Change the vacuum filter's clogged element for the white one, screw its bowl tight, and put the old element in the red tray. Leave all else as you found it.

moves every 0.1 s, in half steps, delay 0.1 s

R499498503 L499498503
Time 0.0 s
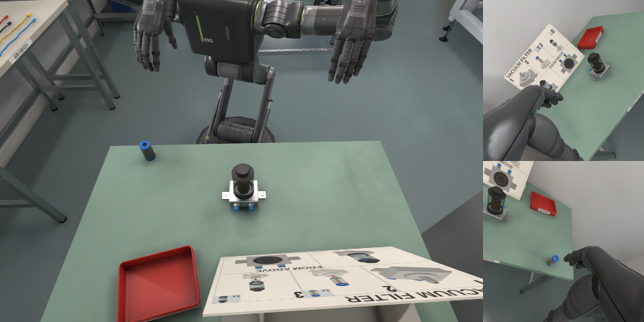C553 R444601421500600500467500405096t515488623i521606624m504606625r487607622l472604602e381567477 L557594394500600500532500595096t515512623i521394624m504394625r487393622l472396602e604599457

B502502500
B508509502
L500498500 B516518504
L503502494 B524527505
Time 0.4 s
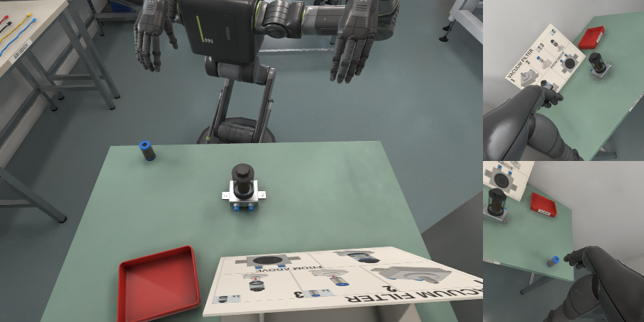C553 R446601419500600500468500405096t515488623i521606624m504606625r487607622l472604602e382567474 L559593392500600500532500595096t515512623i521394624m504394625r487393622l472396602e605599456

B531534506
B536540507
B540544508
B543546509
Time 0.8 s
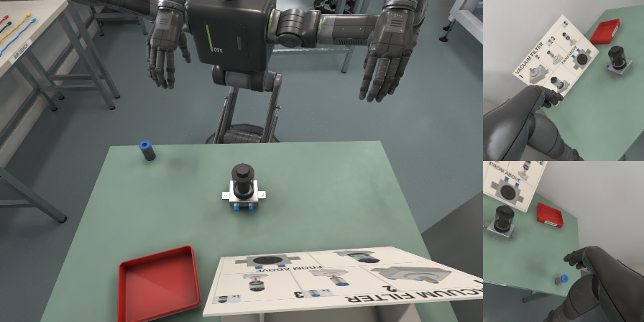C553 R459601399500600500470500405096t515488623i521606624m504606625r487607622l472604602e392567456 L572593374500600500530500595096t515512623i521394624m504394625r487393622l472396602e616599441

B543547509
B542547509
B539544508
B536539508
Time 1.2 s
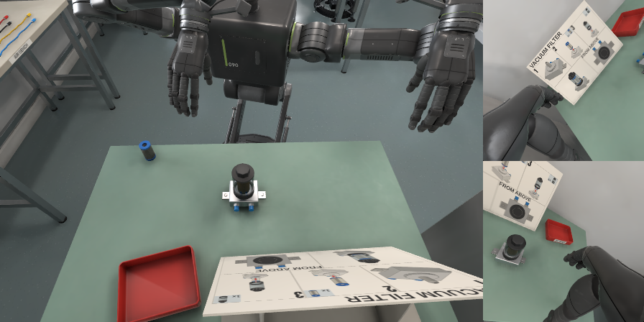C553 R476601373500600500472500404096t515488623i521606624m504606625r487607622l472604602e408567429 L590594352500600501527500596096t515512623i521394624m504394625r487393622l472396602e632599420

B530533507
B523526505
B516518503
B508509502
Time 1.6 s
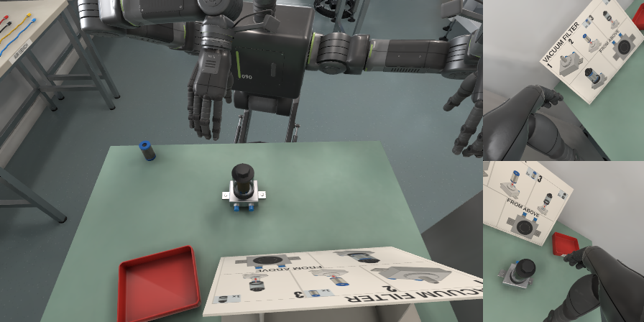C553 R488601357500600500474500403096t515488623i521606624m504606625r487607622l472604602e419567410 L602594338500600501526499597096t515512623i521394624m504394625r487393622l472396602e644599406

hold
hold
hold
hold
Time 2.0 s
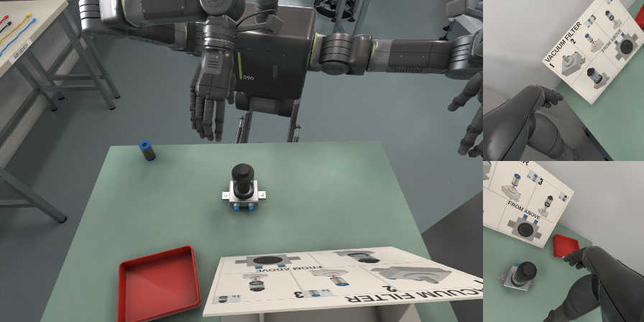C553 R488601357500600500474500403096t515488623i521606624m504606625r487607622l472604602e421567407 L603593338500600500525500597096t515512623i521394624m504394625r487393622l472396602e646599404

hold
hold
hold
hold
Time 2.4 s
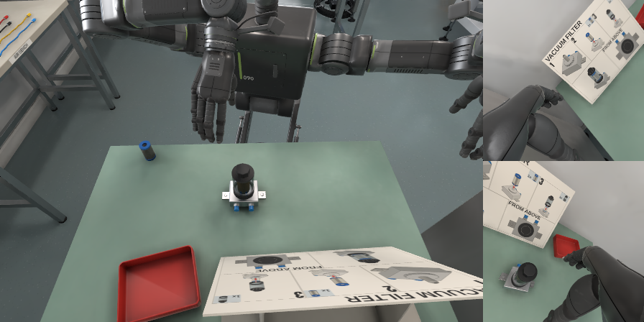C553 R489601356500600500474500403096t515488623i521606624m504606625r487607622l472604602e421567407 L604594337500600500525500597096t515512623i521394624m504394625r487393622l472396602e646599404

R474502508t500503501i500497501m500497500r500497500l500498501 L481500504500506500500t500497501i500503501m500503500r500503500l500502501
R449508511t500508501i500492501m500491500r500491500l500494503 L465506504500514500500t500492501i500508501m500509500r500509500l500506503
R418514514t500512501i500489501m500488500r500488500l500492504 L443512505500522500500t500488501i500511501m500512500r500512500l500508504
R398518519t500511500i500488500m500488500r500488500 L428516507500528500500t500488500i500512500m500512500r500512500
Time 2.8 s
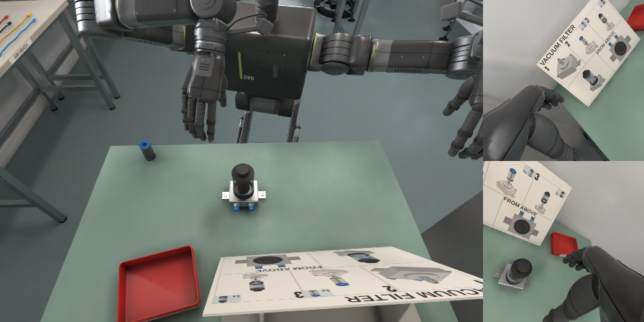C553 R482603357500600500474500403091t515494624i521599626m504600625r488600622l472600604e417568409 L599595337500600501532500595091t515506624i521401626m504400625r488400622l472400604e645598403

R390520521t500511500i500489500m500488500r500488500l501495502 L416518506500534500500t500489500i500511500m500512500r500512500l501505502
R390520521t500505500i500499500m500498500r500494500l501494503 L410520508500538500500t500496500i500501500m500502500r500506500l501506503
R392518520t500514500i500494500m500496500r500494500l500491503e432542571 L407522507498538501500t500487500i500506500m500504500r500506500l500509503
R391520518t500503500i500498500r500498500l500492502e440542576 L407524507498538501500t500497500i500502500r500502500l500508502
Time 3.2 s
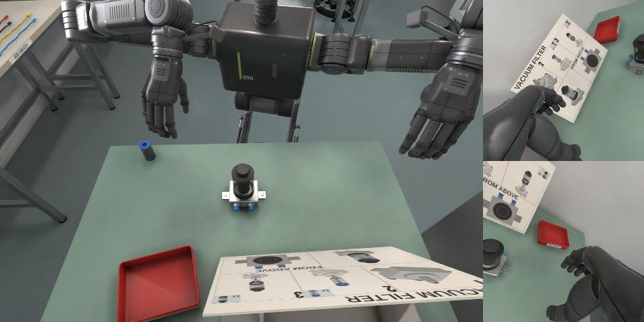C553 R459607361500600500474500403069t515506624i521590626m504590625r488588622l473592608e400578421 L581599338500600501555499583069t515495624i521410626m504411625r488412622l473408608e643596399

R392520520t500503500i500496500m500495500r500497500 L407522507500540500500t500497500i500504500m500505500r500503500
R392520520t500505500i500498500m500498500 L407522507501540502500t500495500i500503500m500502500r500502500
R400516518t501522497i500490499m500495499 L407522507499538503500t501478497i500511499m500505499
R415516516t500499500i500500499m500499500 L407522507498538501500t500500499i500500499m500501500
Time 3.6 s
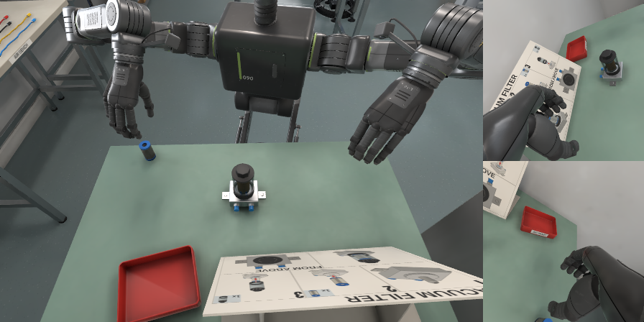C553 R436612365500600500474500403056t515514624i521584626m504585625r488584622l473586609e388588438 L561605339500600501577499564056t515486625i521416626m504415625r488416622l473414609e638592392

R442510512i500501500m500499500 L407522507500538500500t500508500i500498500m500501500
R466504508 L409522506501538502500
R484500504 L409522506499538503500e449482451
L409524506498538501500e444482451
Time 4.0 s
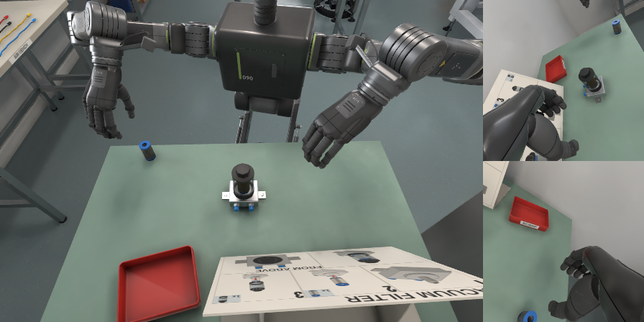C553 R424614367500600500475500403057t515511625i521583625m504584625r488584622l473586609e384594447 L540610340500600500592499539058t515489624i521416625m504416625r488416622l473414609e630588382

L410522508500538500500e439486450
L409522506501538502500e430494446
L407522507499538503500e425502446
L410524508498538501500e424502451
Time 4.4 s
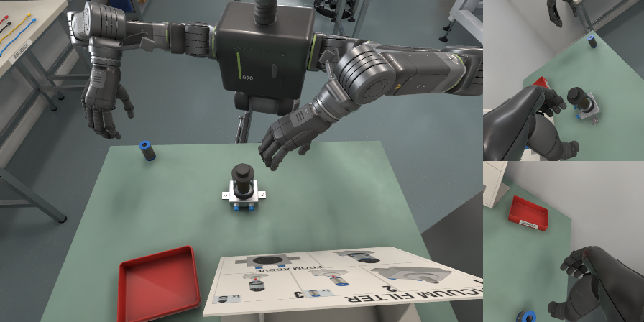C553 R424614367500600500474500403058t515511625i521583625m504584625r488584622l473586609e383594448 L520615341501600500599499512058t515490624i521416625m504416625r488416622l473414609e616585371

L416520506498536501500
L425518506500532500500
L448512506501522502500
L468506504499514503500
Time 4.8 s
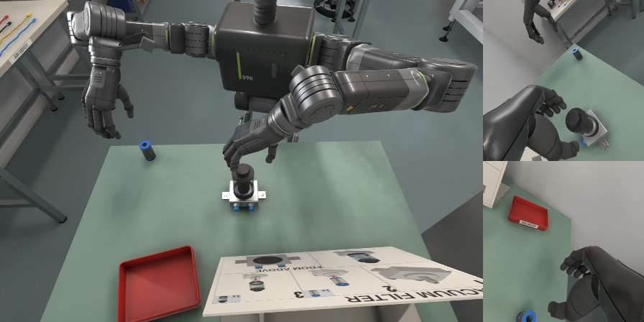C553 R424614367500600500474500403058t515511625i521583625m504584625r488584622l473586609e383594448 L503620342501600500599499486058t515490624i521416625m504416625r488416622l473414609e599586361

L480504502498510501500
L483504503500508500500
L490502503
hold
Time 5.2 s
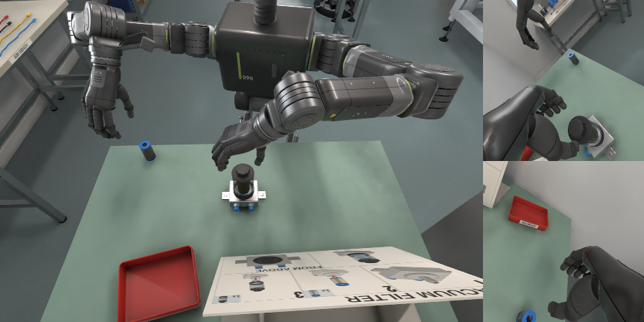C553 R424614367500600500474500403058t515511625i521583625m504584625r488584622l473586609e383594448 L498621343500600500598500479058t515490624i521416625m504416625r488416622l473414609e593588359

L503498501
hold
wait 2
R503496501 L504496502
R505494501 L505496501
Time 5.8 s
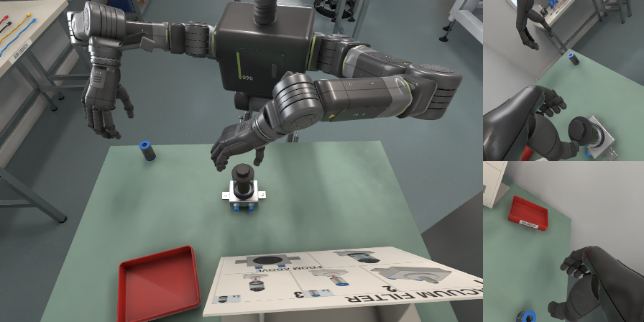C553 R424614367500600500474500403058t515511624i521583625m504584625r488584622l473586609e383594448 L498621343500600500598500479058t515490624i521416625m504416625r488416622l473414609e593588358

hold
hold
hold
R501498502 L501504502500508500500t500496500i500503500m500503500r500503500l500502500
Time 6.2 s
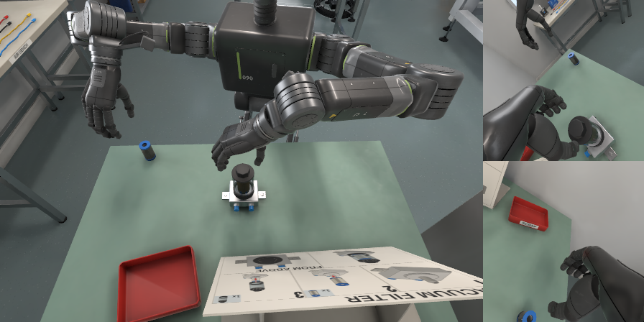C553 R424614367500600500474500403058t515511625i521583625m504584625r488584622l473586609e384594448 L498621343500600500598500479058t515490624i521416625m504416625r488416622l473414609e593588359

L503514501500518500500t500494500i500505500m500505500r500505500l500504500e490508494
L503522501500526500500i500505500m500505500r500505500l500504500
L503528501500530500500t500496500i500502500m500501500l500503500
L501528502500530500500t501485498i500508499m500504499r500502500
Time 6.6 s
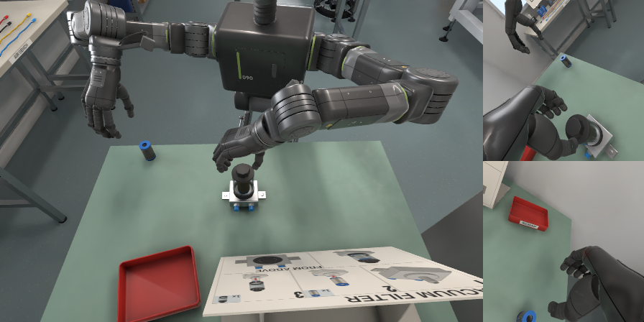C553 R424614367500600500474500403058t515511625i521583625m504584625r488584622l473586609e384594448 L498625343500600500594500465048t515485624i521421625m504421625r488421622l473419609e591590358

L503524501500530500500t500497500i500502500m500501500
L503518501500522500500t499503500
L501512502500518500500
L502504503500530500500
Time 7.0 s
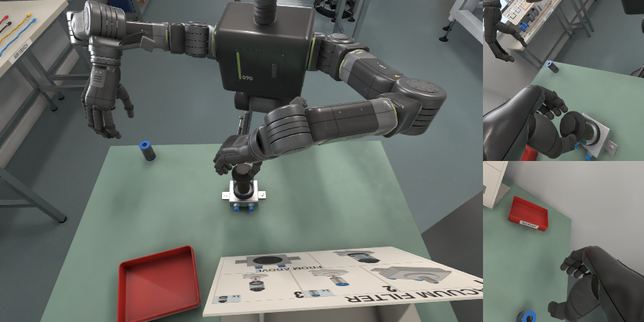C553 R424614367500600500474500403058t515511625i521583625m504584625r488584622l473586609e384594448 L498630342500600500586500448043t515481624i521424625m504422625r488422622l473420609e588595355

L504500502500542500500i500499500e463508491
L503500501500532500500
hold
hold
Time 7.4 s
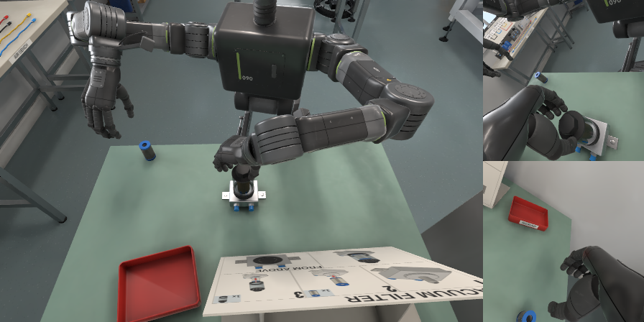C553 R424614367500600500474500403058t515511625i521583625m504584625r488584622l473586609e383594448 L498631342500600500572500430046t515483624i521423625m504422625r488422622l473420609e582597354

hold
Lt500495500i500506500m500505500r500506500l500505500
Lt500489500i500511500m500511500r500511500l500510500
Lt500489500i500512500m500512500r500512500l500511500
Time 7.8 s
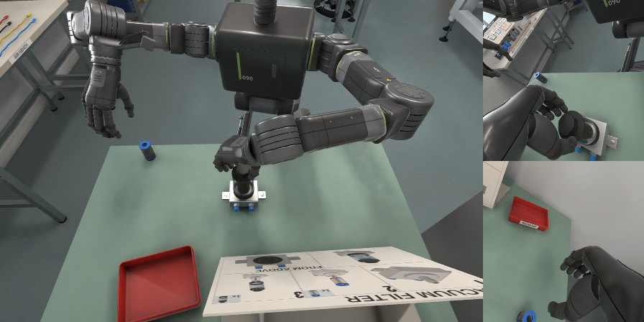C553 R424614367500600500474500403058t515511625i521583625m504584625r488584622l473586609e384594448 L498631342500600500572500430040t515481624i521426625m504425625r488426622l472423609e582597354

Lt500490500i500505500m500511500r500505500l500511500
Lt500503500i500500499m500505500r500505500l500505500
Lt502485496i499511497m500503498r500504500l500504500
Lt503468488i499519494m500507496
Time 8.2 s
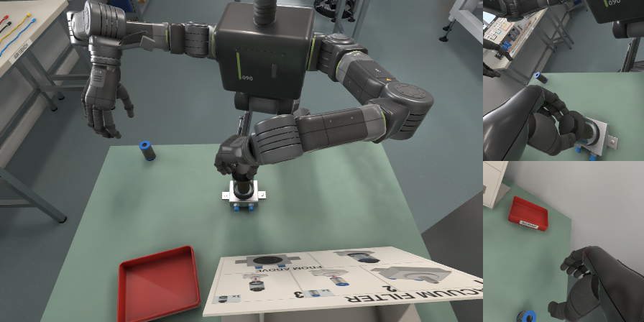C553 R424614367500600500474500403058t515511625i521583625m504584625r488584622l473586609e384594448 L498631342500600500572500431030t515477625i521431625m504434626r488435622l472434610e582597354

L503500501t503467488i499519495
Li499519494m500508497r500502500l500502500
Lt504467487i499522493m501509496
Lt505463485i499524492m501511496
L501502502t505460481i499526490m501512495
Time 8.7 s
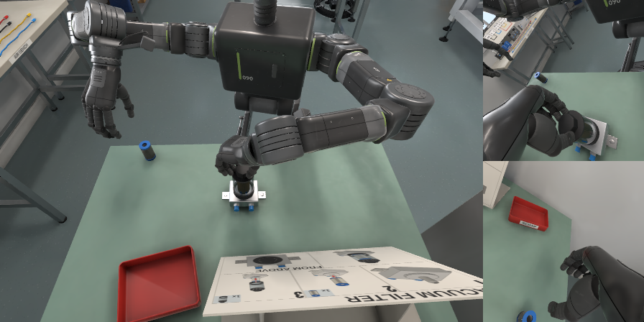C553 R424614367500600500474500403058t515511625i521583625m504584625r488584622l473586609e384594448 L498631342500600500572500431026t514474624i520431625m504434625r488439622l472437609e582597354

Lt506458480i499527490
hold
L499502503498488501500
L499502503498466501500t506459481
L501502502500442500500e549482513
L500502500500424500500t508461482i500526491
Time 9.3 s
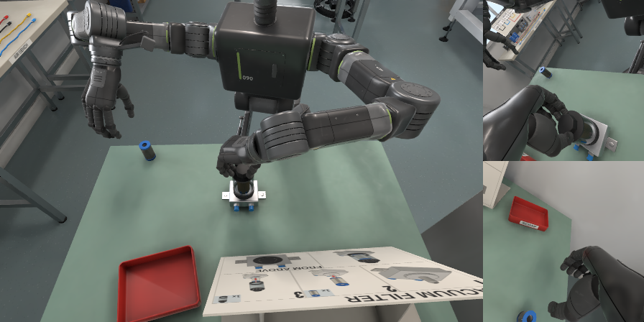C553 R424614367500600500474500403058t515511624i521583625m504584625r488584622l473586609e384594448 L499631343500600500582500443026t511474624i520432625m504433625r488439622l472437609e585597354

L499502498498414501500t512462483i500524492
Re500500500 L498500497498408501500t515463484i499522492e549450530
L500500496498406501500t517465486i498520493e534428536
L501500497498408501500t517466486i498519493m500512496
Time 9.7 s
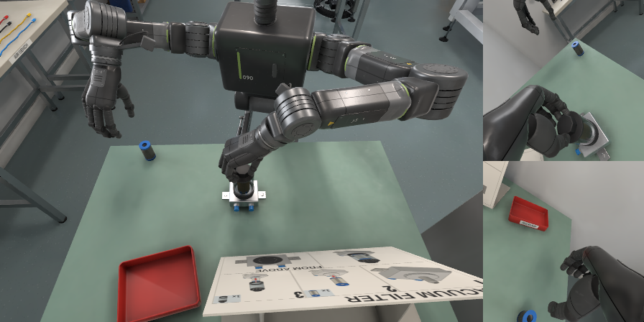C553 R424614367500600500474500403058t515511625i521583625m504584625r488584622l473586609e384594448 L498631343500600500600500501025t507474623i522434625m504433625r488439622l472437609e596589359

L500502500500412500500t513465486m500510496e495424532
L499502503500414500500t509465486m501509497
L500502504498414501500
L498502504498412501500e443432525
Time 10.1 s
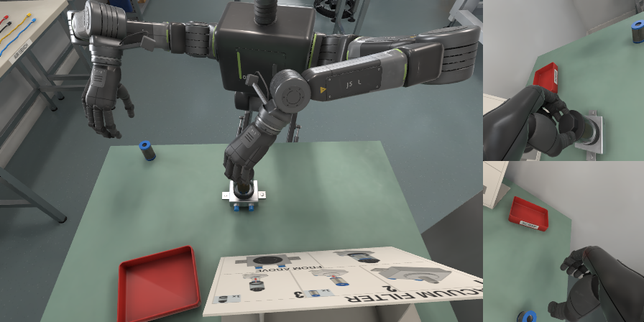C553 R424614367500600500474500403058t515511625i521583625m504584625r488584622l473586609e384594448 L499631342500600500579500562026t515474624i522432626m504435625r488439622l472437609e596573366

L498502504500404500500t507465485i498523492
L498502504499396498500e403440523
L497502502499394498500t507464485
L498500501499392498500
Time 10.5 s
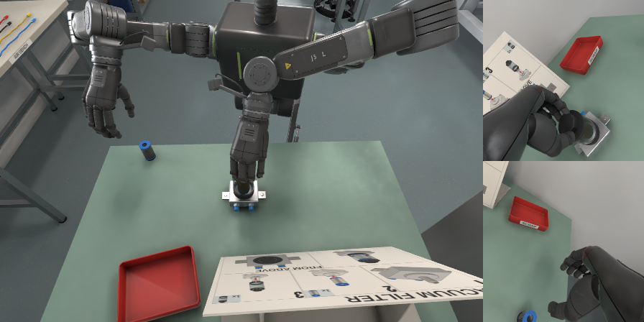C553 R424614367500600500474500403058t515511625i521583625m504584625r488584622l473586609e384594448 L499630342500600500519500598026t515474624i522432626m504434625r488439622l472437609e582560371

L498500501500392500500e395496502
L497500499500392500500e405518492
L499500498500392500500
L499500498499392498500
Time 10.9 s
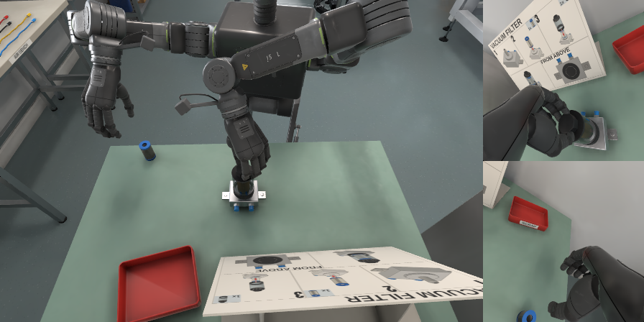C553 R424614367500600500474500403058t515511624i521583625m504584625r488584622l473586609e384594448 L498630343500600501444499583026t514474624i522432626m504434625r488439622l472437609e562558372

L499500498499394498500
L499500498498394501500e446560471
L502500499498394501500t509464485m501511496
L503500498500406500500e463534491
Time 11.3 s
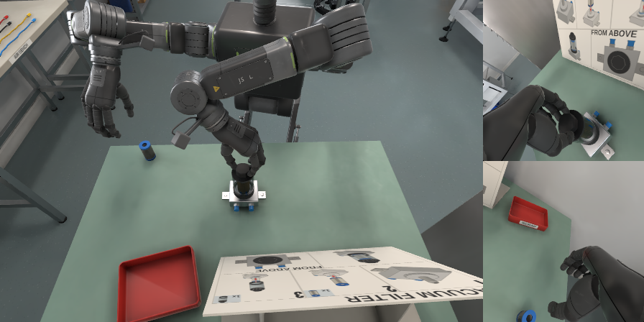C553 R424614367500600500474500403058t515511624i521583625m504584625r488584622l473586609e384594448 L498630343500600500402500519026t514473624i523431626m504433625r488439622l472437609e547566370

L502500499500444500500t509466485
hold
hold
Lt507465485i497525491m500511495
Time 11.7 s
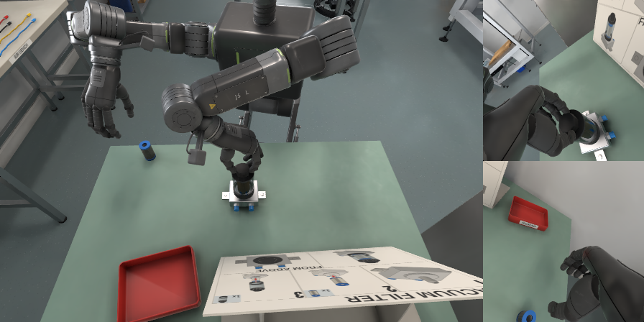C553 R424614367500600500474500403058t515511624i521583625m504584625r488584622l473586609e384594448 L498630343500600500401500485026t517473624i523431626m504434625r488439622l472437609e542570369

Lt504476492i498517495m500507497
Lt501494499i500504500m500502500
L503498498t499501500i501500500m501499500r500499500l500499500
Lt499501500i501499500m501498500r500498500l500498500
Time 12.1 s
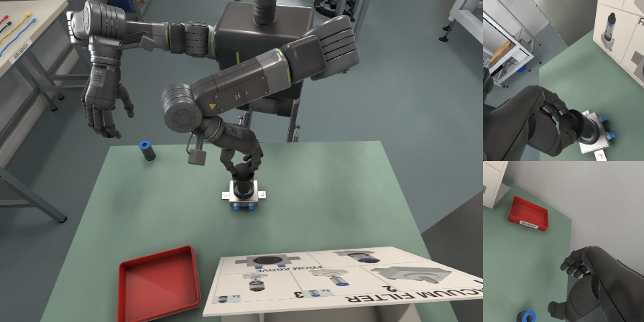C553 R424614367500600500474500403058t515511625i521583625m504584625r488584622l473586609e384594448 L498630343500600500401500485027t517474624i522429626m503434626r488439622l472437609e542570369

L503498498500512500500t499502500i501499500m501498500r500497500l500497500
L503498498500554500500t500502500i501498500m500498500r500497500l500497500e518496495
L503496501498592501500t500507500i500494500m500494500r500491500l500491500e535472505
L504496502498606501500t499507500i499495499m500492499r500489500l500488500e545458514
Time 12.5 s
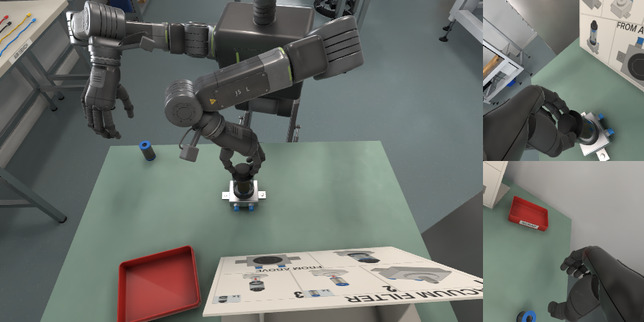C553 R424614367500600500474500403058t515511625i521583625m504584625r488584622l473586609e384594448 L498630342500600500401500511033t516477624i523427626m504430626r488436622l472434610e544570368

L504496502500608500500t499504500i499498499r500490500l500490500
L503498501500610500500m500498500
L503498501500610500500i499501500
L503498501500610500500
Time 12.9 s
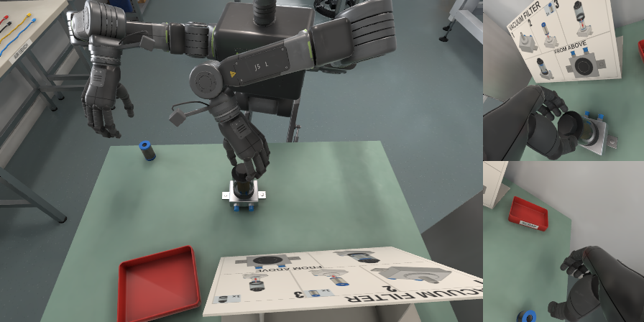C553 R424614367500600500474500403058t515511625i521583625m504584625r488584622l473586609e384594448 L498630342500600500440500580044t516482624i522424625m504423625r488425622l472423610e557563369

L502498503500608500500m500501500
L502498503500608500500e602526486
L504498502501608502500
L504498502501608502500e595550489
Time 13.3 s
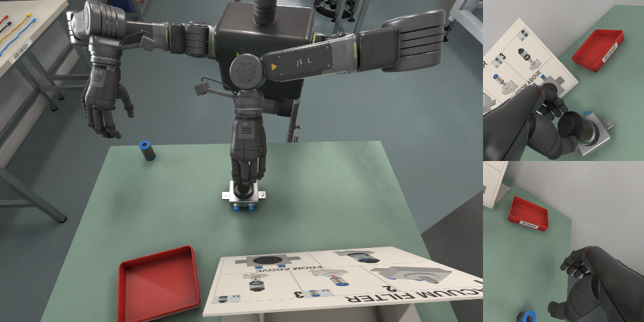C553 R424614367500600500474500403058t515511625i521583625m504584625r488584622l473586609e384594448 L498630342501600500517500599043t516482624i521425625m504424625r488424622l472422610e578566366

L503500501500606500500
L502498499500596500500
L503500498503590501500
L502500499503588501500
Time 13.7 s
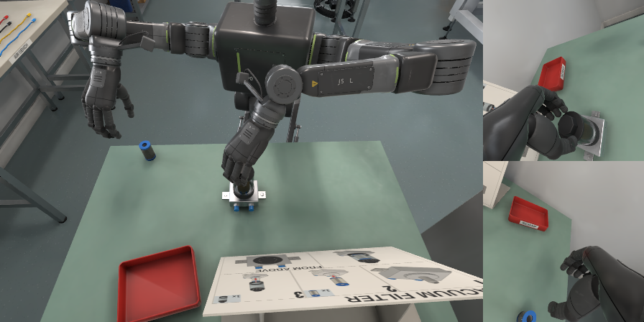C553 R424614367500600500474500403058t515511625i521583625m504584625r488584622l473586609e384594448 L498630343501600499580500561043t516482624i521425625m504424625r488424622l472422610e595577363

L502498499501588502500e507586473
L503498501501588502500e484608463
L504500500502594499500
L503502501502602499500
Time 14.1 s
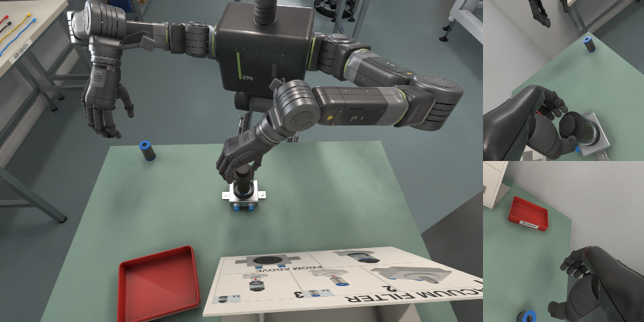C553 R424614367500600500474500403058t515511624i521583625m504584625r488584622l473586609e384594448 L498630343500600500600500499043t516482624i521425625m504424625r488424622l472422610e597595358

L499498503500606500500
L499498503500600500500
L501498502500560500500
L502498503500522500500
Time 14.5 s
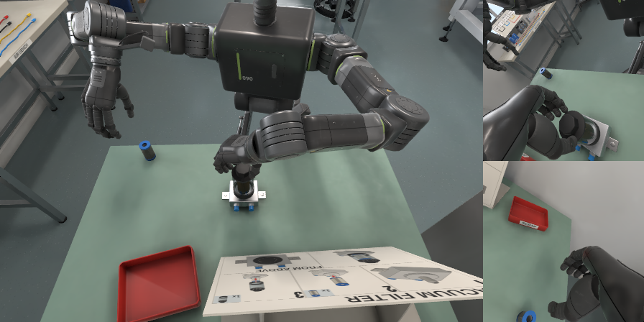C553 R424614367500600500474500403058t515511624i521583625m504584625r488584622l473586609e384594448 L498630342500600500575500433043t516482624i521425625m504424625r488424622l472422610e583604353

L504498502
hold
Lt499497500i500503500m500503500r500504500l500502500
Lt499492500i500509500m500509500r500509500l500507500
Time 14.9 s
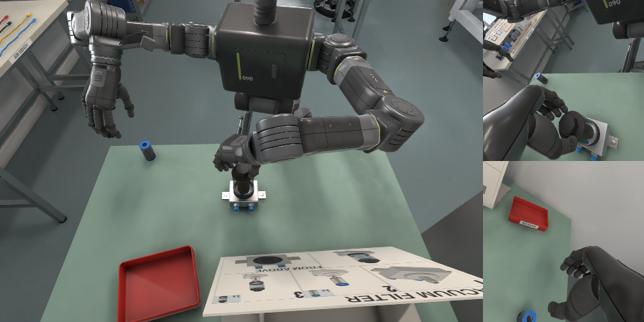C553 R424614367500600500474500403058t515511625i521583625m504584625r488584622l473586609e384594448 L498630343500600500572500430042t515482624i521425625m504425625r488424622l472422610e580605352

L503500501t500495500i500502500m500501500r500505500l500506500
Lt502481496i500509498m500505499r500505500l501506500
Lt504466488i500517495m501508497
Lt505458481i499523493m501512496
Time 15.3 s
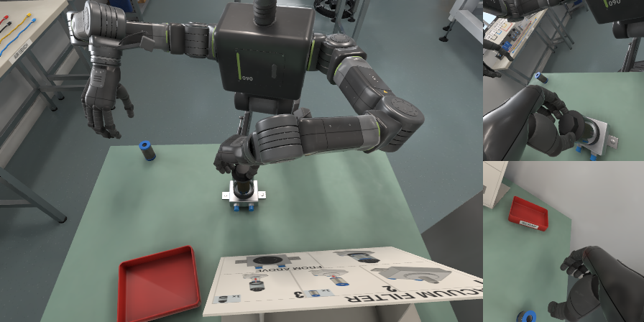C553 R424614367500600500474500403058t515511625i521583625m504584625r488584622l473586609e384594448 L498630342500600500572500431029t515475624i521430625m504431625r488432622l472430610e580605352

Lt505461482i499523492
Lt505460481i499526491m500511496r500503500l500504500
L499500505m500512496
Lt505462483i498525492m500511497
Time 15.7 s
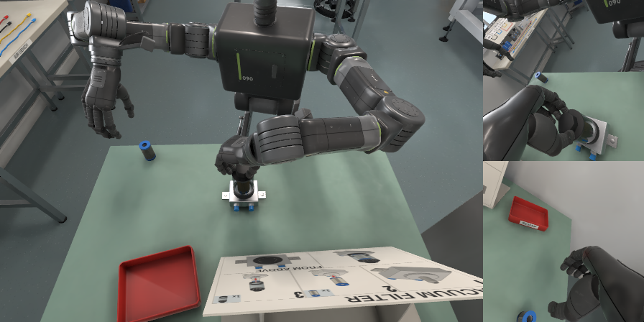C553 R424614367500600500474500403058t515511625i521583625m504584625r488584622l473586609e384594448 L499630342500600500572500431026t515472623i522430625m504432624r488435622l473433610e580605352

L499502505500490500500t504466485i497523493m501509497
L500502504500452500500t504469488i498519495m501507498e541492507
L500502504500412500500t504473490i499517495m501506498
L499502503500396500500t504476492i499515496m500505498
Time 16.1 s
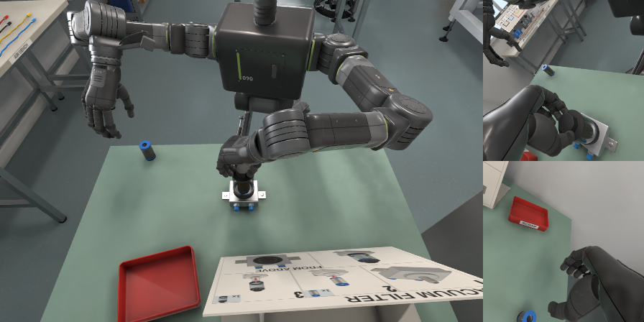C553 R424614367500600500474500403058t515511625i521583625m504584625r488584622l473586609e384594448 L499630342500600500586500450026t514473624i521430625m504433625r488436622l473435610e584604353

L499502503500394500500t504479494i499513497e562458524
L498502504498400501500t504480494m500504498e544440525
L498502504498406501500t503480494m501504499
L499502503501406502500t504478493
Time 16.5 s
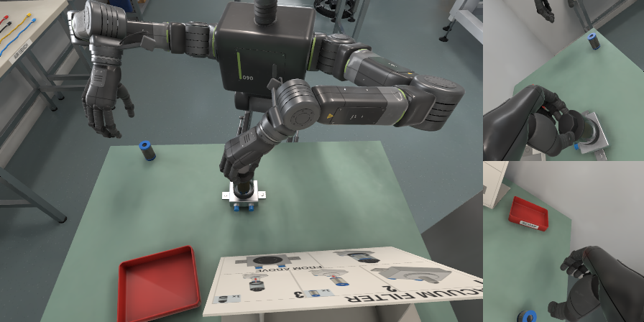C553 R424614367500600500474500403058t515511624i521583625m504584625r488584622l473586609e384594448 L499630342501600500597499522027t514474624i521431625m504433624r488436622l473435610e597595358

L499500503501406502500t505475492i499515496m500505499
L499500503498402501500t506470489i499517495m500506498e460442507
L498502501497394499500t506468488i499519494m500509497r500501500
L498500501500392500500r500502500l500501500e416444502
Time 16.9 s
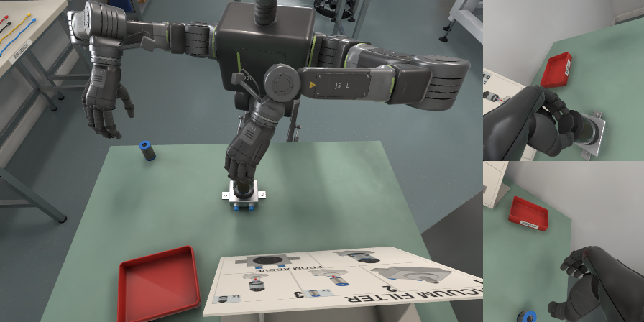C553 R424614367500600500474500403058t515511624i521583625m504584625r488584622l473586609e384594448 L499630343500600500560500580027t514474624i522431625m504433625r488436622l473435610e595584360

L498500501500390500500t507469489m501508498e400444506
L498500501499390498500t508470490e394448512
L500500500499388498500t508472490i498517495m501507498
L500500500499388498500t508474492i498516496e395478514
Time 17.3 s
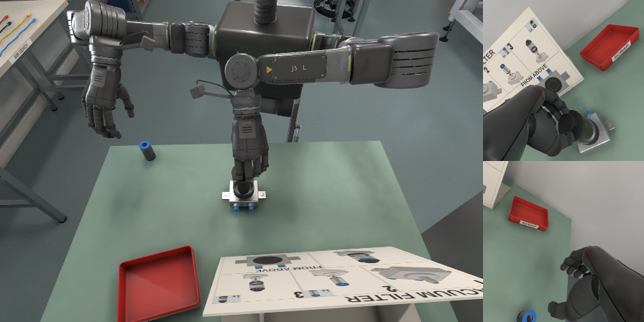C553 R424614367500600500474500403058t515511625i521583625m504584625r488584622l473586609e384594448 L498630343500600501483499599026t513474624i522432625m504433625r488438622l473436610e576573362

L500502500499388498500t507476493i498515496m500506498e399468528
L500502500499390498500t507478493i499514496e403464539
L502500499500388500500t506479494m500505498e410474540
L501500497498388501500t506480494e431514512
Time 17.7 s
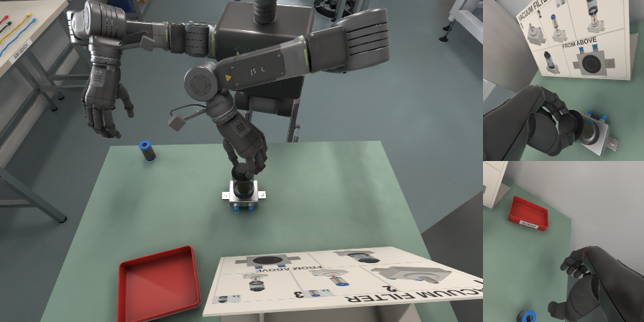C553 R424614367500600500474500403058t515511625i521583625m504584625r488584622l473586609e384594448 L498630343500600500417500555027t515474624i521431626m504433625r488438622l473436610e555566367

L501500497498390501500t506478493
L503500498500406500500t506477493i498516496m501506498e460526498
L502500499500448500500t506474491i498518495m501507498
L502500499500482500500t506472491i499519495m501508498
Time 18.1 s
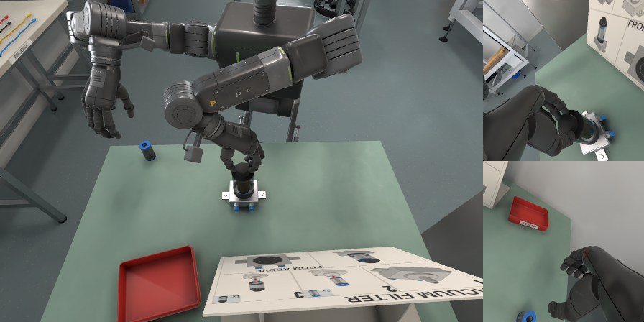C553 R424614367500600500474500403058t515511624i521583625m504584625r488584622l473586609e384594448 L498630343500600500401500488027t515473624i521430626m504433625r488438622l473436610e543570369

Lt506473491
Lt505474491
Lt503484495i499512497m500505498
L503500498t500497500i499502500m500501500
Lt500501500i500499500m500499500r500499500l500499500
L504498500t500501500i500498500m500498500r500498500l500498500
L504498500500516500500t501501500i500498500m500498500r500497500l500497500
L503498501500558500500t501502500i500498500m500497500r500497500l500497500e522496494
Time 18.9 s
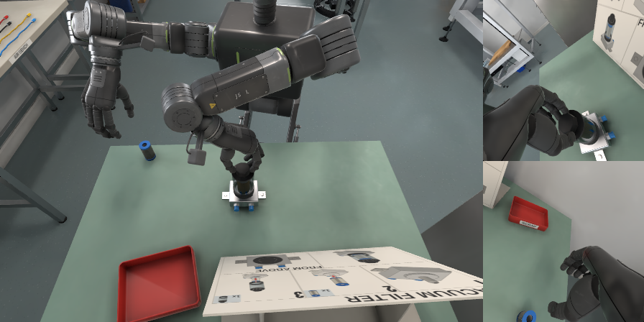C553 R424614367500600500474500403058t515511624i521583625m504584625r488584622l473586609e384594448 L498630343500600500401500485031t515475624i521428626m504431625r488437622l473435610e542570369

L501498502498594501500t501507500i500494500m500493500r500490500l500490500e533472506
L504498502498608501500t500507500i500497500r500489500l500489500e546456515
L505494504500608500500t499504500i500499499m500497500
L502496503502608499500
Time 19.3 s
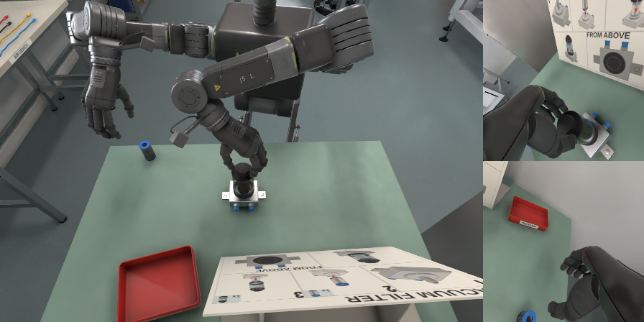C553 R424614367500600500474500403058t515511625i521583625m504584625r488584622l473586609e384594448 L498630342500600500409500542042t516481624i521424626m503425625r488428622l472425610e550564370

L503498501500608500500
L503500501500608500500
L503498501500610500500
L502498503500610500500e604530485
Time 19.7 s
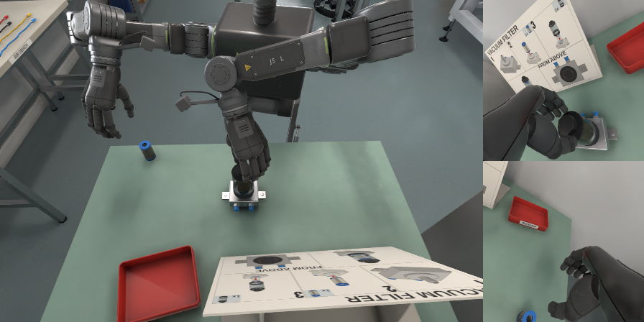C553 R424614367500600500474500403058t515511625i521583625m504584625r488584622l473586609e384594448 L498630342500600500468500595043t515482624i521425625m503424625r488424622l473422610e567563368

L502498503501608502500
L503498501501608502500e599552487
L504500500501604502500
L503498501501596502500
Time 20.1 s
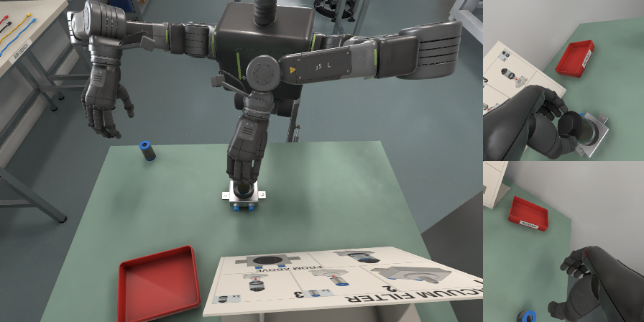C553 R424614367500600500474500403058t515511625i521583625m504584625r488584622l473586609e384594448 L498629343501600500547500588043t515482624i521425625m503424625r488424622l473422610e589571365

L502500499501590502500
L502498499501588502500
L502498499502586499500e501590469
L502498499502588499500e478608462
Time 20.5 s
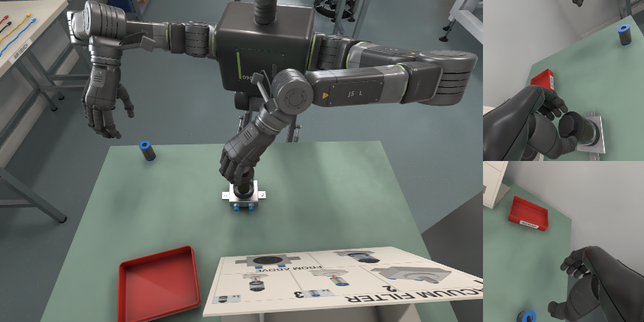C553 R424614367500600500474500403058t515511624i521583625m504584625r488584622l473586609e384594448 L498629343500600499593500537043t515482624i521425625m503424625r488424622l473422610e599584362

L503502501502596499500
L503500501500602500500
L501498502500608500500
L502498503501596502500
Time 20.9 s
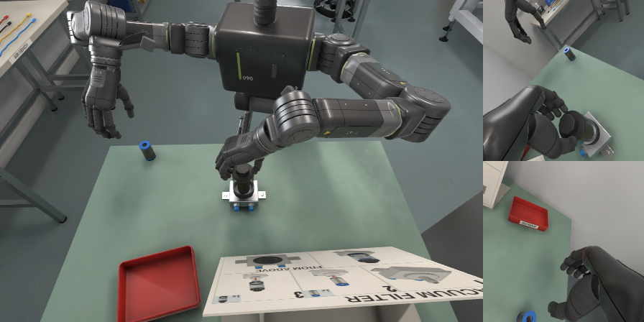C553 R424614367500600500474500403058t515511625i521583625m504584625r488584622l473586609e384594448 L498629342501600500595499469043t515482624i521425625m503424625r488424622l473422610e591601355

L500498504501556502500
L501498502500520500500
hold
hold
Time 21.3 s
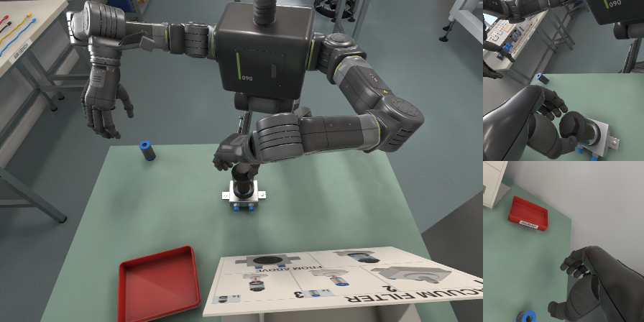C553 R424614367500600500474500403058t515511625i521583625m504584625r488584622l473586609e384594448 L498629343499600500572501430043t515482624i521425625m503424625r488424622l473422610e580605352

L503500501499498498500t500495500i500503500m501504500r500504500l500502499
L503502501t500490500i500509500m501510500r500510500l500507499
Lt500495499i500502500m500501499r500505500l500506500
L503500501t502482495i500508498m500504498r500504500l500506500
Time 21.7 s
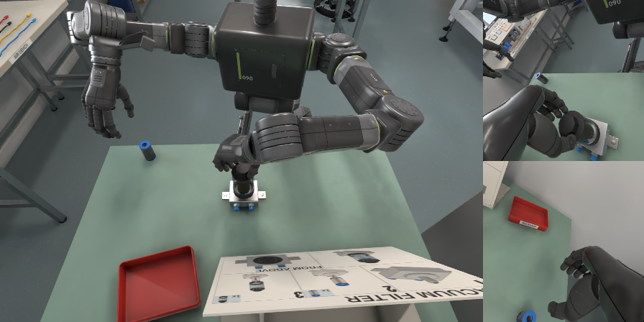C553 R424614367500600500474500403058t515511625i521583625m504584625r488584622l473586609e384594448 L498630342500600500572500431034t515478624i521428625m504429626r488429622l473425609e580604352

L501502502t503468488i499515495m500506497
L502502503500492500500t505458481i499522493m500511497
L500500504500456500500t505460482e538490506
L499500503500416500500t506460481i499524492m501510497r500502500l500502500
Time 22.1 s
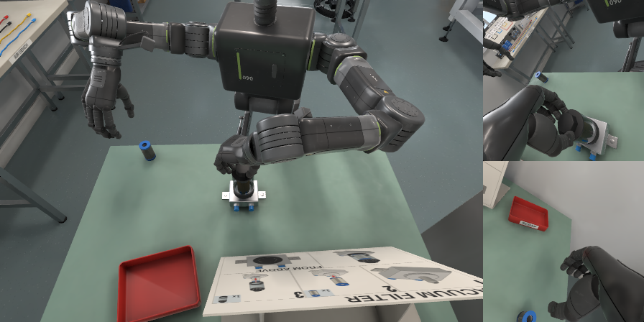C553 R424614367500600500474500403058t515511625i521583625m504584625r488584622l473586609e384594448 L499630342500600500574500432027t514473623i521430625m504432624r488432622l472431609e581605353

L499500503498396501500m501510497
L498500504499394503500t506461482i499523493e565458525
L498500504499398503500t506463483
L497500502499404503500t506465485i499521494m500509497e526442522
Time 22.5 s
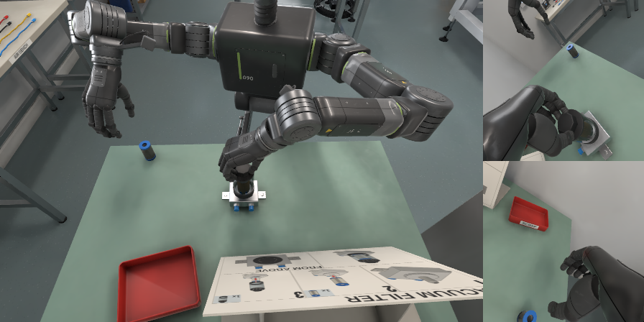C553 R425614367500600500474500403058t515511625i521583625m504584625r488584622l473586609e384594448 L499630342501600500600499494026t514472623i522430625m504432624r488434622l472432609e595599357

L497500502500408500500t506467486i498519494m500508497
L497500502500406500500t506469488i498517495m500507498
L497500502500402500500t506472490i498516496
L497500499498396501500t506473490i499515496m500506498e440440504
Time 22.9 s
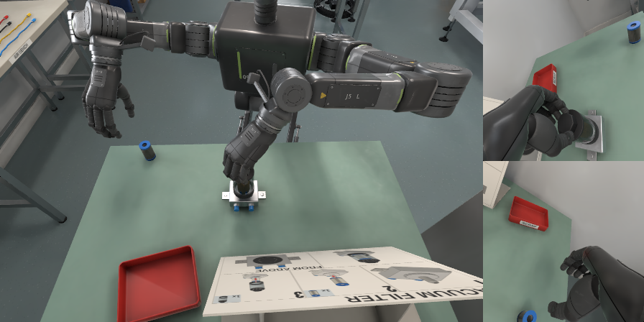C553 R424614367500600500474500403058t515511625i521583625m504584625r488584622l473586609e384594448 L499630343501600500580499560026t513473623i521430625m504432624r488434622l472433609e597587360

L497500499498392501500t506474491
L497500499498390501500
L497500499499390498500m501506498e396448511
L499500498499388498500t506473490
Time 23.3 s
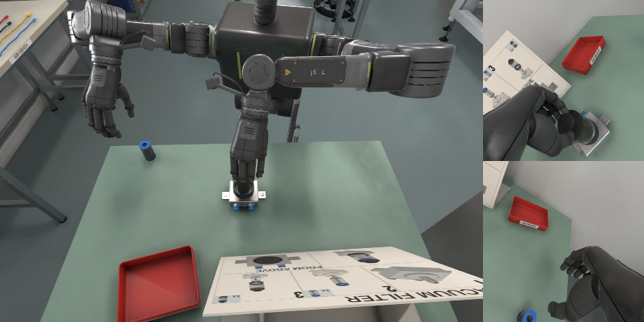C553 R424614367500600500474500403058t515511625i521583625m504584625r488584622l473586609e384594448 L498630343499600500515500599027t514473624i521430625m503432624r488434622l472433609e582576361

L499500498499388498500t506471490i499516496e394472516
L501500497499388498500t507470489i499517495m501507498e399468528
L502500499499388498500e403462539
L503500498498388501500e410472540
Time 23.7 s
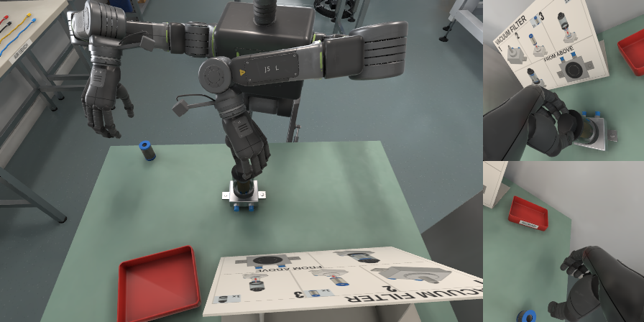C553 R424614367500600500474500403058t515511625i521583625m504584625r488584622l473586609e384594448 L498630343500600501439500579027t513473623i521430625m504432624r488434622l472433609e560568365

L501498497498388501500e430516510
L503498498500390500500
L503500498500404500500e455522502
L504498500500444500500
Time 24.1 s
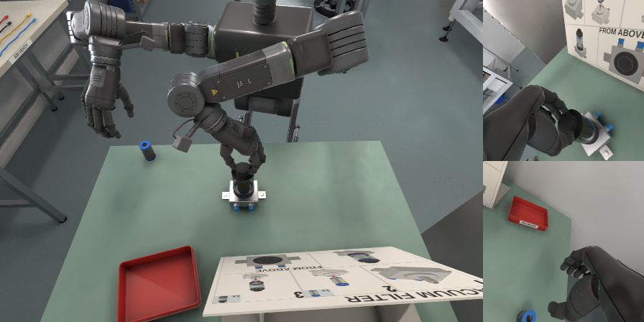C553 R424614367500600500474500403058t515511624i521583625m504584625r488584622l473586609e384594448 L498629343500600500400500509027t514472624i521430625m504432625r488434622l472433609e546569368

L504498500
L504500500500496500500
hold
L504498500t504481494i499512497m500505498
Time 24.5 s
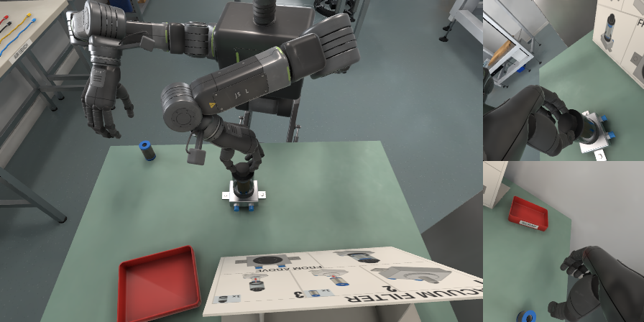C553 R424614367500600500474500403058t515511625i521583625m504584625r488584622l473586609e384594448 L498629343500600500401500485027t515472624i521430625m504432625r488434622l472433609e542570369

Lt501495499i500503500m500501500
Lt500501500i500499500m500499500r500499500l500499500
L504496500t500501500i500499500m500498500r500498500l500498500
L504496500500514500500t500501500i500498500m500498500r500497500l500497500
L503498501500554500500t501501500i500497500m500497500r500497500l500497500e522496494
L501498502498590501500t501507500i500494500m500495500r500492500l500492500e533472506
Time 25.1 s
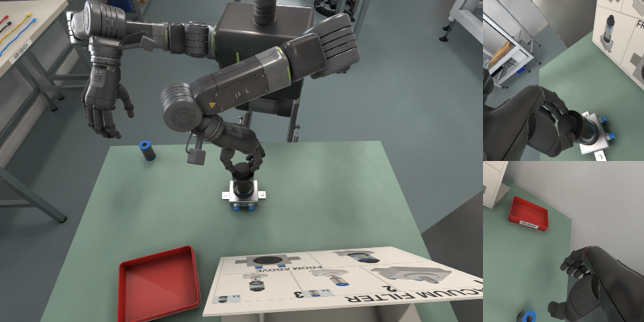C553 R424614367500600500474500403058t515511625i521583625m504584625r488584622l473586609e384594448 L498629342500600500401500488032t514476624i521428625m504430625r488432622l472431609e543569369

L502496503498606501500t501508500i500497500m500496500e546456515
L505496504500608500500t500505500i500499500
L504498502502610499500t500501500i500501500l500498500
L503498501500608500500i500501500
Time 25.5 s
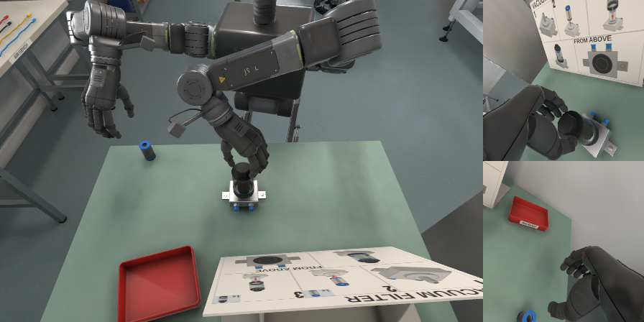C553 R424614367500600500474500403058t515511625i521583625m504584625r488584622l473586609e384594448 L498629342500600500418500558043t515483624i521424625m504425625r488425622l472423609e553563370

L501498502500608500500
L501498502500608500500
L504498502501608502500e604530485
L504498502501608502500
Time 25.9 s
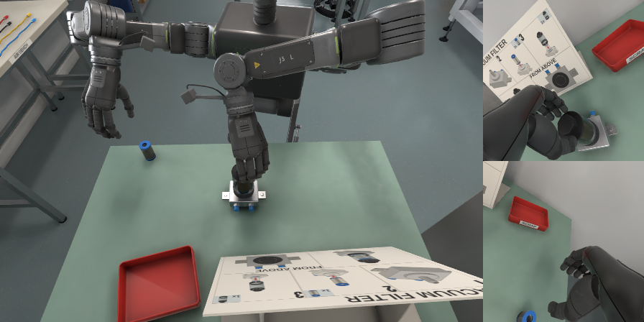C553 R424614367500600500474500403058t515511625i521583625m504584625r488584622l473586609e384594448 L498629342501600500486500599042t515482624i521424625m504425625r488424622l472422609e572564367

L503498501501608502500e597550488
L503500501500606500500
L503498501501596502500
L502498499501590502500
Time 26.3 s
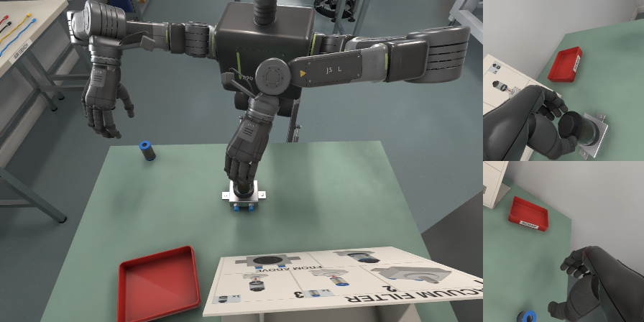C553 R424614367500600500474500403058t515511625i521583625m504584625r488584622l473586609e384594448 L498629343501600499562500579042t515482624i521424625m504425625r488424622l472422609e592574364

L502498499501588502500
L502498499503586501500e504588470
L502498499502588499500e481604463
L503502501502596499500
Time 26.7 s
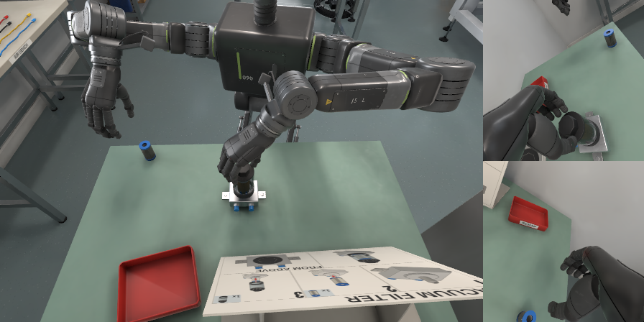C553 R424614367500600500474500403058t515511625i521583625m504584625r488584622l473586609e383594448 L498629343500600499597500524042t515482624i521424625m504425625r488424622l472422609e598589360

L503500501500602500500
L501500502500608500500
L501498502500598500500
L499498503500560500500
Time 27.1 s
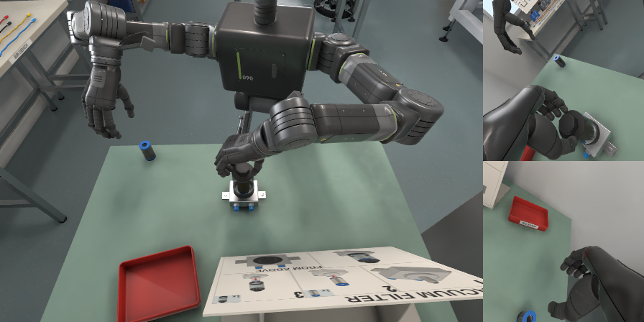C553 R424614367500600500474500403058t515511625i521583625m504584625r488584622l473586609e384594448 L498629342500600500588500452042t515482624i521424625m504425625r488424622l472422609e587602354

L502498503500522500500
hold
hold
Lt500497500i500503500m500503500r500504500l500504500
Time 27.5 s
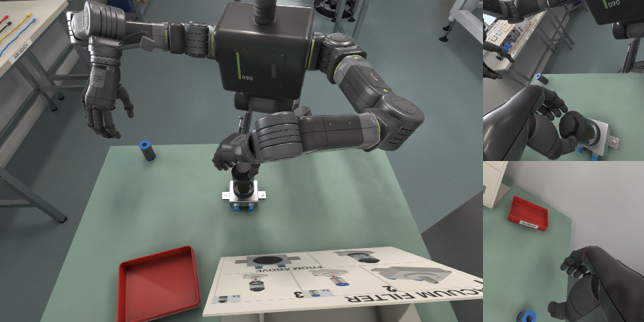C553 R424614367500600500474500403058t515511625i521583625m504584625r488584622l473586609e384594448 L498629343500600500572500430042t515482624i521424625m504425625r488424622l472422609e580604353

L500500500t500492500i500509500m500508500r500506500l500506500
Lt500499500i500501500m500499500
Lt501487498i500506499m500502500r500505500l500505500
Lt502472491i499514496m500506498
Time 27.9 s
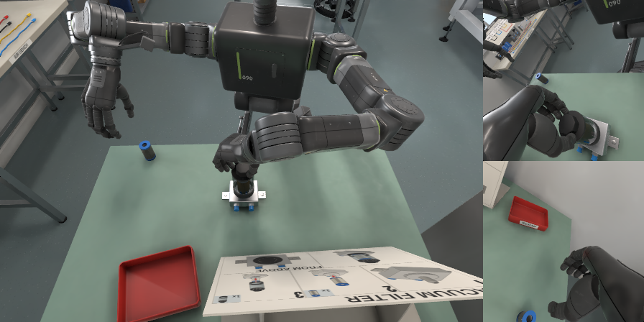C553 R424614367500600500474500403058t515511624i521583625m504584625r488584622l473586609e384594448 L498629342500600500572500430033t515478624i521430626m504430625r488430622l472428609e580604353

L504498502t505458482i499523493m501513496r500503500l500503500
L502498503t505459481i499523492
L500498504t505460481i499526491m500510497r500503500l500503500
L500500504t505460481m500510497
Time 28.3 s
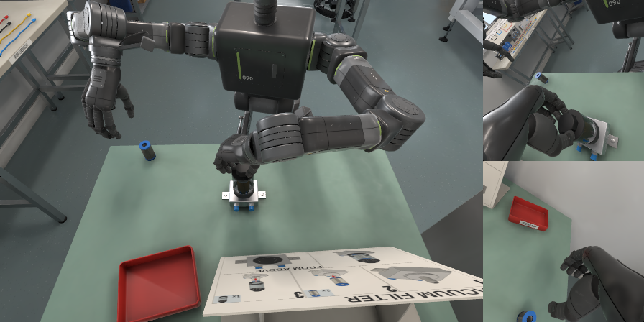C553 R424614367500600500474500403058t515511624i521583625m504584625r488584622l473586609e384594448 L498629342500600500572500431026t515473623i520430625m504433624r488434622l472432609e580604353

Li500526491
L500502504500490500500t505463484i500524492m501509497
L500502504500450500500t505467487i500521494m501508498
L500502504500412500500t505470489i499518495m501506498e573484516
L500502504500396500500t505473490m500506498
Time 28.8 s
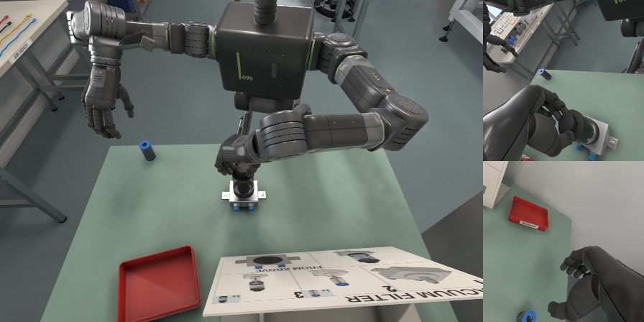C553 R424614367500600500474500403058t515511625i521583625m504584625r488584622l473586609e384594448 L499629342500600500582500442026t514473623i521430625m504433624r488436622l472434609e584604353

L499500503500396500500t504476492i499516495m500505498e562458524
L498500504501400502500t505477493i499516496e546448524
L498500504499404503500
L499500503498406501500t505475492m500504499
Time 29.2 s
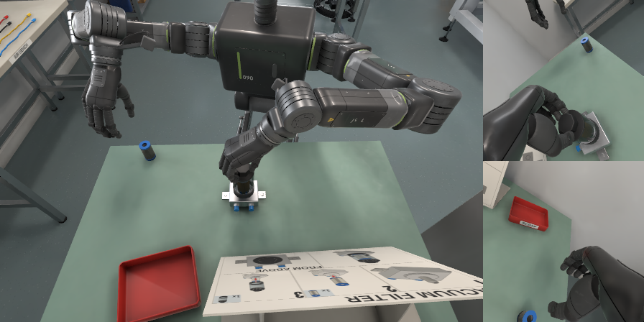C553 R424614367500600500474500403058t515511624i521583625m504584625r488584622l473586609e384594448 L499629342501600500599499513027t514474624i521431625m504433624r488436622l472434609e597595358

L499500503500404500500t506473491m500505499
L499502503500400500500t506471490i500517495e463440507
L498502501498396501500t506470489i500518494m500506498
L498500501498392501500
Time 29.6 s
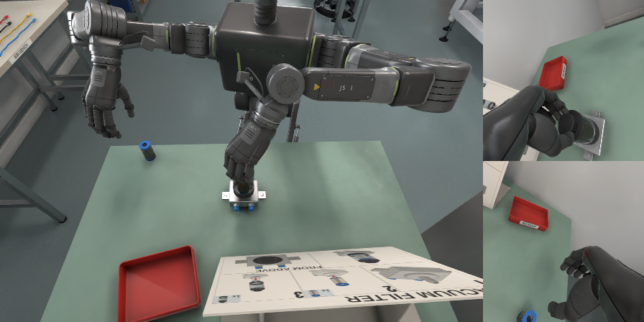C553 R424614367500600500474500403058t515511625i521583625m504584625r488584622l473586609e384594448 L499629342500600501567499574027t514474624i521431625m504433624r488436622l472434609e595584361

L498500501500390500500t507470489i499518495e399450505
L497500499499388498500e391444514
L497500499499390498500
L500500500499390498500t508471490i498517495e397480513
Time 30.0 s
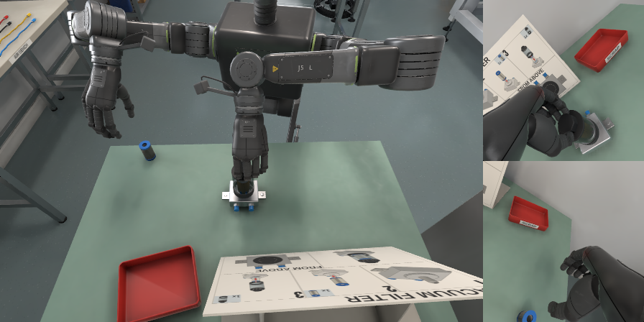C553 R424614367500600500474500403058t515511624i521583625m504584625r488584622l473586609e384594448 L498629343500600501493499600026t513474624i522431625m503433624r488436622l472434609e576572362

L500502500499390498500t509473490i498516495m501505498e400472527
L502500499499388498500e403464539
L502500499500388500500t508474491e412474539
L501500497498388501500e432516509
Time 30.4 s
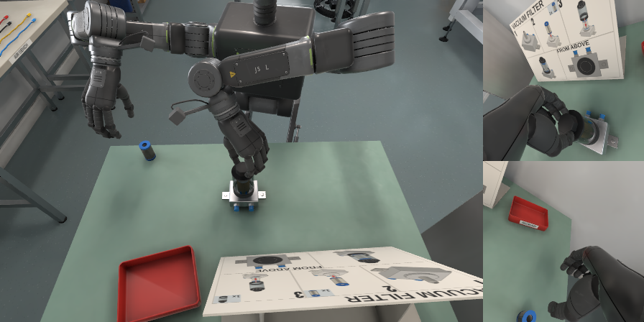C553 R424614367500600500474500403058t515511625i521583625m504584625r488584622l473586609e384594448 L498629343500600500423500563027t514473624i520430625m504433624r488436622l472434609e555566367

L502500496500390500500t507473490i500519494m500506498e446536494
L502500496500406500500e453518506
L502500499500448500500t507472490
hold
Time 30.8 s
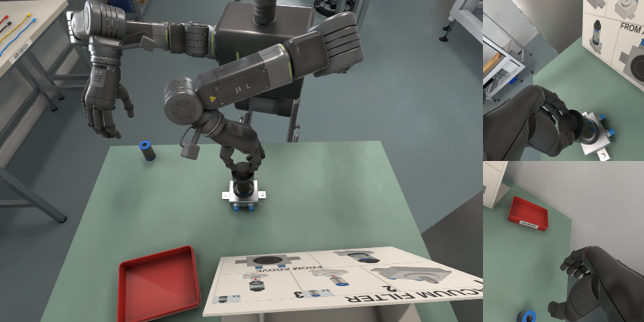C553 R424614367500600500474500403058t515511625i521583625m504584625r488584622l473586609e384594448 L498629343500600500400500492027t515473624i521430625m503433624r488436622l472434609e543569370

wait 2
L503498498t504483495i499512497m500504499
Lt501497500i500502500m500501500
Lt500501500i500499500m500499500r500499500l500499500
L504498500500506500500t500501500i500499500m500498500r500498500l500498500
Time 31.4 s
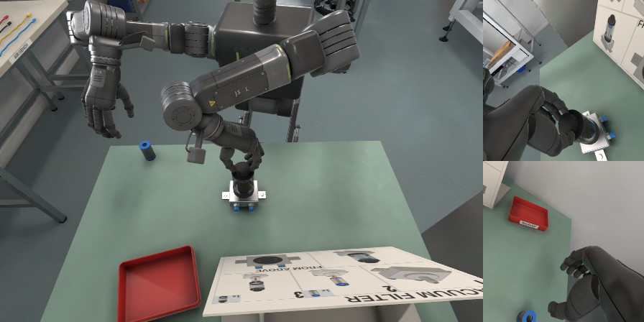C553 R424614367500600500474500403058t515511625i521583625m504584625r488584622l473586609e384594448 L498629343500600500401500485029t515474624i521429626m503432625r488436622l472434609e542569370

L504498500500544500500t501501500i500498500m500498500r500497500l500497500e519504489
L503496501498586501500t501502500i500497500m500497500r500497500l500497500e532480500
L503496501498604501500t500507500i500495500m500494500r500491500l500491500e541456516
L504496502500608500500t500507500i500497500m501494500r500491500l500491500
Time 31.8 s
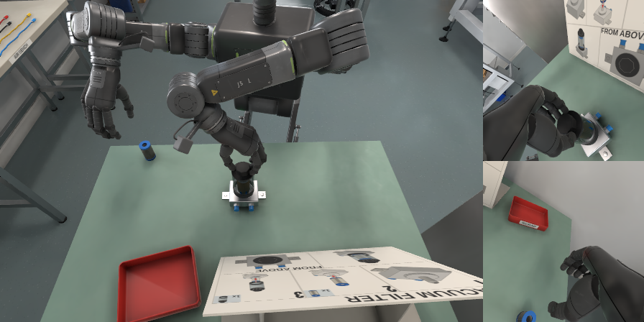C553 R424614367500600500474500403058t515511624i521583625m504584625r488584622l473586609e384594448 L498629342500600500404500527034t516477624i521426626m503429625r488432622l472430609e546567369

L502498503500608500500t500504501i500499500m501497501
L501500502500608500500i500501500
L503498501500608500500
L504498502500610500500
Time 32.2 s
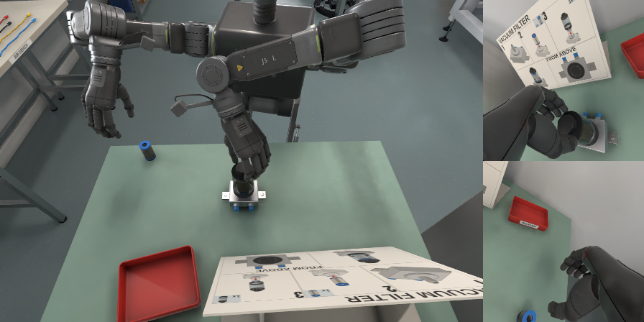C553 R424614367500600500474500403058t515511625i521583625m504584625r488584622l473586609e384594448 L498629342500600500453500588043t515482625i521424626m504425625r488424622l472422609e561561369

L504498502500608500500e605524486
L504498502500606500500l501500500
L503498501501606502500
L503498501501604502500e587558487
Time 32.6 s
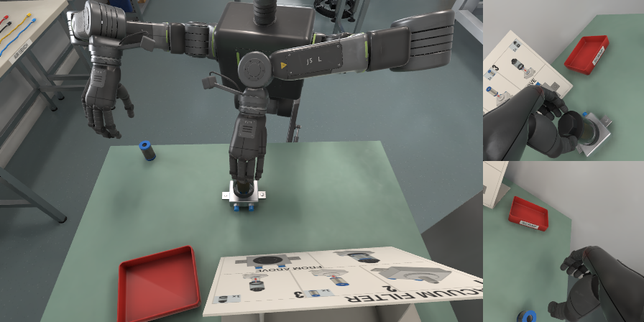C553 R424614367500600500474500403058t515511625i521583625m504584625r488584622l473586609e384594448 L498628343501600500532500595042t515482625i521425626m504425626r488424622l472422609e582567366

L503498501501596502500
L503498501501592502500
L502498499503588501500
Re500500500 L502500499502588499500e507594468
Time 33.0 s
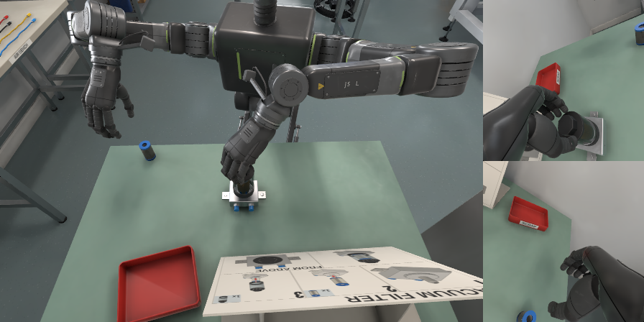C553 R424614367500600500474500403058t515511624i521583625m504584625r488584622l473586609e384594448 L498628343500600499587500550042t515482625i521425626m504425626r488424622l473422609e597579363

L502500499500590500500e483616459
L503502498503598501500e459612461
L503500501503600501500
L502502503501566502500
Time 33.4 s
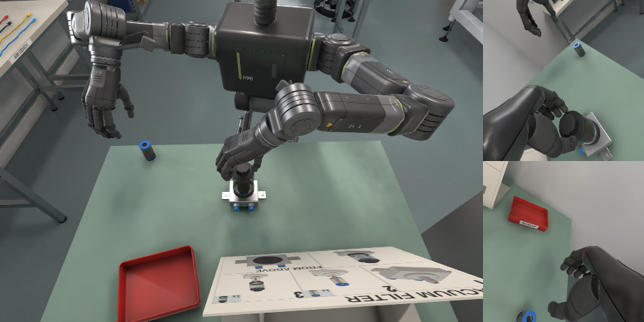C553 R424614367500600500474500403058t515511625i521583625m504584625r488584622l473586609e384594448 L498629342500600500599500483042t515482625i521425626m504425626r488424622l473422609e594600356

L500502504
L502502503499504498500
hold
hold
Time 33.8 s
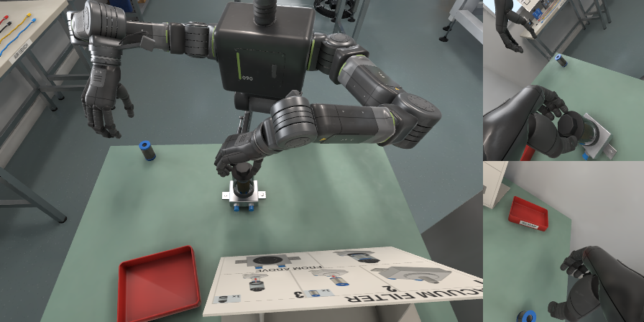C553 R424614367500600500474500403058t515511625i521583625m504584625r488584622l473586609e384594448 L498629343500600500593500464042t515482625i521425626m504425626r488424622l473422609e589604354

hold
Lt500493500i500506500m500506500r500506500l500506500
Lr500511500l500511500
Lt500494500i500506500m500501500r500506500l500505500
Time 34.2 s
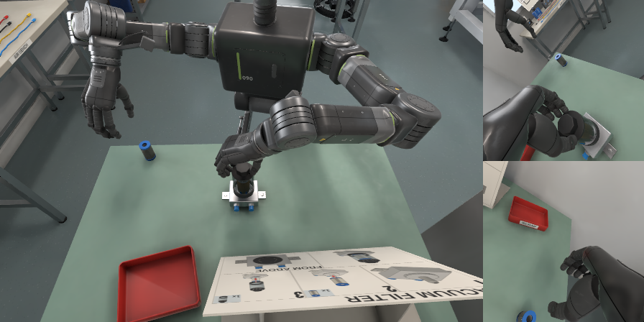C553 R424614367500600500474500403058t515511625i521583625m504584625r488584622l473586609e384594448 L498629342500600500593500464037t515479625i521428626m504426626r488427622l473426609e589604354

Lt500498499i500506500m500500499r500505500l500505500
Lt500489498i500504499m500505499
Lt500488498i500504499m500505499
Lt501487497i499505498m500505499r500502500
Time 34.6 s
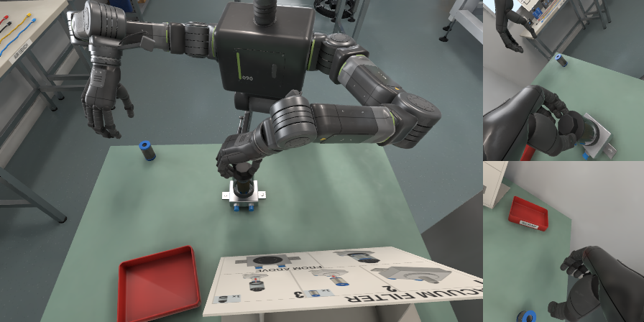C553 R424614367500600500474500403058t515511625i521583625m504584625r488584622l473586609e384594448 L498629342500600500593500464032t515477625i521431626m504429625r488434622l473432609e589604354

Lt501487497i499507498m500503499l500502500
Lt501487497i499508498m500503499
Lt501486496i500509498
L501498502500476500500t501484496i500510498
L501498502500436500500t501483496
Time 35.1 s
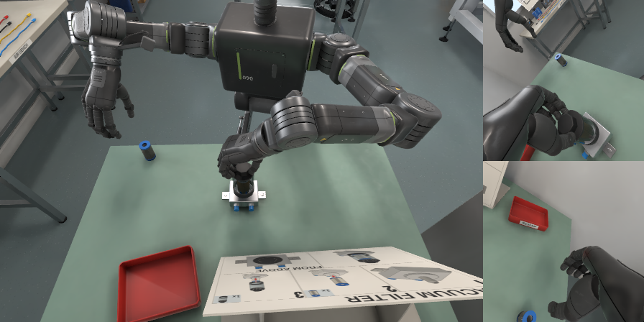C553 R424614367500600500474500403058t515511624i521583625m504584625r488584622l473586609e384594448 L498629342500600500593499464029t515475624i521431625m504432625r488436622l473434609e589604354

L501498502498408501500t502482496i499510498m500503500
L501498502498400501500t503481495i499511497m500503499e536456519
L500498500501404502500t504480495
L500498500501404502500t504479494i499512497m501504498
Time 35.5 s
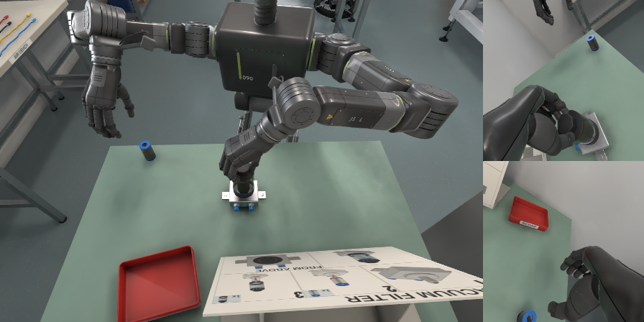C553 R424614367500600500474500403058t515511625i521583625m504584625r488584622l473586609e384594448 L499629343501600500598499521028t514475624i522431625m504432625r488436622l473435609e597598357

L500498500500404500500t504478494i499513497e472446504
L498498501500398500500t504477493
L498498501500394500500t504476493m500504499
L500498500499392498500t505475492i499514496m500505499e412448499
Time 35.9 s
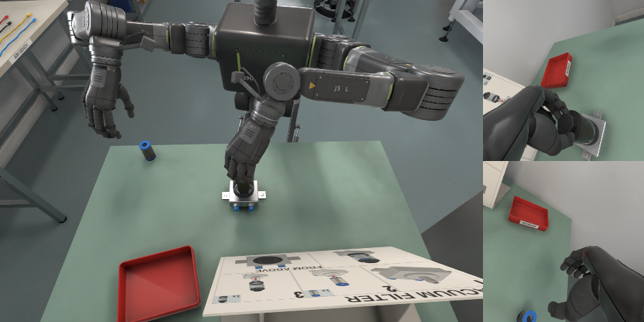C553 R424614367500600500474500403058t515511625i521583625m504584625r488584622l473586609e384594448 L498629343500600501559500581028t514475624i522432625m504432624r488436622l473435609e592587358

L500498500499390498500t506474492i499515496
L500498500499388498500t506472491m500506498e395446514
L500498500500388500500t507471490i499516495e392430532
L501498502501388497500t508470490e395432542
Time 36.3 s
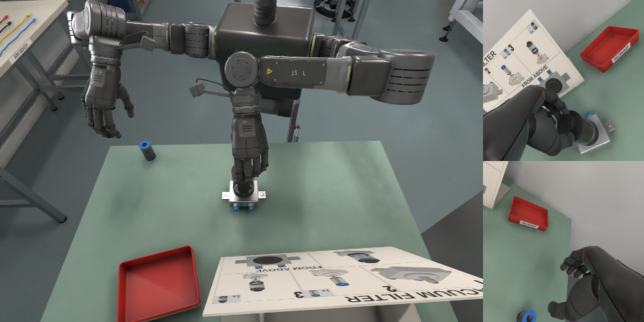C553 R424614367500600500474500403058t515511625i521583625m504584625r488584622l473586609e384594448 L498629342499600500483500599028t513475624i522432625m504432625r488436622l473435609e573577359

L503498501502390499500t508471490e399444546
L503498501502390499500t507473491e407460546
L503496501500388500500t506474491i498516495e416490530
L501496502500390500500t505475492e437530499
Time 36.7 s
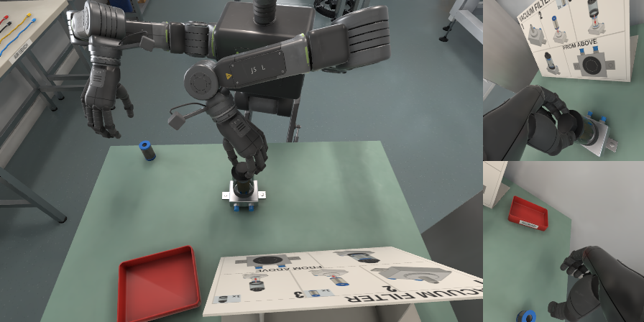C553 R424614367500600500474500403058t515511625i521583625m504584625r488584622l473586609e384594448 L498629342500600500416500555027t515474624i522431626m504432625r488436622l473435609e553565369

L502498503500394500500t504476492e451530498
L504498502500428500500t503475492e465512506
L502496503500470500500
hold
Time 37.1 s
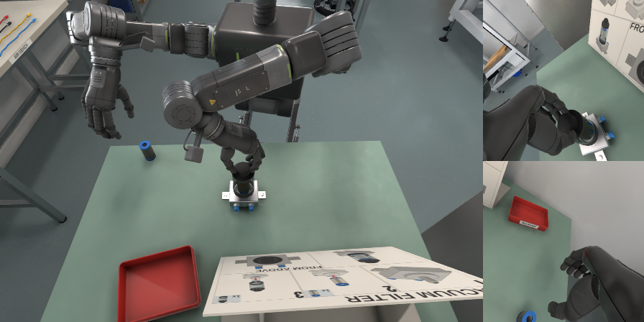C553 R424614367500600500474500403058t515511624i521583625m504584625r488584622l473586609e384594448 L498629342500600499401500487027t517474624i520430626m504433624r488436622l473435609e542568370

Lt502474491i500518495
L503496501t502472490i500519494
L503480501500510500500t503462483i499525491m501509496e494484513
L503456501500520500500t503461482i499526491m501510496e496468525
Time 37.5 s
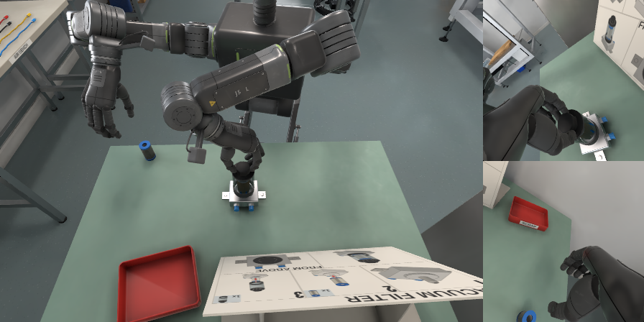C553 R424614367500600500474500403058t515511625i521583625m504584625r488584622l473586609e384594448 L498629342500600500401500484027t517473624i521430626m504432625r488436622l473435609e542569370

L502432503500530500500t504460482i499527491m501511496r500502500l500501500e499456535
L502420503500536500500i499528490m500513496e502452540
L506422503500538500500t503462483i499527491e509454536
L513432502500538500500t503463484i500527491
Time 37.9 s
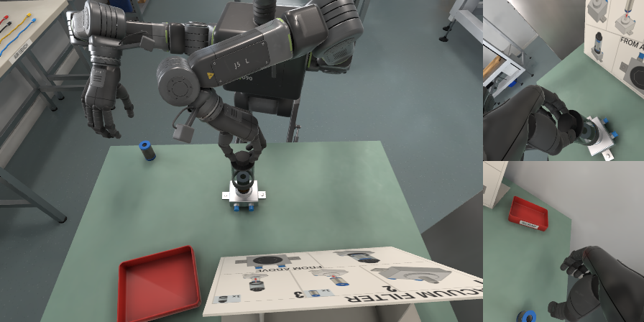C553 R424614367500600500474500403058t515511625i521583625m504584625r488584622l473586609e384594448 L498616342500600500400500505026t517472624i520430626m504431625r488437622l472435609e542560377

L523452501500538500500t502465485i500526491m502512496
L534474504500540500500t502467487i499524492m501511496
L542490506500540500500t502468487i499523492
L547498506500538500500t501469488i500523493m501510496
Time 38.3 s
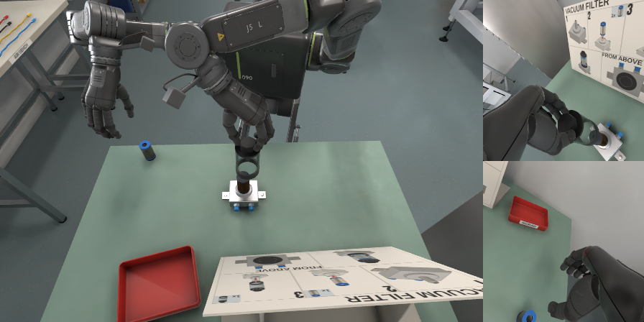C553 R424614367500600500474500403058t515511624i521583625m504584625r488584622l473586609e384594448 L502606343500600500406500533026t516472624i521430626m504432625r488438622l472435609e551552381

L550502506500538500500t501470489i499522493
R503498501 L550504506500538500500t501471489
R517500497500496500500 L550504506500538500500i498521493
R536504491500492500500 L547504506500538500500
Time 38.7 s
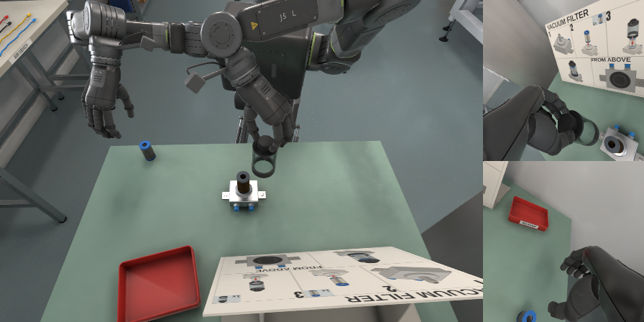C553 R424614367500600500474500403058t515511625i521583625m504584625r488584622l473586609e384594448 L512607344501600500419500559027t515473624i522431626m504431625r488438622l472435609e567549381

R561510481500488500500 L549506505500538500500
R580514475498484501500 L550508506501538502500e582520495
R594516472500480500500e524480440 L550510506501538502500t503470489m500511496e586528493
R599516471500480500500 L550512504500538500500e582528499
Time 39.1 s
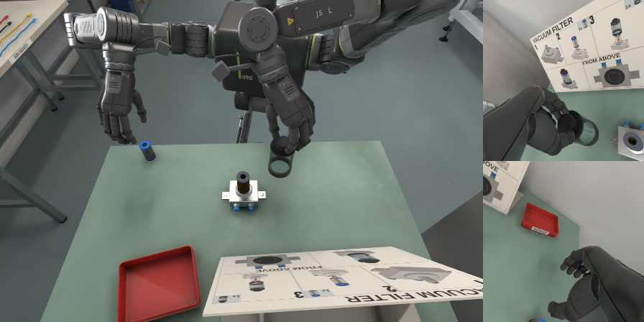C553 R435616363500600500483500402058t515511624i521583625m504584625r488584622l473586609e386592440 L522608345500600500439500580027t515473624i521431626m504431625r488438622l472435609e584551380

R599514471500480500500 L549512505500538500500
R599518471500480500500 L548514507500538500500
R598516470497480499500 L548518507500538500500
R596518471499480498500 L550520506500538500500
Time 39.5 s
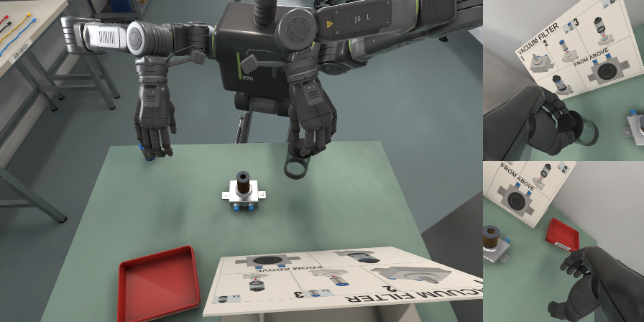C553 R457620356500600501498501400058t515511625i521583625m504584625r488584622l473586609e393588425 L532612345500600500465500594027t515473624i521431626m503432625r488438622l472435609e602558381

R596518471499478498500e548492436 L550520506500540500500
R596518471500478500500 L547522506500538500500
R596516471498480501500 L548524507500538500500
R594516472499480498500 L548524507500538500500
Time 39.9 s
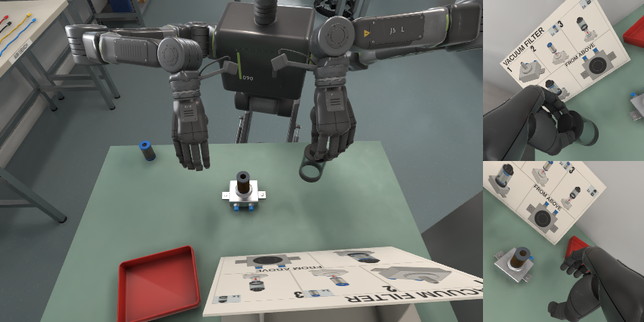C553 R477624349500600500514500401058t515511624i521583625m504584625r488584622l473586609e404586410 L543617346500600500493500600027t515473624i521431626m503432625r488438622l472435609e620569384

R578514476499482498500 L545524507500538500500
R559510482499486498500 L543524508500540500500
R538506490499492498500 L542524506500538500500
R527504494499494498500 L541522507500536500500
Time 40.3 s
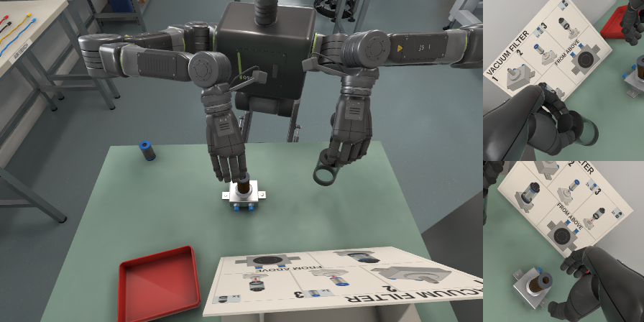C553 R495628344500600500527501404058t515511625i521583625m504584625r488584622l473586609e415588399 L553623347500600500522500598027t515473624i521431626m503432625r488438622l472435609e635585391

R513502499 L533518506500528500500
R503498501 L524512505500520500500
L509504504499510498500
L501498502499504498500
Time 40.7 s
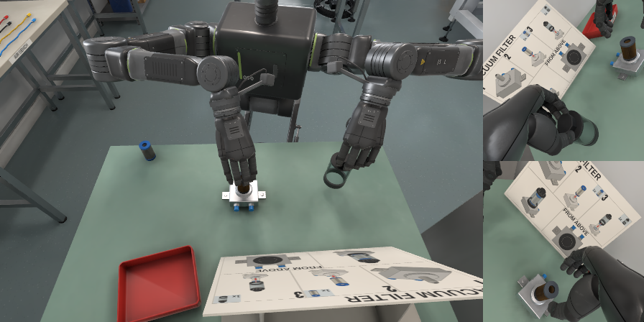C553 R499629343500600500529500404058t515511625i521583625m504584625r488584622l473586609e418588397 L561627348499600500542500591027t515473624i521431626m503432625r488438622l472435609e643597398

hold
R499498503
hold
hold
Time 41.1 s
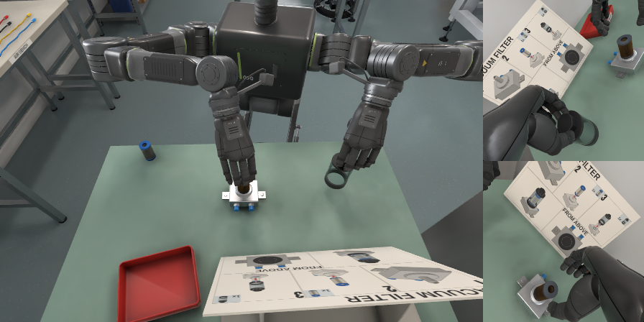C553 R499629343501600500529500404058t515511625i521583625m504584625r488584622l473586609e418588397 L561627348500600500544500590027t515473624i521431626m503432625r488438622l472435609e643597399

hold
R495498503 L496496505
hold
hold
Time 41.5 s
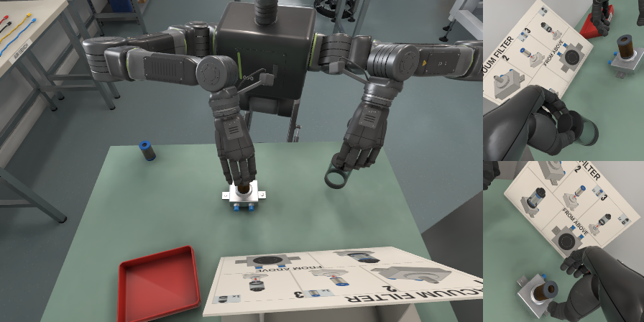C553 R498629343500600500529500404058t515511624i521583625m504584625r488584622l473586609e418588397 L561627348500600500544500590027t515473624i521431626m503432625r488438622l472435609e643597398

hold
R499516503t500502500i500498500m500498500r500498500l500499500
R499532503499500503500t500505500i500495500m500495500r500495500l500496500
R498542501i500495500r500495500l500496500
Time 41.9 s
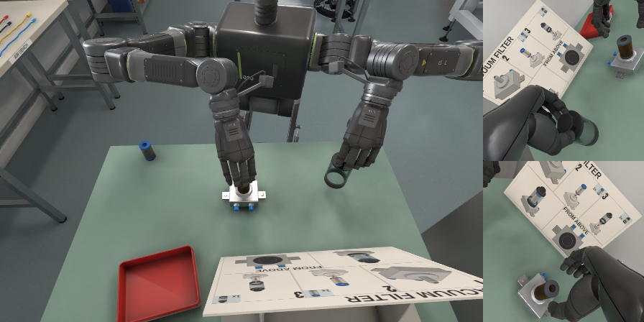C553 R498631343500600500529500404056t515512625i521582625m504583625r488583622l473585609e418589397 L561627348500600500544500590027t515473624i521431626m503432625r488438622l472435609e643597398

R500540500t500501500i500499500m499500500r500496500l500496500
R498538501t501510499i500495500m500498500
R499532503t500501500i500498500
R499518503t500507499i500495499m500497499
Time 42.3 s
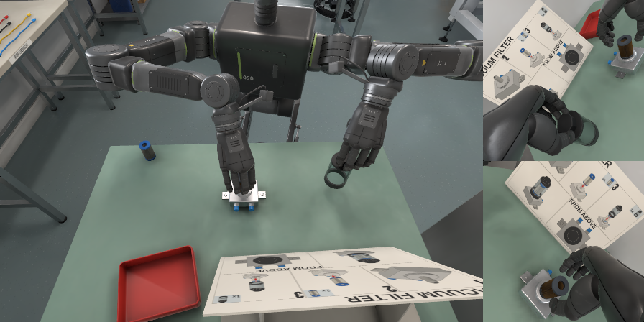C553 R498640342499600500529500404044t516519624i521577625m504579625r488578622l473580609e417593396 L561627348500600500544500590027t515473624i521431626m503432625r488438622l472435609e643597398

Rt499497500i500501500m500499500
hold
hold
Rt500505500i500494500m500495500r500494500l500496500
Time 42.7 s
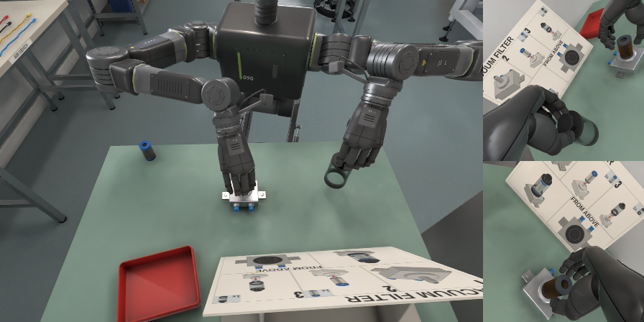C553 R498642342499600500529500404045t515518624i521577625m504578625r488578622l473580609e417594396 L561627348500600500544500590027t515473624i521431626m503432625r488438622l472435609e643597398

Rt500512500i500488500m500490500r500489500l500490500
Ri500488500m500488500r500488500l500489500
Rt500503500i500498500m500499500r500494500l500493500
Rt502518495i500491497m500498499r500498500
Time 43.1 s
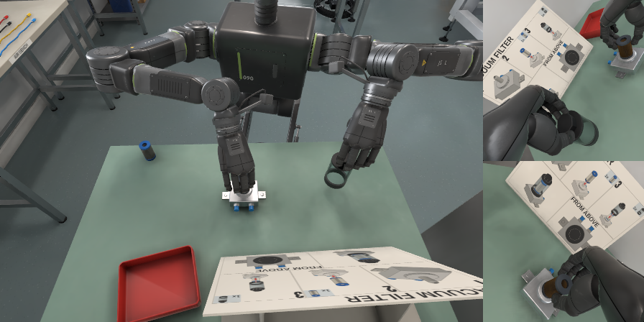C553 R498642342499600500529500404029t515525625i521568626m504567625r488567622l472570609e417594396 L561627348500600500544500590027t515473624i521431626m503432625r488438622l472435609e643597398

Rt504535486i499482494m500494497
Rt505541480i499477491m501490496
Rt505538481
Rt505539481i499473490m501487496r500496500l500496500 L498498501
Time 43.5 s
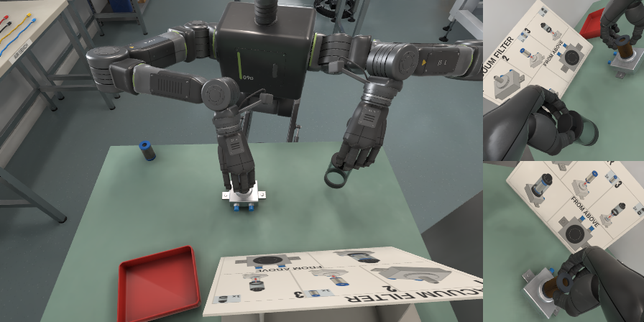C553 R498642343499600500529500404025t515529623i521569625m504569625r488566622l472568610e417594396 L561627348500600500544500590027t515473624i521431626m503432625r488438622l472435609e643597398

hold
Rt505538482
Rt505536484i497475491m500488496
Rt505534486i496477492
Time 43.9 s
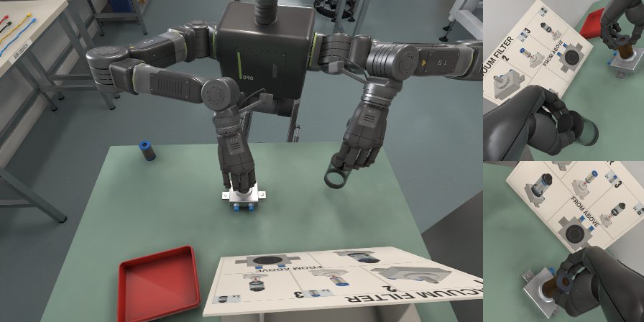C553 R498641343499600500529500404024t515529623i524568625m504568625r488563622l472565610e417594396 L561627348500600500544500590027t515473624i521431626m503432625r488438622l472435609e643597398

Rt505532487i496478493m501489496
R497484499t504530488i498479493m501490496 Lm501512495
R498458501t504529488i499479493
R494438494499502498500t503528489i499480493m501491496
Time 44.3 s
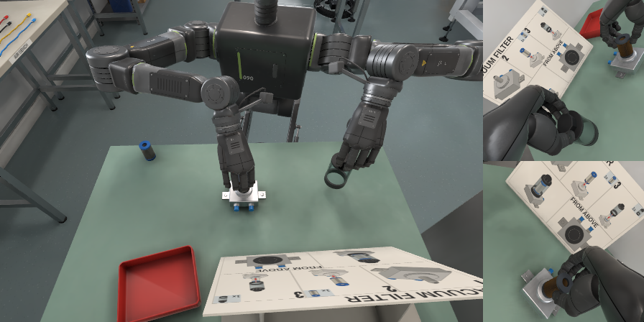C553 R498640342499600500529501404025t516529624i522569626m504568625r488562622l472564610e417594396 L561627348500600500544500590027t515473624i521431626m503432625r488438622l472435609e643597398

R483432482499506498500t502524491i498482494m501492497
R464446461500512500500t502519494i499484495m501494498e502472508
R447466438498520501500i499485496 Le499494503
R437484425498524501500
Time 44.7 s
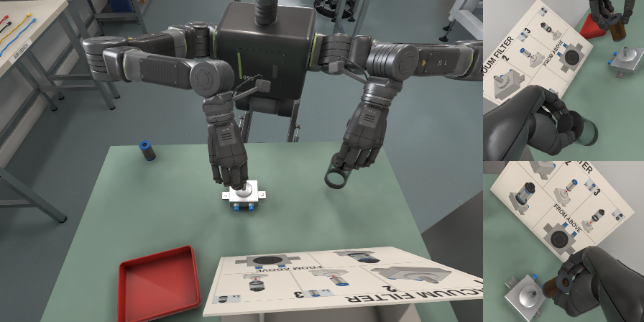C553 R493628336500600500523500403026t515528624i521568626m504568625r488562622l472564610e418588397 L561627348500600500544500590027t515473624i521431626m504432625r488438622l472435609e643597398

R432488421500524500500i499485496
R432494421500524500500t502526491i499482494m500492497
R435496422498524501500t503532488i499479493m500490497
R435502422498526501500t504536484i498476491m501489496
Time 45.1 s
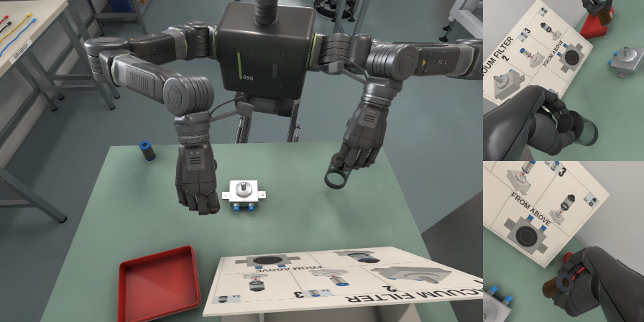C553 R479626318500600501505501400025t515528624i522568625m504568625r488562622l472564610e419588396 L561627348500600500544500590027t515473624i521431626m504432625r488438622l472435609e643596399

R433508423497526499500
R433514423497524499500t504534485
R433520423498524501500t504533486i500476492
R436522424498524501500
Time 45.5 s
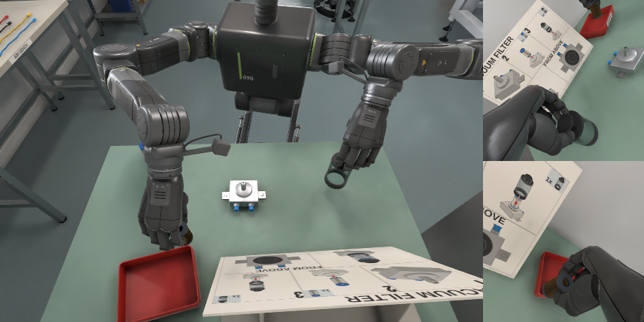C553 R465628301500600500486500401025t515529624i520569625m504568625r488562622l472564610e424591392 L561627348500600500544500590027t515473624i521431626m504432625r488438622l472435609e643596399

R439524425498524501500t504531487i499478492m501490496
R446522434498520501500t504530488i498479493
R459518452498516501500t504529488
R474508471497510502500t504529489m501490497
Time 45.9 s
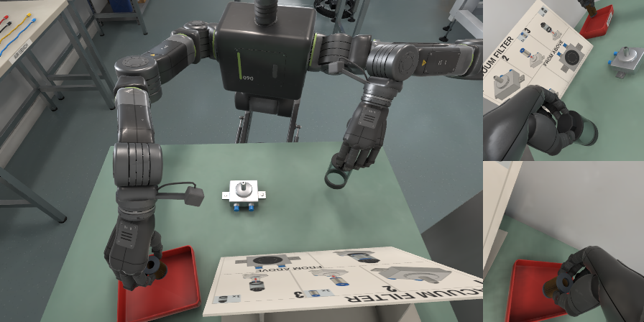C553 R452634286500600501471501404025t515529624i522568626m504568625r488562622l472564610e437595386 L561627348500600500544500590027t515473624i521431626m504432625r488438622l472435609e643596399

R489502488
R497498499t503526491i498481494m501491497
Rt502519494i498485495m500493497
hold
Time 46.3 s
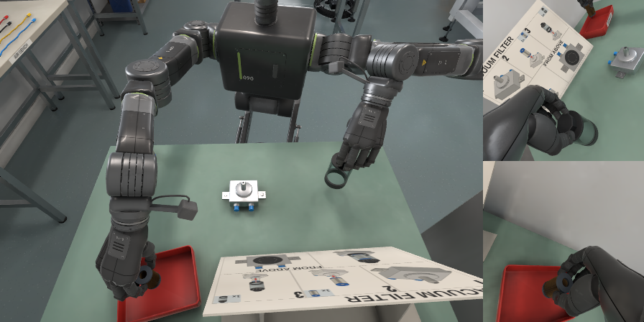C553 R450635283499600500468500405025t515528624i522568625m504568625r488562622l472564610e443597384 L561627348500600500544500590027t515473624i521431626m504432625r488438622l472435609e643596399

R500512504i499485496
R502538508497500499500t503521493m501494498
R503556510496500498500t503523492i499484495m501493498
R503560510t503524492i498483495
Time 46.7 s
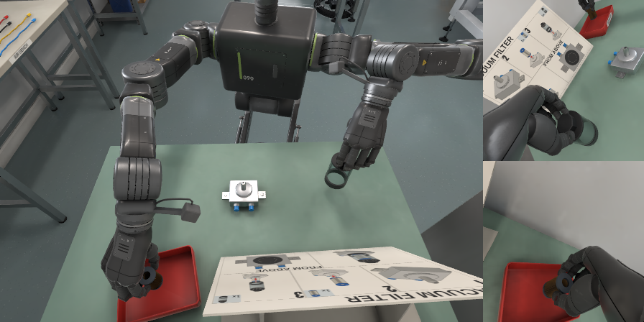C553 R451640284499600499468499405025t515528624i522568626m504568625r488562622l472564610e440599384 L561627348500600500544500590027t515473624i521431626m504432625r488438622l472435609e643596399

R503548510498500497500t503525491i498482494
R503532505m501492497
R499516503
R499506503
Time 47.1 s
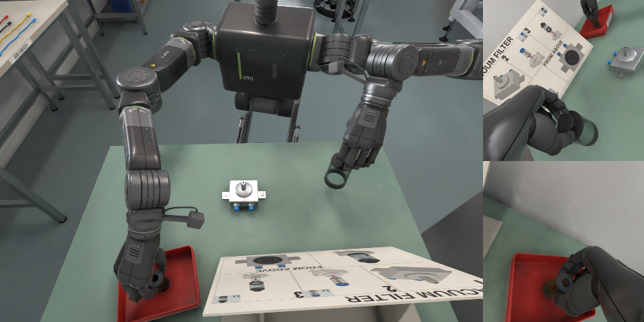C553 R451650285501600498468498405025t515528624i521568625m504568625r488562622l472564610e435604385 L561627348500600500544500590027t515473624i521431626m504432625r488438622l472435609e643596399

hold
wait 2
Rt501513497i500491498m500496499
Rt499500500i500499500m500499500
Rt500499500i500501500m500501500r500501500l500501500
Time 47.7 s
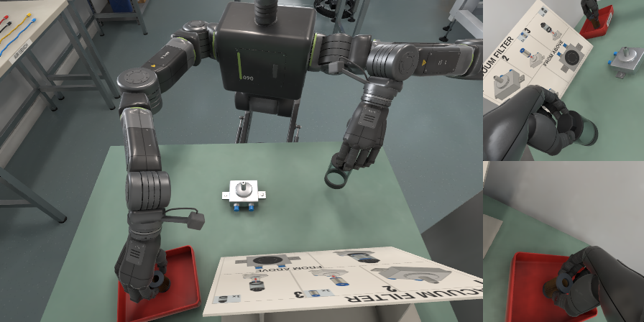C553 R451651285501600498468498405026t515528624i521568625m504568625r488562622l472564610e435604385 L561627348500600500544500590027t515473624i521431626m504432625r488438622l472435609e643596399

Rt500499500i499502500m500502500r500502500l500502500
Rt500499500i500502500m500503500r500503500l500503500
Rt500498500i500503500m500503500r500504500l500504500
Rt500490500i500508500m500508500r500511500l500512500
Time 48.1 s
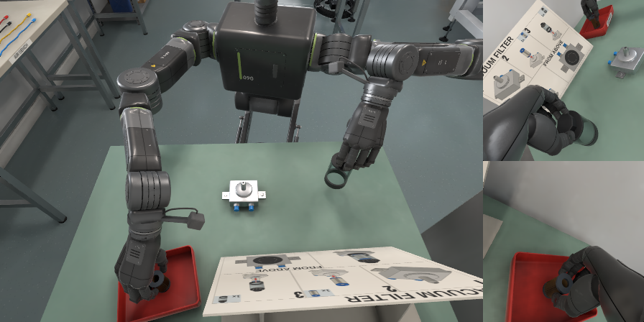C553 R451651285501600498468498405031t515525624i521571626m503570625r488564622l472566610e435604385 L561627348500600500544500590027t515473624i521431626m504432625r488438622l472435609e643596399

Rt500486500i500512500m500513500r500515500l499518500
Rt500488500r500513500l501514500
Rm501505500r500509500l501507499
Rr500505500l501502499
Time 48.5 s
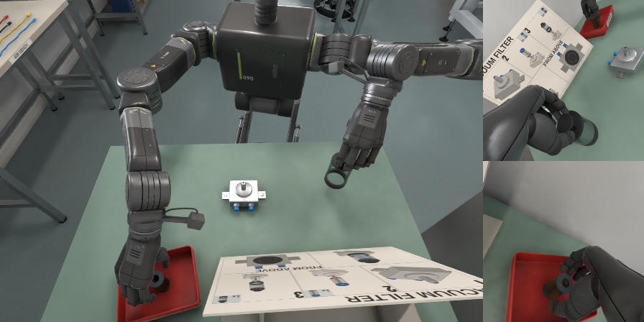C553 R451651285501600498468498405055t515513624i521582626m503582625r488579622l472584610e435604385 L561627348500600500544500590027t515473624i521431626m504432625r488438622l472435609e643596399

hold
Rl500501500
hold
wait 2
R498482504 Li499522493
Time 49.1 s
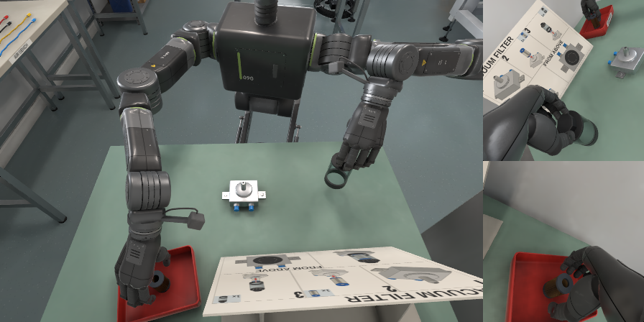C553 R451651285501600498468498405058t515510624i521583626m504583625r488584622l473586609e435604385 L561627348500600500544500590027t515473624i521431626m504432625r488438622l472435609e643596399

R498452504
R492438523
R484448557500502500500
R472470588501504502500
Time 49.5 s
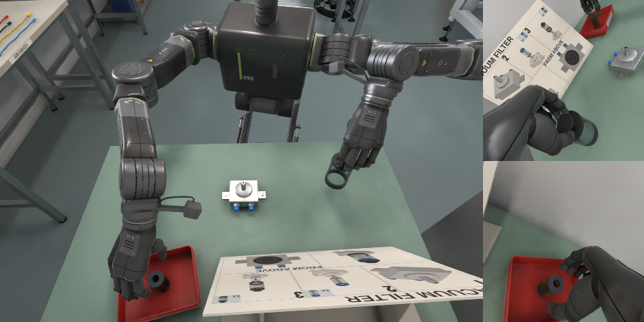C553 R451642288501600497468498405058t515510624i521583626m504583625r488584622l473586609e433600386 L561627348500600500544500590027t515473624i521431626m504432624r488438622l472435609e643596399

R468486601
R468496606502504499500
R468500606
R469500607502504499500
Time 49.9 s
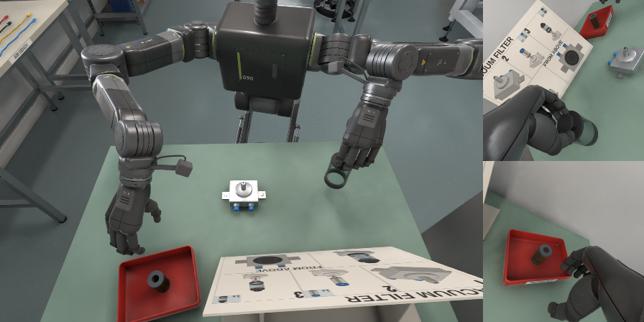C553 R444639309500600497465498406058t515510624i521583626m504583625r488584622l473586609e413595399 L560627348500600500544500590027t515473624i521431626m504432624r488438622l472435609e643596399

R467500608503504501500
R467498608504504500500
R466500607503504498500
R468500606502504499500
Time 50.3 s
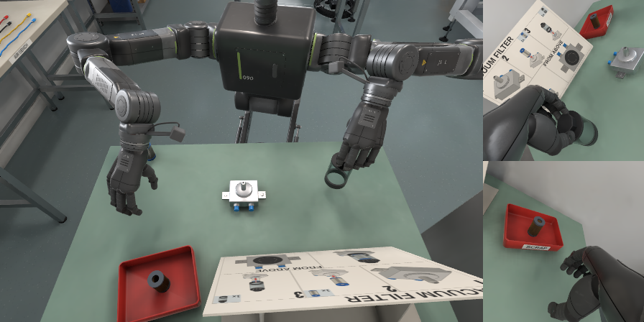C553 R438639331500600498462498407058t515510624i521583626m504583625r488584622l473586609e398595415 L561627348500600500544500590027t515473624i521431626m504432624r488438622l472435609e643596399

R468500606
R469498607503502501500
R467498608504504500500e464506590
R468498606
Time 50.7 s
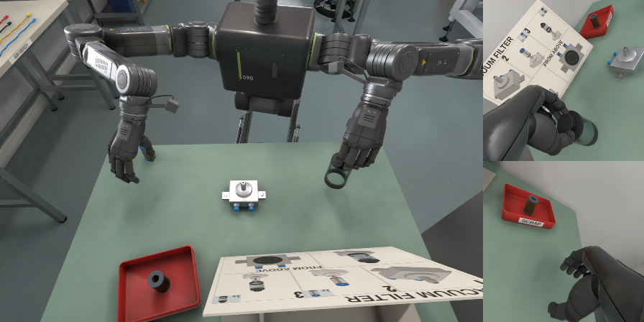C553 R431639354500600498460498408058t515510624i521583626m504583625r488584622l473586609e387597433 L560627348500600500544500590027t515473624i521431626m504432624r488438622l472435609e643596399

R469500603502504499500
R474500591
R480500569503502501500
R487500546503502501500
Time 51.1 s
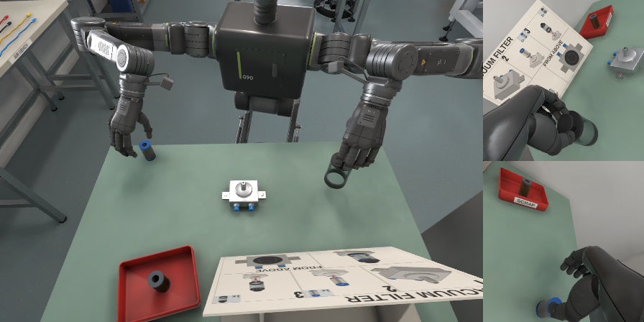C553 R425639374500600499458499409058t515510624i521583626m504583625r488584622l473586609e382601453 L560627348500600500544500590027t515473624i521431626m504432624r488438622l472435609e643596399

R491500533
R494498522
hold
hold
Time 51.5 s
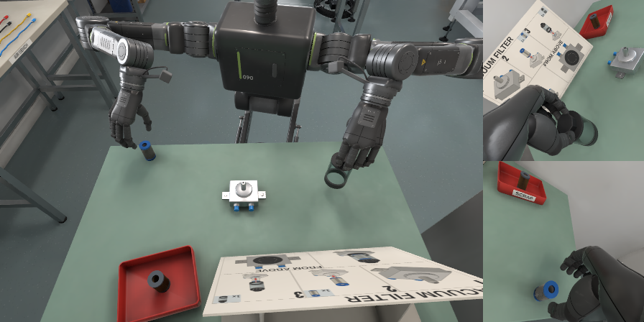C553 R423639380500600499457499410058t515510624i521583626m504583625r488584622l473586609e381603461 L560627348500600500544500590027t515473624i521431626m504432624r488438622l472435609e643596399

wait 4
R500500500
hold
hold
hold
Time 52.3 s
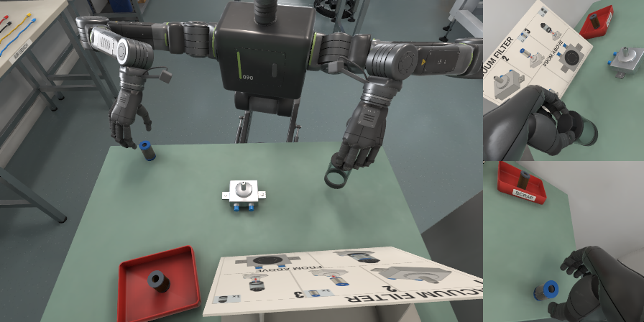C553 R423639380500600500457500410058t515510624i521583626m504583625r488584622l473586609e381603461 L560627348500600500544500590027t515473624i521431626m504432624r488438622l472435609e643596399

R500514500t500505500i500496500m500495500r500495500l500495500
R500532500
R498540501t500505500i500496500m500495500r500495500l500495500
R499538503t500504500m500499500
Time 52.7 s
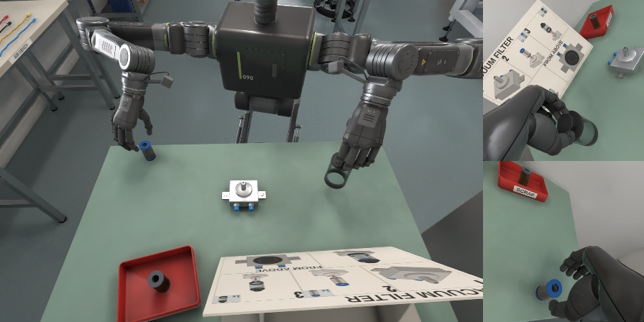C553 R423644380500600500457500410051t515514624i521580626m504579625r488579622l473581609e381604461 L560627348500600500544500590027t515473624i521431626m504432624r488438622l472435609e643596399

R501534502500500500500t501514498i500492499m500497500
R500530500t500502500i500498500m500499500
R500518500t500497500
hold
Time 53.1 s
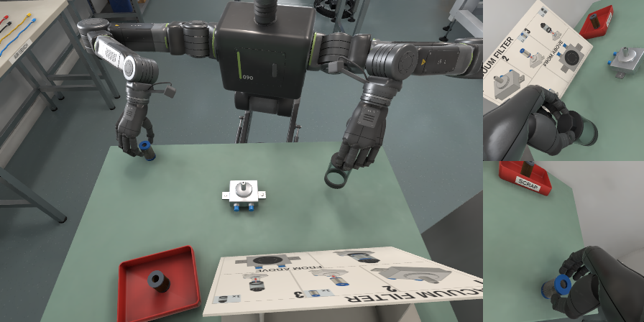C553 R423651380500600500457500410040t515521624i521575625m504577625r488578622l473580609e381606461 L560627348500600500544500590027t515473624i521431626m504432624r488438622l472435609e643596399

hold
hold
Rt500502500i500496499m500498500r500497500l500498500
Rt500508500i500491499m500492500r500491500l500492500
Rt500511500i500488500m500489500r500487500l500488500
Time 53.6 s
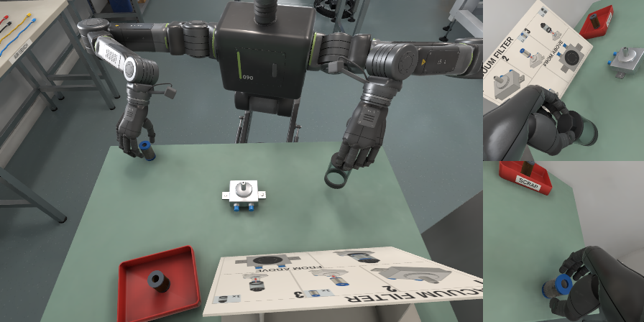C553 R423652380500600500457500410045t515517624i521576625m504576625r488577622l473579609e381607462 L560627348500600500544500590027t515473624i521431626m504432624r488438622l472435609e643596399

Rt500511500i500491500m500489500r500492500l500489500
Rt500503500i500499500m499500500r500496500l500496500
Rt502519494i500492497m500499498
Rt503531488i499486495m500495497
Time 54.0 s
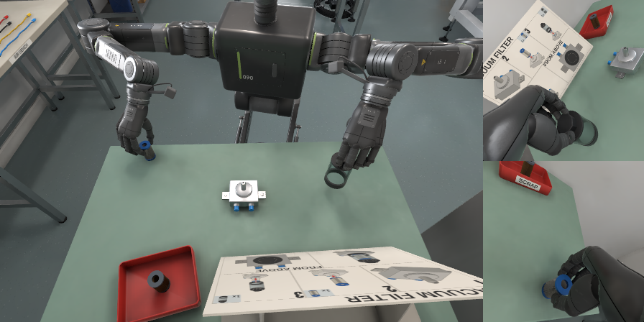C553 R423651380500600500457500410029t515524625i521568626m504567626r488566622l472567609e381607462 L560627348500600500544500590027t515473624i521431626m504432624r488438622l472435609e643596399

Rt503528490i499484495
Rt502526491i499479494m500489497r500497500l500497500
Rm501488497
hold
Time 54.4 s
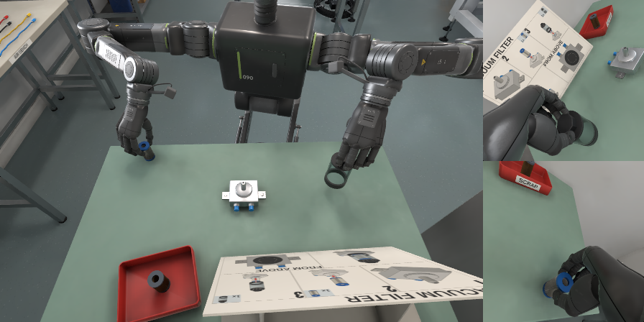C553 R423652380500600500457500410025t515529623i521569625m503569625r488565622l472567609e381607462 L560627348500600500544500590027t515473624i521431626m504432624r488438622l472435609e643596399

Rt503527490i499481494m501490497
Rt503526491 Lt503470490m501512495
Rt502525491i499483495m500491497
R500494500t502524492
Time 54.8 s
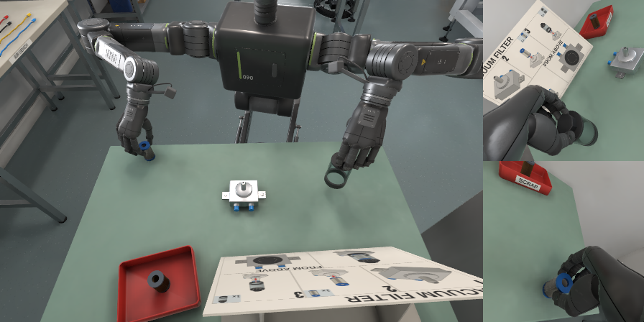C553 R423651380500600500457500410025t515528624i522568625m504568625r488563622l472565609e381607462 L560627348500600500544500590027t515474624i521432626m504432624r488438622l472435609e643596399

R500470500t502523492i499484495m501492497
R503444498t502522492
R522436490500494500500t502522493e503470473 Lt504470490i500519494m501510496
R547444478500486500500e507462452 Lt504471490e499494503
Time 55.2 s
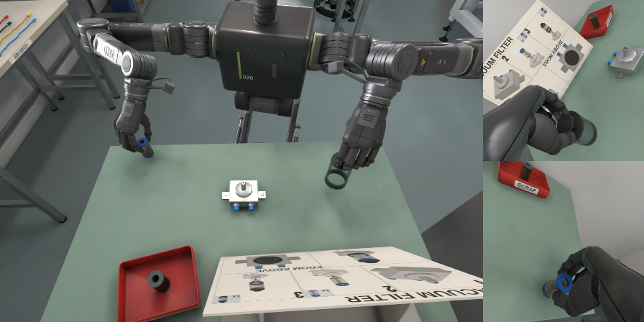C553 R423646380500600500457500410025t515528624i522568625m504568625r488563622l472565609e381605461 L560627348500600500544500590027t515474625i521432626m504433624r488438622l472435609e643596399

R572460466500478500500e512460429
R590476456502472499500e520464410 Lm500510496
R599482451500470500500e528464404 Lt503471490
R601484452500468500500e535466404
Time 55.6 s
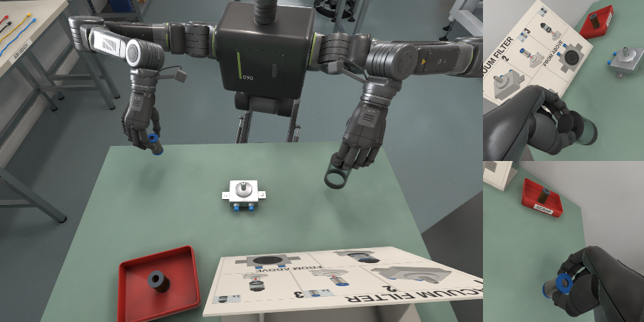C553 R437637373500600500471500404026t515527624i522568625m504568625r488563622l472565609e383597447 L560627348500600500544500590027t515474625i522432626m504433624r488438622l472435609e643596399

R598484453500470500500t503525491i498484495e537470412
R598484453499470498500t504528489i498482494m500491496e544474415
R598484453499468498500t504532487i499480493m500490496
R598482453499468498500t504529489i499481494
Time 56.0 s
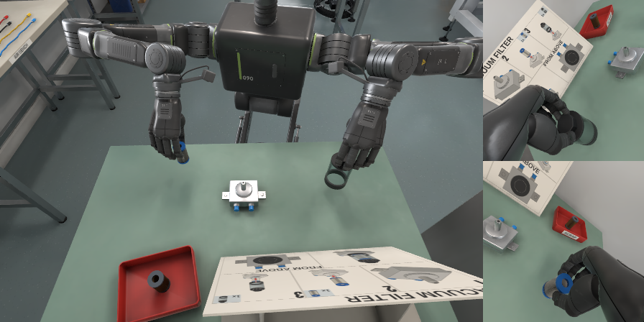C553 R459634362500600501493501400025t515528624i521568625m504568625r488563622l472565609e392590426 L561627348500600500544500590027t515474625i522432626m504433624r488438622l472435609e643596399

R598484453499470498500t504533486i499478492m501489496
R596484454497470499500t504534485i499477492
R581484461497474499500t504533486i499478492
R567486469499478498500t504532487
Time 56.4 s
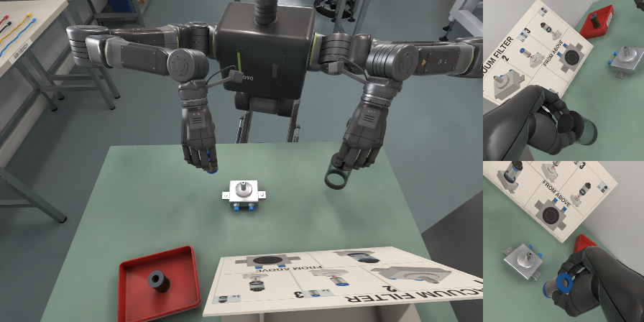C553 R480631351500600501517501401025t516528624i522568625m504568625r488563622l472565609e404587410 L561627348500600500544500590027t515474625i522432626m504433624r488438622l472435609e643596399

R547490478499486498500t503531488i498479493e537492472
R528494489499492498500t502524492i499483495m501492498
R511494496t502519494i499485496m501493498
hold
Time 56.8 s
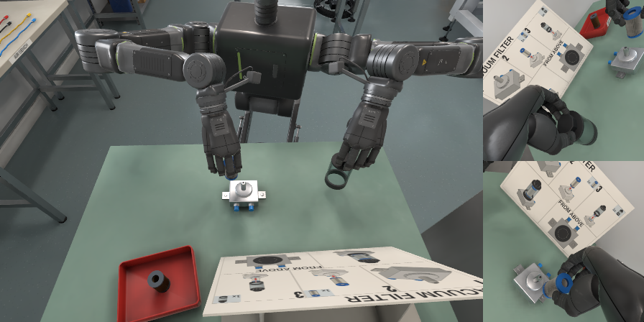C553 R492629346500600501528501404025t515528624i522568625m504568625r488563622l472565609e412586403 L561627348500600500544500590027t515474625i522432626m504433624r488438622l472435609e643595399

Rt502519494
hold
R499498503498498501500t502521493
hold
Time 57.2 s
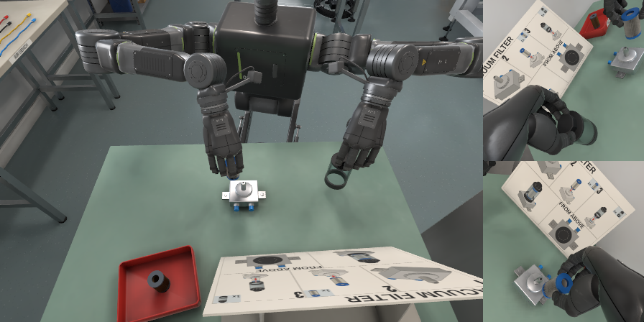C553 R492629345500600501529500404026t515527624i522568625m505568625r488563622l472565609e413586402 L561627348500600500544500590027t515474625i522432626m504433624r488438622l472435609e643595399

R511504499497500499500t502523492i498483495m500492497
R530514492496500498500
R534520490495500499500t503523492
R522522494
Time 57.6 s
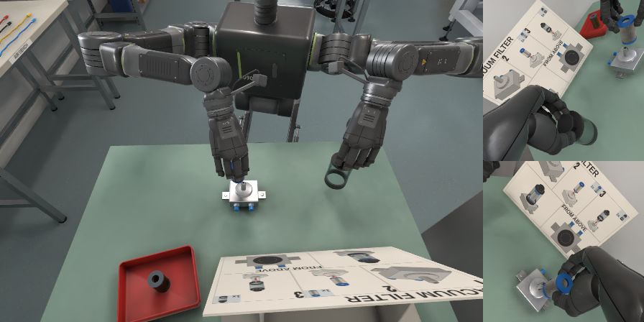C553 R496631344501600499529498404026t515528624i521568625m504568625r488563622l472565609e415586400 L561627348500600500544500590027t515474625i522432626m504433624r488438622l472435609e643595399

R509520500497500499500t502524492m501492497
R501518502
R498518504
R498522504 Lt504471490
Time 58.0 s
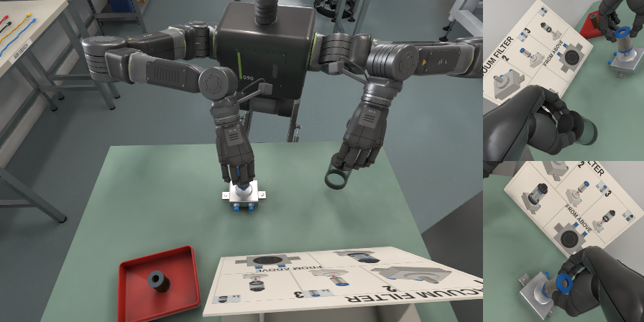C553 R498636343501600497529497404026t516528624i520568625m504568625r488563622l472565609e417589398 L561627348500600500544500590027t515474625i522432626m504433624r488438622l472435609e643595399

R498526501
R498528501
R499520503
R499508503
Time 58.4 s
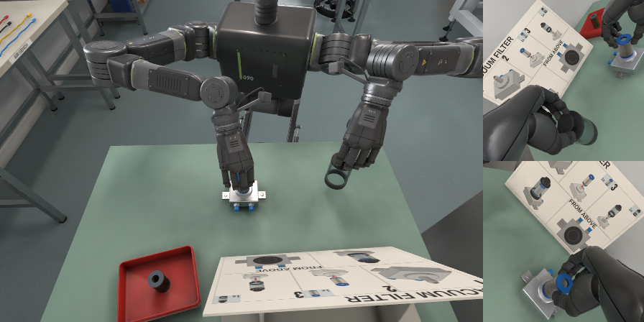C553 R498642343501600497529497404026t516528624i520568625m504568625r488563622l472565609e416592397 L561627348500600500544500590027t516474625i522432626m504433624r488438622l472435609e643595399

Ri500482494
Rt502528489i500480493m500490496
Rt503532487i499478492m500489496
Rt501517495i499489497m500495498
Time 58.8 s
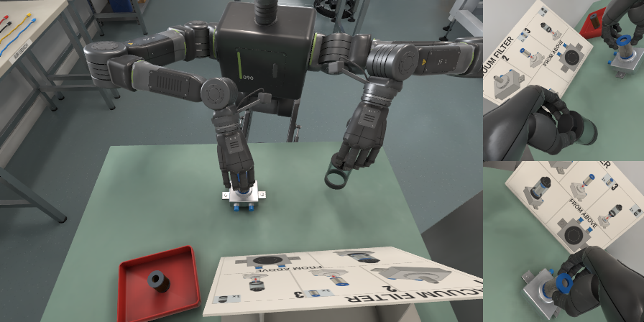C553 R498642343501600497529496404025t515528624i522568625m504568625r488563622l472565609e416592397 L561627348500600500544500590027t516474625i522432626m504433624r488438622l472435609e643595399

Rt501500500i499500500m501500500
Rt501499500i500501500m501501500r500501500l500501500
Rt501498500i500502500m501502500r500502500l500502500
Rt500498500i500502500m500502500r500503500l500503500
Rt500498500i500502500m500503500r500504500l500504500 Lt504470490i498520493m501509497
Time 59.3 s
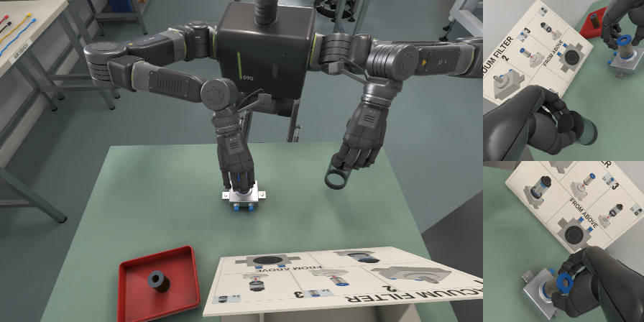C553 R498642343501600497529497404030t516525624i521571625m504570625r488564622l472566609e416592397 L561627348500600500544500590027t516474625i522432626m504433624r488438622l472435609e643595399

Rt500491500i500507500m500508500r500511500l500513500
Rt500487500i500512500m500513500r500515500l500514500
Rt500488500m500510500l500514500
Rr500509499
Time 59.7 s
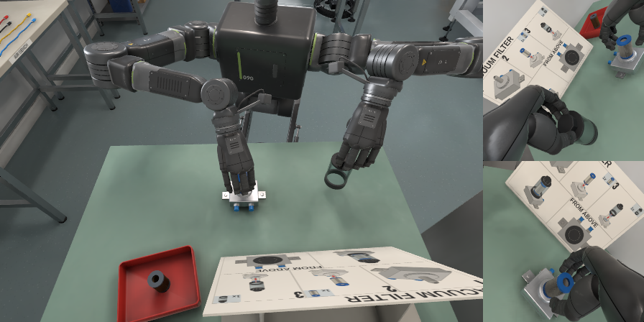C553 R498642343501600497529497404051t515515624i521580626m504581625r488577622l472580610e416592397 L561627348500600500544500590027t516474625i522432626m504433624r488438622l472435609e643595399

hold
Rr500503500
hold
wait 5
R498480504
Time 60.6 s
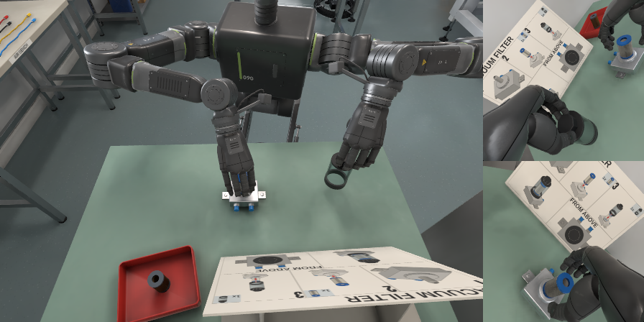C553 R498642343501600497529497404058t515510624i521583625m504583625r488584622l472586610e416592397 L561627348500600500544500590027t516474625i521432626m504433624r488438622l472435609e643595399

R498450504
R479434507500504500500 Lt502471489m500509497
R446440519500512500500
R419454528500518500500
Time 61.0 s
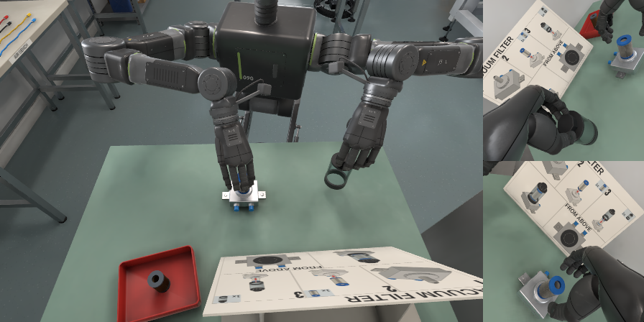C553 R497634343501600497528497404058t515510624i521583625m504583625r488584622l472586610e415588399 L561627348500600500544500590027t516474625i521432626m504433624r488438622l472435609e643595399

R403466532502520499500e439488562 Lt503469489
R397474533502520499500e440490569
R398476535503522501500e443498569 Le501506497
R398474535501522502500e447502572 L492492502500494500500
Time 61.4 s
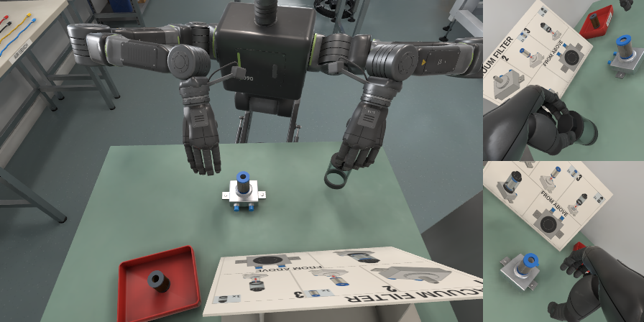C553 R477626349501600497514497401058t515510624i521583625m504583625r488584622l472586610e403586412 L560627348500600500544500590027t515474625i521432626m504432624r488438622l472435609e643595399

R397476533503522501500 L482486501500486500500
R396474532503522501500 L467470498498476501500
R397476533501522502500 L455464498500468500500
R398476535501520502500 L451460498500464500500
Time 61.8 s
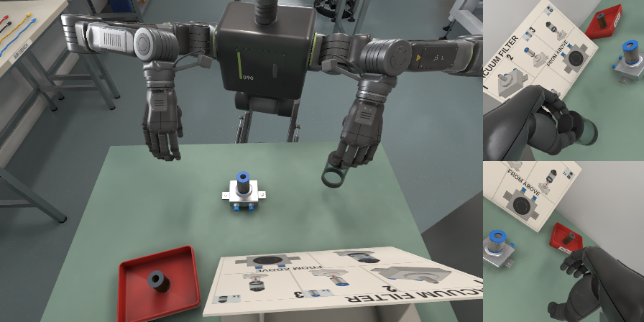C553 R455621356501600498497498400058t515510624i521583625m504583625r488584622l472586610e392587428 L557624347500600500535500594027t515474625i521432626m504432624r488438622l472435609e640591395

R398476535503520501500 L451460498500462500500e436418465
R405476531503520501500 L451460498501462502500e433426467
R420480525501518502500 L450460496499462503500e425440462
R442484519501512502500 L452464497500462500500e425446465
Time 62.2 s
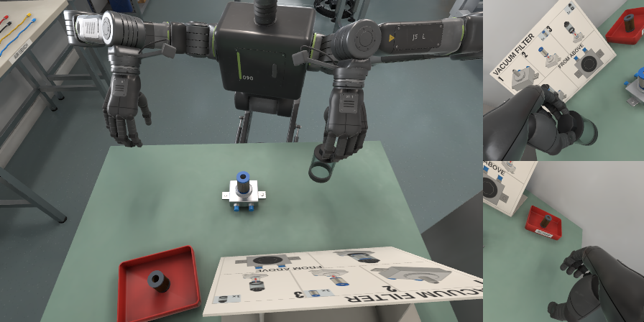C553 R434616363500600499482499402058t515510624i521583625m504583625r488584622l472586610e385591443 L546616347499600500507500600027t515474625i521432626m504432624r488438622l472435609e626574387

R462488515500508500500 L452468497500462500500
R480492509500506500500 L452472497501462502500
R493496504 L452474497499462503500
L454478496498462501500
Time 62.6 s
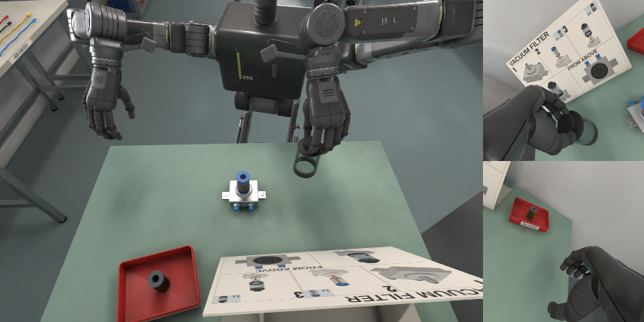C553 R424614367500600499475499403058t515510624i521583625m504583625r488584622l472586610e384593449 L535609346499600500479500598027t515474625i521432626m504432624r488438622l472435609e610563381

L454482496500464500500e417458496
L452486497500464500500e417458504
L453488499498462501500e418468501
L453492499499462503500e417480496
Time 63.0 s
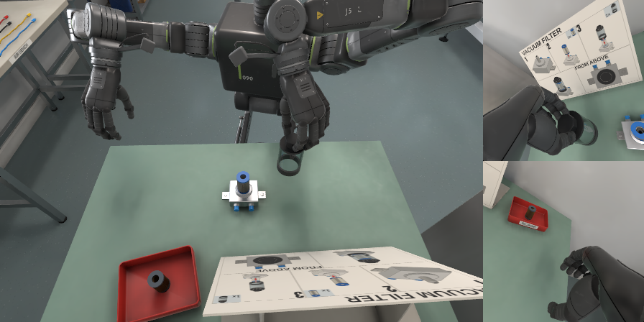C553 R424614366500600500475500403058t515510624i521583625m504583625r488584622l472586610e384593449 L525606344498600500453500588027t515474625i521432626m504432624r488438622l472435609e592554380

L456500495501462502500e421488494
L456502495501462502500
L454504496498462501500
L455506498498462501500
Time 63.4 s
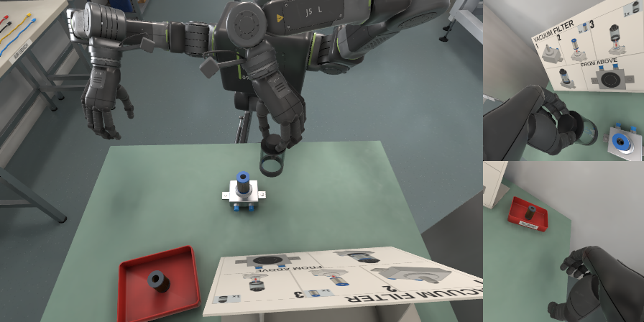C553 R424614366500600499475499403058t515510624i521583625m504583625r488584622l472586610e384593449 L514606344497600499430499571027t515474625i521432626m504432624r488438622l472435609e575551379

L452506497501464502500
L454506496501464502500
L457508497499464503500
L465506499498470501500
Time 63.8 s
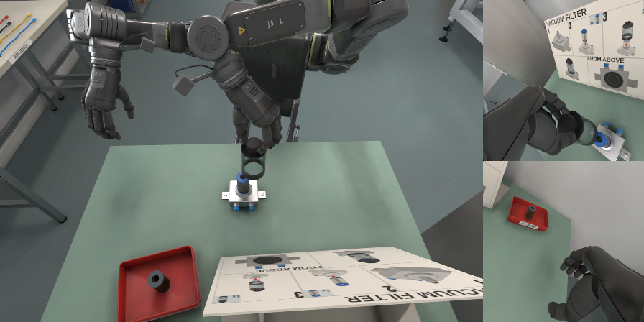C553 R424614367500600499475499403058t515510624i521583625m504583625r488584622l472586610e384593449 L504607343497600498413498549027t515474625i521432626m504432624r488438622l472435609e558553377

L475502500500480500500
L487500501501488502500
hold
hold
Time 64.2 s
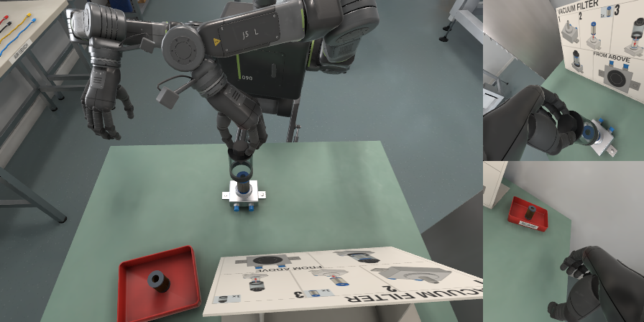C553 R424614367500600499475499403058t515510624i521583625m504583625r488584622l472586610e384593449 L497609342497600498406498533027t515474625i521432626m504432624r488438622l472435609e549556377

hold
R501498502
hold
L503498501
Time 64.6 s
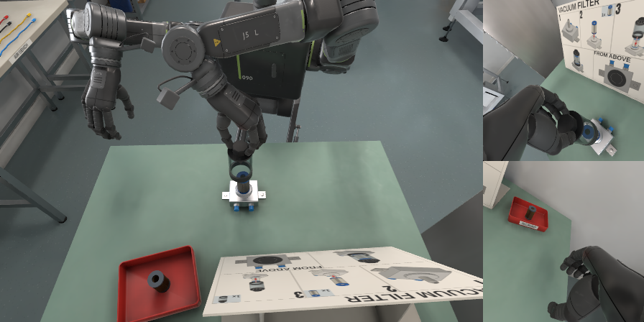C553 R424614367500600499475499403058t515510624i521583625m504583625r488584622l472586610e384593449 L497609342497600498406498533027t515474625i521432626m504432624r488438622l472435609e549556377

L504498500
L506498499
hold
L504498502
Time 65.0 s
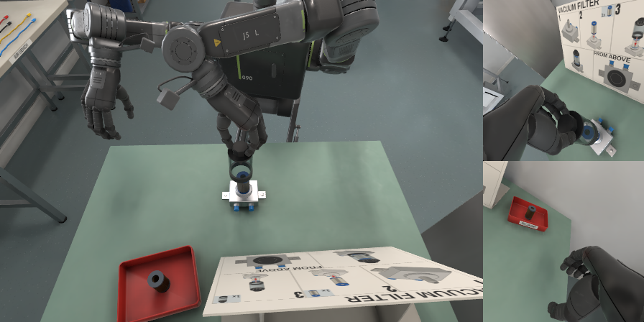C553 R424614367500600499475499403058t515510624i521583625m504583625r488584622l472586610e384593449 L497609342497600498406498533027t515474625i521432626m504432624r488438622l472435609e549556377

hold
L504500502500498500500
L505516501500494500500
L506534503500488500500
L505538501501478497500e490530478
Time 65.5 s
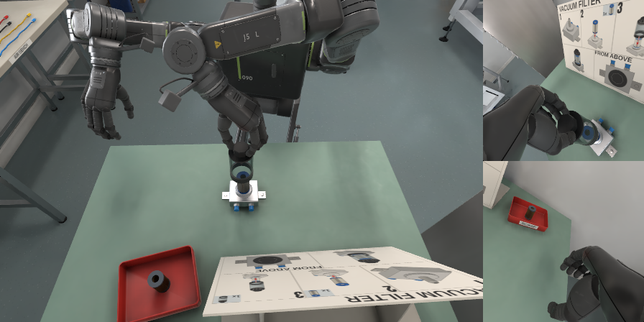C553 R424614367500600499475499403058t515510624i521583625m504583625r488584622l472586610e384593449 L498610342497600498405498531027t515474625i521432626m504432624r488438622l472435609e549557376

L503534501501470497500e482532480
L502534499502468499500e475524489
L500534500502468499500e475518496
L503530501502468499500e476518495
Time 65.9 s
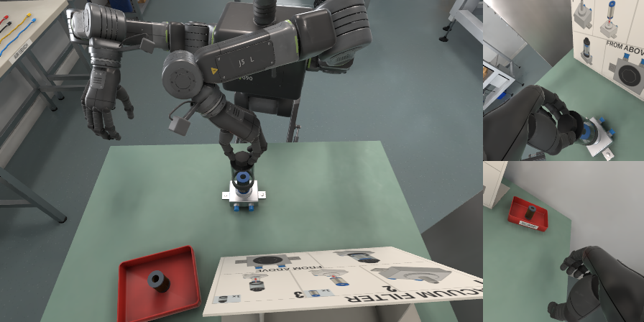C553 R424615366500600500475500403058t515510624i521583625m504583625r488584622l472586610e384593449 L498619342499600498401499512027t515474625i521432626m504432624r488438622l472435609e546562373

L503530501502470499500e480520493
L502524499502478499500
L502520499500484500500
L503516501500488500500
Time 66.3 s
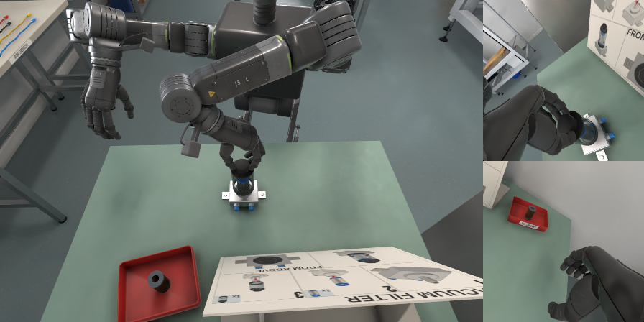C553 R424614367500600499475499403058t515510624i521583625m504583625r488584622l472586610e384593449 L498626341500600500400500491027t515474625i521432626m504432624r488438622l472435609e542566371

L504514502500492500500
L504508502500496500500
hold
hold
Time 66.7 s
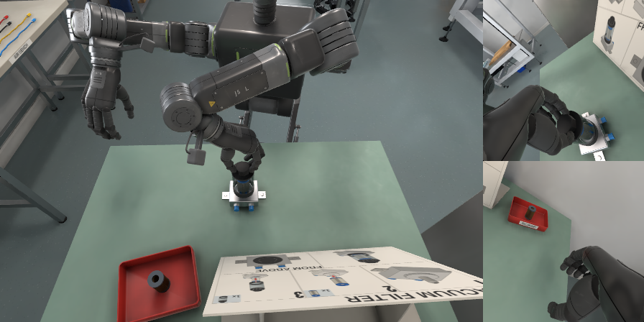C553 R424614367500600499475499403058t515510624i521583625m504583625r488584622l472586610e384593449 L498628342500600500401500484027t513473624i521432626m504432625r488438622l472435609e541568370

L501500497t506469489i499521493m501511496
L501500497500508500500
L502502499500544500500e522510485
L501502497498586501500
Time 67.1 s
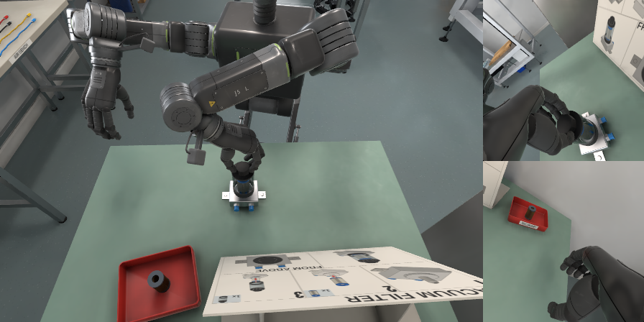C553 R424614367500600499475499403058t515510624i521583625m504583625r488584622l472586610e384593449 L498629342501600500401501486027t514473624i521432626m504431625r488438622l472435609e541568370

L502502496501606502500e542458513
L503502498500612500500
L503502498500612500500t507469489
L503502498500610500500
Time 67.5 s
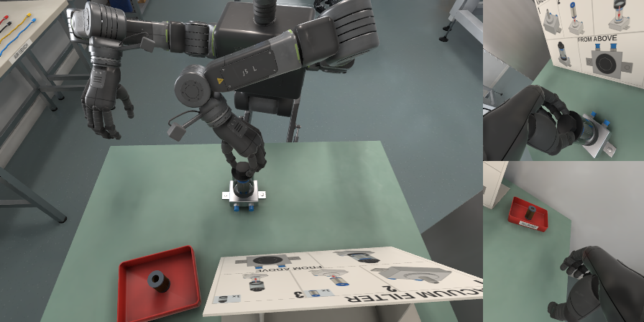C553 R424614367500600499475499403058t515510624i521583625m504583625r488584622l472586610e384593449 L498629342500600500415500553027t514474625i521432626m504432624r488438622l472435609e551562371

L503502498500612500500
L502502496500612500500
L502502496500610500500e604526485
L503502498498612501500i499520493m500508497
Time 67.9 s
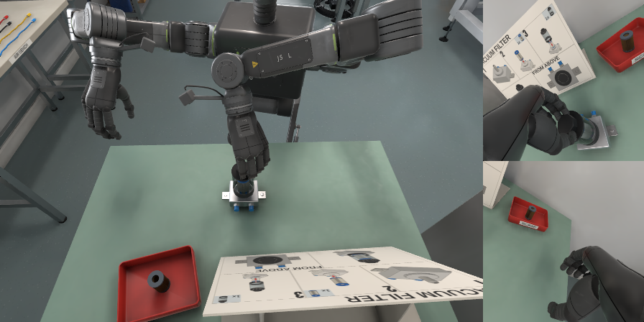C553 R424614367500600499475499403058t515510624i521583625m504583625r488584622l472586610e384593449 L498629342500600501480499598027t517475625i521433625m504433624r488438622l472435609e571563368

L502502499498612501500t502469489i499519493e602550486
L502502499498610501500
L502502499498602501500
L502502499498594501500
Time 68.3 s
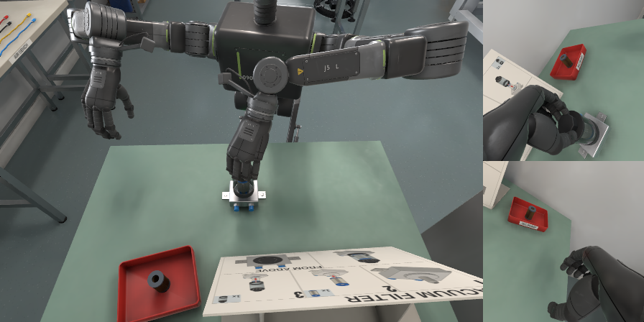C553 R424614367500600499475499403058t515510624i521583625m504583625r488584622l472586610e384593449 L498629342501600501557499582026t518475625i521432625m504434624r488438622l472435609e591572365

L502500499498590501500t500468489
Re500500500 L502500499498590501500e513584474
L502500499500590500500e491604464
L503502498501596502500e469596465
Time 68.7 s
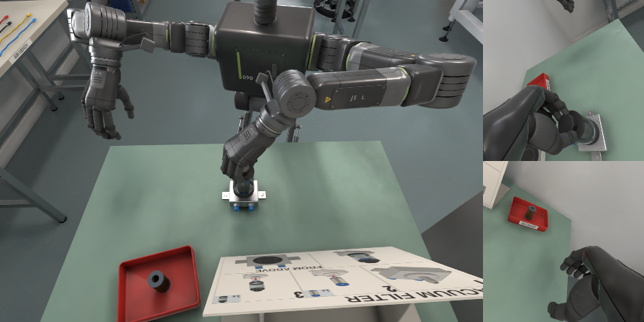C553 R424614367500600499475499403058t515510624i521583625m504583625r488584622l472586610e384593449 L498629342501600500596499528026t518474625i521432625m504434624r488438622l472435609e598587361

L503502501501602502500
L503502501500608500500t499468488i499521493
L503502501500606500500i499522493m501509497
L501500502501572502500
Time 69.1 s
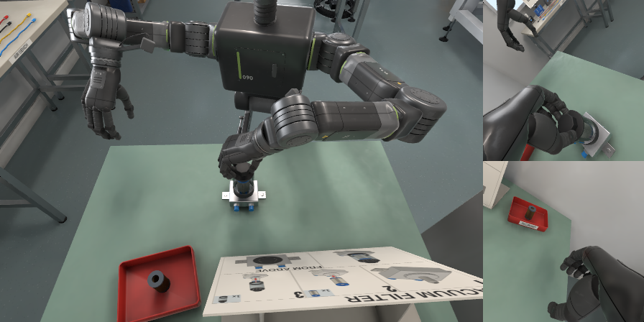C553 R424614366500600499475499403058t515510624i521583625m504583625r488584622l472586610e384593449 L499629342501600500590499457026t518474625i522431625m504433624r488438622l472435609e588601354

L501500502501530502500
hold
hold
Lt500475492i498517495m500508498
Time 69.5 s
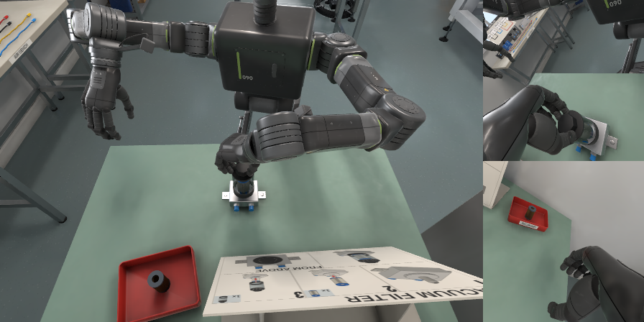C553 R424614366500600499475499403058t515510624i521583625m504583625r488584622l472586610e384593449 L499629342500600500573500431026t516474625i522432625m504433625r488438622l472435609e580603353

Lt500490498i499507499m500503499
Lt500501500i500499500m500499500
Lr500498500l500498500
L503500501t500501500i501498500m500498500r500497500l500497500
Lt500501500i500498500m500498500r500497500l500497500
Lt500505500i500495500m500495500r500494500l500494500
Lt499508499i499494499m500493500r500489500l500489500
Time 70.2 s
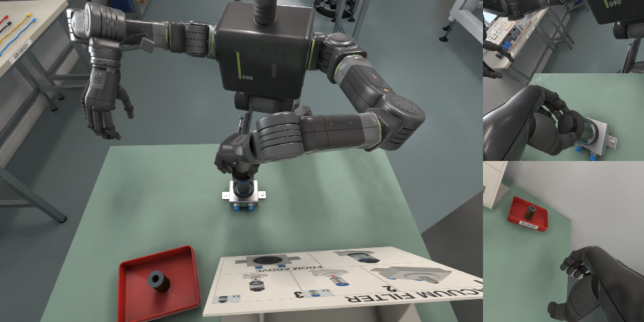C553 R424614367500600499475499403058t515510624i521583625m504583625r488584622l472586610e384593449 L499629342501600500572500431032t516477625i523429626m504430625r488435622l472433609e580604353

Lt499505499i499497499m500495500
Li499499500m500499501
Lt499499500
hold
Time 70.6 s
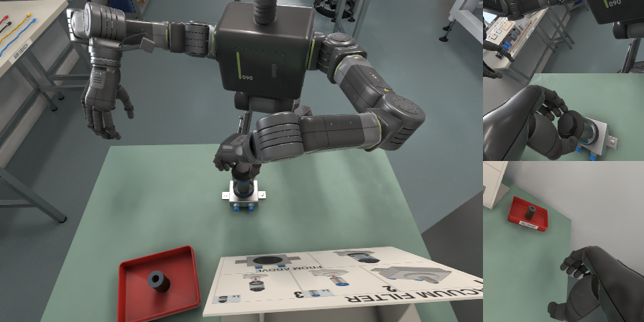C553 R424614367500600499475499403058t515510624i521583625m504583625r488584622l472586610e384593449 L499629342500600500572500431043t516483624i521424625m504424625r488424622l472422609e580604353

L503498501500494500500
L503498501498460501500e538490506
L503498501498418501500
L504496502500398500500
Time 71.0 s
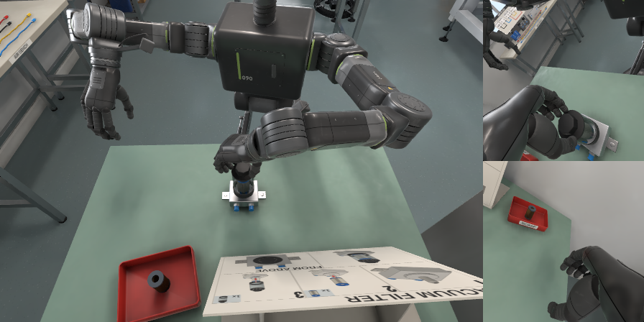C553 R424615366500600500475500403058t515510624i521583625m504583625r488584622l472586610e384593449 L498629342501600499585499447042t515482624i521424625m504425626r488424622l472422609e584603353

L504496502500394500500m500499500e565460525
L502498503499400503500e551440529
L502498503499406503500
L501498502498406501500
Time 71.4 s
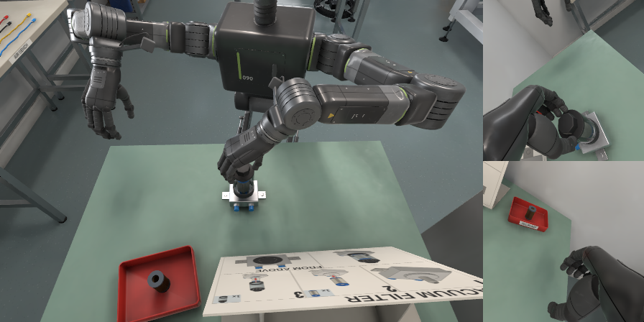C553 R424614367500600499475499403058t515510624i521583625m504583625r488584622l472586610e384593449 L499629342501600500598499520043t515482624i521424625m504424626r488424622l472422609e597594358

L501498502498406501500
L499498503499404503500
L501498502501398502500e438442505
L501498502500394500500
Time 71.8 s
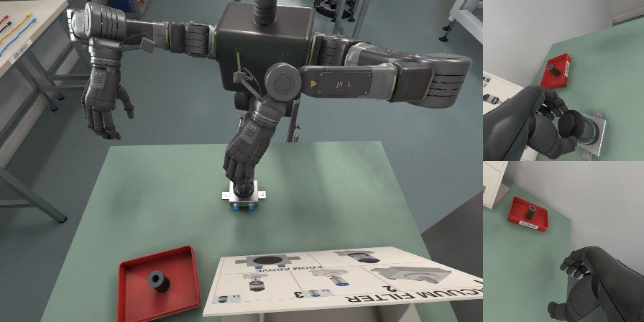C553 R424614366500600500475499403058t515510624i521583625m504583625r488584622l472586610e384593449 L499629342500600500562500579043t515482624i521424625m504424626r488424622l472422609e595583361

L501496502499390498500
L501498502499388498500e392446513
L501498502500388500500
L503498501500390500500e396474515
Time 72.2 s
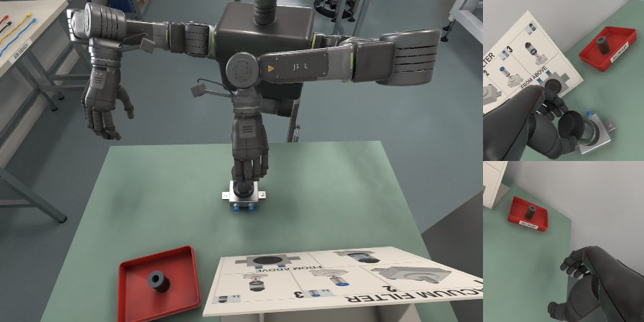C553 R424615366500600500475500403058t515510624i521583625m504583625r488584622l472586610e384593449 L498629342500600500486500599043t515482624i521424625m504424626r488424622l472422609e577572362

L504500502501390497500e400476522
L502498503501390497500e402470535
L502496503500390500500e410478535
L502496503500390500500
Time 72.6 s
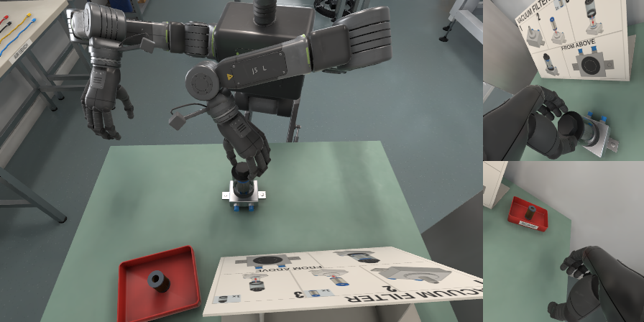C553 R424614366500600499475499403058t515510624i521583625m504583625r488584622l472586610e384593449 L499629342500600500418500557043t515482624i521424625m504424626r488424622l472422609e556565368

L504498502500392500500
L503500501500404500500e455528498
L503500501500440500500
hold
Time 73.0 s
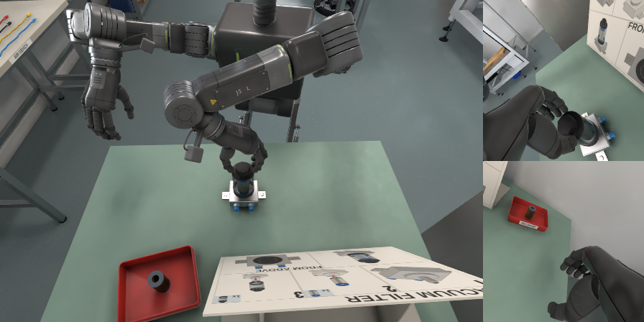C553 R424615366500600500475500403058t515510624i521583625m504583625r488584622l472586610e384593448 L499629342501600500401500487043t515482624i521424625m504424626r488424622l472422609e543569369

hold
hold
Lt500497500i500503500m500504500r500504500l500503500
Lt500491500i500509500m500510500r500506500l500509500
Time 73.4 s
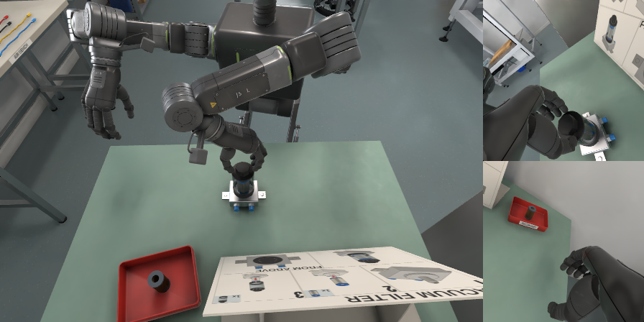C553 R424614367500600499475499403058t515510624i521583625m504583625r488584622l472586610e384593449 L499629343501600500401501484042t515482624i521425625m504424626r488424622l472422609e542569369

Lt500494499i500503499m500502499r500506500l500506500
Lt502480495i499510498m500505498r500506500l500506500
Lt504466487i499516495m500507497
L504498502t505458481i499522493m500511496
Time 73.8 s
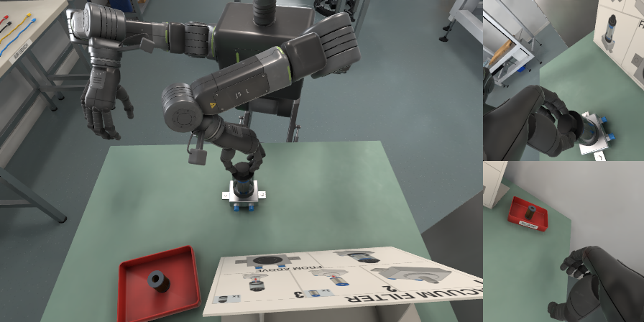C553 R424614366500600499475499403058t515510624i521583625m504583625r488584622l472586610e384593449 L498629342500600500401500484029t515475624i521431625m504431624r488432622l472430609e542569369

hold
L505500501t505459481i499524492m501512496r500502500l500502500
hold
L506502503t504461482
L506502503500510500500t504463484i500522493m500510497
L505502501500548500500t503466486i500520494m500509497e520502491
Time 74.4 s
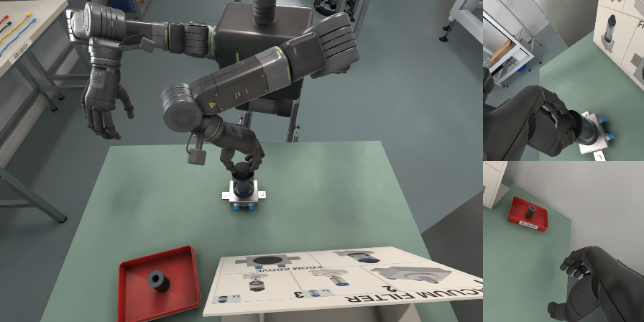C553 R424614367500600499475499403058t515510624i521583625m504583625r488584622l472586610e384593449 L498629342500600500401500484027t515473624i520431625m504432624r488435622l472433609e542569369

L505502501500588500500t503468488i500519495m500508498e531474505
L505502501500608500500t502470489i499517495e540454518
L505504501502612499500t502472490m501507498
L507504501502612499500t502473491i499515496
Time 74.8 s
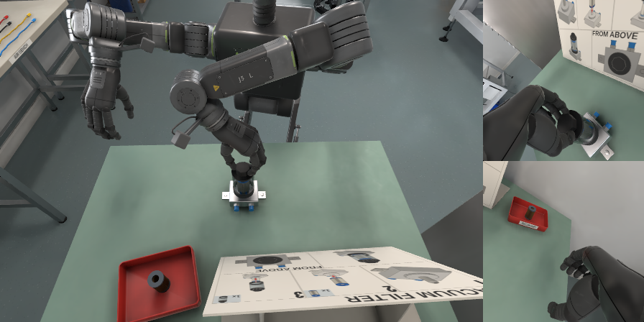C553 R424614367500600499475499403058t515510624i521583625m504583625r488584622l472586610e384593448 L498629342500600499407500537027t515473624i522431625m504432625r488435622l472433609e549564371

L507504501500612500500t502475492m500506498
L504504500500612500500i499514496
L504504500499610498500t501474491
L504504500500610500500t501472490i499515496e602524486
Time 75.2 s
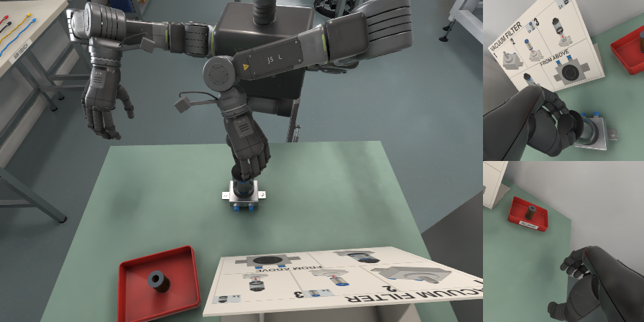C553 R424614367500600499475499403058t515510624i521583625m504583625r488584622l472586610e384593448 L498629343500600500463500593027t516474624i521431625m504432625r488435622l472433609e566562369

L504504500500610500500t502469489i499517495m501507498
L504504500500608500500t502466487i499519494m501508497
L504504500500606500500e587558487
L504502500500600500500
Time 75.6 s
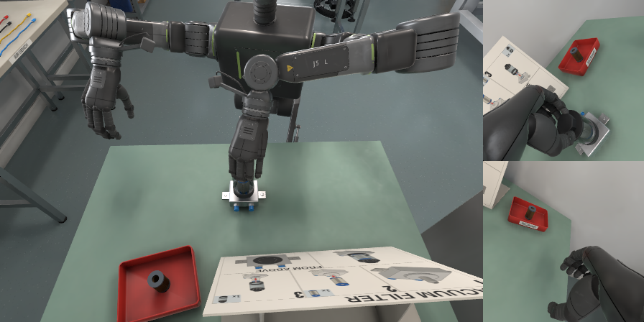C553 R424614367500600499475499403058t515510624i521583625m504583625r488584622l472586610e384593449 L498630343500600500541500591027t516474624i521431625m504432625r488435622l472433609e588569366

L504502500500592500500t502468487
L503504498500590500500t502469488i500518494
L502502499500588500500t502470489i500518495m500508498e513586470
Re501496502 L502502499501590502500t502471489i499517495e493608463
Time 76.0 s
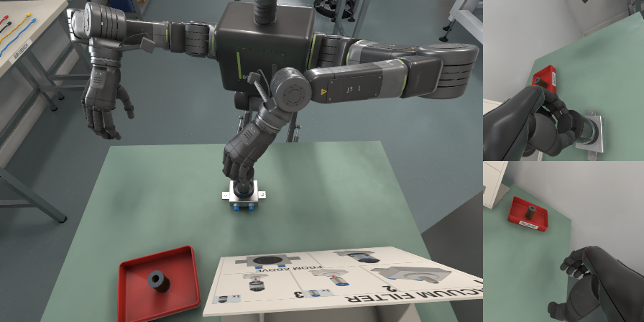C553 R424614367500600499475499403058t515510624i521583625m504583625r488584622l472586610e384593449 L499630343501600500590499543027t515473624i521431625m504432624r488435622l472433609e598581363

L502504499501596502500e468598463
L502504499500602500500t501473490i499516495m501507497
L502504499500606500500t501474491m501507498
L500504500502606499500t500474491
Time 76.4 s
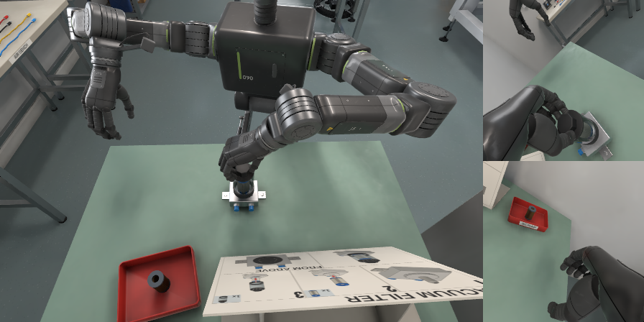C553 R424614366500600499475499403058t515510624i521583625m504583625r488584622l472586610e384592449 L499630343500600499597499476027t516473624i521431625m504432625r488435622l472433609e593600356

L501502502502572499500
L501502502500528500500
hold
hold
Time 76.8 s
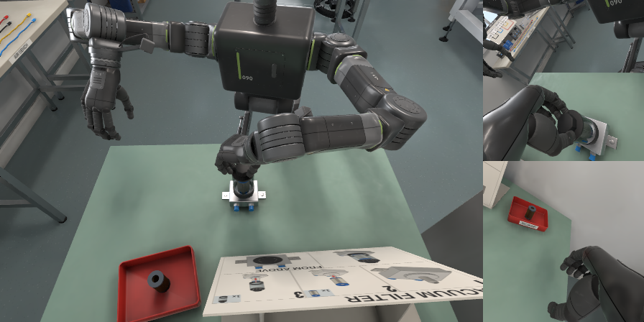C553 R424614366500600500475499403058t515510624i521583625m504583625r488584622l472586610e384592449 L499630342500600500573500431027t515473624i522431625m504432625r488435622l472433609e581604353

L501500502t501478493i499513497m500506498
Lt500491498i499505499m500503499
L501498502t500501500i500499500m500499500
L501496502500494500500t500501500i500499500m500499500r500498500l500498500
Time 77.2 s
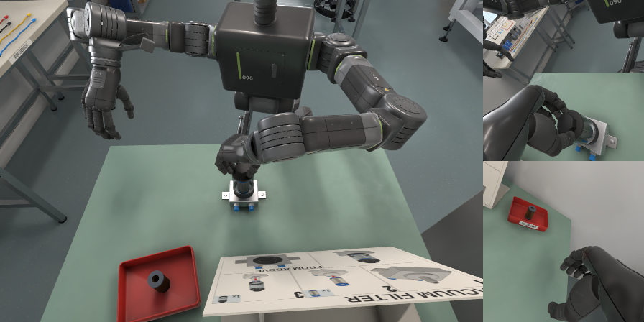C553 R424614367500600499475499403058t515510624i521583625m504583625r488584622l472586610e384592449 L499630342500600500573500431028t515474624i522430625m504431625r488435622l472433609e581604353

L501498502500456500500t500501500i500498500m500498500r500497500l500497500e539488508
L501498502499414498500t500501500i500498500m500498500r500497500l500497500
L504496502498396501500t500505500i500495500m500495500r500494500l500494500
L505496504499396503500t501507500i500495500r500491500l500491500e568462526
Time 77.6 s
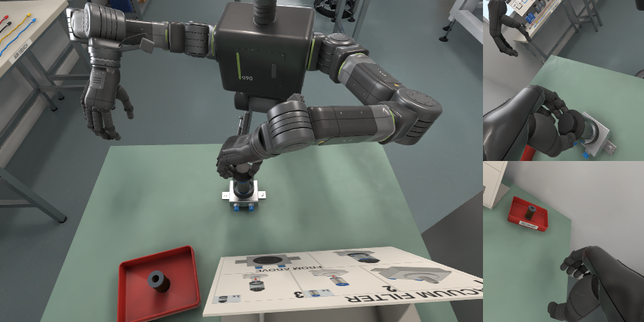C553 R424614366500600500475499403058t515510624i521583625m504583625r488584622l472586610e384592449 L498630342502600500594498467034t515477624i522428625m504429625r488432622l472430609e588601354

L502498503499400503500t500505500i500497500e548440528
L501498502498406501500t500502500i499500500
L501498502498408501500
L501496502499410503500t500499500
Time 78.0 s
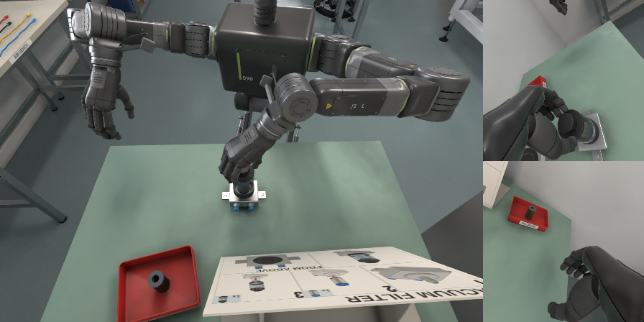C553 R424614367500600499475499403058t515510624i521583625m504583625r488584622l472586610e384593449 L499630342501600499593499538043t515483624i521424625m504425625r488424622l472422609e599590360

L501498502501408502500
L501498502500400500500e440442504
L501498502500392500500
L499496503498388501500e406446505
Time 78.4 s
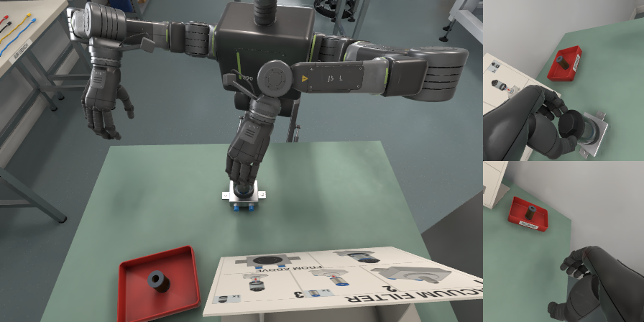C553 R424614366500600499475499403058t515510624i521583625m504583625r488584622l472586610e384592449 L499630342500600500545500589042t515482624i521425625m504425625r488424622l472422609e592579361

L501500502500390500500e395448514
L503498501500390500500
L503498501499390498500e395476514
L502500503501390497500e397484517
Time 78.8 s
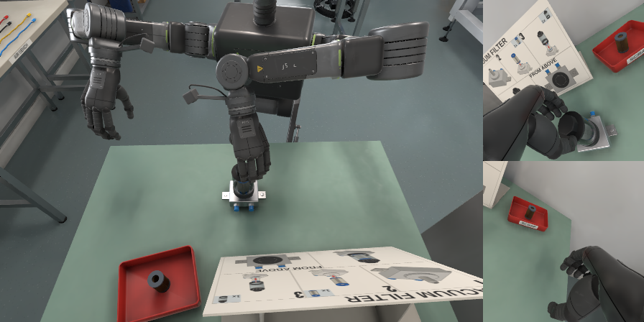C553 R424614367500600500475499403058t515510624i521583625m504583625r488584622l472586610e384593449 L499630342499600499466500594042t515482624i521425625m504425625r488424622l472422609e572569364

L503498505502390499500e404478529
L502498503502390499500e411480534
L501496502500390500500
L501498502498392501500
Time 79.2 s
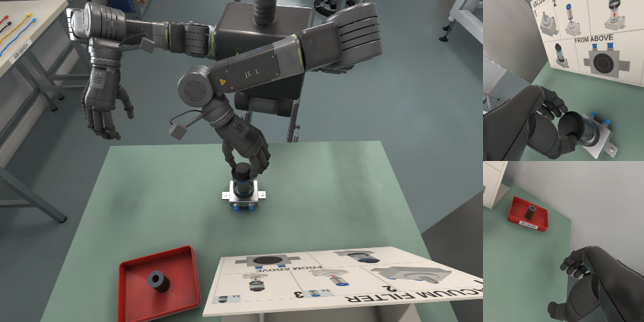C553 R424614367500600499475499403058t515510624i521583625m504583625r488584622l472586610e384592449 L499629342500600500408501540042t515482624i521425625m504425625r488424622l472422609e551565369

L503500501500402500500e457530497
L503498501500442500500
L504498502500478500500
hold
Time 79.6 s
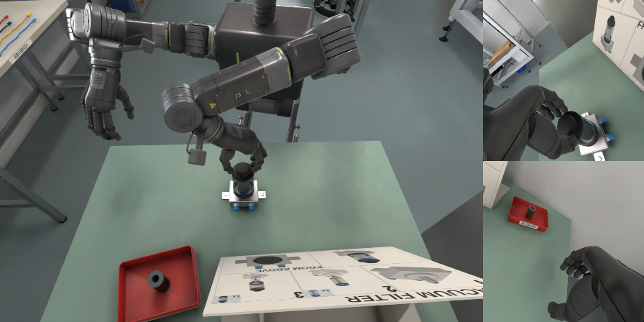C553 R424614366500600500475500403058t515510624i521583625m504583625r488584622l472586610e384592449 L498629342501600499401501484042t515482624i521425625m504425625r488424622l472422609e543569369

hold
Lt500497500i500503500m500503500r500504500l500503500
Lt500491500i500508500m500509500r500510500l500509500
L501500502t500495500i500502500m500501500r500506500l500506500
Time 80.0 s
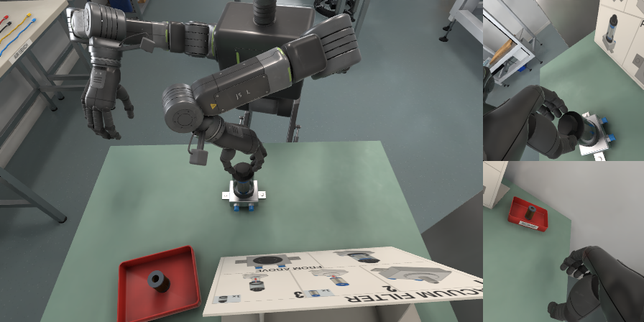C553 R424614367500600499475499403058t515510624i521583625m504583625r488584622l472586610e384592449 L499630342501600500401501483038t515480624i521426625m504427625r488426622l472424609e543570369

Lt501481496i500509498m500504499r500504499l501505500
Lt503467488i500516495m500506497
Lt505458481i499521493m500511496r500501500
Lt504461481i499521493m500509497
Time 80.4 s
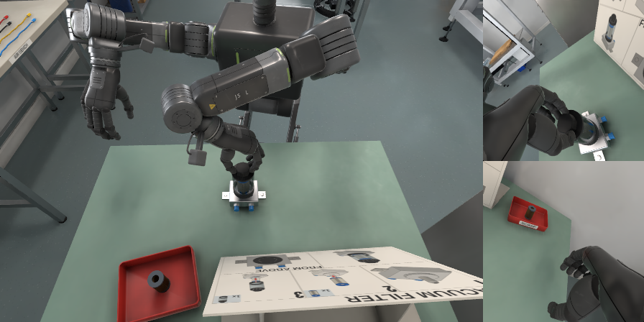C553 R424614367500600499475499403058t515510624i521583625m504583625r488584622l472586610e384592449 L498630342501600500401500483027t516473624i521430625m504431624r488432621l473430609e542570369

Lt504459481i499525492m500512497r500503500l500503500
L508500502
Lt504461481m501512496
L506502503500510500500t504463484i499522493m501510497r500501500
L505504501500550500500t503467487i499518495m501508498e516502491
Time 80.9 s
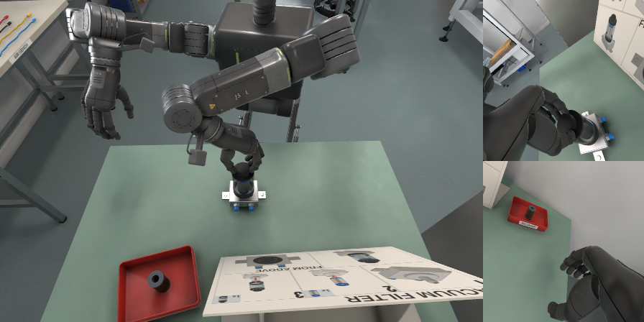C553 R424614367500600499475499403058t515510624i521583625m504583625r488584622l472586610e384592449 L498630342500600499401500484026t516473624i521431625m504432625r488435621l473433609e542570369

L505502501500590500500t502471489i500516496m501507498e527472507
L505502501500606500500t502473491e540454518
L507504501502610499500t501475492i500515496m501506498
L506504499502612499500t501477492i499514496m500506498
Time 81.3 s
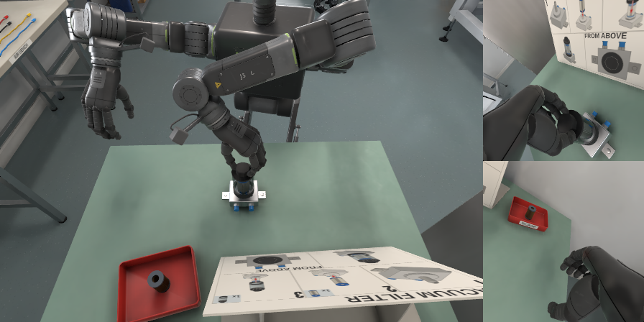C553 R424614367500600499475499403058t515510624i521583625m504583625r488584622l472586610e384592449 L498630343500600499411500546027t516473624i521431625m504432625r488435621l473433609e548564371

L506504499500610500500t501477493i499513497
L504502500500612500500m500505499
L504502500500612500500t501472490i499514496m500506498e596512487
L504504500500612500500t502471490i499515496
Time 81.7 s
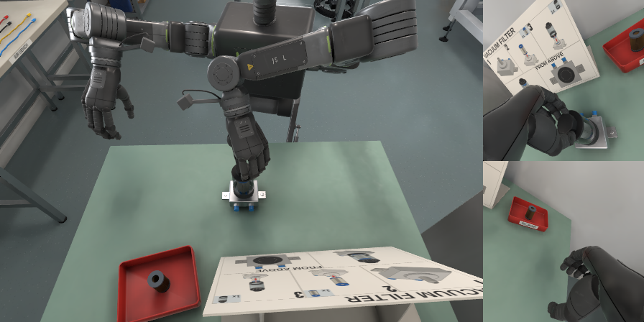C553 R424614367500600499475499403058t515510624i521583625m504583625r488584622l472586610e384592449 L498630343500600500472500596027t516474624i521431625m504432625r488435621l473433609e566562368

L504504500500612500500
L504504500500610500500t502469489i500517495m501507498e600550486
L504504500500606500500t502469488
L504502500500598500500
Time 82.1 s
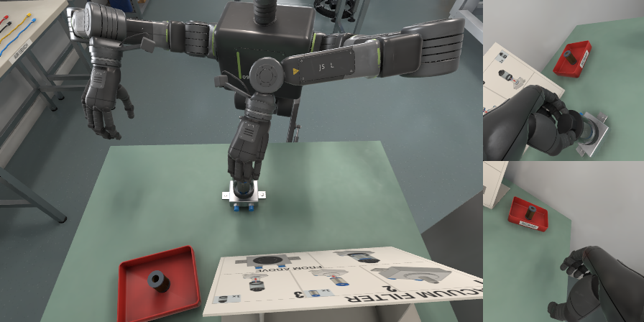C553 R424614367500600499475499403058t515510624i521583625m504583625r488584622l472586610e384592449 L498630343501600500550500587027t516474624i521431625m504432625r488435621l473433609e588569366

L504504500500592500500t501471489i499516495
L502502499500590500500
Re500500500 L502502499500590500500t501473490e512584472
L502502499501590502500e493610463
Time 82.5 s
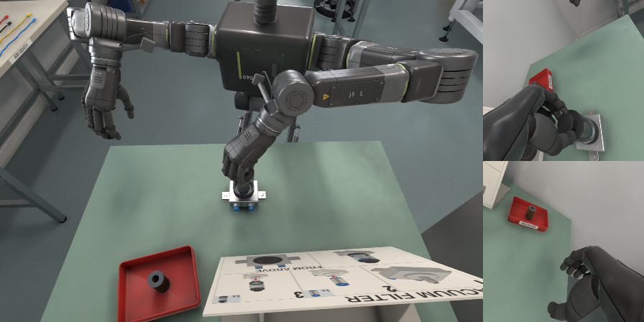C553 R424614367500600499475499403058t515510624i521583625m504583625r488584622l472586610e384592449 L499630343501600500593499536027t516473624i521431625m504432625r488435621l473433609e598582363

L502502499501596502500t501473491i500515496m500506498
L502504499500602500500t500474491
L500504500500606500500
L501502502502604499500
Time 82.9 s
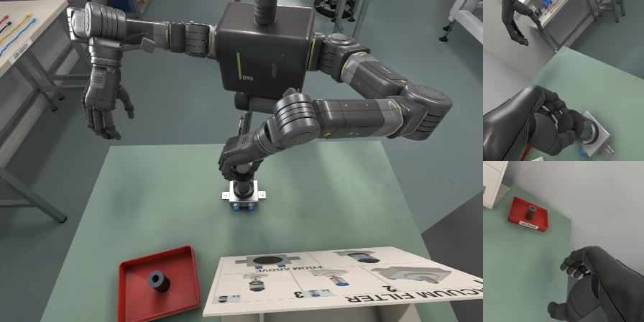C553 R424614366500600499475499403058t515510624i521583625m504583625r488584622l472586610e384592449 L499630342500600499594499466027t516473624i522431625m504432625r488435621l473433609e593600356

L501502502502572499500
L499502503500530500500
hold
hold
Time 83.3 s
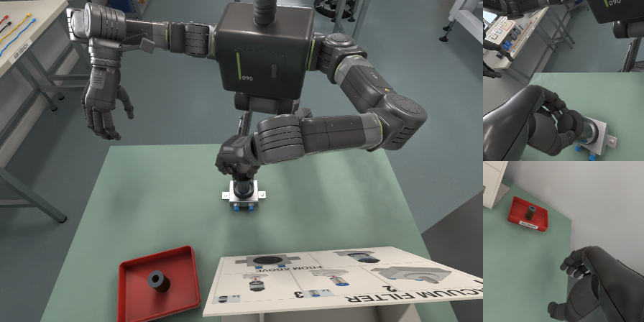C553 R424614366500600499475499403058t515510624i521583625m504583625r488584622l472586610e384592449 L499630342500600500572500431027t515473624i522431625m504432625r488435621l473433609e581603353

L501500502t501479493i499513497m501506498
Lt500492498i499505499m500502499
L501498502t500501500i500499500m500499500
L501496502500492500500t500501500r500498500l500498500
L501496502500454500500t500501500i500498500m500498500r500497500l500497500
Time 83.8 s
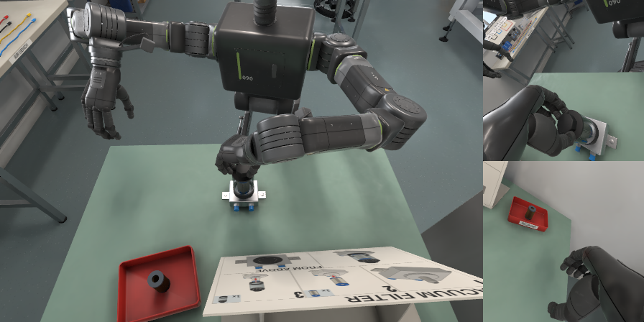C553 R424614367500600499475499403058t515510624i521583625m504583625r488584622l472586610e384592449 L499630342500600500572500431029t515475624i521430625m504431625r488435621l473433609e581603353

L501498502497414499500t500501500i500498500m500497500r500497500l500497500e572482517
L504498502498398501500t500505500i500495500m500495500r500494500l500494500
L505496504499396503500t500507500i500494500r500492500l500491500e566454527
L502496503499400503500t500505500i500496500r500493500e545440527
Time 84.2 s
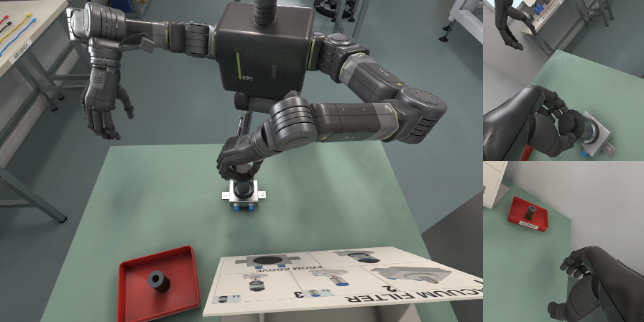C553 R424614367500600499475499403058t515510624i521583625m504583625r488584622l472586610e384592449 L499630342501600499597499476036t515478624i522427625m504427625r488431622l473429609e592600355

L501496502499406503500t500502500i499500500
L501498502501410502500
L501498502500408500500t500499500
L501498502500406500500e459438509
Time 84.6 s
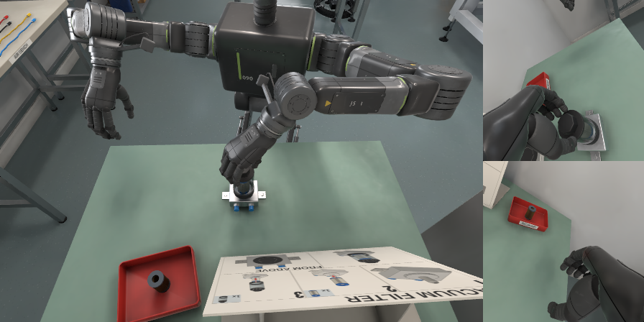C553 R424614367500600499475499403058t515510624i521583625m504583625r488584622l472586610e384592449 L499630342501600500589500545043t515482624i521424625m504425625r488424622l473422609e599589360

L501498502498398501500
L501498502498392501500
L501498502500390500500e401452504
L500498500500390500500e394448512
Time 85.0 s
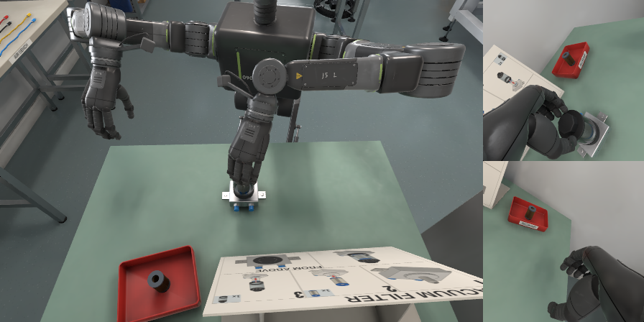C553 R424614367500600499475499403058t515510624i521583625m504583625r488584622l472586610e384592449 L499630343500600500536500593042t515482624i521424625m504425625r488424622l473422609e587577362

L501498502499390498500
L504496502499388498500e395476514
L504500502502388499500e400484518
L502500503502390499500e404478529
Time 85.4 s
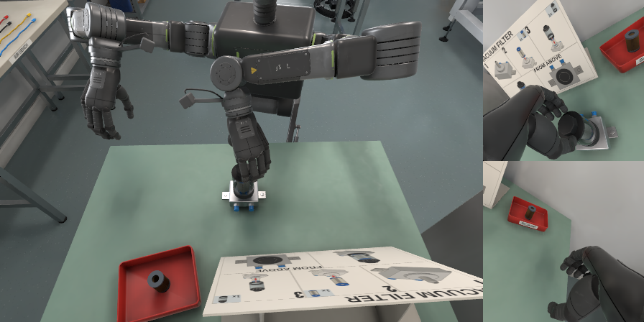C553 R424614367500600499475499403058t515510624i521583625m504583625r488584622l472586610e384592449 L499630342500600499457501590042t515482624i521424625m504425625r488424622l473422609e566568364

L502498503502390499500e410482533
L502494503500390500500
L501496502500392500500
L503500501500402500500e455528498
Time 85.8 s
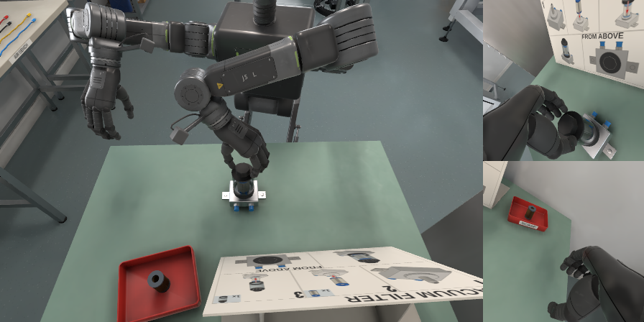C553 R424614367500600499475499403058t515510624i521583625m504583625r488584622l472586610e384592449 L498630342500600500404500530042t515482624i521424625m504425625r488424622l473422609e548566369

L503500501500440500500
hold
hold
hold
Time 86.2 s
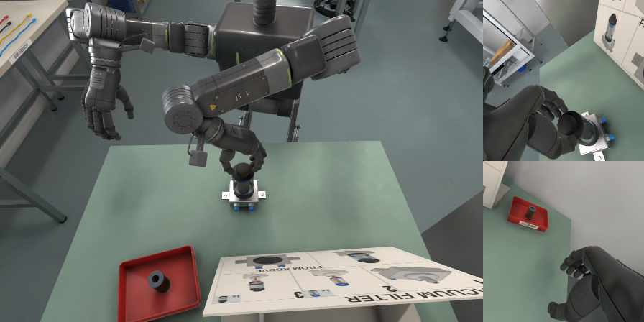C553 R424614366500600500475499403058t515510624i521583625m504583625r488584622l472586610e384592449 L498630342501600500401501483042t515482624i521424625m504425625r488424622l473422609e543570369

Lt500497500i500503500m500503500r500503500l500502500
L503500501t500491500i500509500m500508500r500509500l500508500
Lt500495500i500502500m500501500r500506500l500506500
L504500502t502481496i500509498m500504499r500505500l500506500
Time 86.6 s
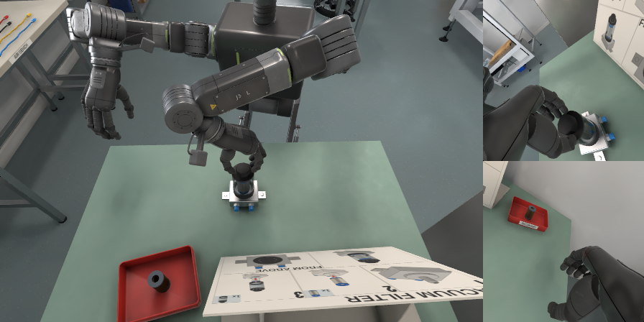C553 R424614367500600499475499403058t515510624i521583625m504583625r488584622l472586610e384592449 L498630342500600500401500484035t515478624i521428625m504428625r488428622l473425609e543570369

Lt504466487i500517495m500507497
Lt505458480i499522492m501511496r500502500
L505498501
Lt505459481i499525492m501511497r500503500l500503500
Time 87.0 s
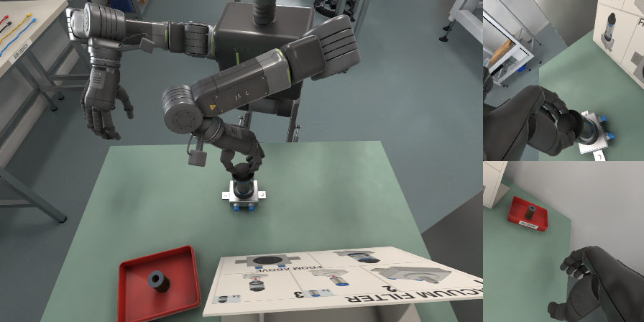C553 R424615367500600499475500403058t515510624i521583625m504583625r488584622l472586610e384592449 L498630342500600500401500484027t516473624i521430625m504431624r488433622l473431610e543570369

L508500502
Lt504461482i499524492
L507502501500510500500t504464484i499522493m500510497
L507504501500548500500t503467486i499519494m500508497e516502491
L505502501500588500500t502470489i500518495m500507498e529474506
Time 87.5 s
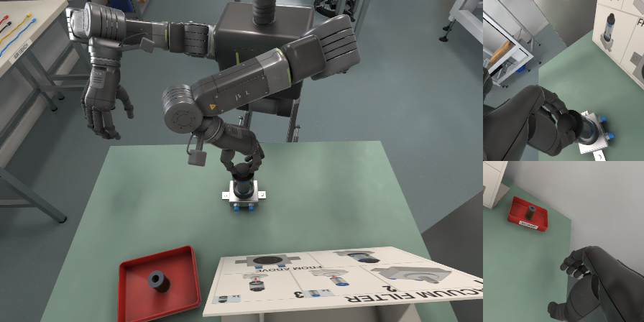C553 R424614367500600499475499403058t515510624i521583625m504583625r488584622l472586610e384592449 L498630342500600500401500487027t516473624i521431625m504432624r488436622l472433610e543570369

L507502501500608500500t502472490i500517495e538454518
L507502501499612498500t502474491i500516496m501506499
L507504501501612497500t502474491i499515496
L506504499502612499500t502475491i499514496
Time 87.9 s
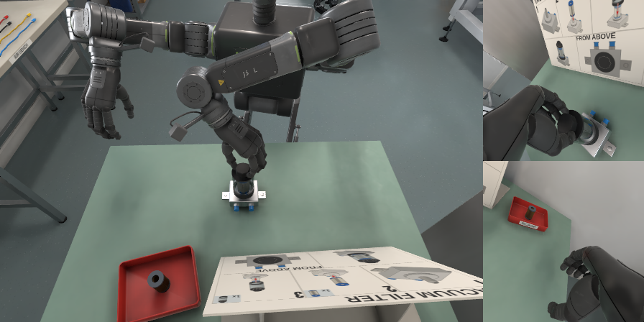C553 R424614367500600499475499403058t515510624i521583625m504583625r488584622l472586610e384592449 L498630343500600500416500554027t515473624i522431625m504432625r488436622l472433610e552563370

L506502499500612500500t501476492m500505498
L504502500500612500500
L504502500500610500500t502473491i499515496m500506498e604526485
L504502500500610500500t502471490
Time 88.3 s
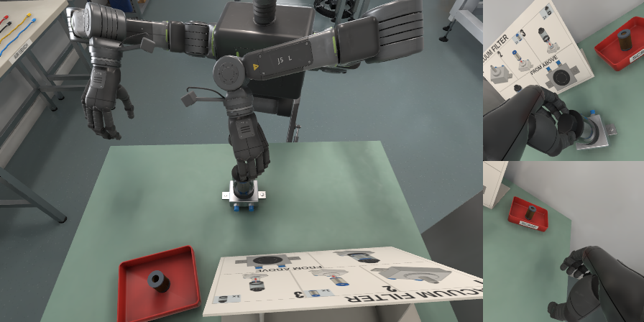C553 R424614367500600499475499403058t515510624i521583625m504583625r488584622l472586610e384592449 L498630343500600500482500598027t516474624i522431625m504432624r488436622l472433610e571563367

L504502500500610500500t502470489i499516495e599550487
L503504501500608500500i499517495
L502502499500600500500m501507498
L502502499501592502500e551556489
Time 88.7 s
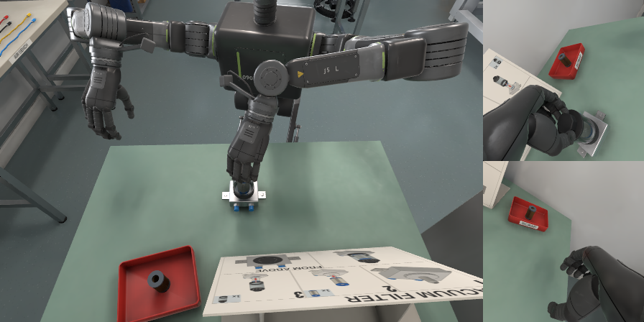C553 R424614367500600499475499403058t515510624i521583625m504583625r488584622l472586610e384592449 L499631343501600500558499582027t516473624i521431625m504432625r488436622l472433610e592573365

L502502499501590502500
Re500500500 L502502499498590501500e514588471
L500502500500590500500e492612461
L502502499502596499500e468600463
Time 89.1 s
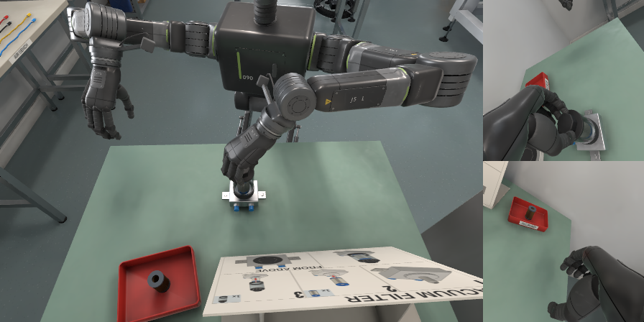C553 R424614367500600499475499403058t515510624i521583625m504583625r488584622l472586610e384592449 L499631343501600499596499528027t516473624i521431625m504432625r488436622l472433610e599587361

L500502500502602499500t501471489
L501502502500606500500
L501502502501606502500
L501502502501572502500
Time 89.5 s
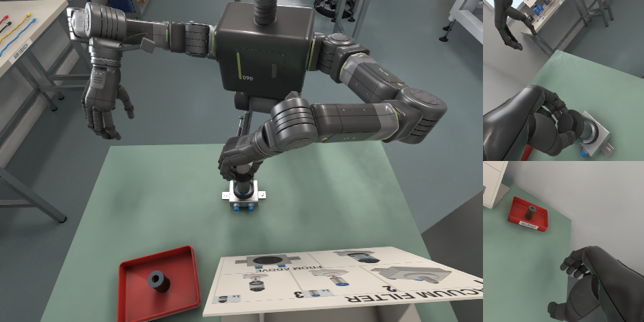C553 R424614366500600499475499403058t515510624i521583625m504583625r488584622l472586610e384592449 L499631342501600499591499458027t516473624i521431625m504432625r488436622l472433610e589602354

L501502502500530500500
Le493494499
hold
hold
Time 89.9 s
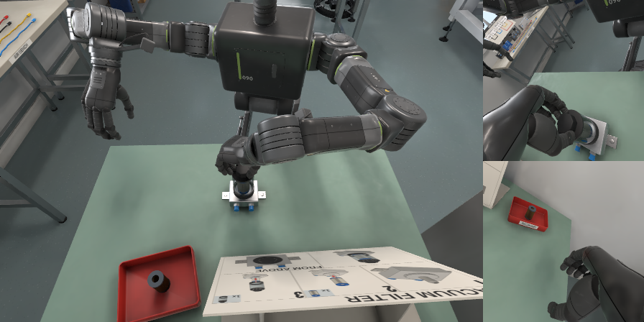C553 R424614367500600499475499403058t515510624i521583625m504583625r488584622l472586610e384592449 L499631342500600500572500431027t515473624i521431625m504432625r488436622l472433610e581604353

L501500502t502477493i499514497m500506498
Lt500491498i500505499m500502499
L501498502t500501500i500499500m500499500
L501496502500492500500t500501500r500498500l500498500
L501496502500456500500t500501500i500498500m500498500r500497500l500497500
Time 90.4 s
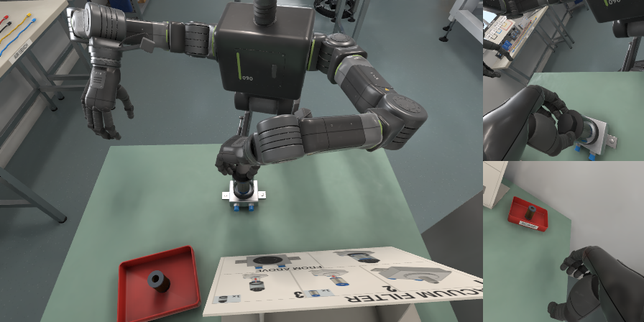C553 R424614367500600499475499403058t515510624i521583625m504583625r488584622l472586610e384592449 L499631342500600500573500431030t515475624i521429625m504431625r488436622l472433610e581603353

L502498503500416500500t500501500i500498500m500498500r500497500l500497500
L504498502498398501500t500505500i500495500m500495500r500494500l500494500e577472523
L504496502498398501500t500507500r500491500l500491500
L502496503499402503500t500505500e545440527
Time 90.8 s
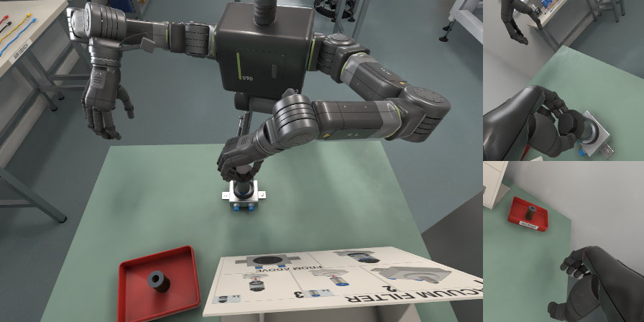C553 R424614367500600499475499403058t515510624i521583625m504583625r488584622l472586610e384592449 L499631342501600499599499485038t515479624i521425625m504427625r488430622l472428610e593600355

L499498503499406503500t500502500i499500500
L501498502500408500500i500501500
L501498502500408500500i500501500
L501498502498404501500
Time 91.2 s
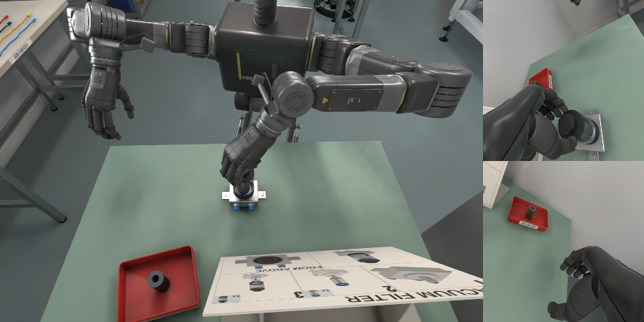C553 R424614367500600500475499403058t515510624i521583625m504583625r488584622l472586610e384592449 L499631342501600500586499552042t515482624i521425625m504425625r488424622l472422610e598588360

L501498502498398501500e443442505
L501498502500392500500
L501498502500392500500e406448505
L501498502500392500500e396450511
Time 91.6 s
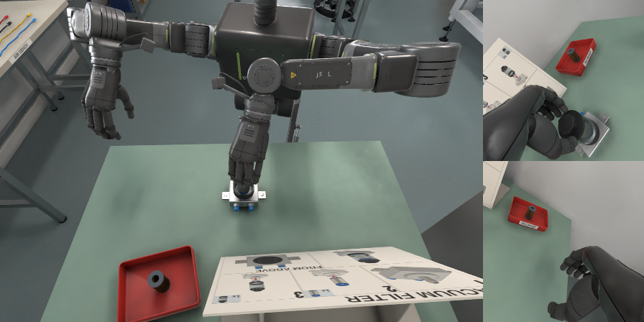C553 R424614367500600499475499403058t515510624i521583625m504583625r488584622l472586610e384592449 L499631342500600500527500596042t515482624i521425625m504425625r488424622l472422610e587577361

L503496501500390500500e393458515
L504498502499390498500
L502500503499392498500e400494511
L502502503502390499500e401478529
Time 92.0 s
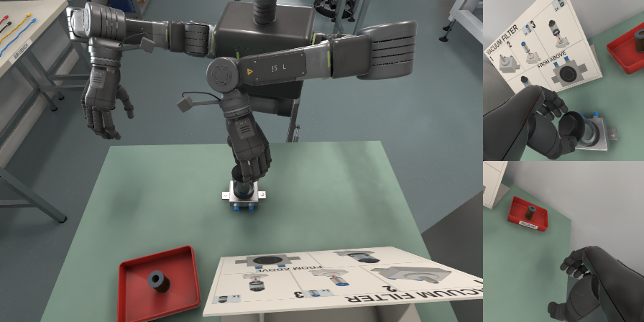C553 R424614367500600499475499403058t515510624i521583625m504583625r488584622l472586610e384592449 L499630342500600499449501586042t515482624i521425625m504425625r488424622l472422610e567569364

L502498503502392499500e409472538
L502494503500406500500e427486530
L502496503500444500500
hold
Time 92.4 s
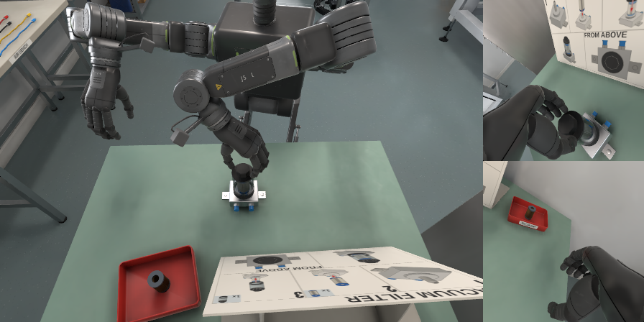C553 R424614367500600499475499403058t515510624i521583625m504583625r488584622l472586610e384592449 L498630342500600499405501531042t515482624i521425625m504425625r488424622l472422610e549565370

hold
hold
Lt500496500i500504500m500503500r500504500l500502500
Lt500490500i500510500m500509500r500510500l500508500
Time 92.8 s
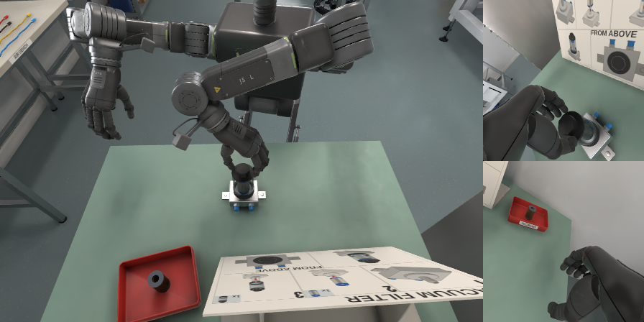C553 R424614367500600499475499403058t515510624i521583625m504583625r488584622l472586610e384592449 L499630342500600500404500529042t515482624i521425625m504425625r488424622l472422610e547565370

L503500501t500488500i500512500m500511500r500512500l500511500
Lt500495500i500502500m500504501r500505500l500507500
Lt502486496i499506498m500499499r500501500
Lt504469488i499515494m500503497
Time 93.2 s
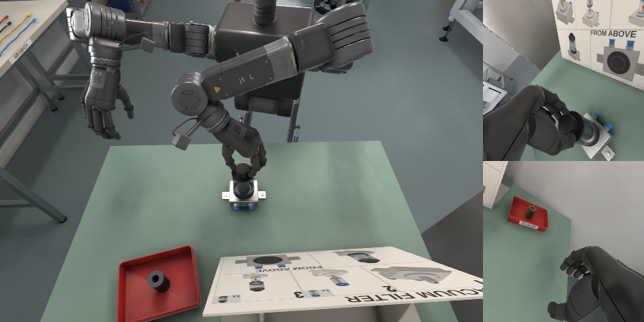C553 R424614367500600499475499403058t515510624i521583625m504583625r488584622l472586610e384592449 L499630342500600500404500529030t514477625i521431626m504433626r488435622l472432610e547565370

Lt506457480i499523492m500509496
Lt505460481
Lt506459480i499526490m501512496r500503500l500503500
Lt506459481i499527490
L507500501
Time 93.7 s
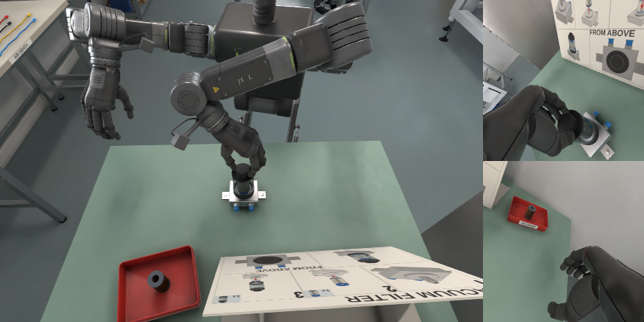C553 R424614367500600499475499403058t515510624i521583625m504583625r488584622l472586610e384592449 L498631343500600500404500529026t515473624i522431625m504432624r488435622l472433610e547565370

hold
L506502499
hold
L506502499500512500500
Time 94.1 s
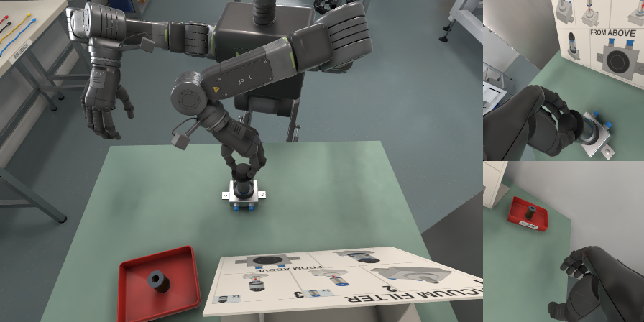C553 R424614367500600499475499403058t515510624i521583625m504583625r488584622l472586610e384592449 L498631343500600500404500529026t515473624i523432625m504433624r488437622l472435610e547565370

L506504499500552500500
L506504499500588500500e551478501
L506502499500602500500
L506502499500608500500
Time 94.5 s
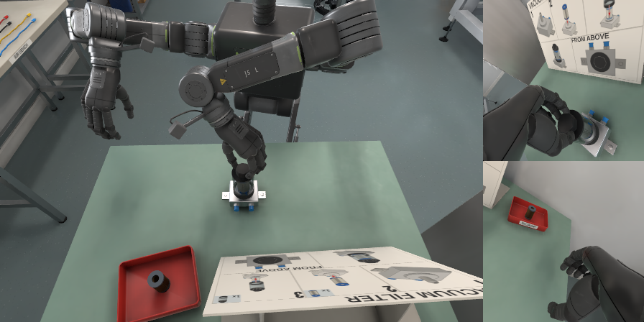C553 R424614367500600499475499403058t515510624i521583625m504583625r488584622l472586610e384592449 L498631343500600500419500559026t515473624i523432625m504433624r488437622l472435610e553563370

L503502498500608500500e591500490
L503502498500606500500
L503502498500606500500
L503502498500606500500e600536486
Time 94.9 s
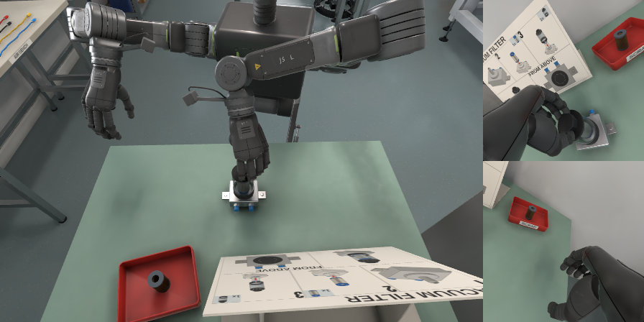C553 R424614367500600499475499403058t515510624i521583625m504583625r488584622l472586610e384592449 L498631343500600500485500599026t515473624i523432625m504433624r488437622l472435610e572563368

L502502499500608500500
L502502499500606500500
L502502499500598500500t507459480e567556489
L503502501501592502500
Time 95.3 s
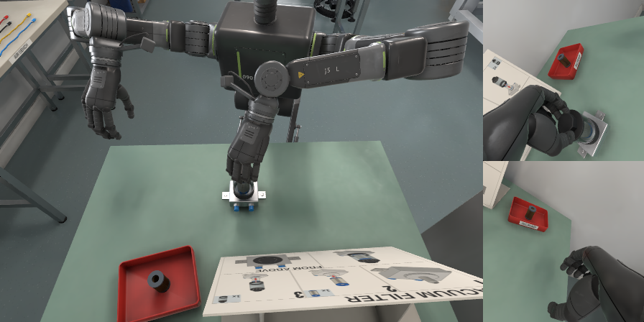C553 R424614367500600499475499403058t515510624i521583625m504583625r488584622l472586610e384592449 L499631343501600500559499581026t515473624i523432625m504433624r488437622l472435610e592572365

L501502502501588502500
L501502502501588502500
L499502503500584500500
L500502504500580500500
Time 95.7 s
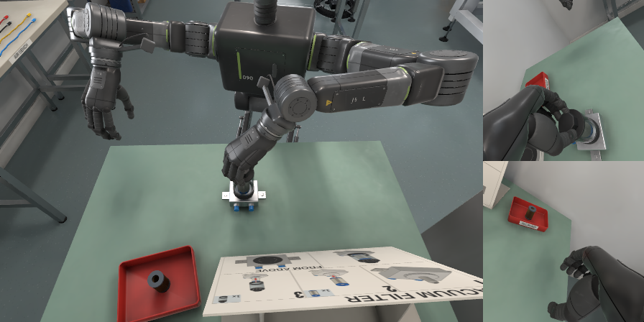C553 R424614366500600499475499403058t515510624i521583625m504583625r488584622l472586610e384592449 L499631342501600500596499528025t521473624i523431625m504434624r488437622l472435610e599585362

L499502507500576500500t497460481i497528490m501509497e471542477
L500502509503572501500
L500502509502568499500t493461481m501508497
L502502508502564499500t490461481e453522483
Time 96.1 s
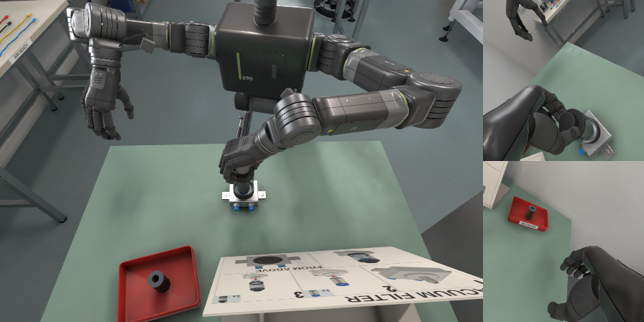C553 R424614366500600499475499403058t515510624i521583625m504583625r488584622l472586610e384592449 L499631342500600499597500476024t527471623i517430625m504435624r488437622l472435610e594594357

L503502510502562499500t487463482i505529490e450514485
L503502510501560497500t483464482i505530489m502508497e446512487
L502500512501544497500t479466483
L504500507t479467484i501528490
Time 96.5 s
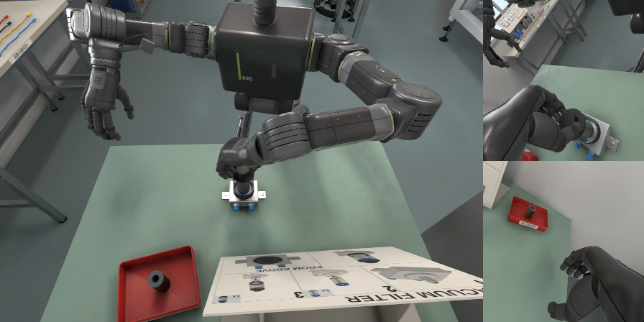C553 R424615366500600500475500403058t515510624i521583625m504583625r488584622l472586610e384592449 L498631342499600499578500438020t532468622i519430625m503435624r488437622l472435610e585597354

L503500501502508499500
Lt480468484i505527490
hold
Lt488472488i503526491m502509497
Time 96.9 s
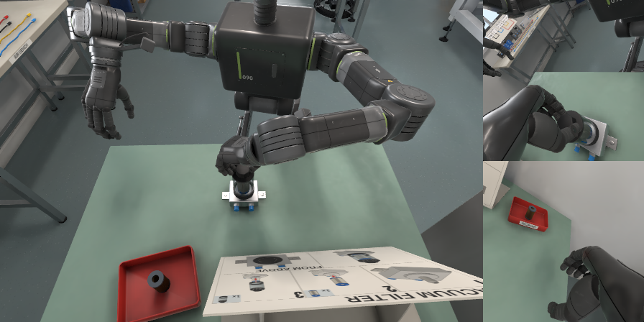C553 R424614367500600499475499403058t515510624i521583625m504583625r488584622l472586610e384592449 L499631343500600500573500432020t530468623i516431625m503434624r488437622l472435610e583598354

Lt492489497i501510498m501504499
Lt500501500i499499500m500499500
Lt500501500i499498500r500499500l500499500
Lt499501500i499498500m500498500r500497500l500497500
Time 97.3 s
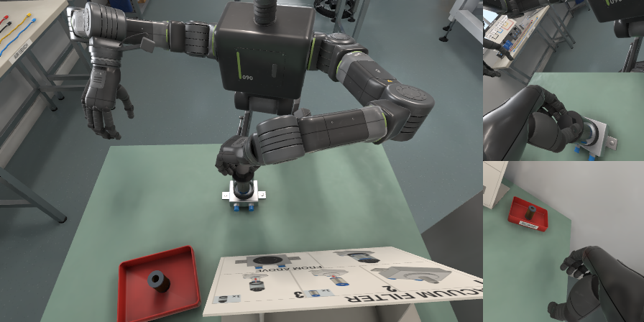C553 R424614367500600499475499403058t515510624i521583625m504583625r488584622l472586610e384592449 L498631343500600500573500432022t531469623i518431625m503434625r488437622l472435610e582598354

Lt498502500i499498500m500498500r500496500l500496500
Lt497505500i498495500m500495500r500494500l500494500
Lt491515501i500488500m501489500r500488500l500487500
L503500501t487520501i501481499m501485500r500487500l500484500
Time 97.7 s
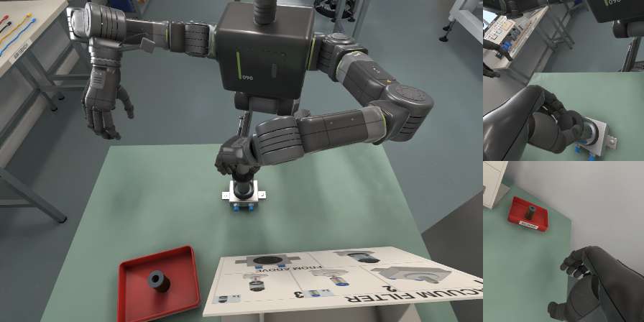C553 R424614367500600499475499403058t515510624i521583625m504583625r488584622l472586610e384592449 L499631342500600500572500431028t530472623i517429625m503430625r488433622l472431610e582598354

Lt489514501i504483499m501490500r500487500
Li504496500
Lt497501501i503504501
Li501506501
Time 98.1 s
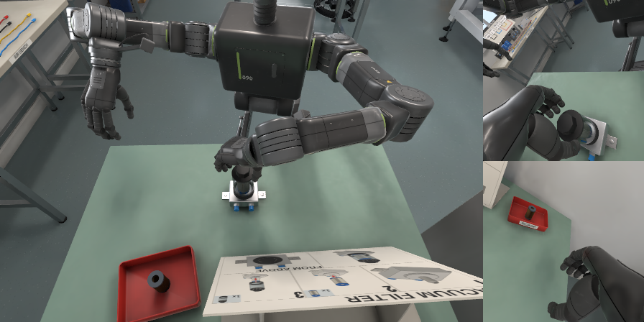C553 R424614366500600499475499403058t515510624i521583625m504583625r488584622l472586610e384592449 L498632342500600500572500431061t517490624i520411625m504417625r487417622l472415610e582598354

hold
Lt499500500
hold
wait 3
L501476502
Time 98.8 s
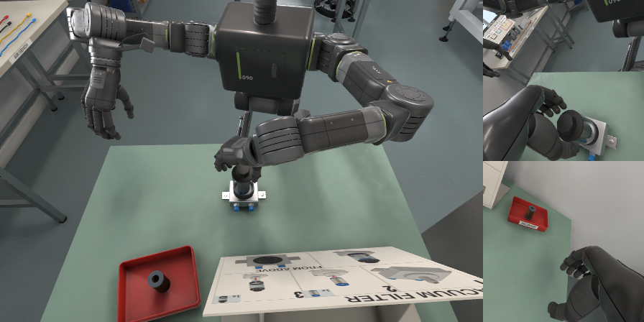C553 R424614367500600499475499403058t515510624i521583625m504583625r488584622l472586610e384592449 L499631342500600500572500431058t515490625i521416626m504417625r487416622l472415610e582598354

L504448502
L515434503498492501500
L532436505500482500500e533466513
L550452504500472500500
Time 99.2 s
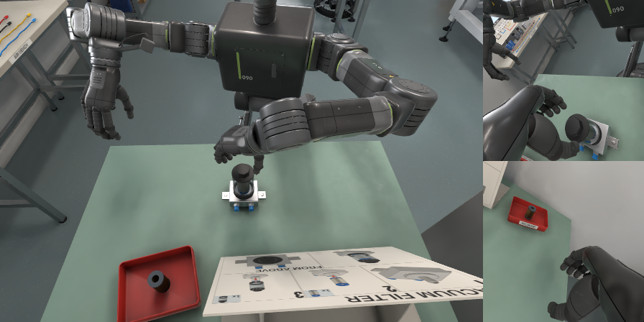C553 R424614367500600499475499403058t515510624i521583625m504583625r488584622l472586610e384592449 L500621343500600500575500434058t515490625i521416626m504417625r487416622l472415610e582594354

L559468503500466500500
L562478504500466500500
L560482505500466500500
L560480505500464500500e570490534
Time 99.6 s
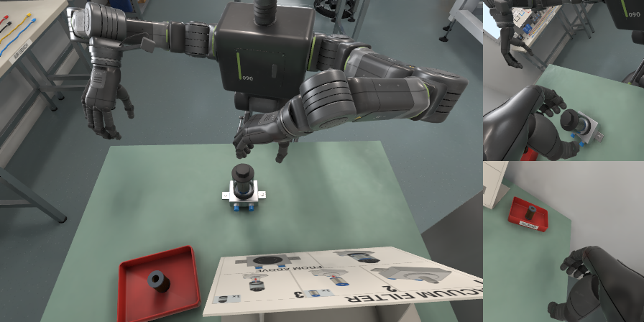C553 R424614367500600499475499403058t515510624i521583625m504583625r488584622l472586610e384592449 L512615343500600500589500454058t515490625i521416626m504417625r487416622l472415610e596590359

L560480505500464500500
L559480506500466500500
L559482506500466500500
L559480503500466500500
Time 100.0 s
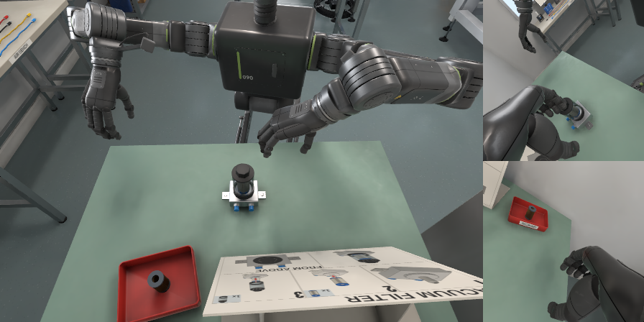C553 R424614367500600499475499403058t515510624i521583625m504583625r488584622l472586610e384592449 L525611344500600500598500479058t515490625i521416626m504417625r487416622l472415610e611589366

L560482505500466500500
L553482504500468500500
L544484505500474500500e535496533
L532488503500482500500
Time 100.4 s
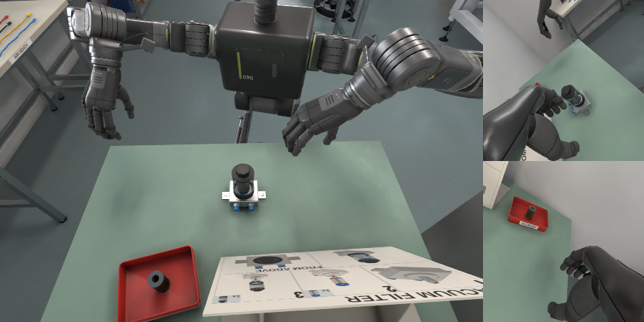C553 R424614367500600499475499403058t515510624i521583625m504583625r488584622l472586610e384592449 L537607344500600500600500503058t515490625i521416626m504417625r487416622l472415610e623590374

L520492503500488500500
L510496501
L504498502
hold
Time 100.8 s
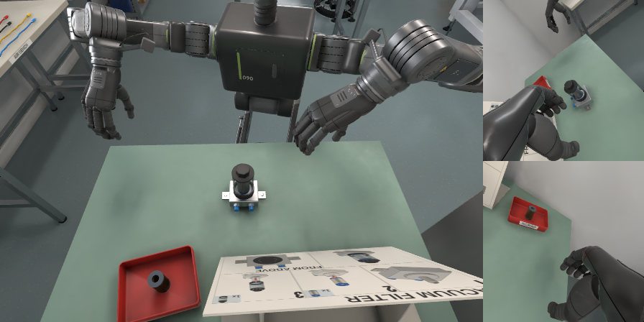C553 R424614366500600499475499403058t515510624i521583625m504583625r488584622l472586610e384592449 L540607344500600500599500511058t515490625i521416626m504417625r487416622l472415610e626590378

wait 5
L500498504
hold
hold
hold
hold
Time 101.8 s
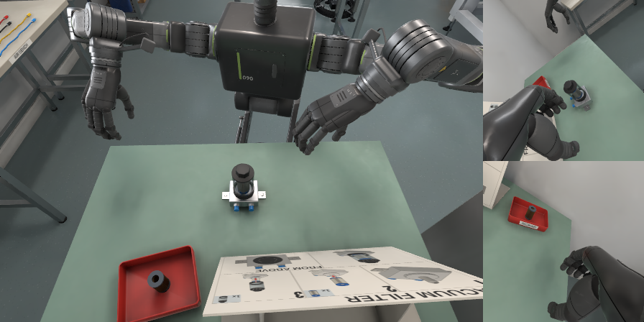C553 R424614366500600500475499403058t515510624i521583625m504583625r488584622l472586610e384592449 L540607345500600500599500511058t515490625i521416626m504417625r487416622l472415610e626590378

hold
hold
hold
hold
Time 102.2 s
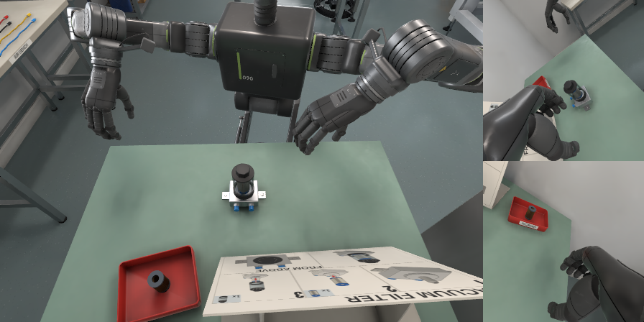C553 R424614366500600499475499403058t515510624i521583625m504583625r488584622l472586610e384592449 L540607345500600500599500511058t515490625i521416626m504417625r487416622l472415610e626590378

hold
hold
hold
hold
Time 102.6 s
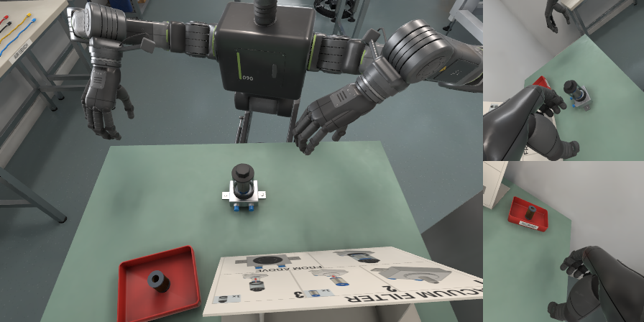C553 R424614366500600499475499403058t515510624i521583625m504583625r488584622l472586610e384592449 L540607345500600500599500511058t515490625i521416626m504417625r487416622l472415610e626590378

done
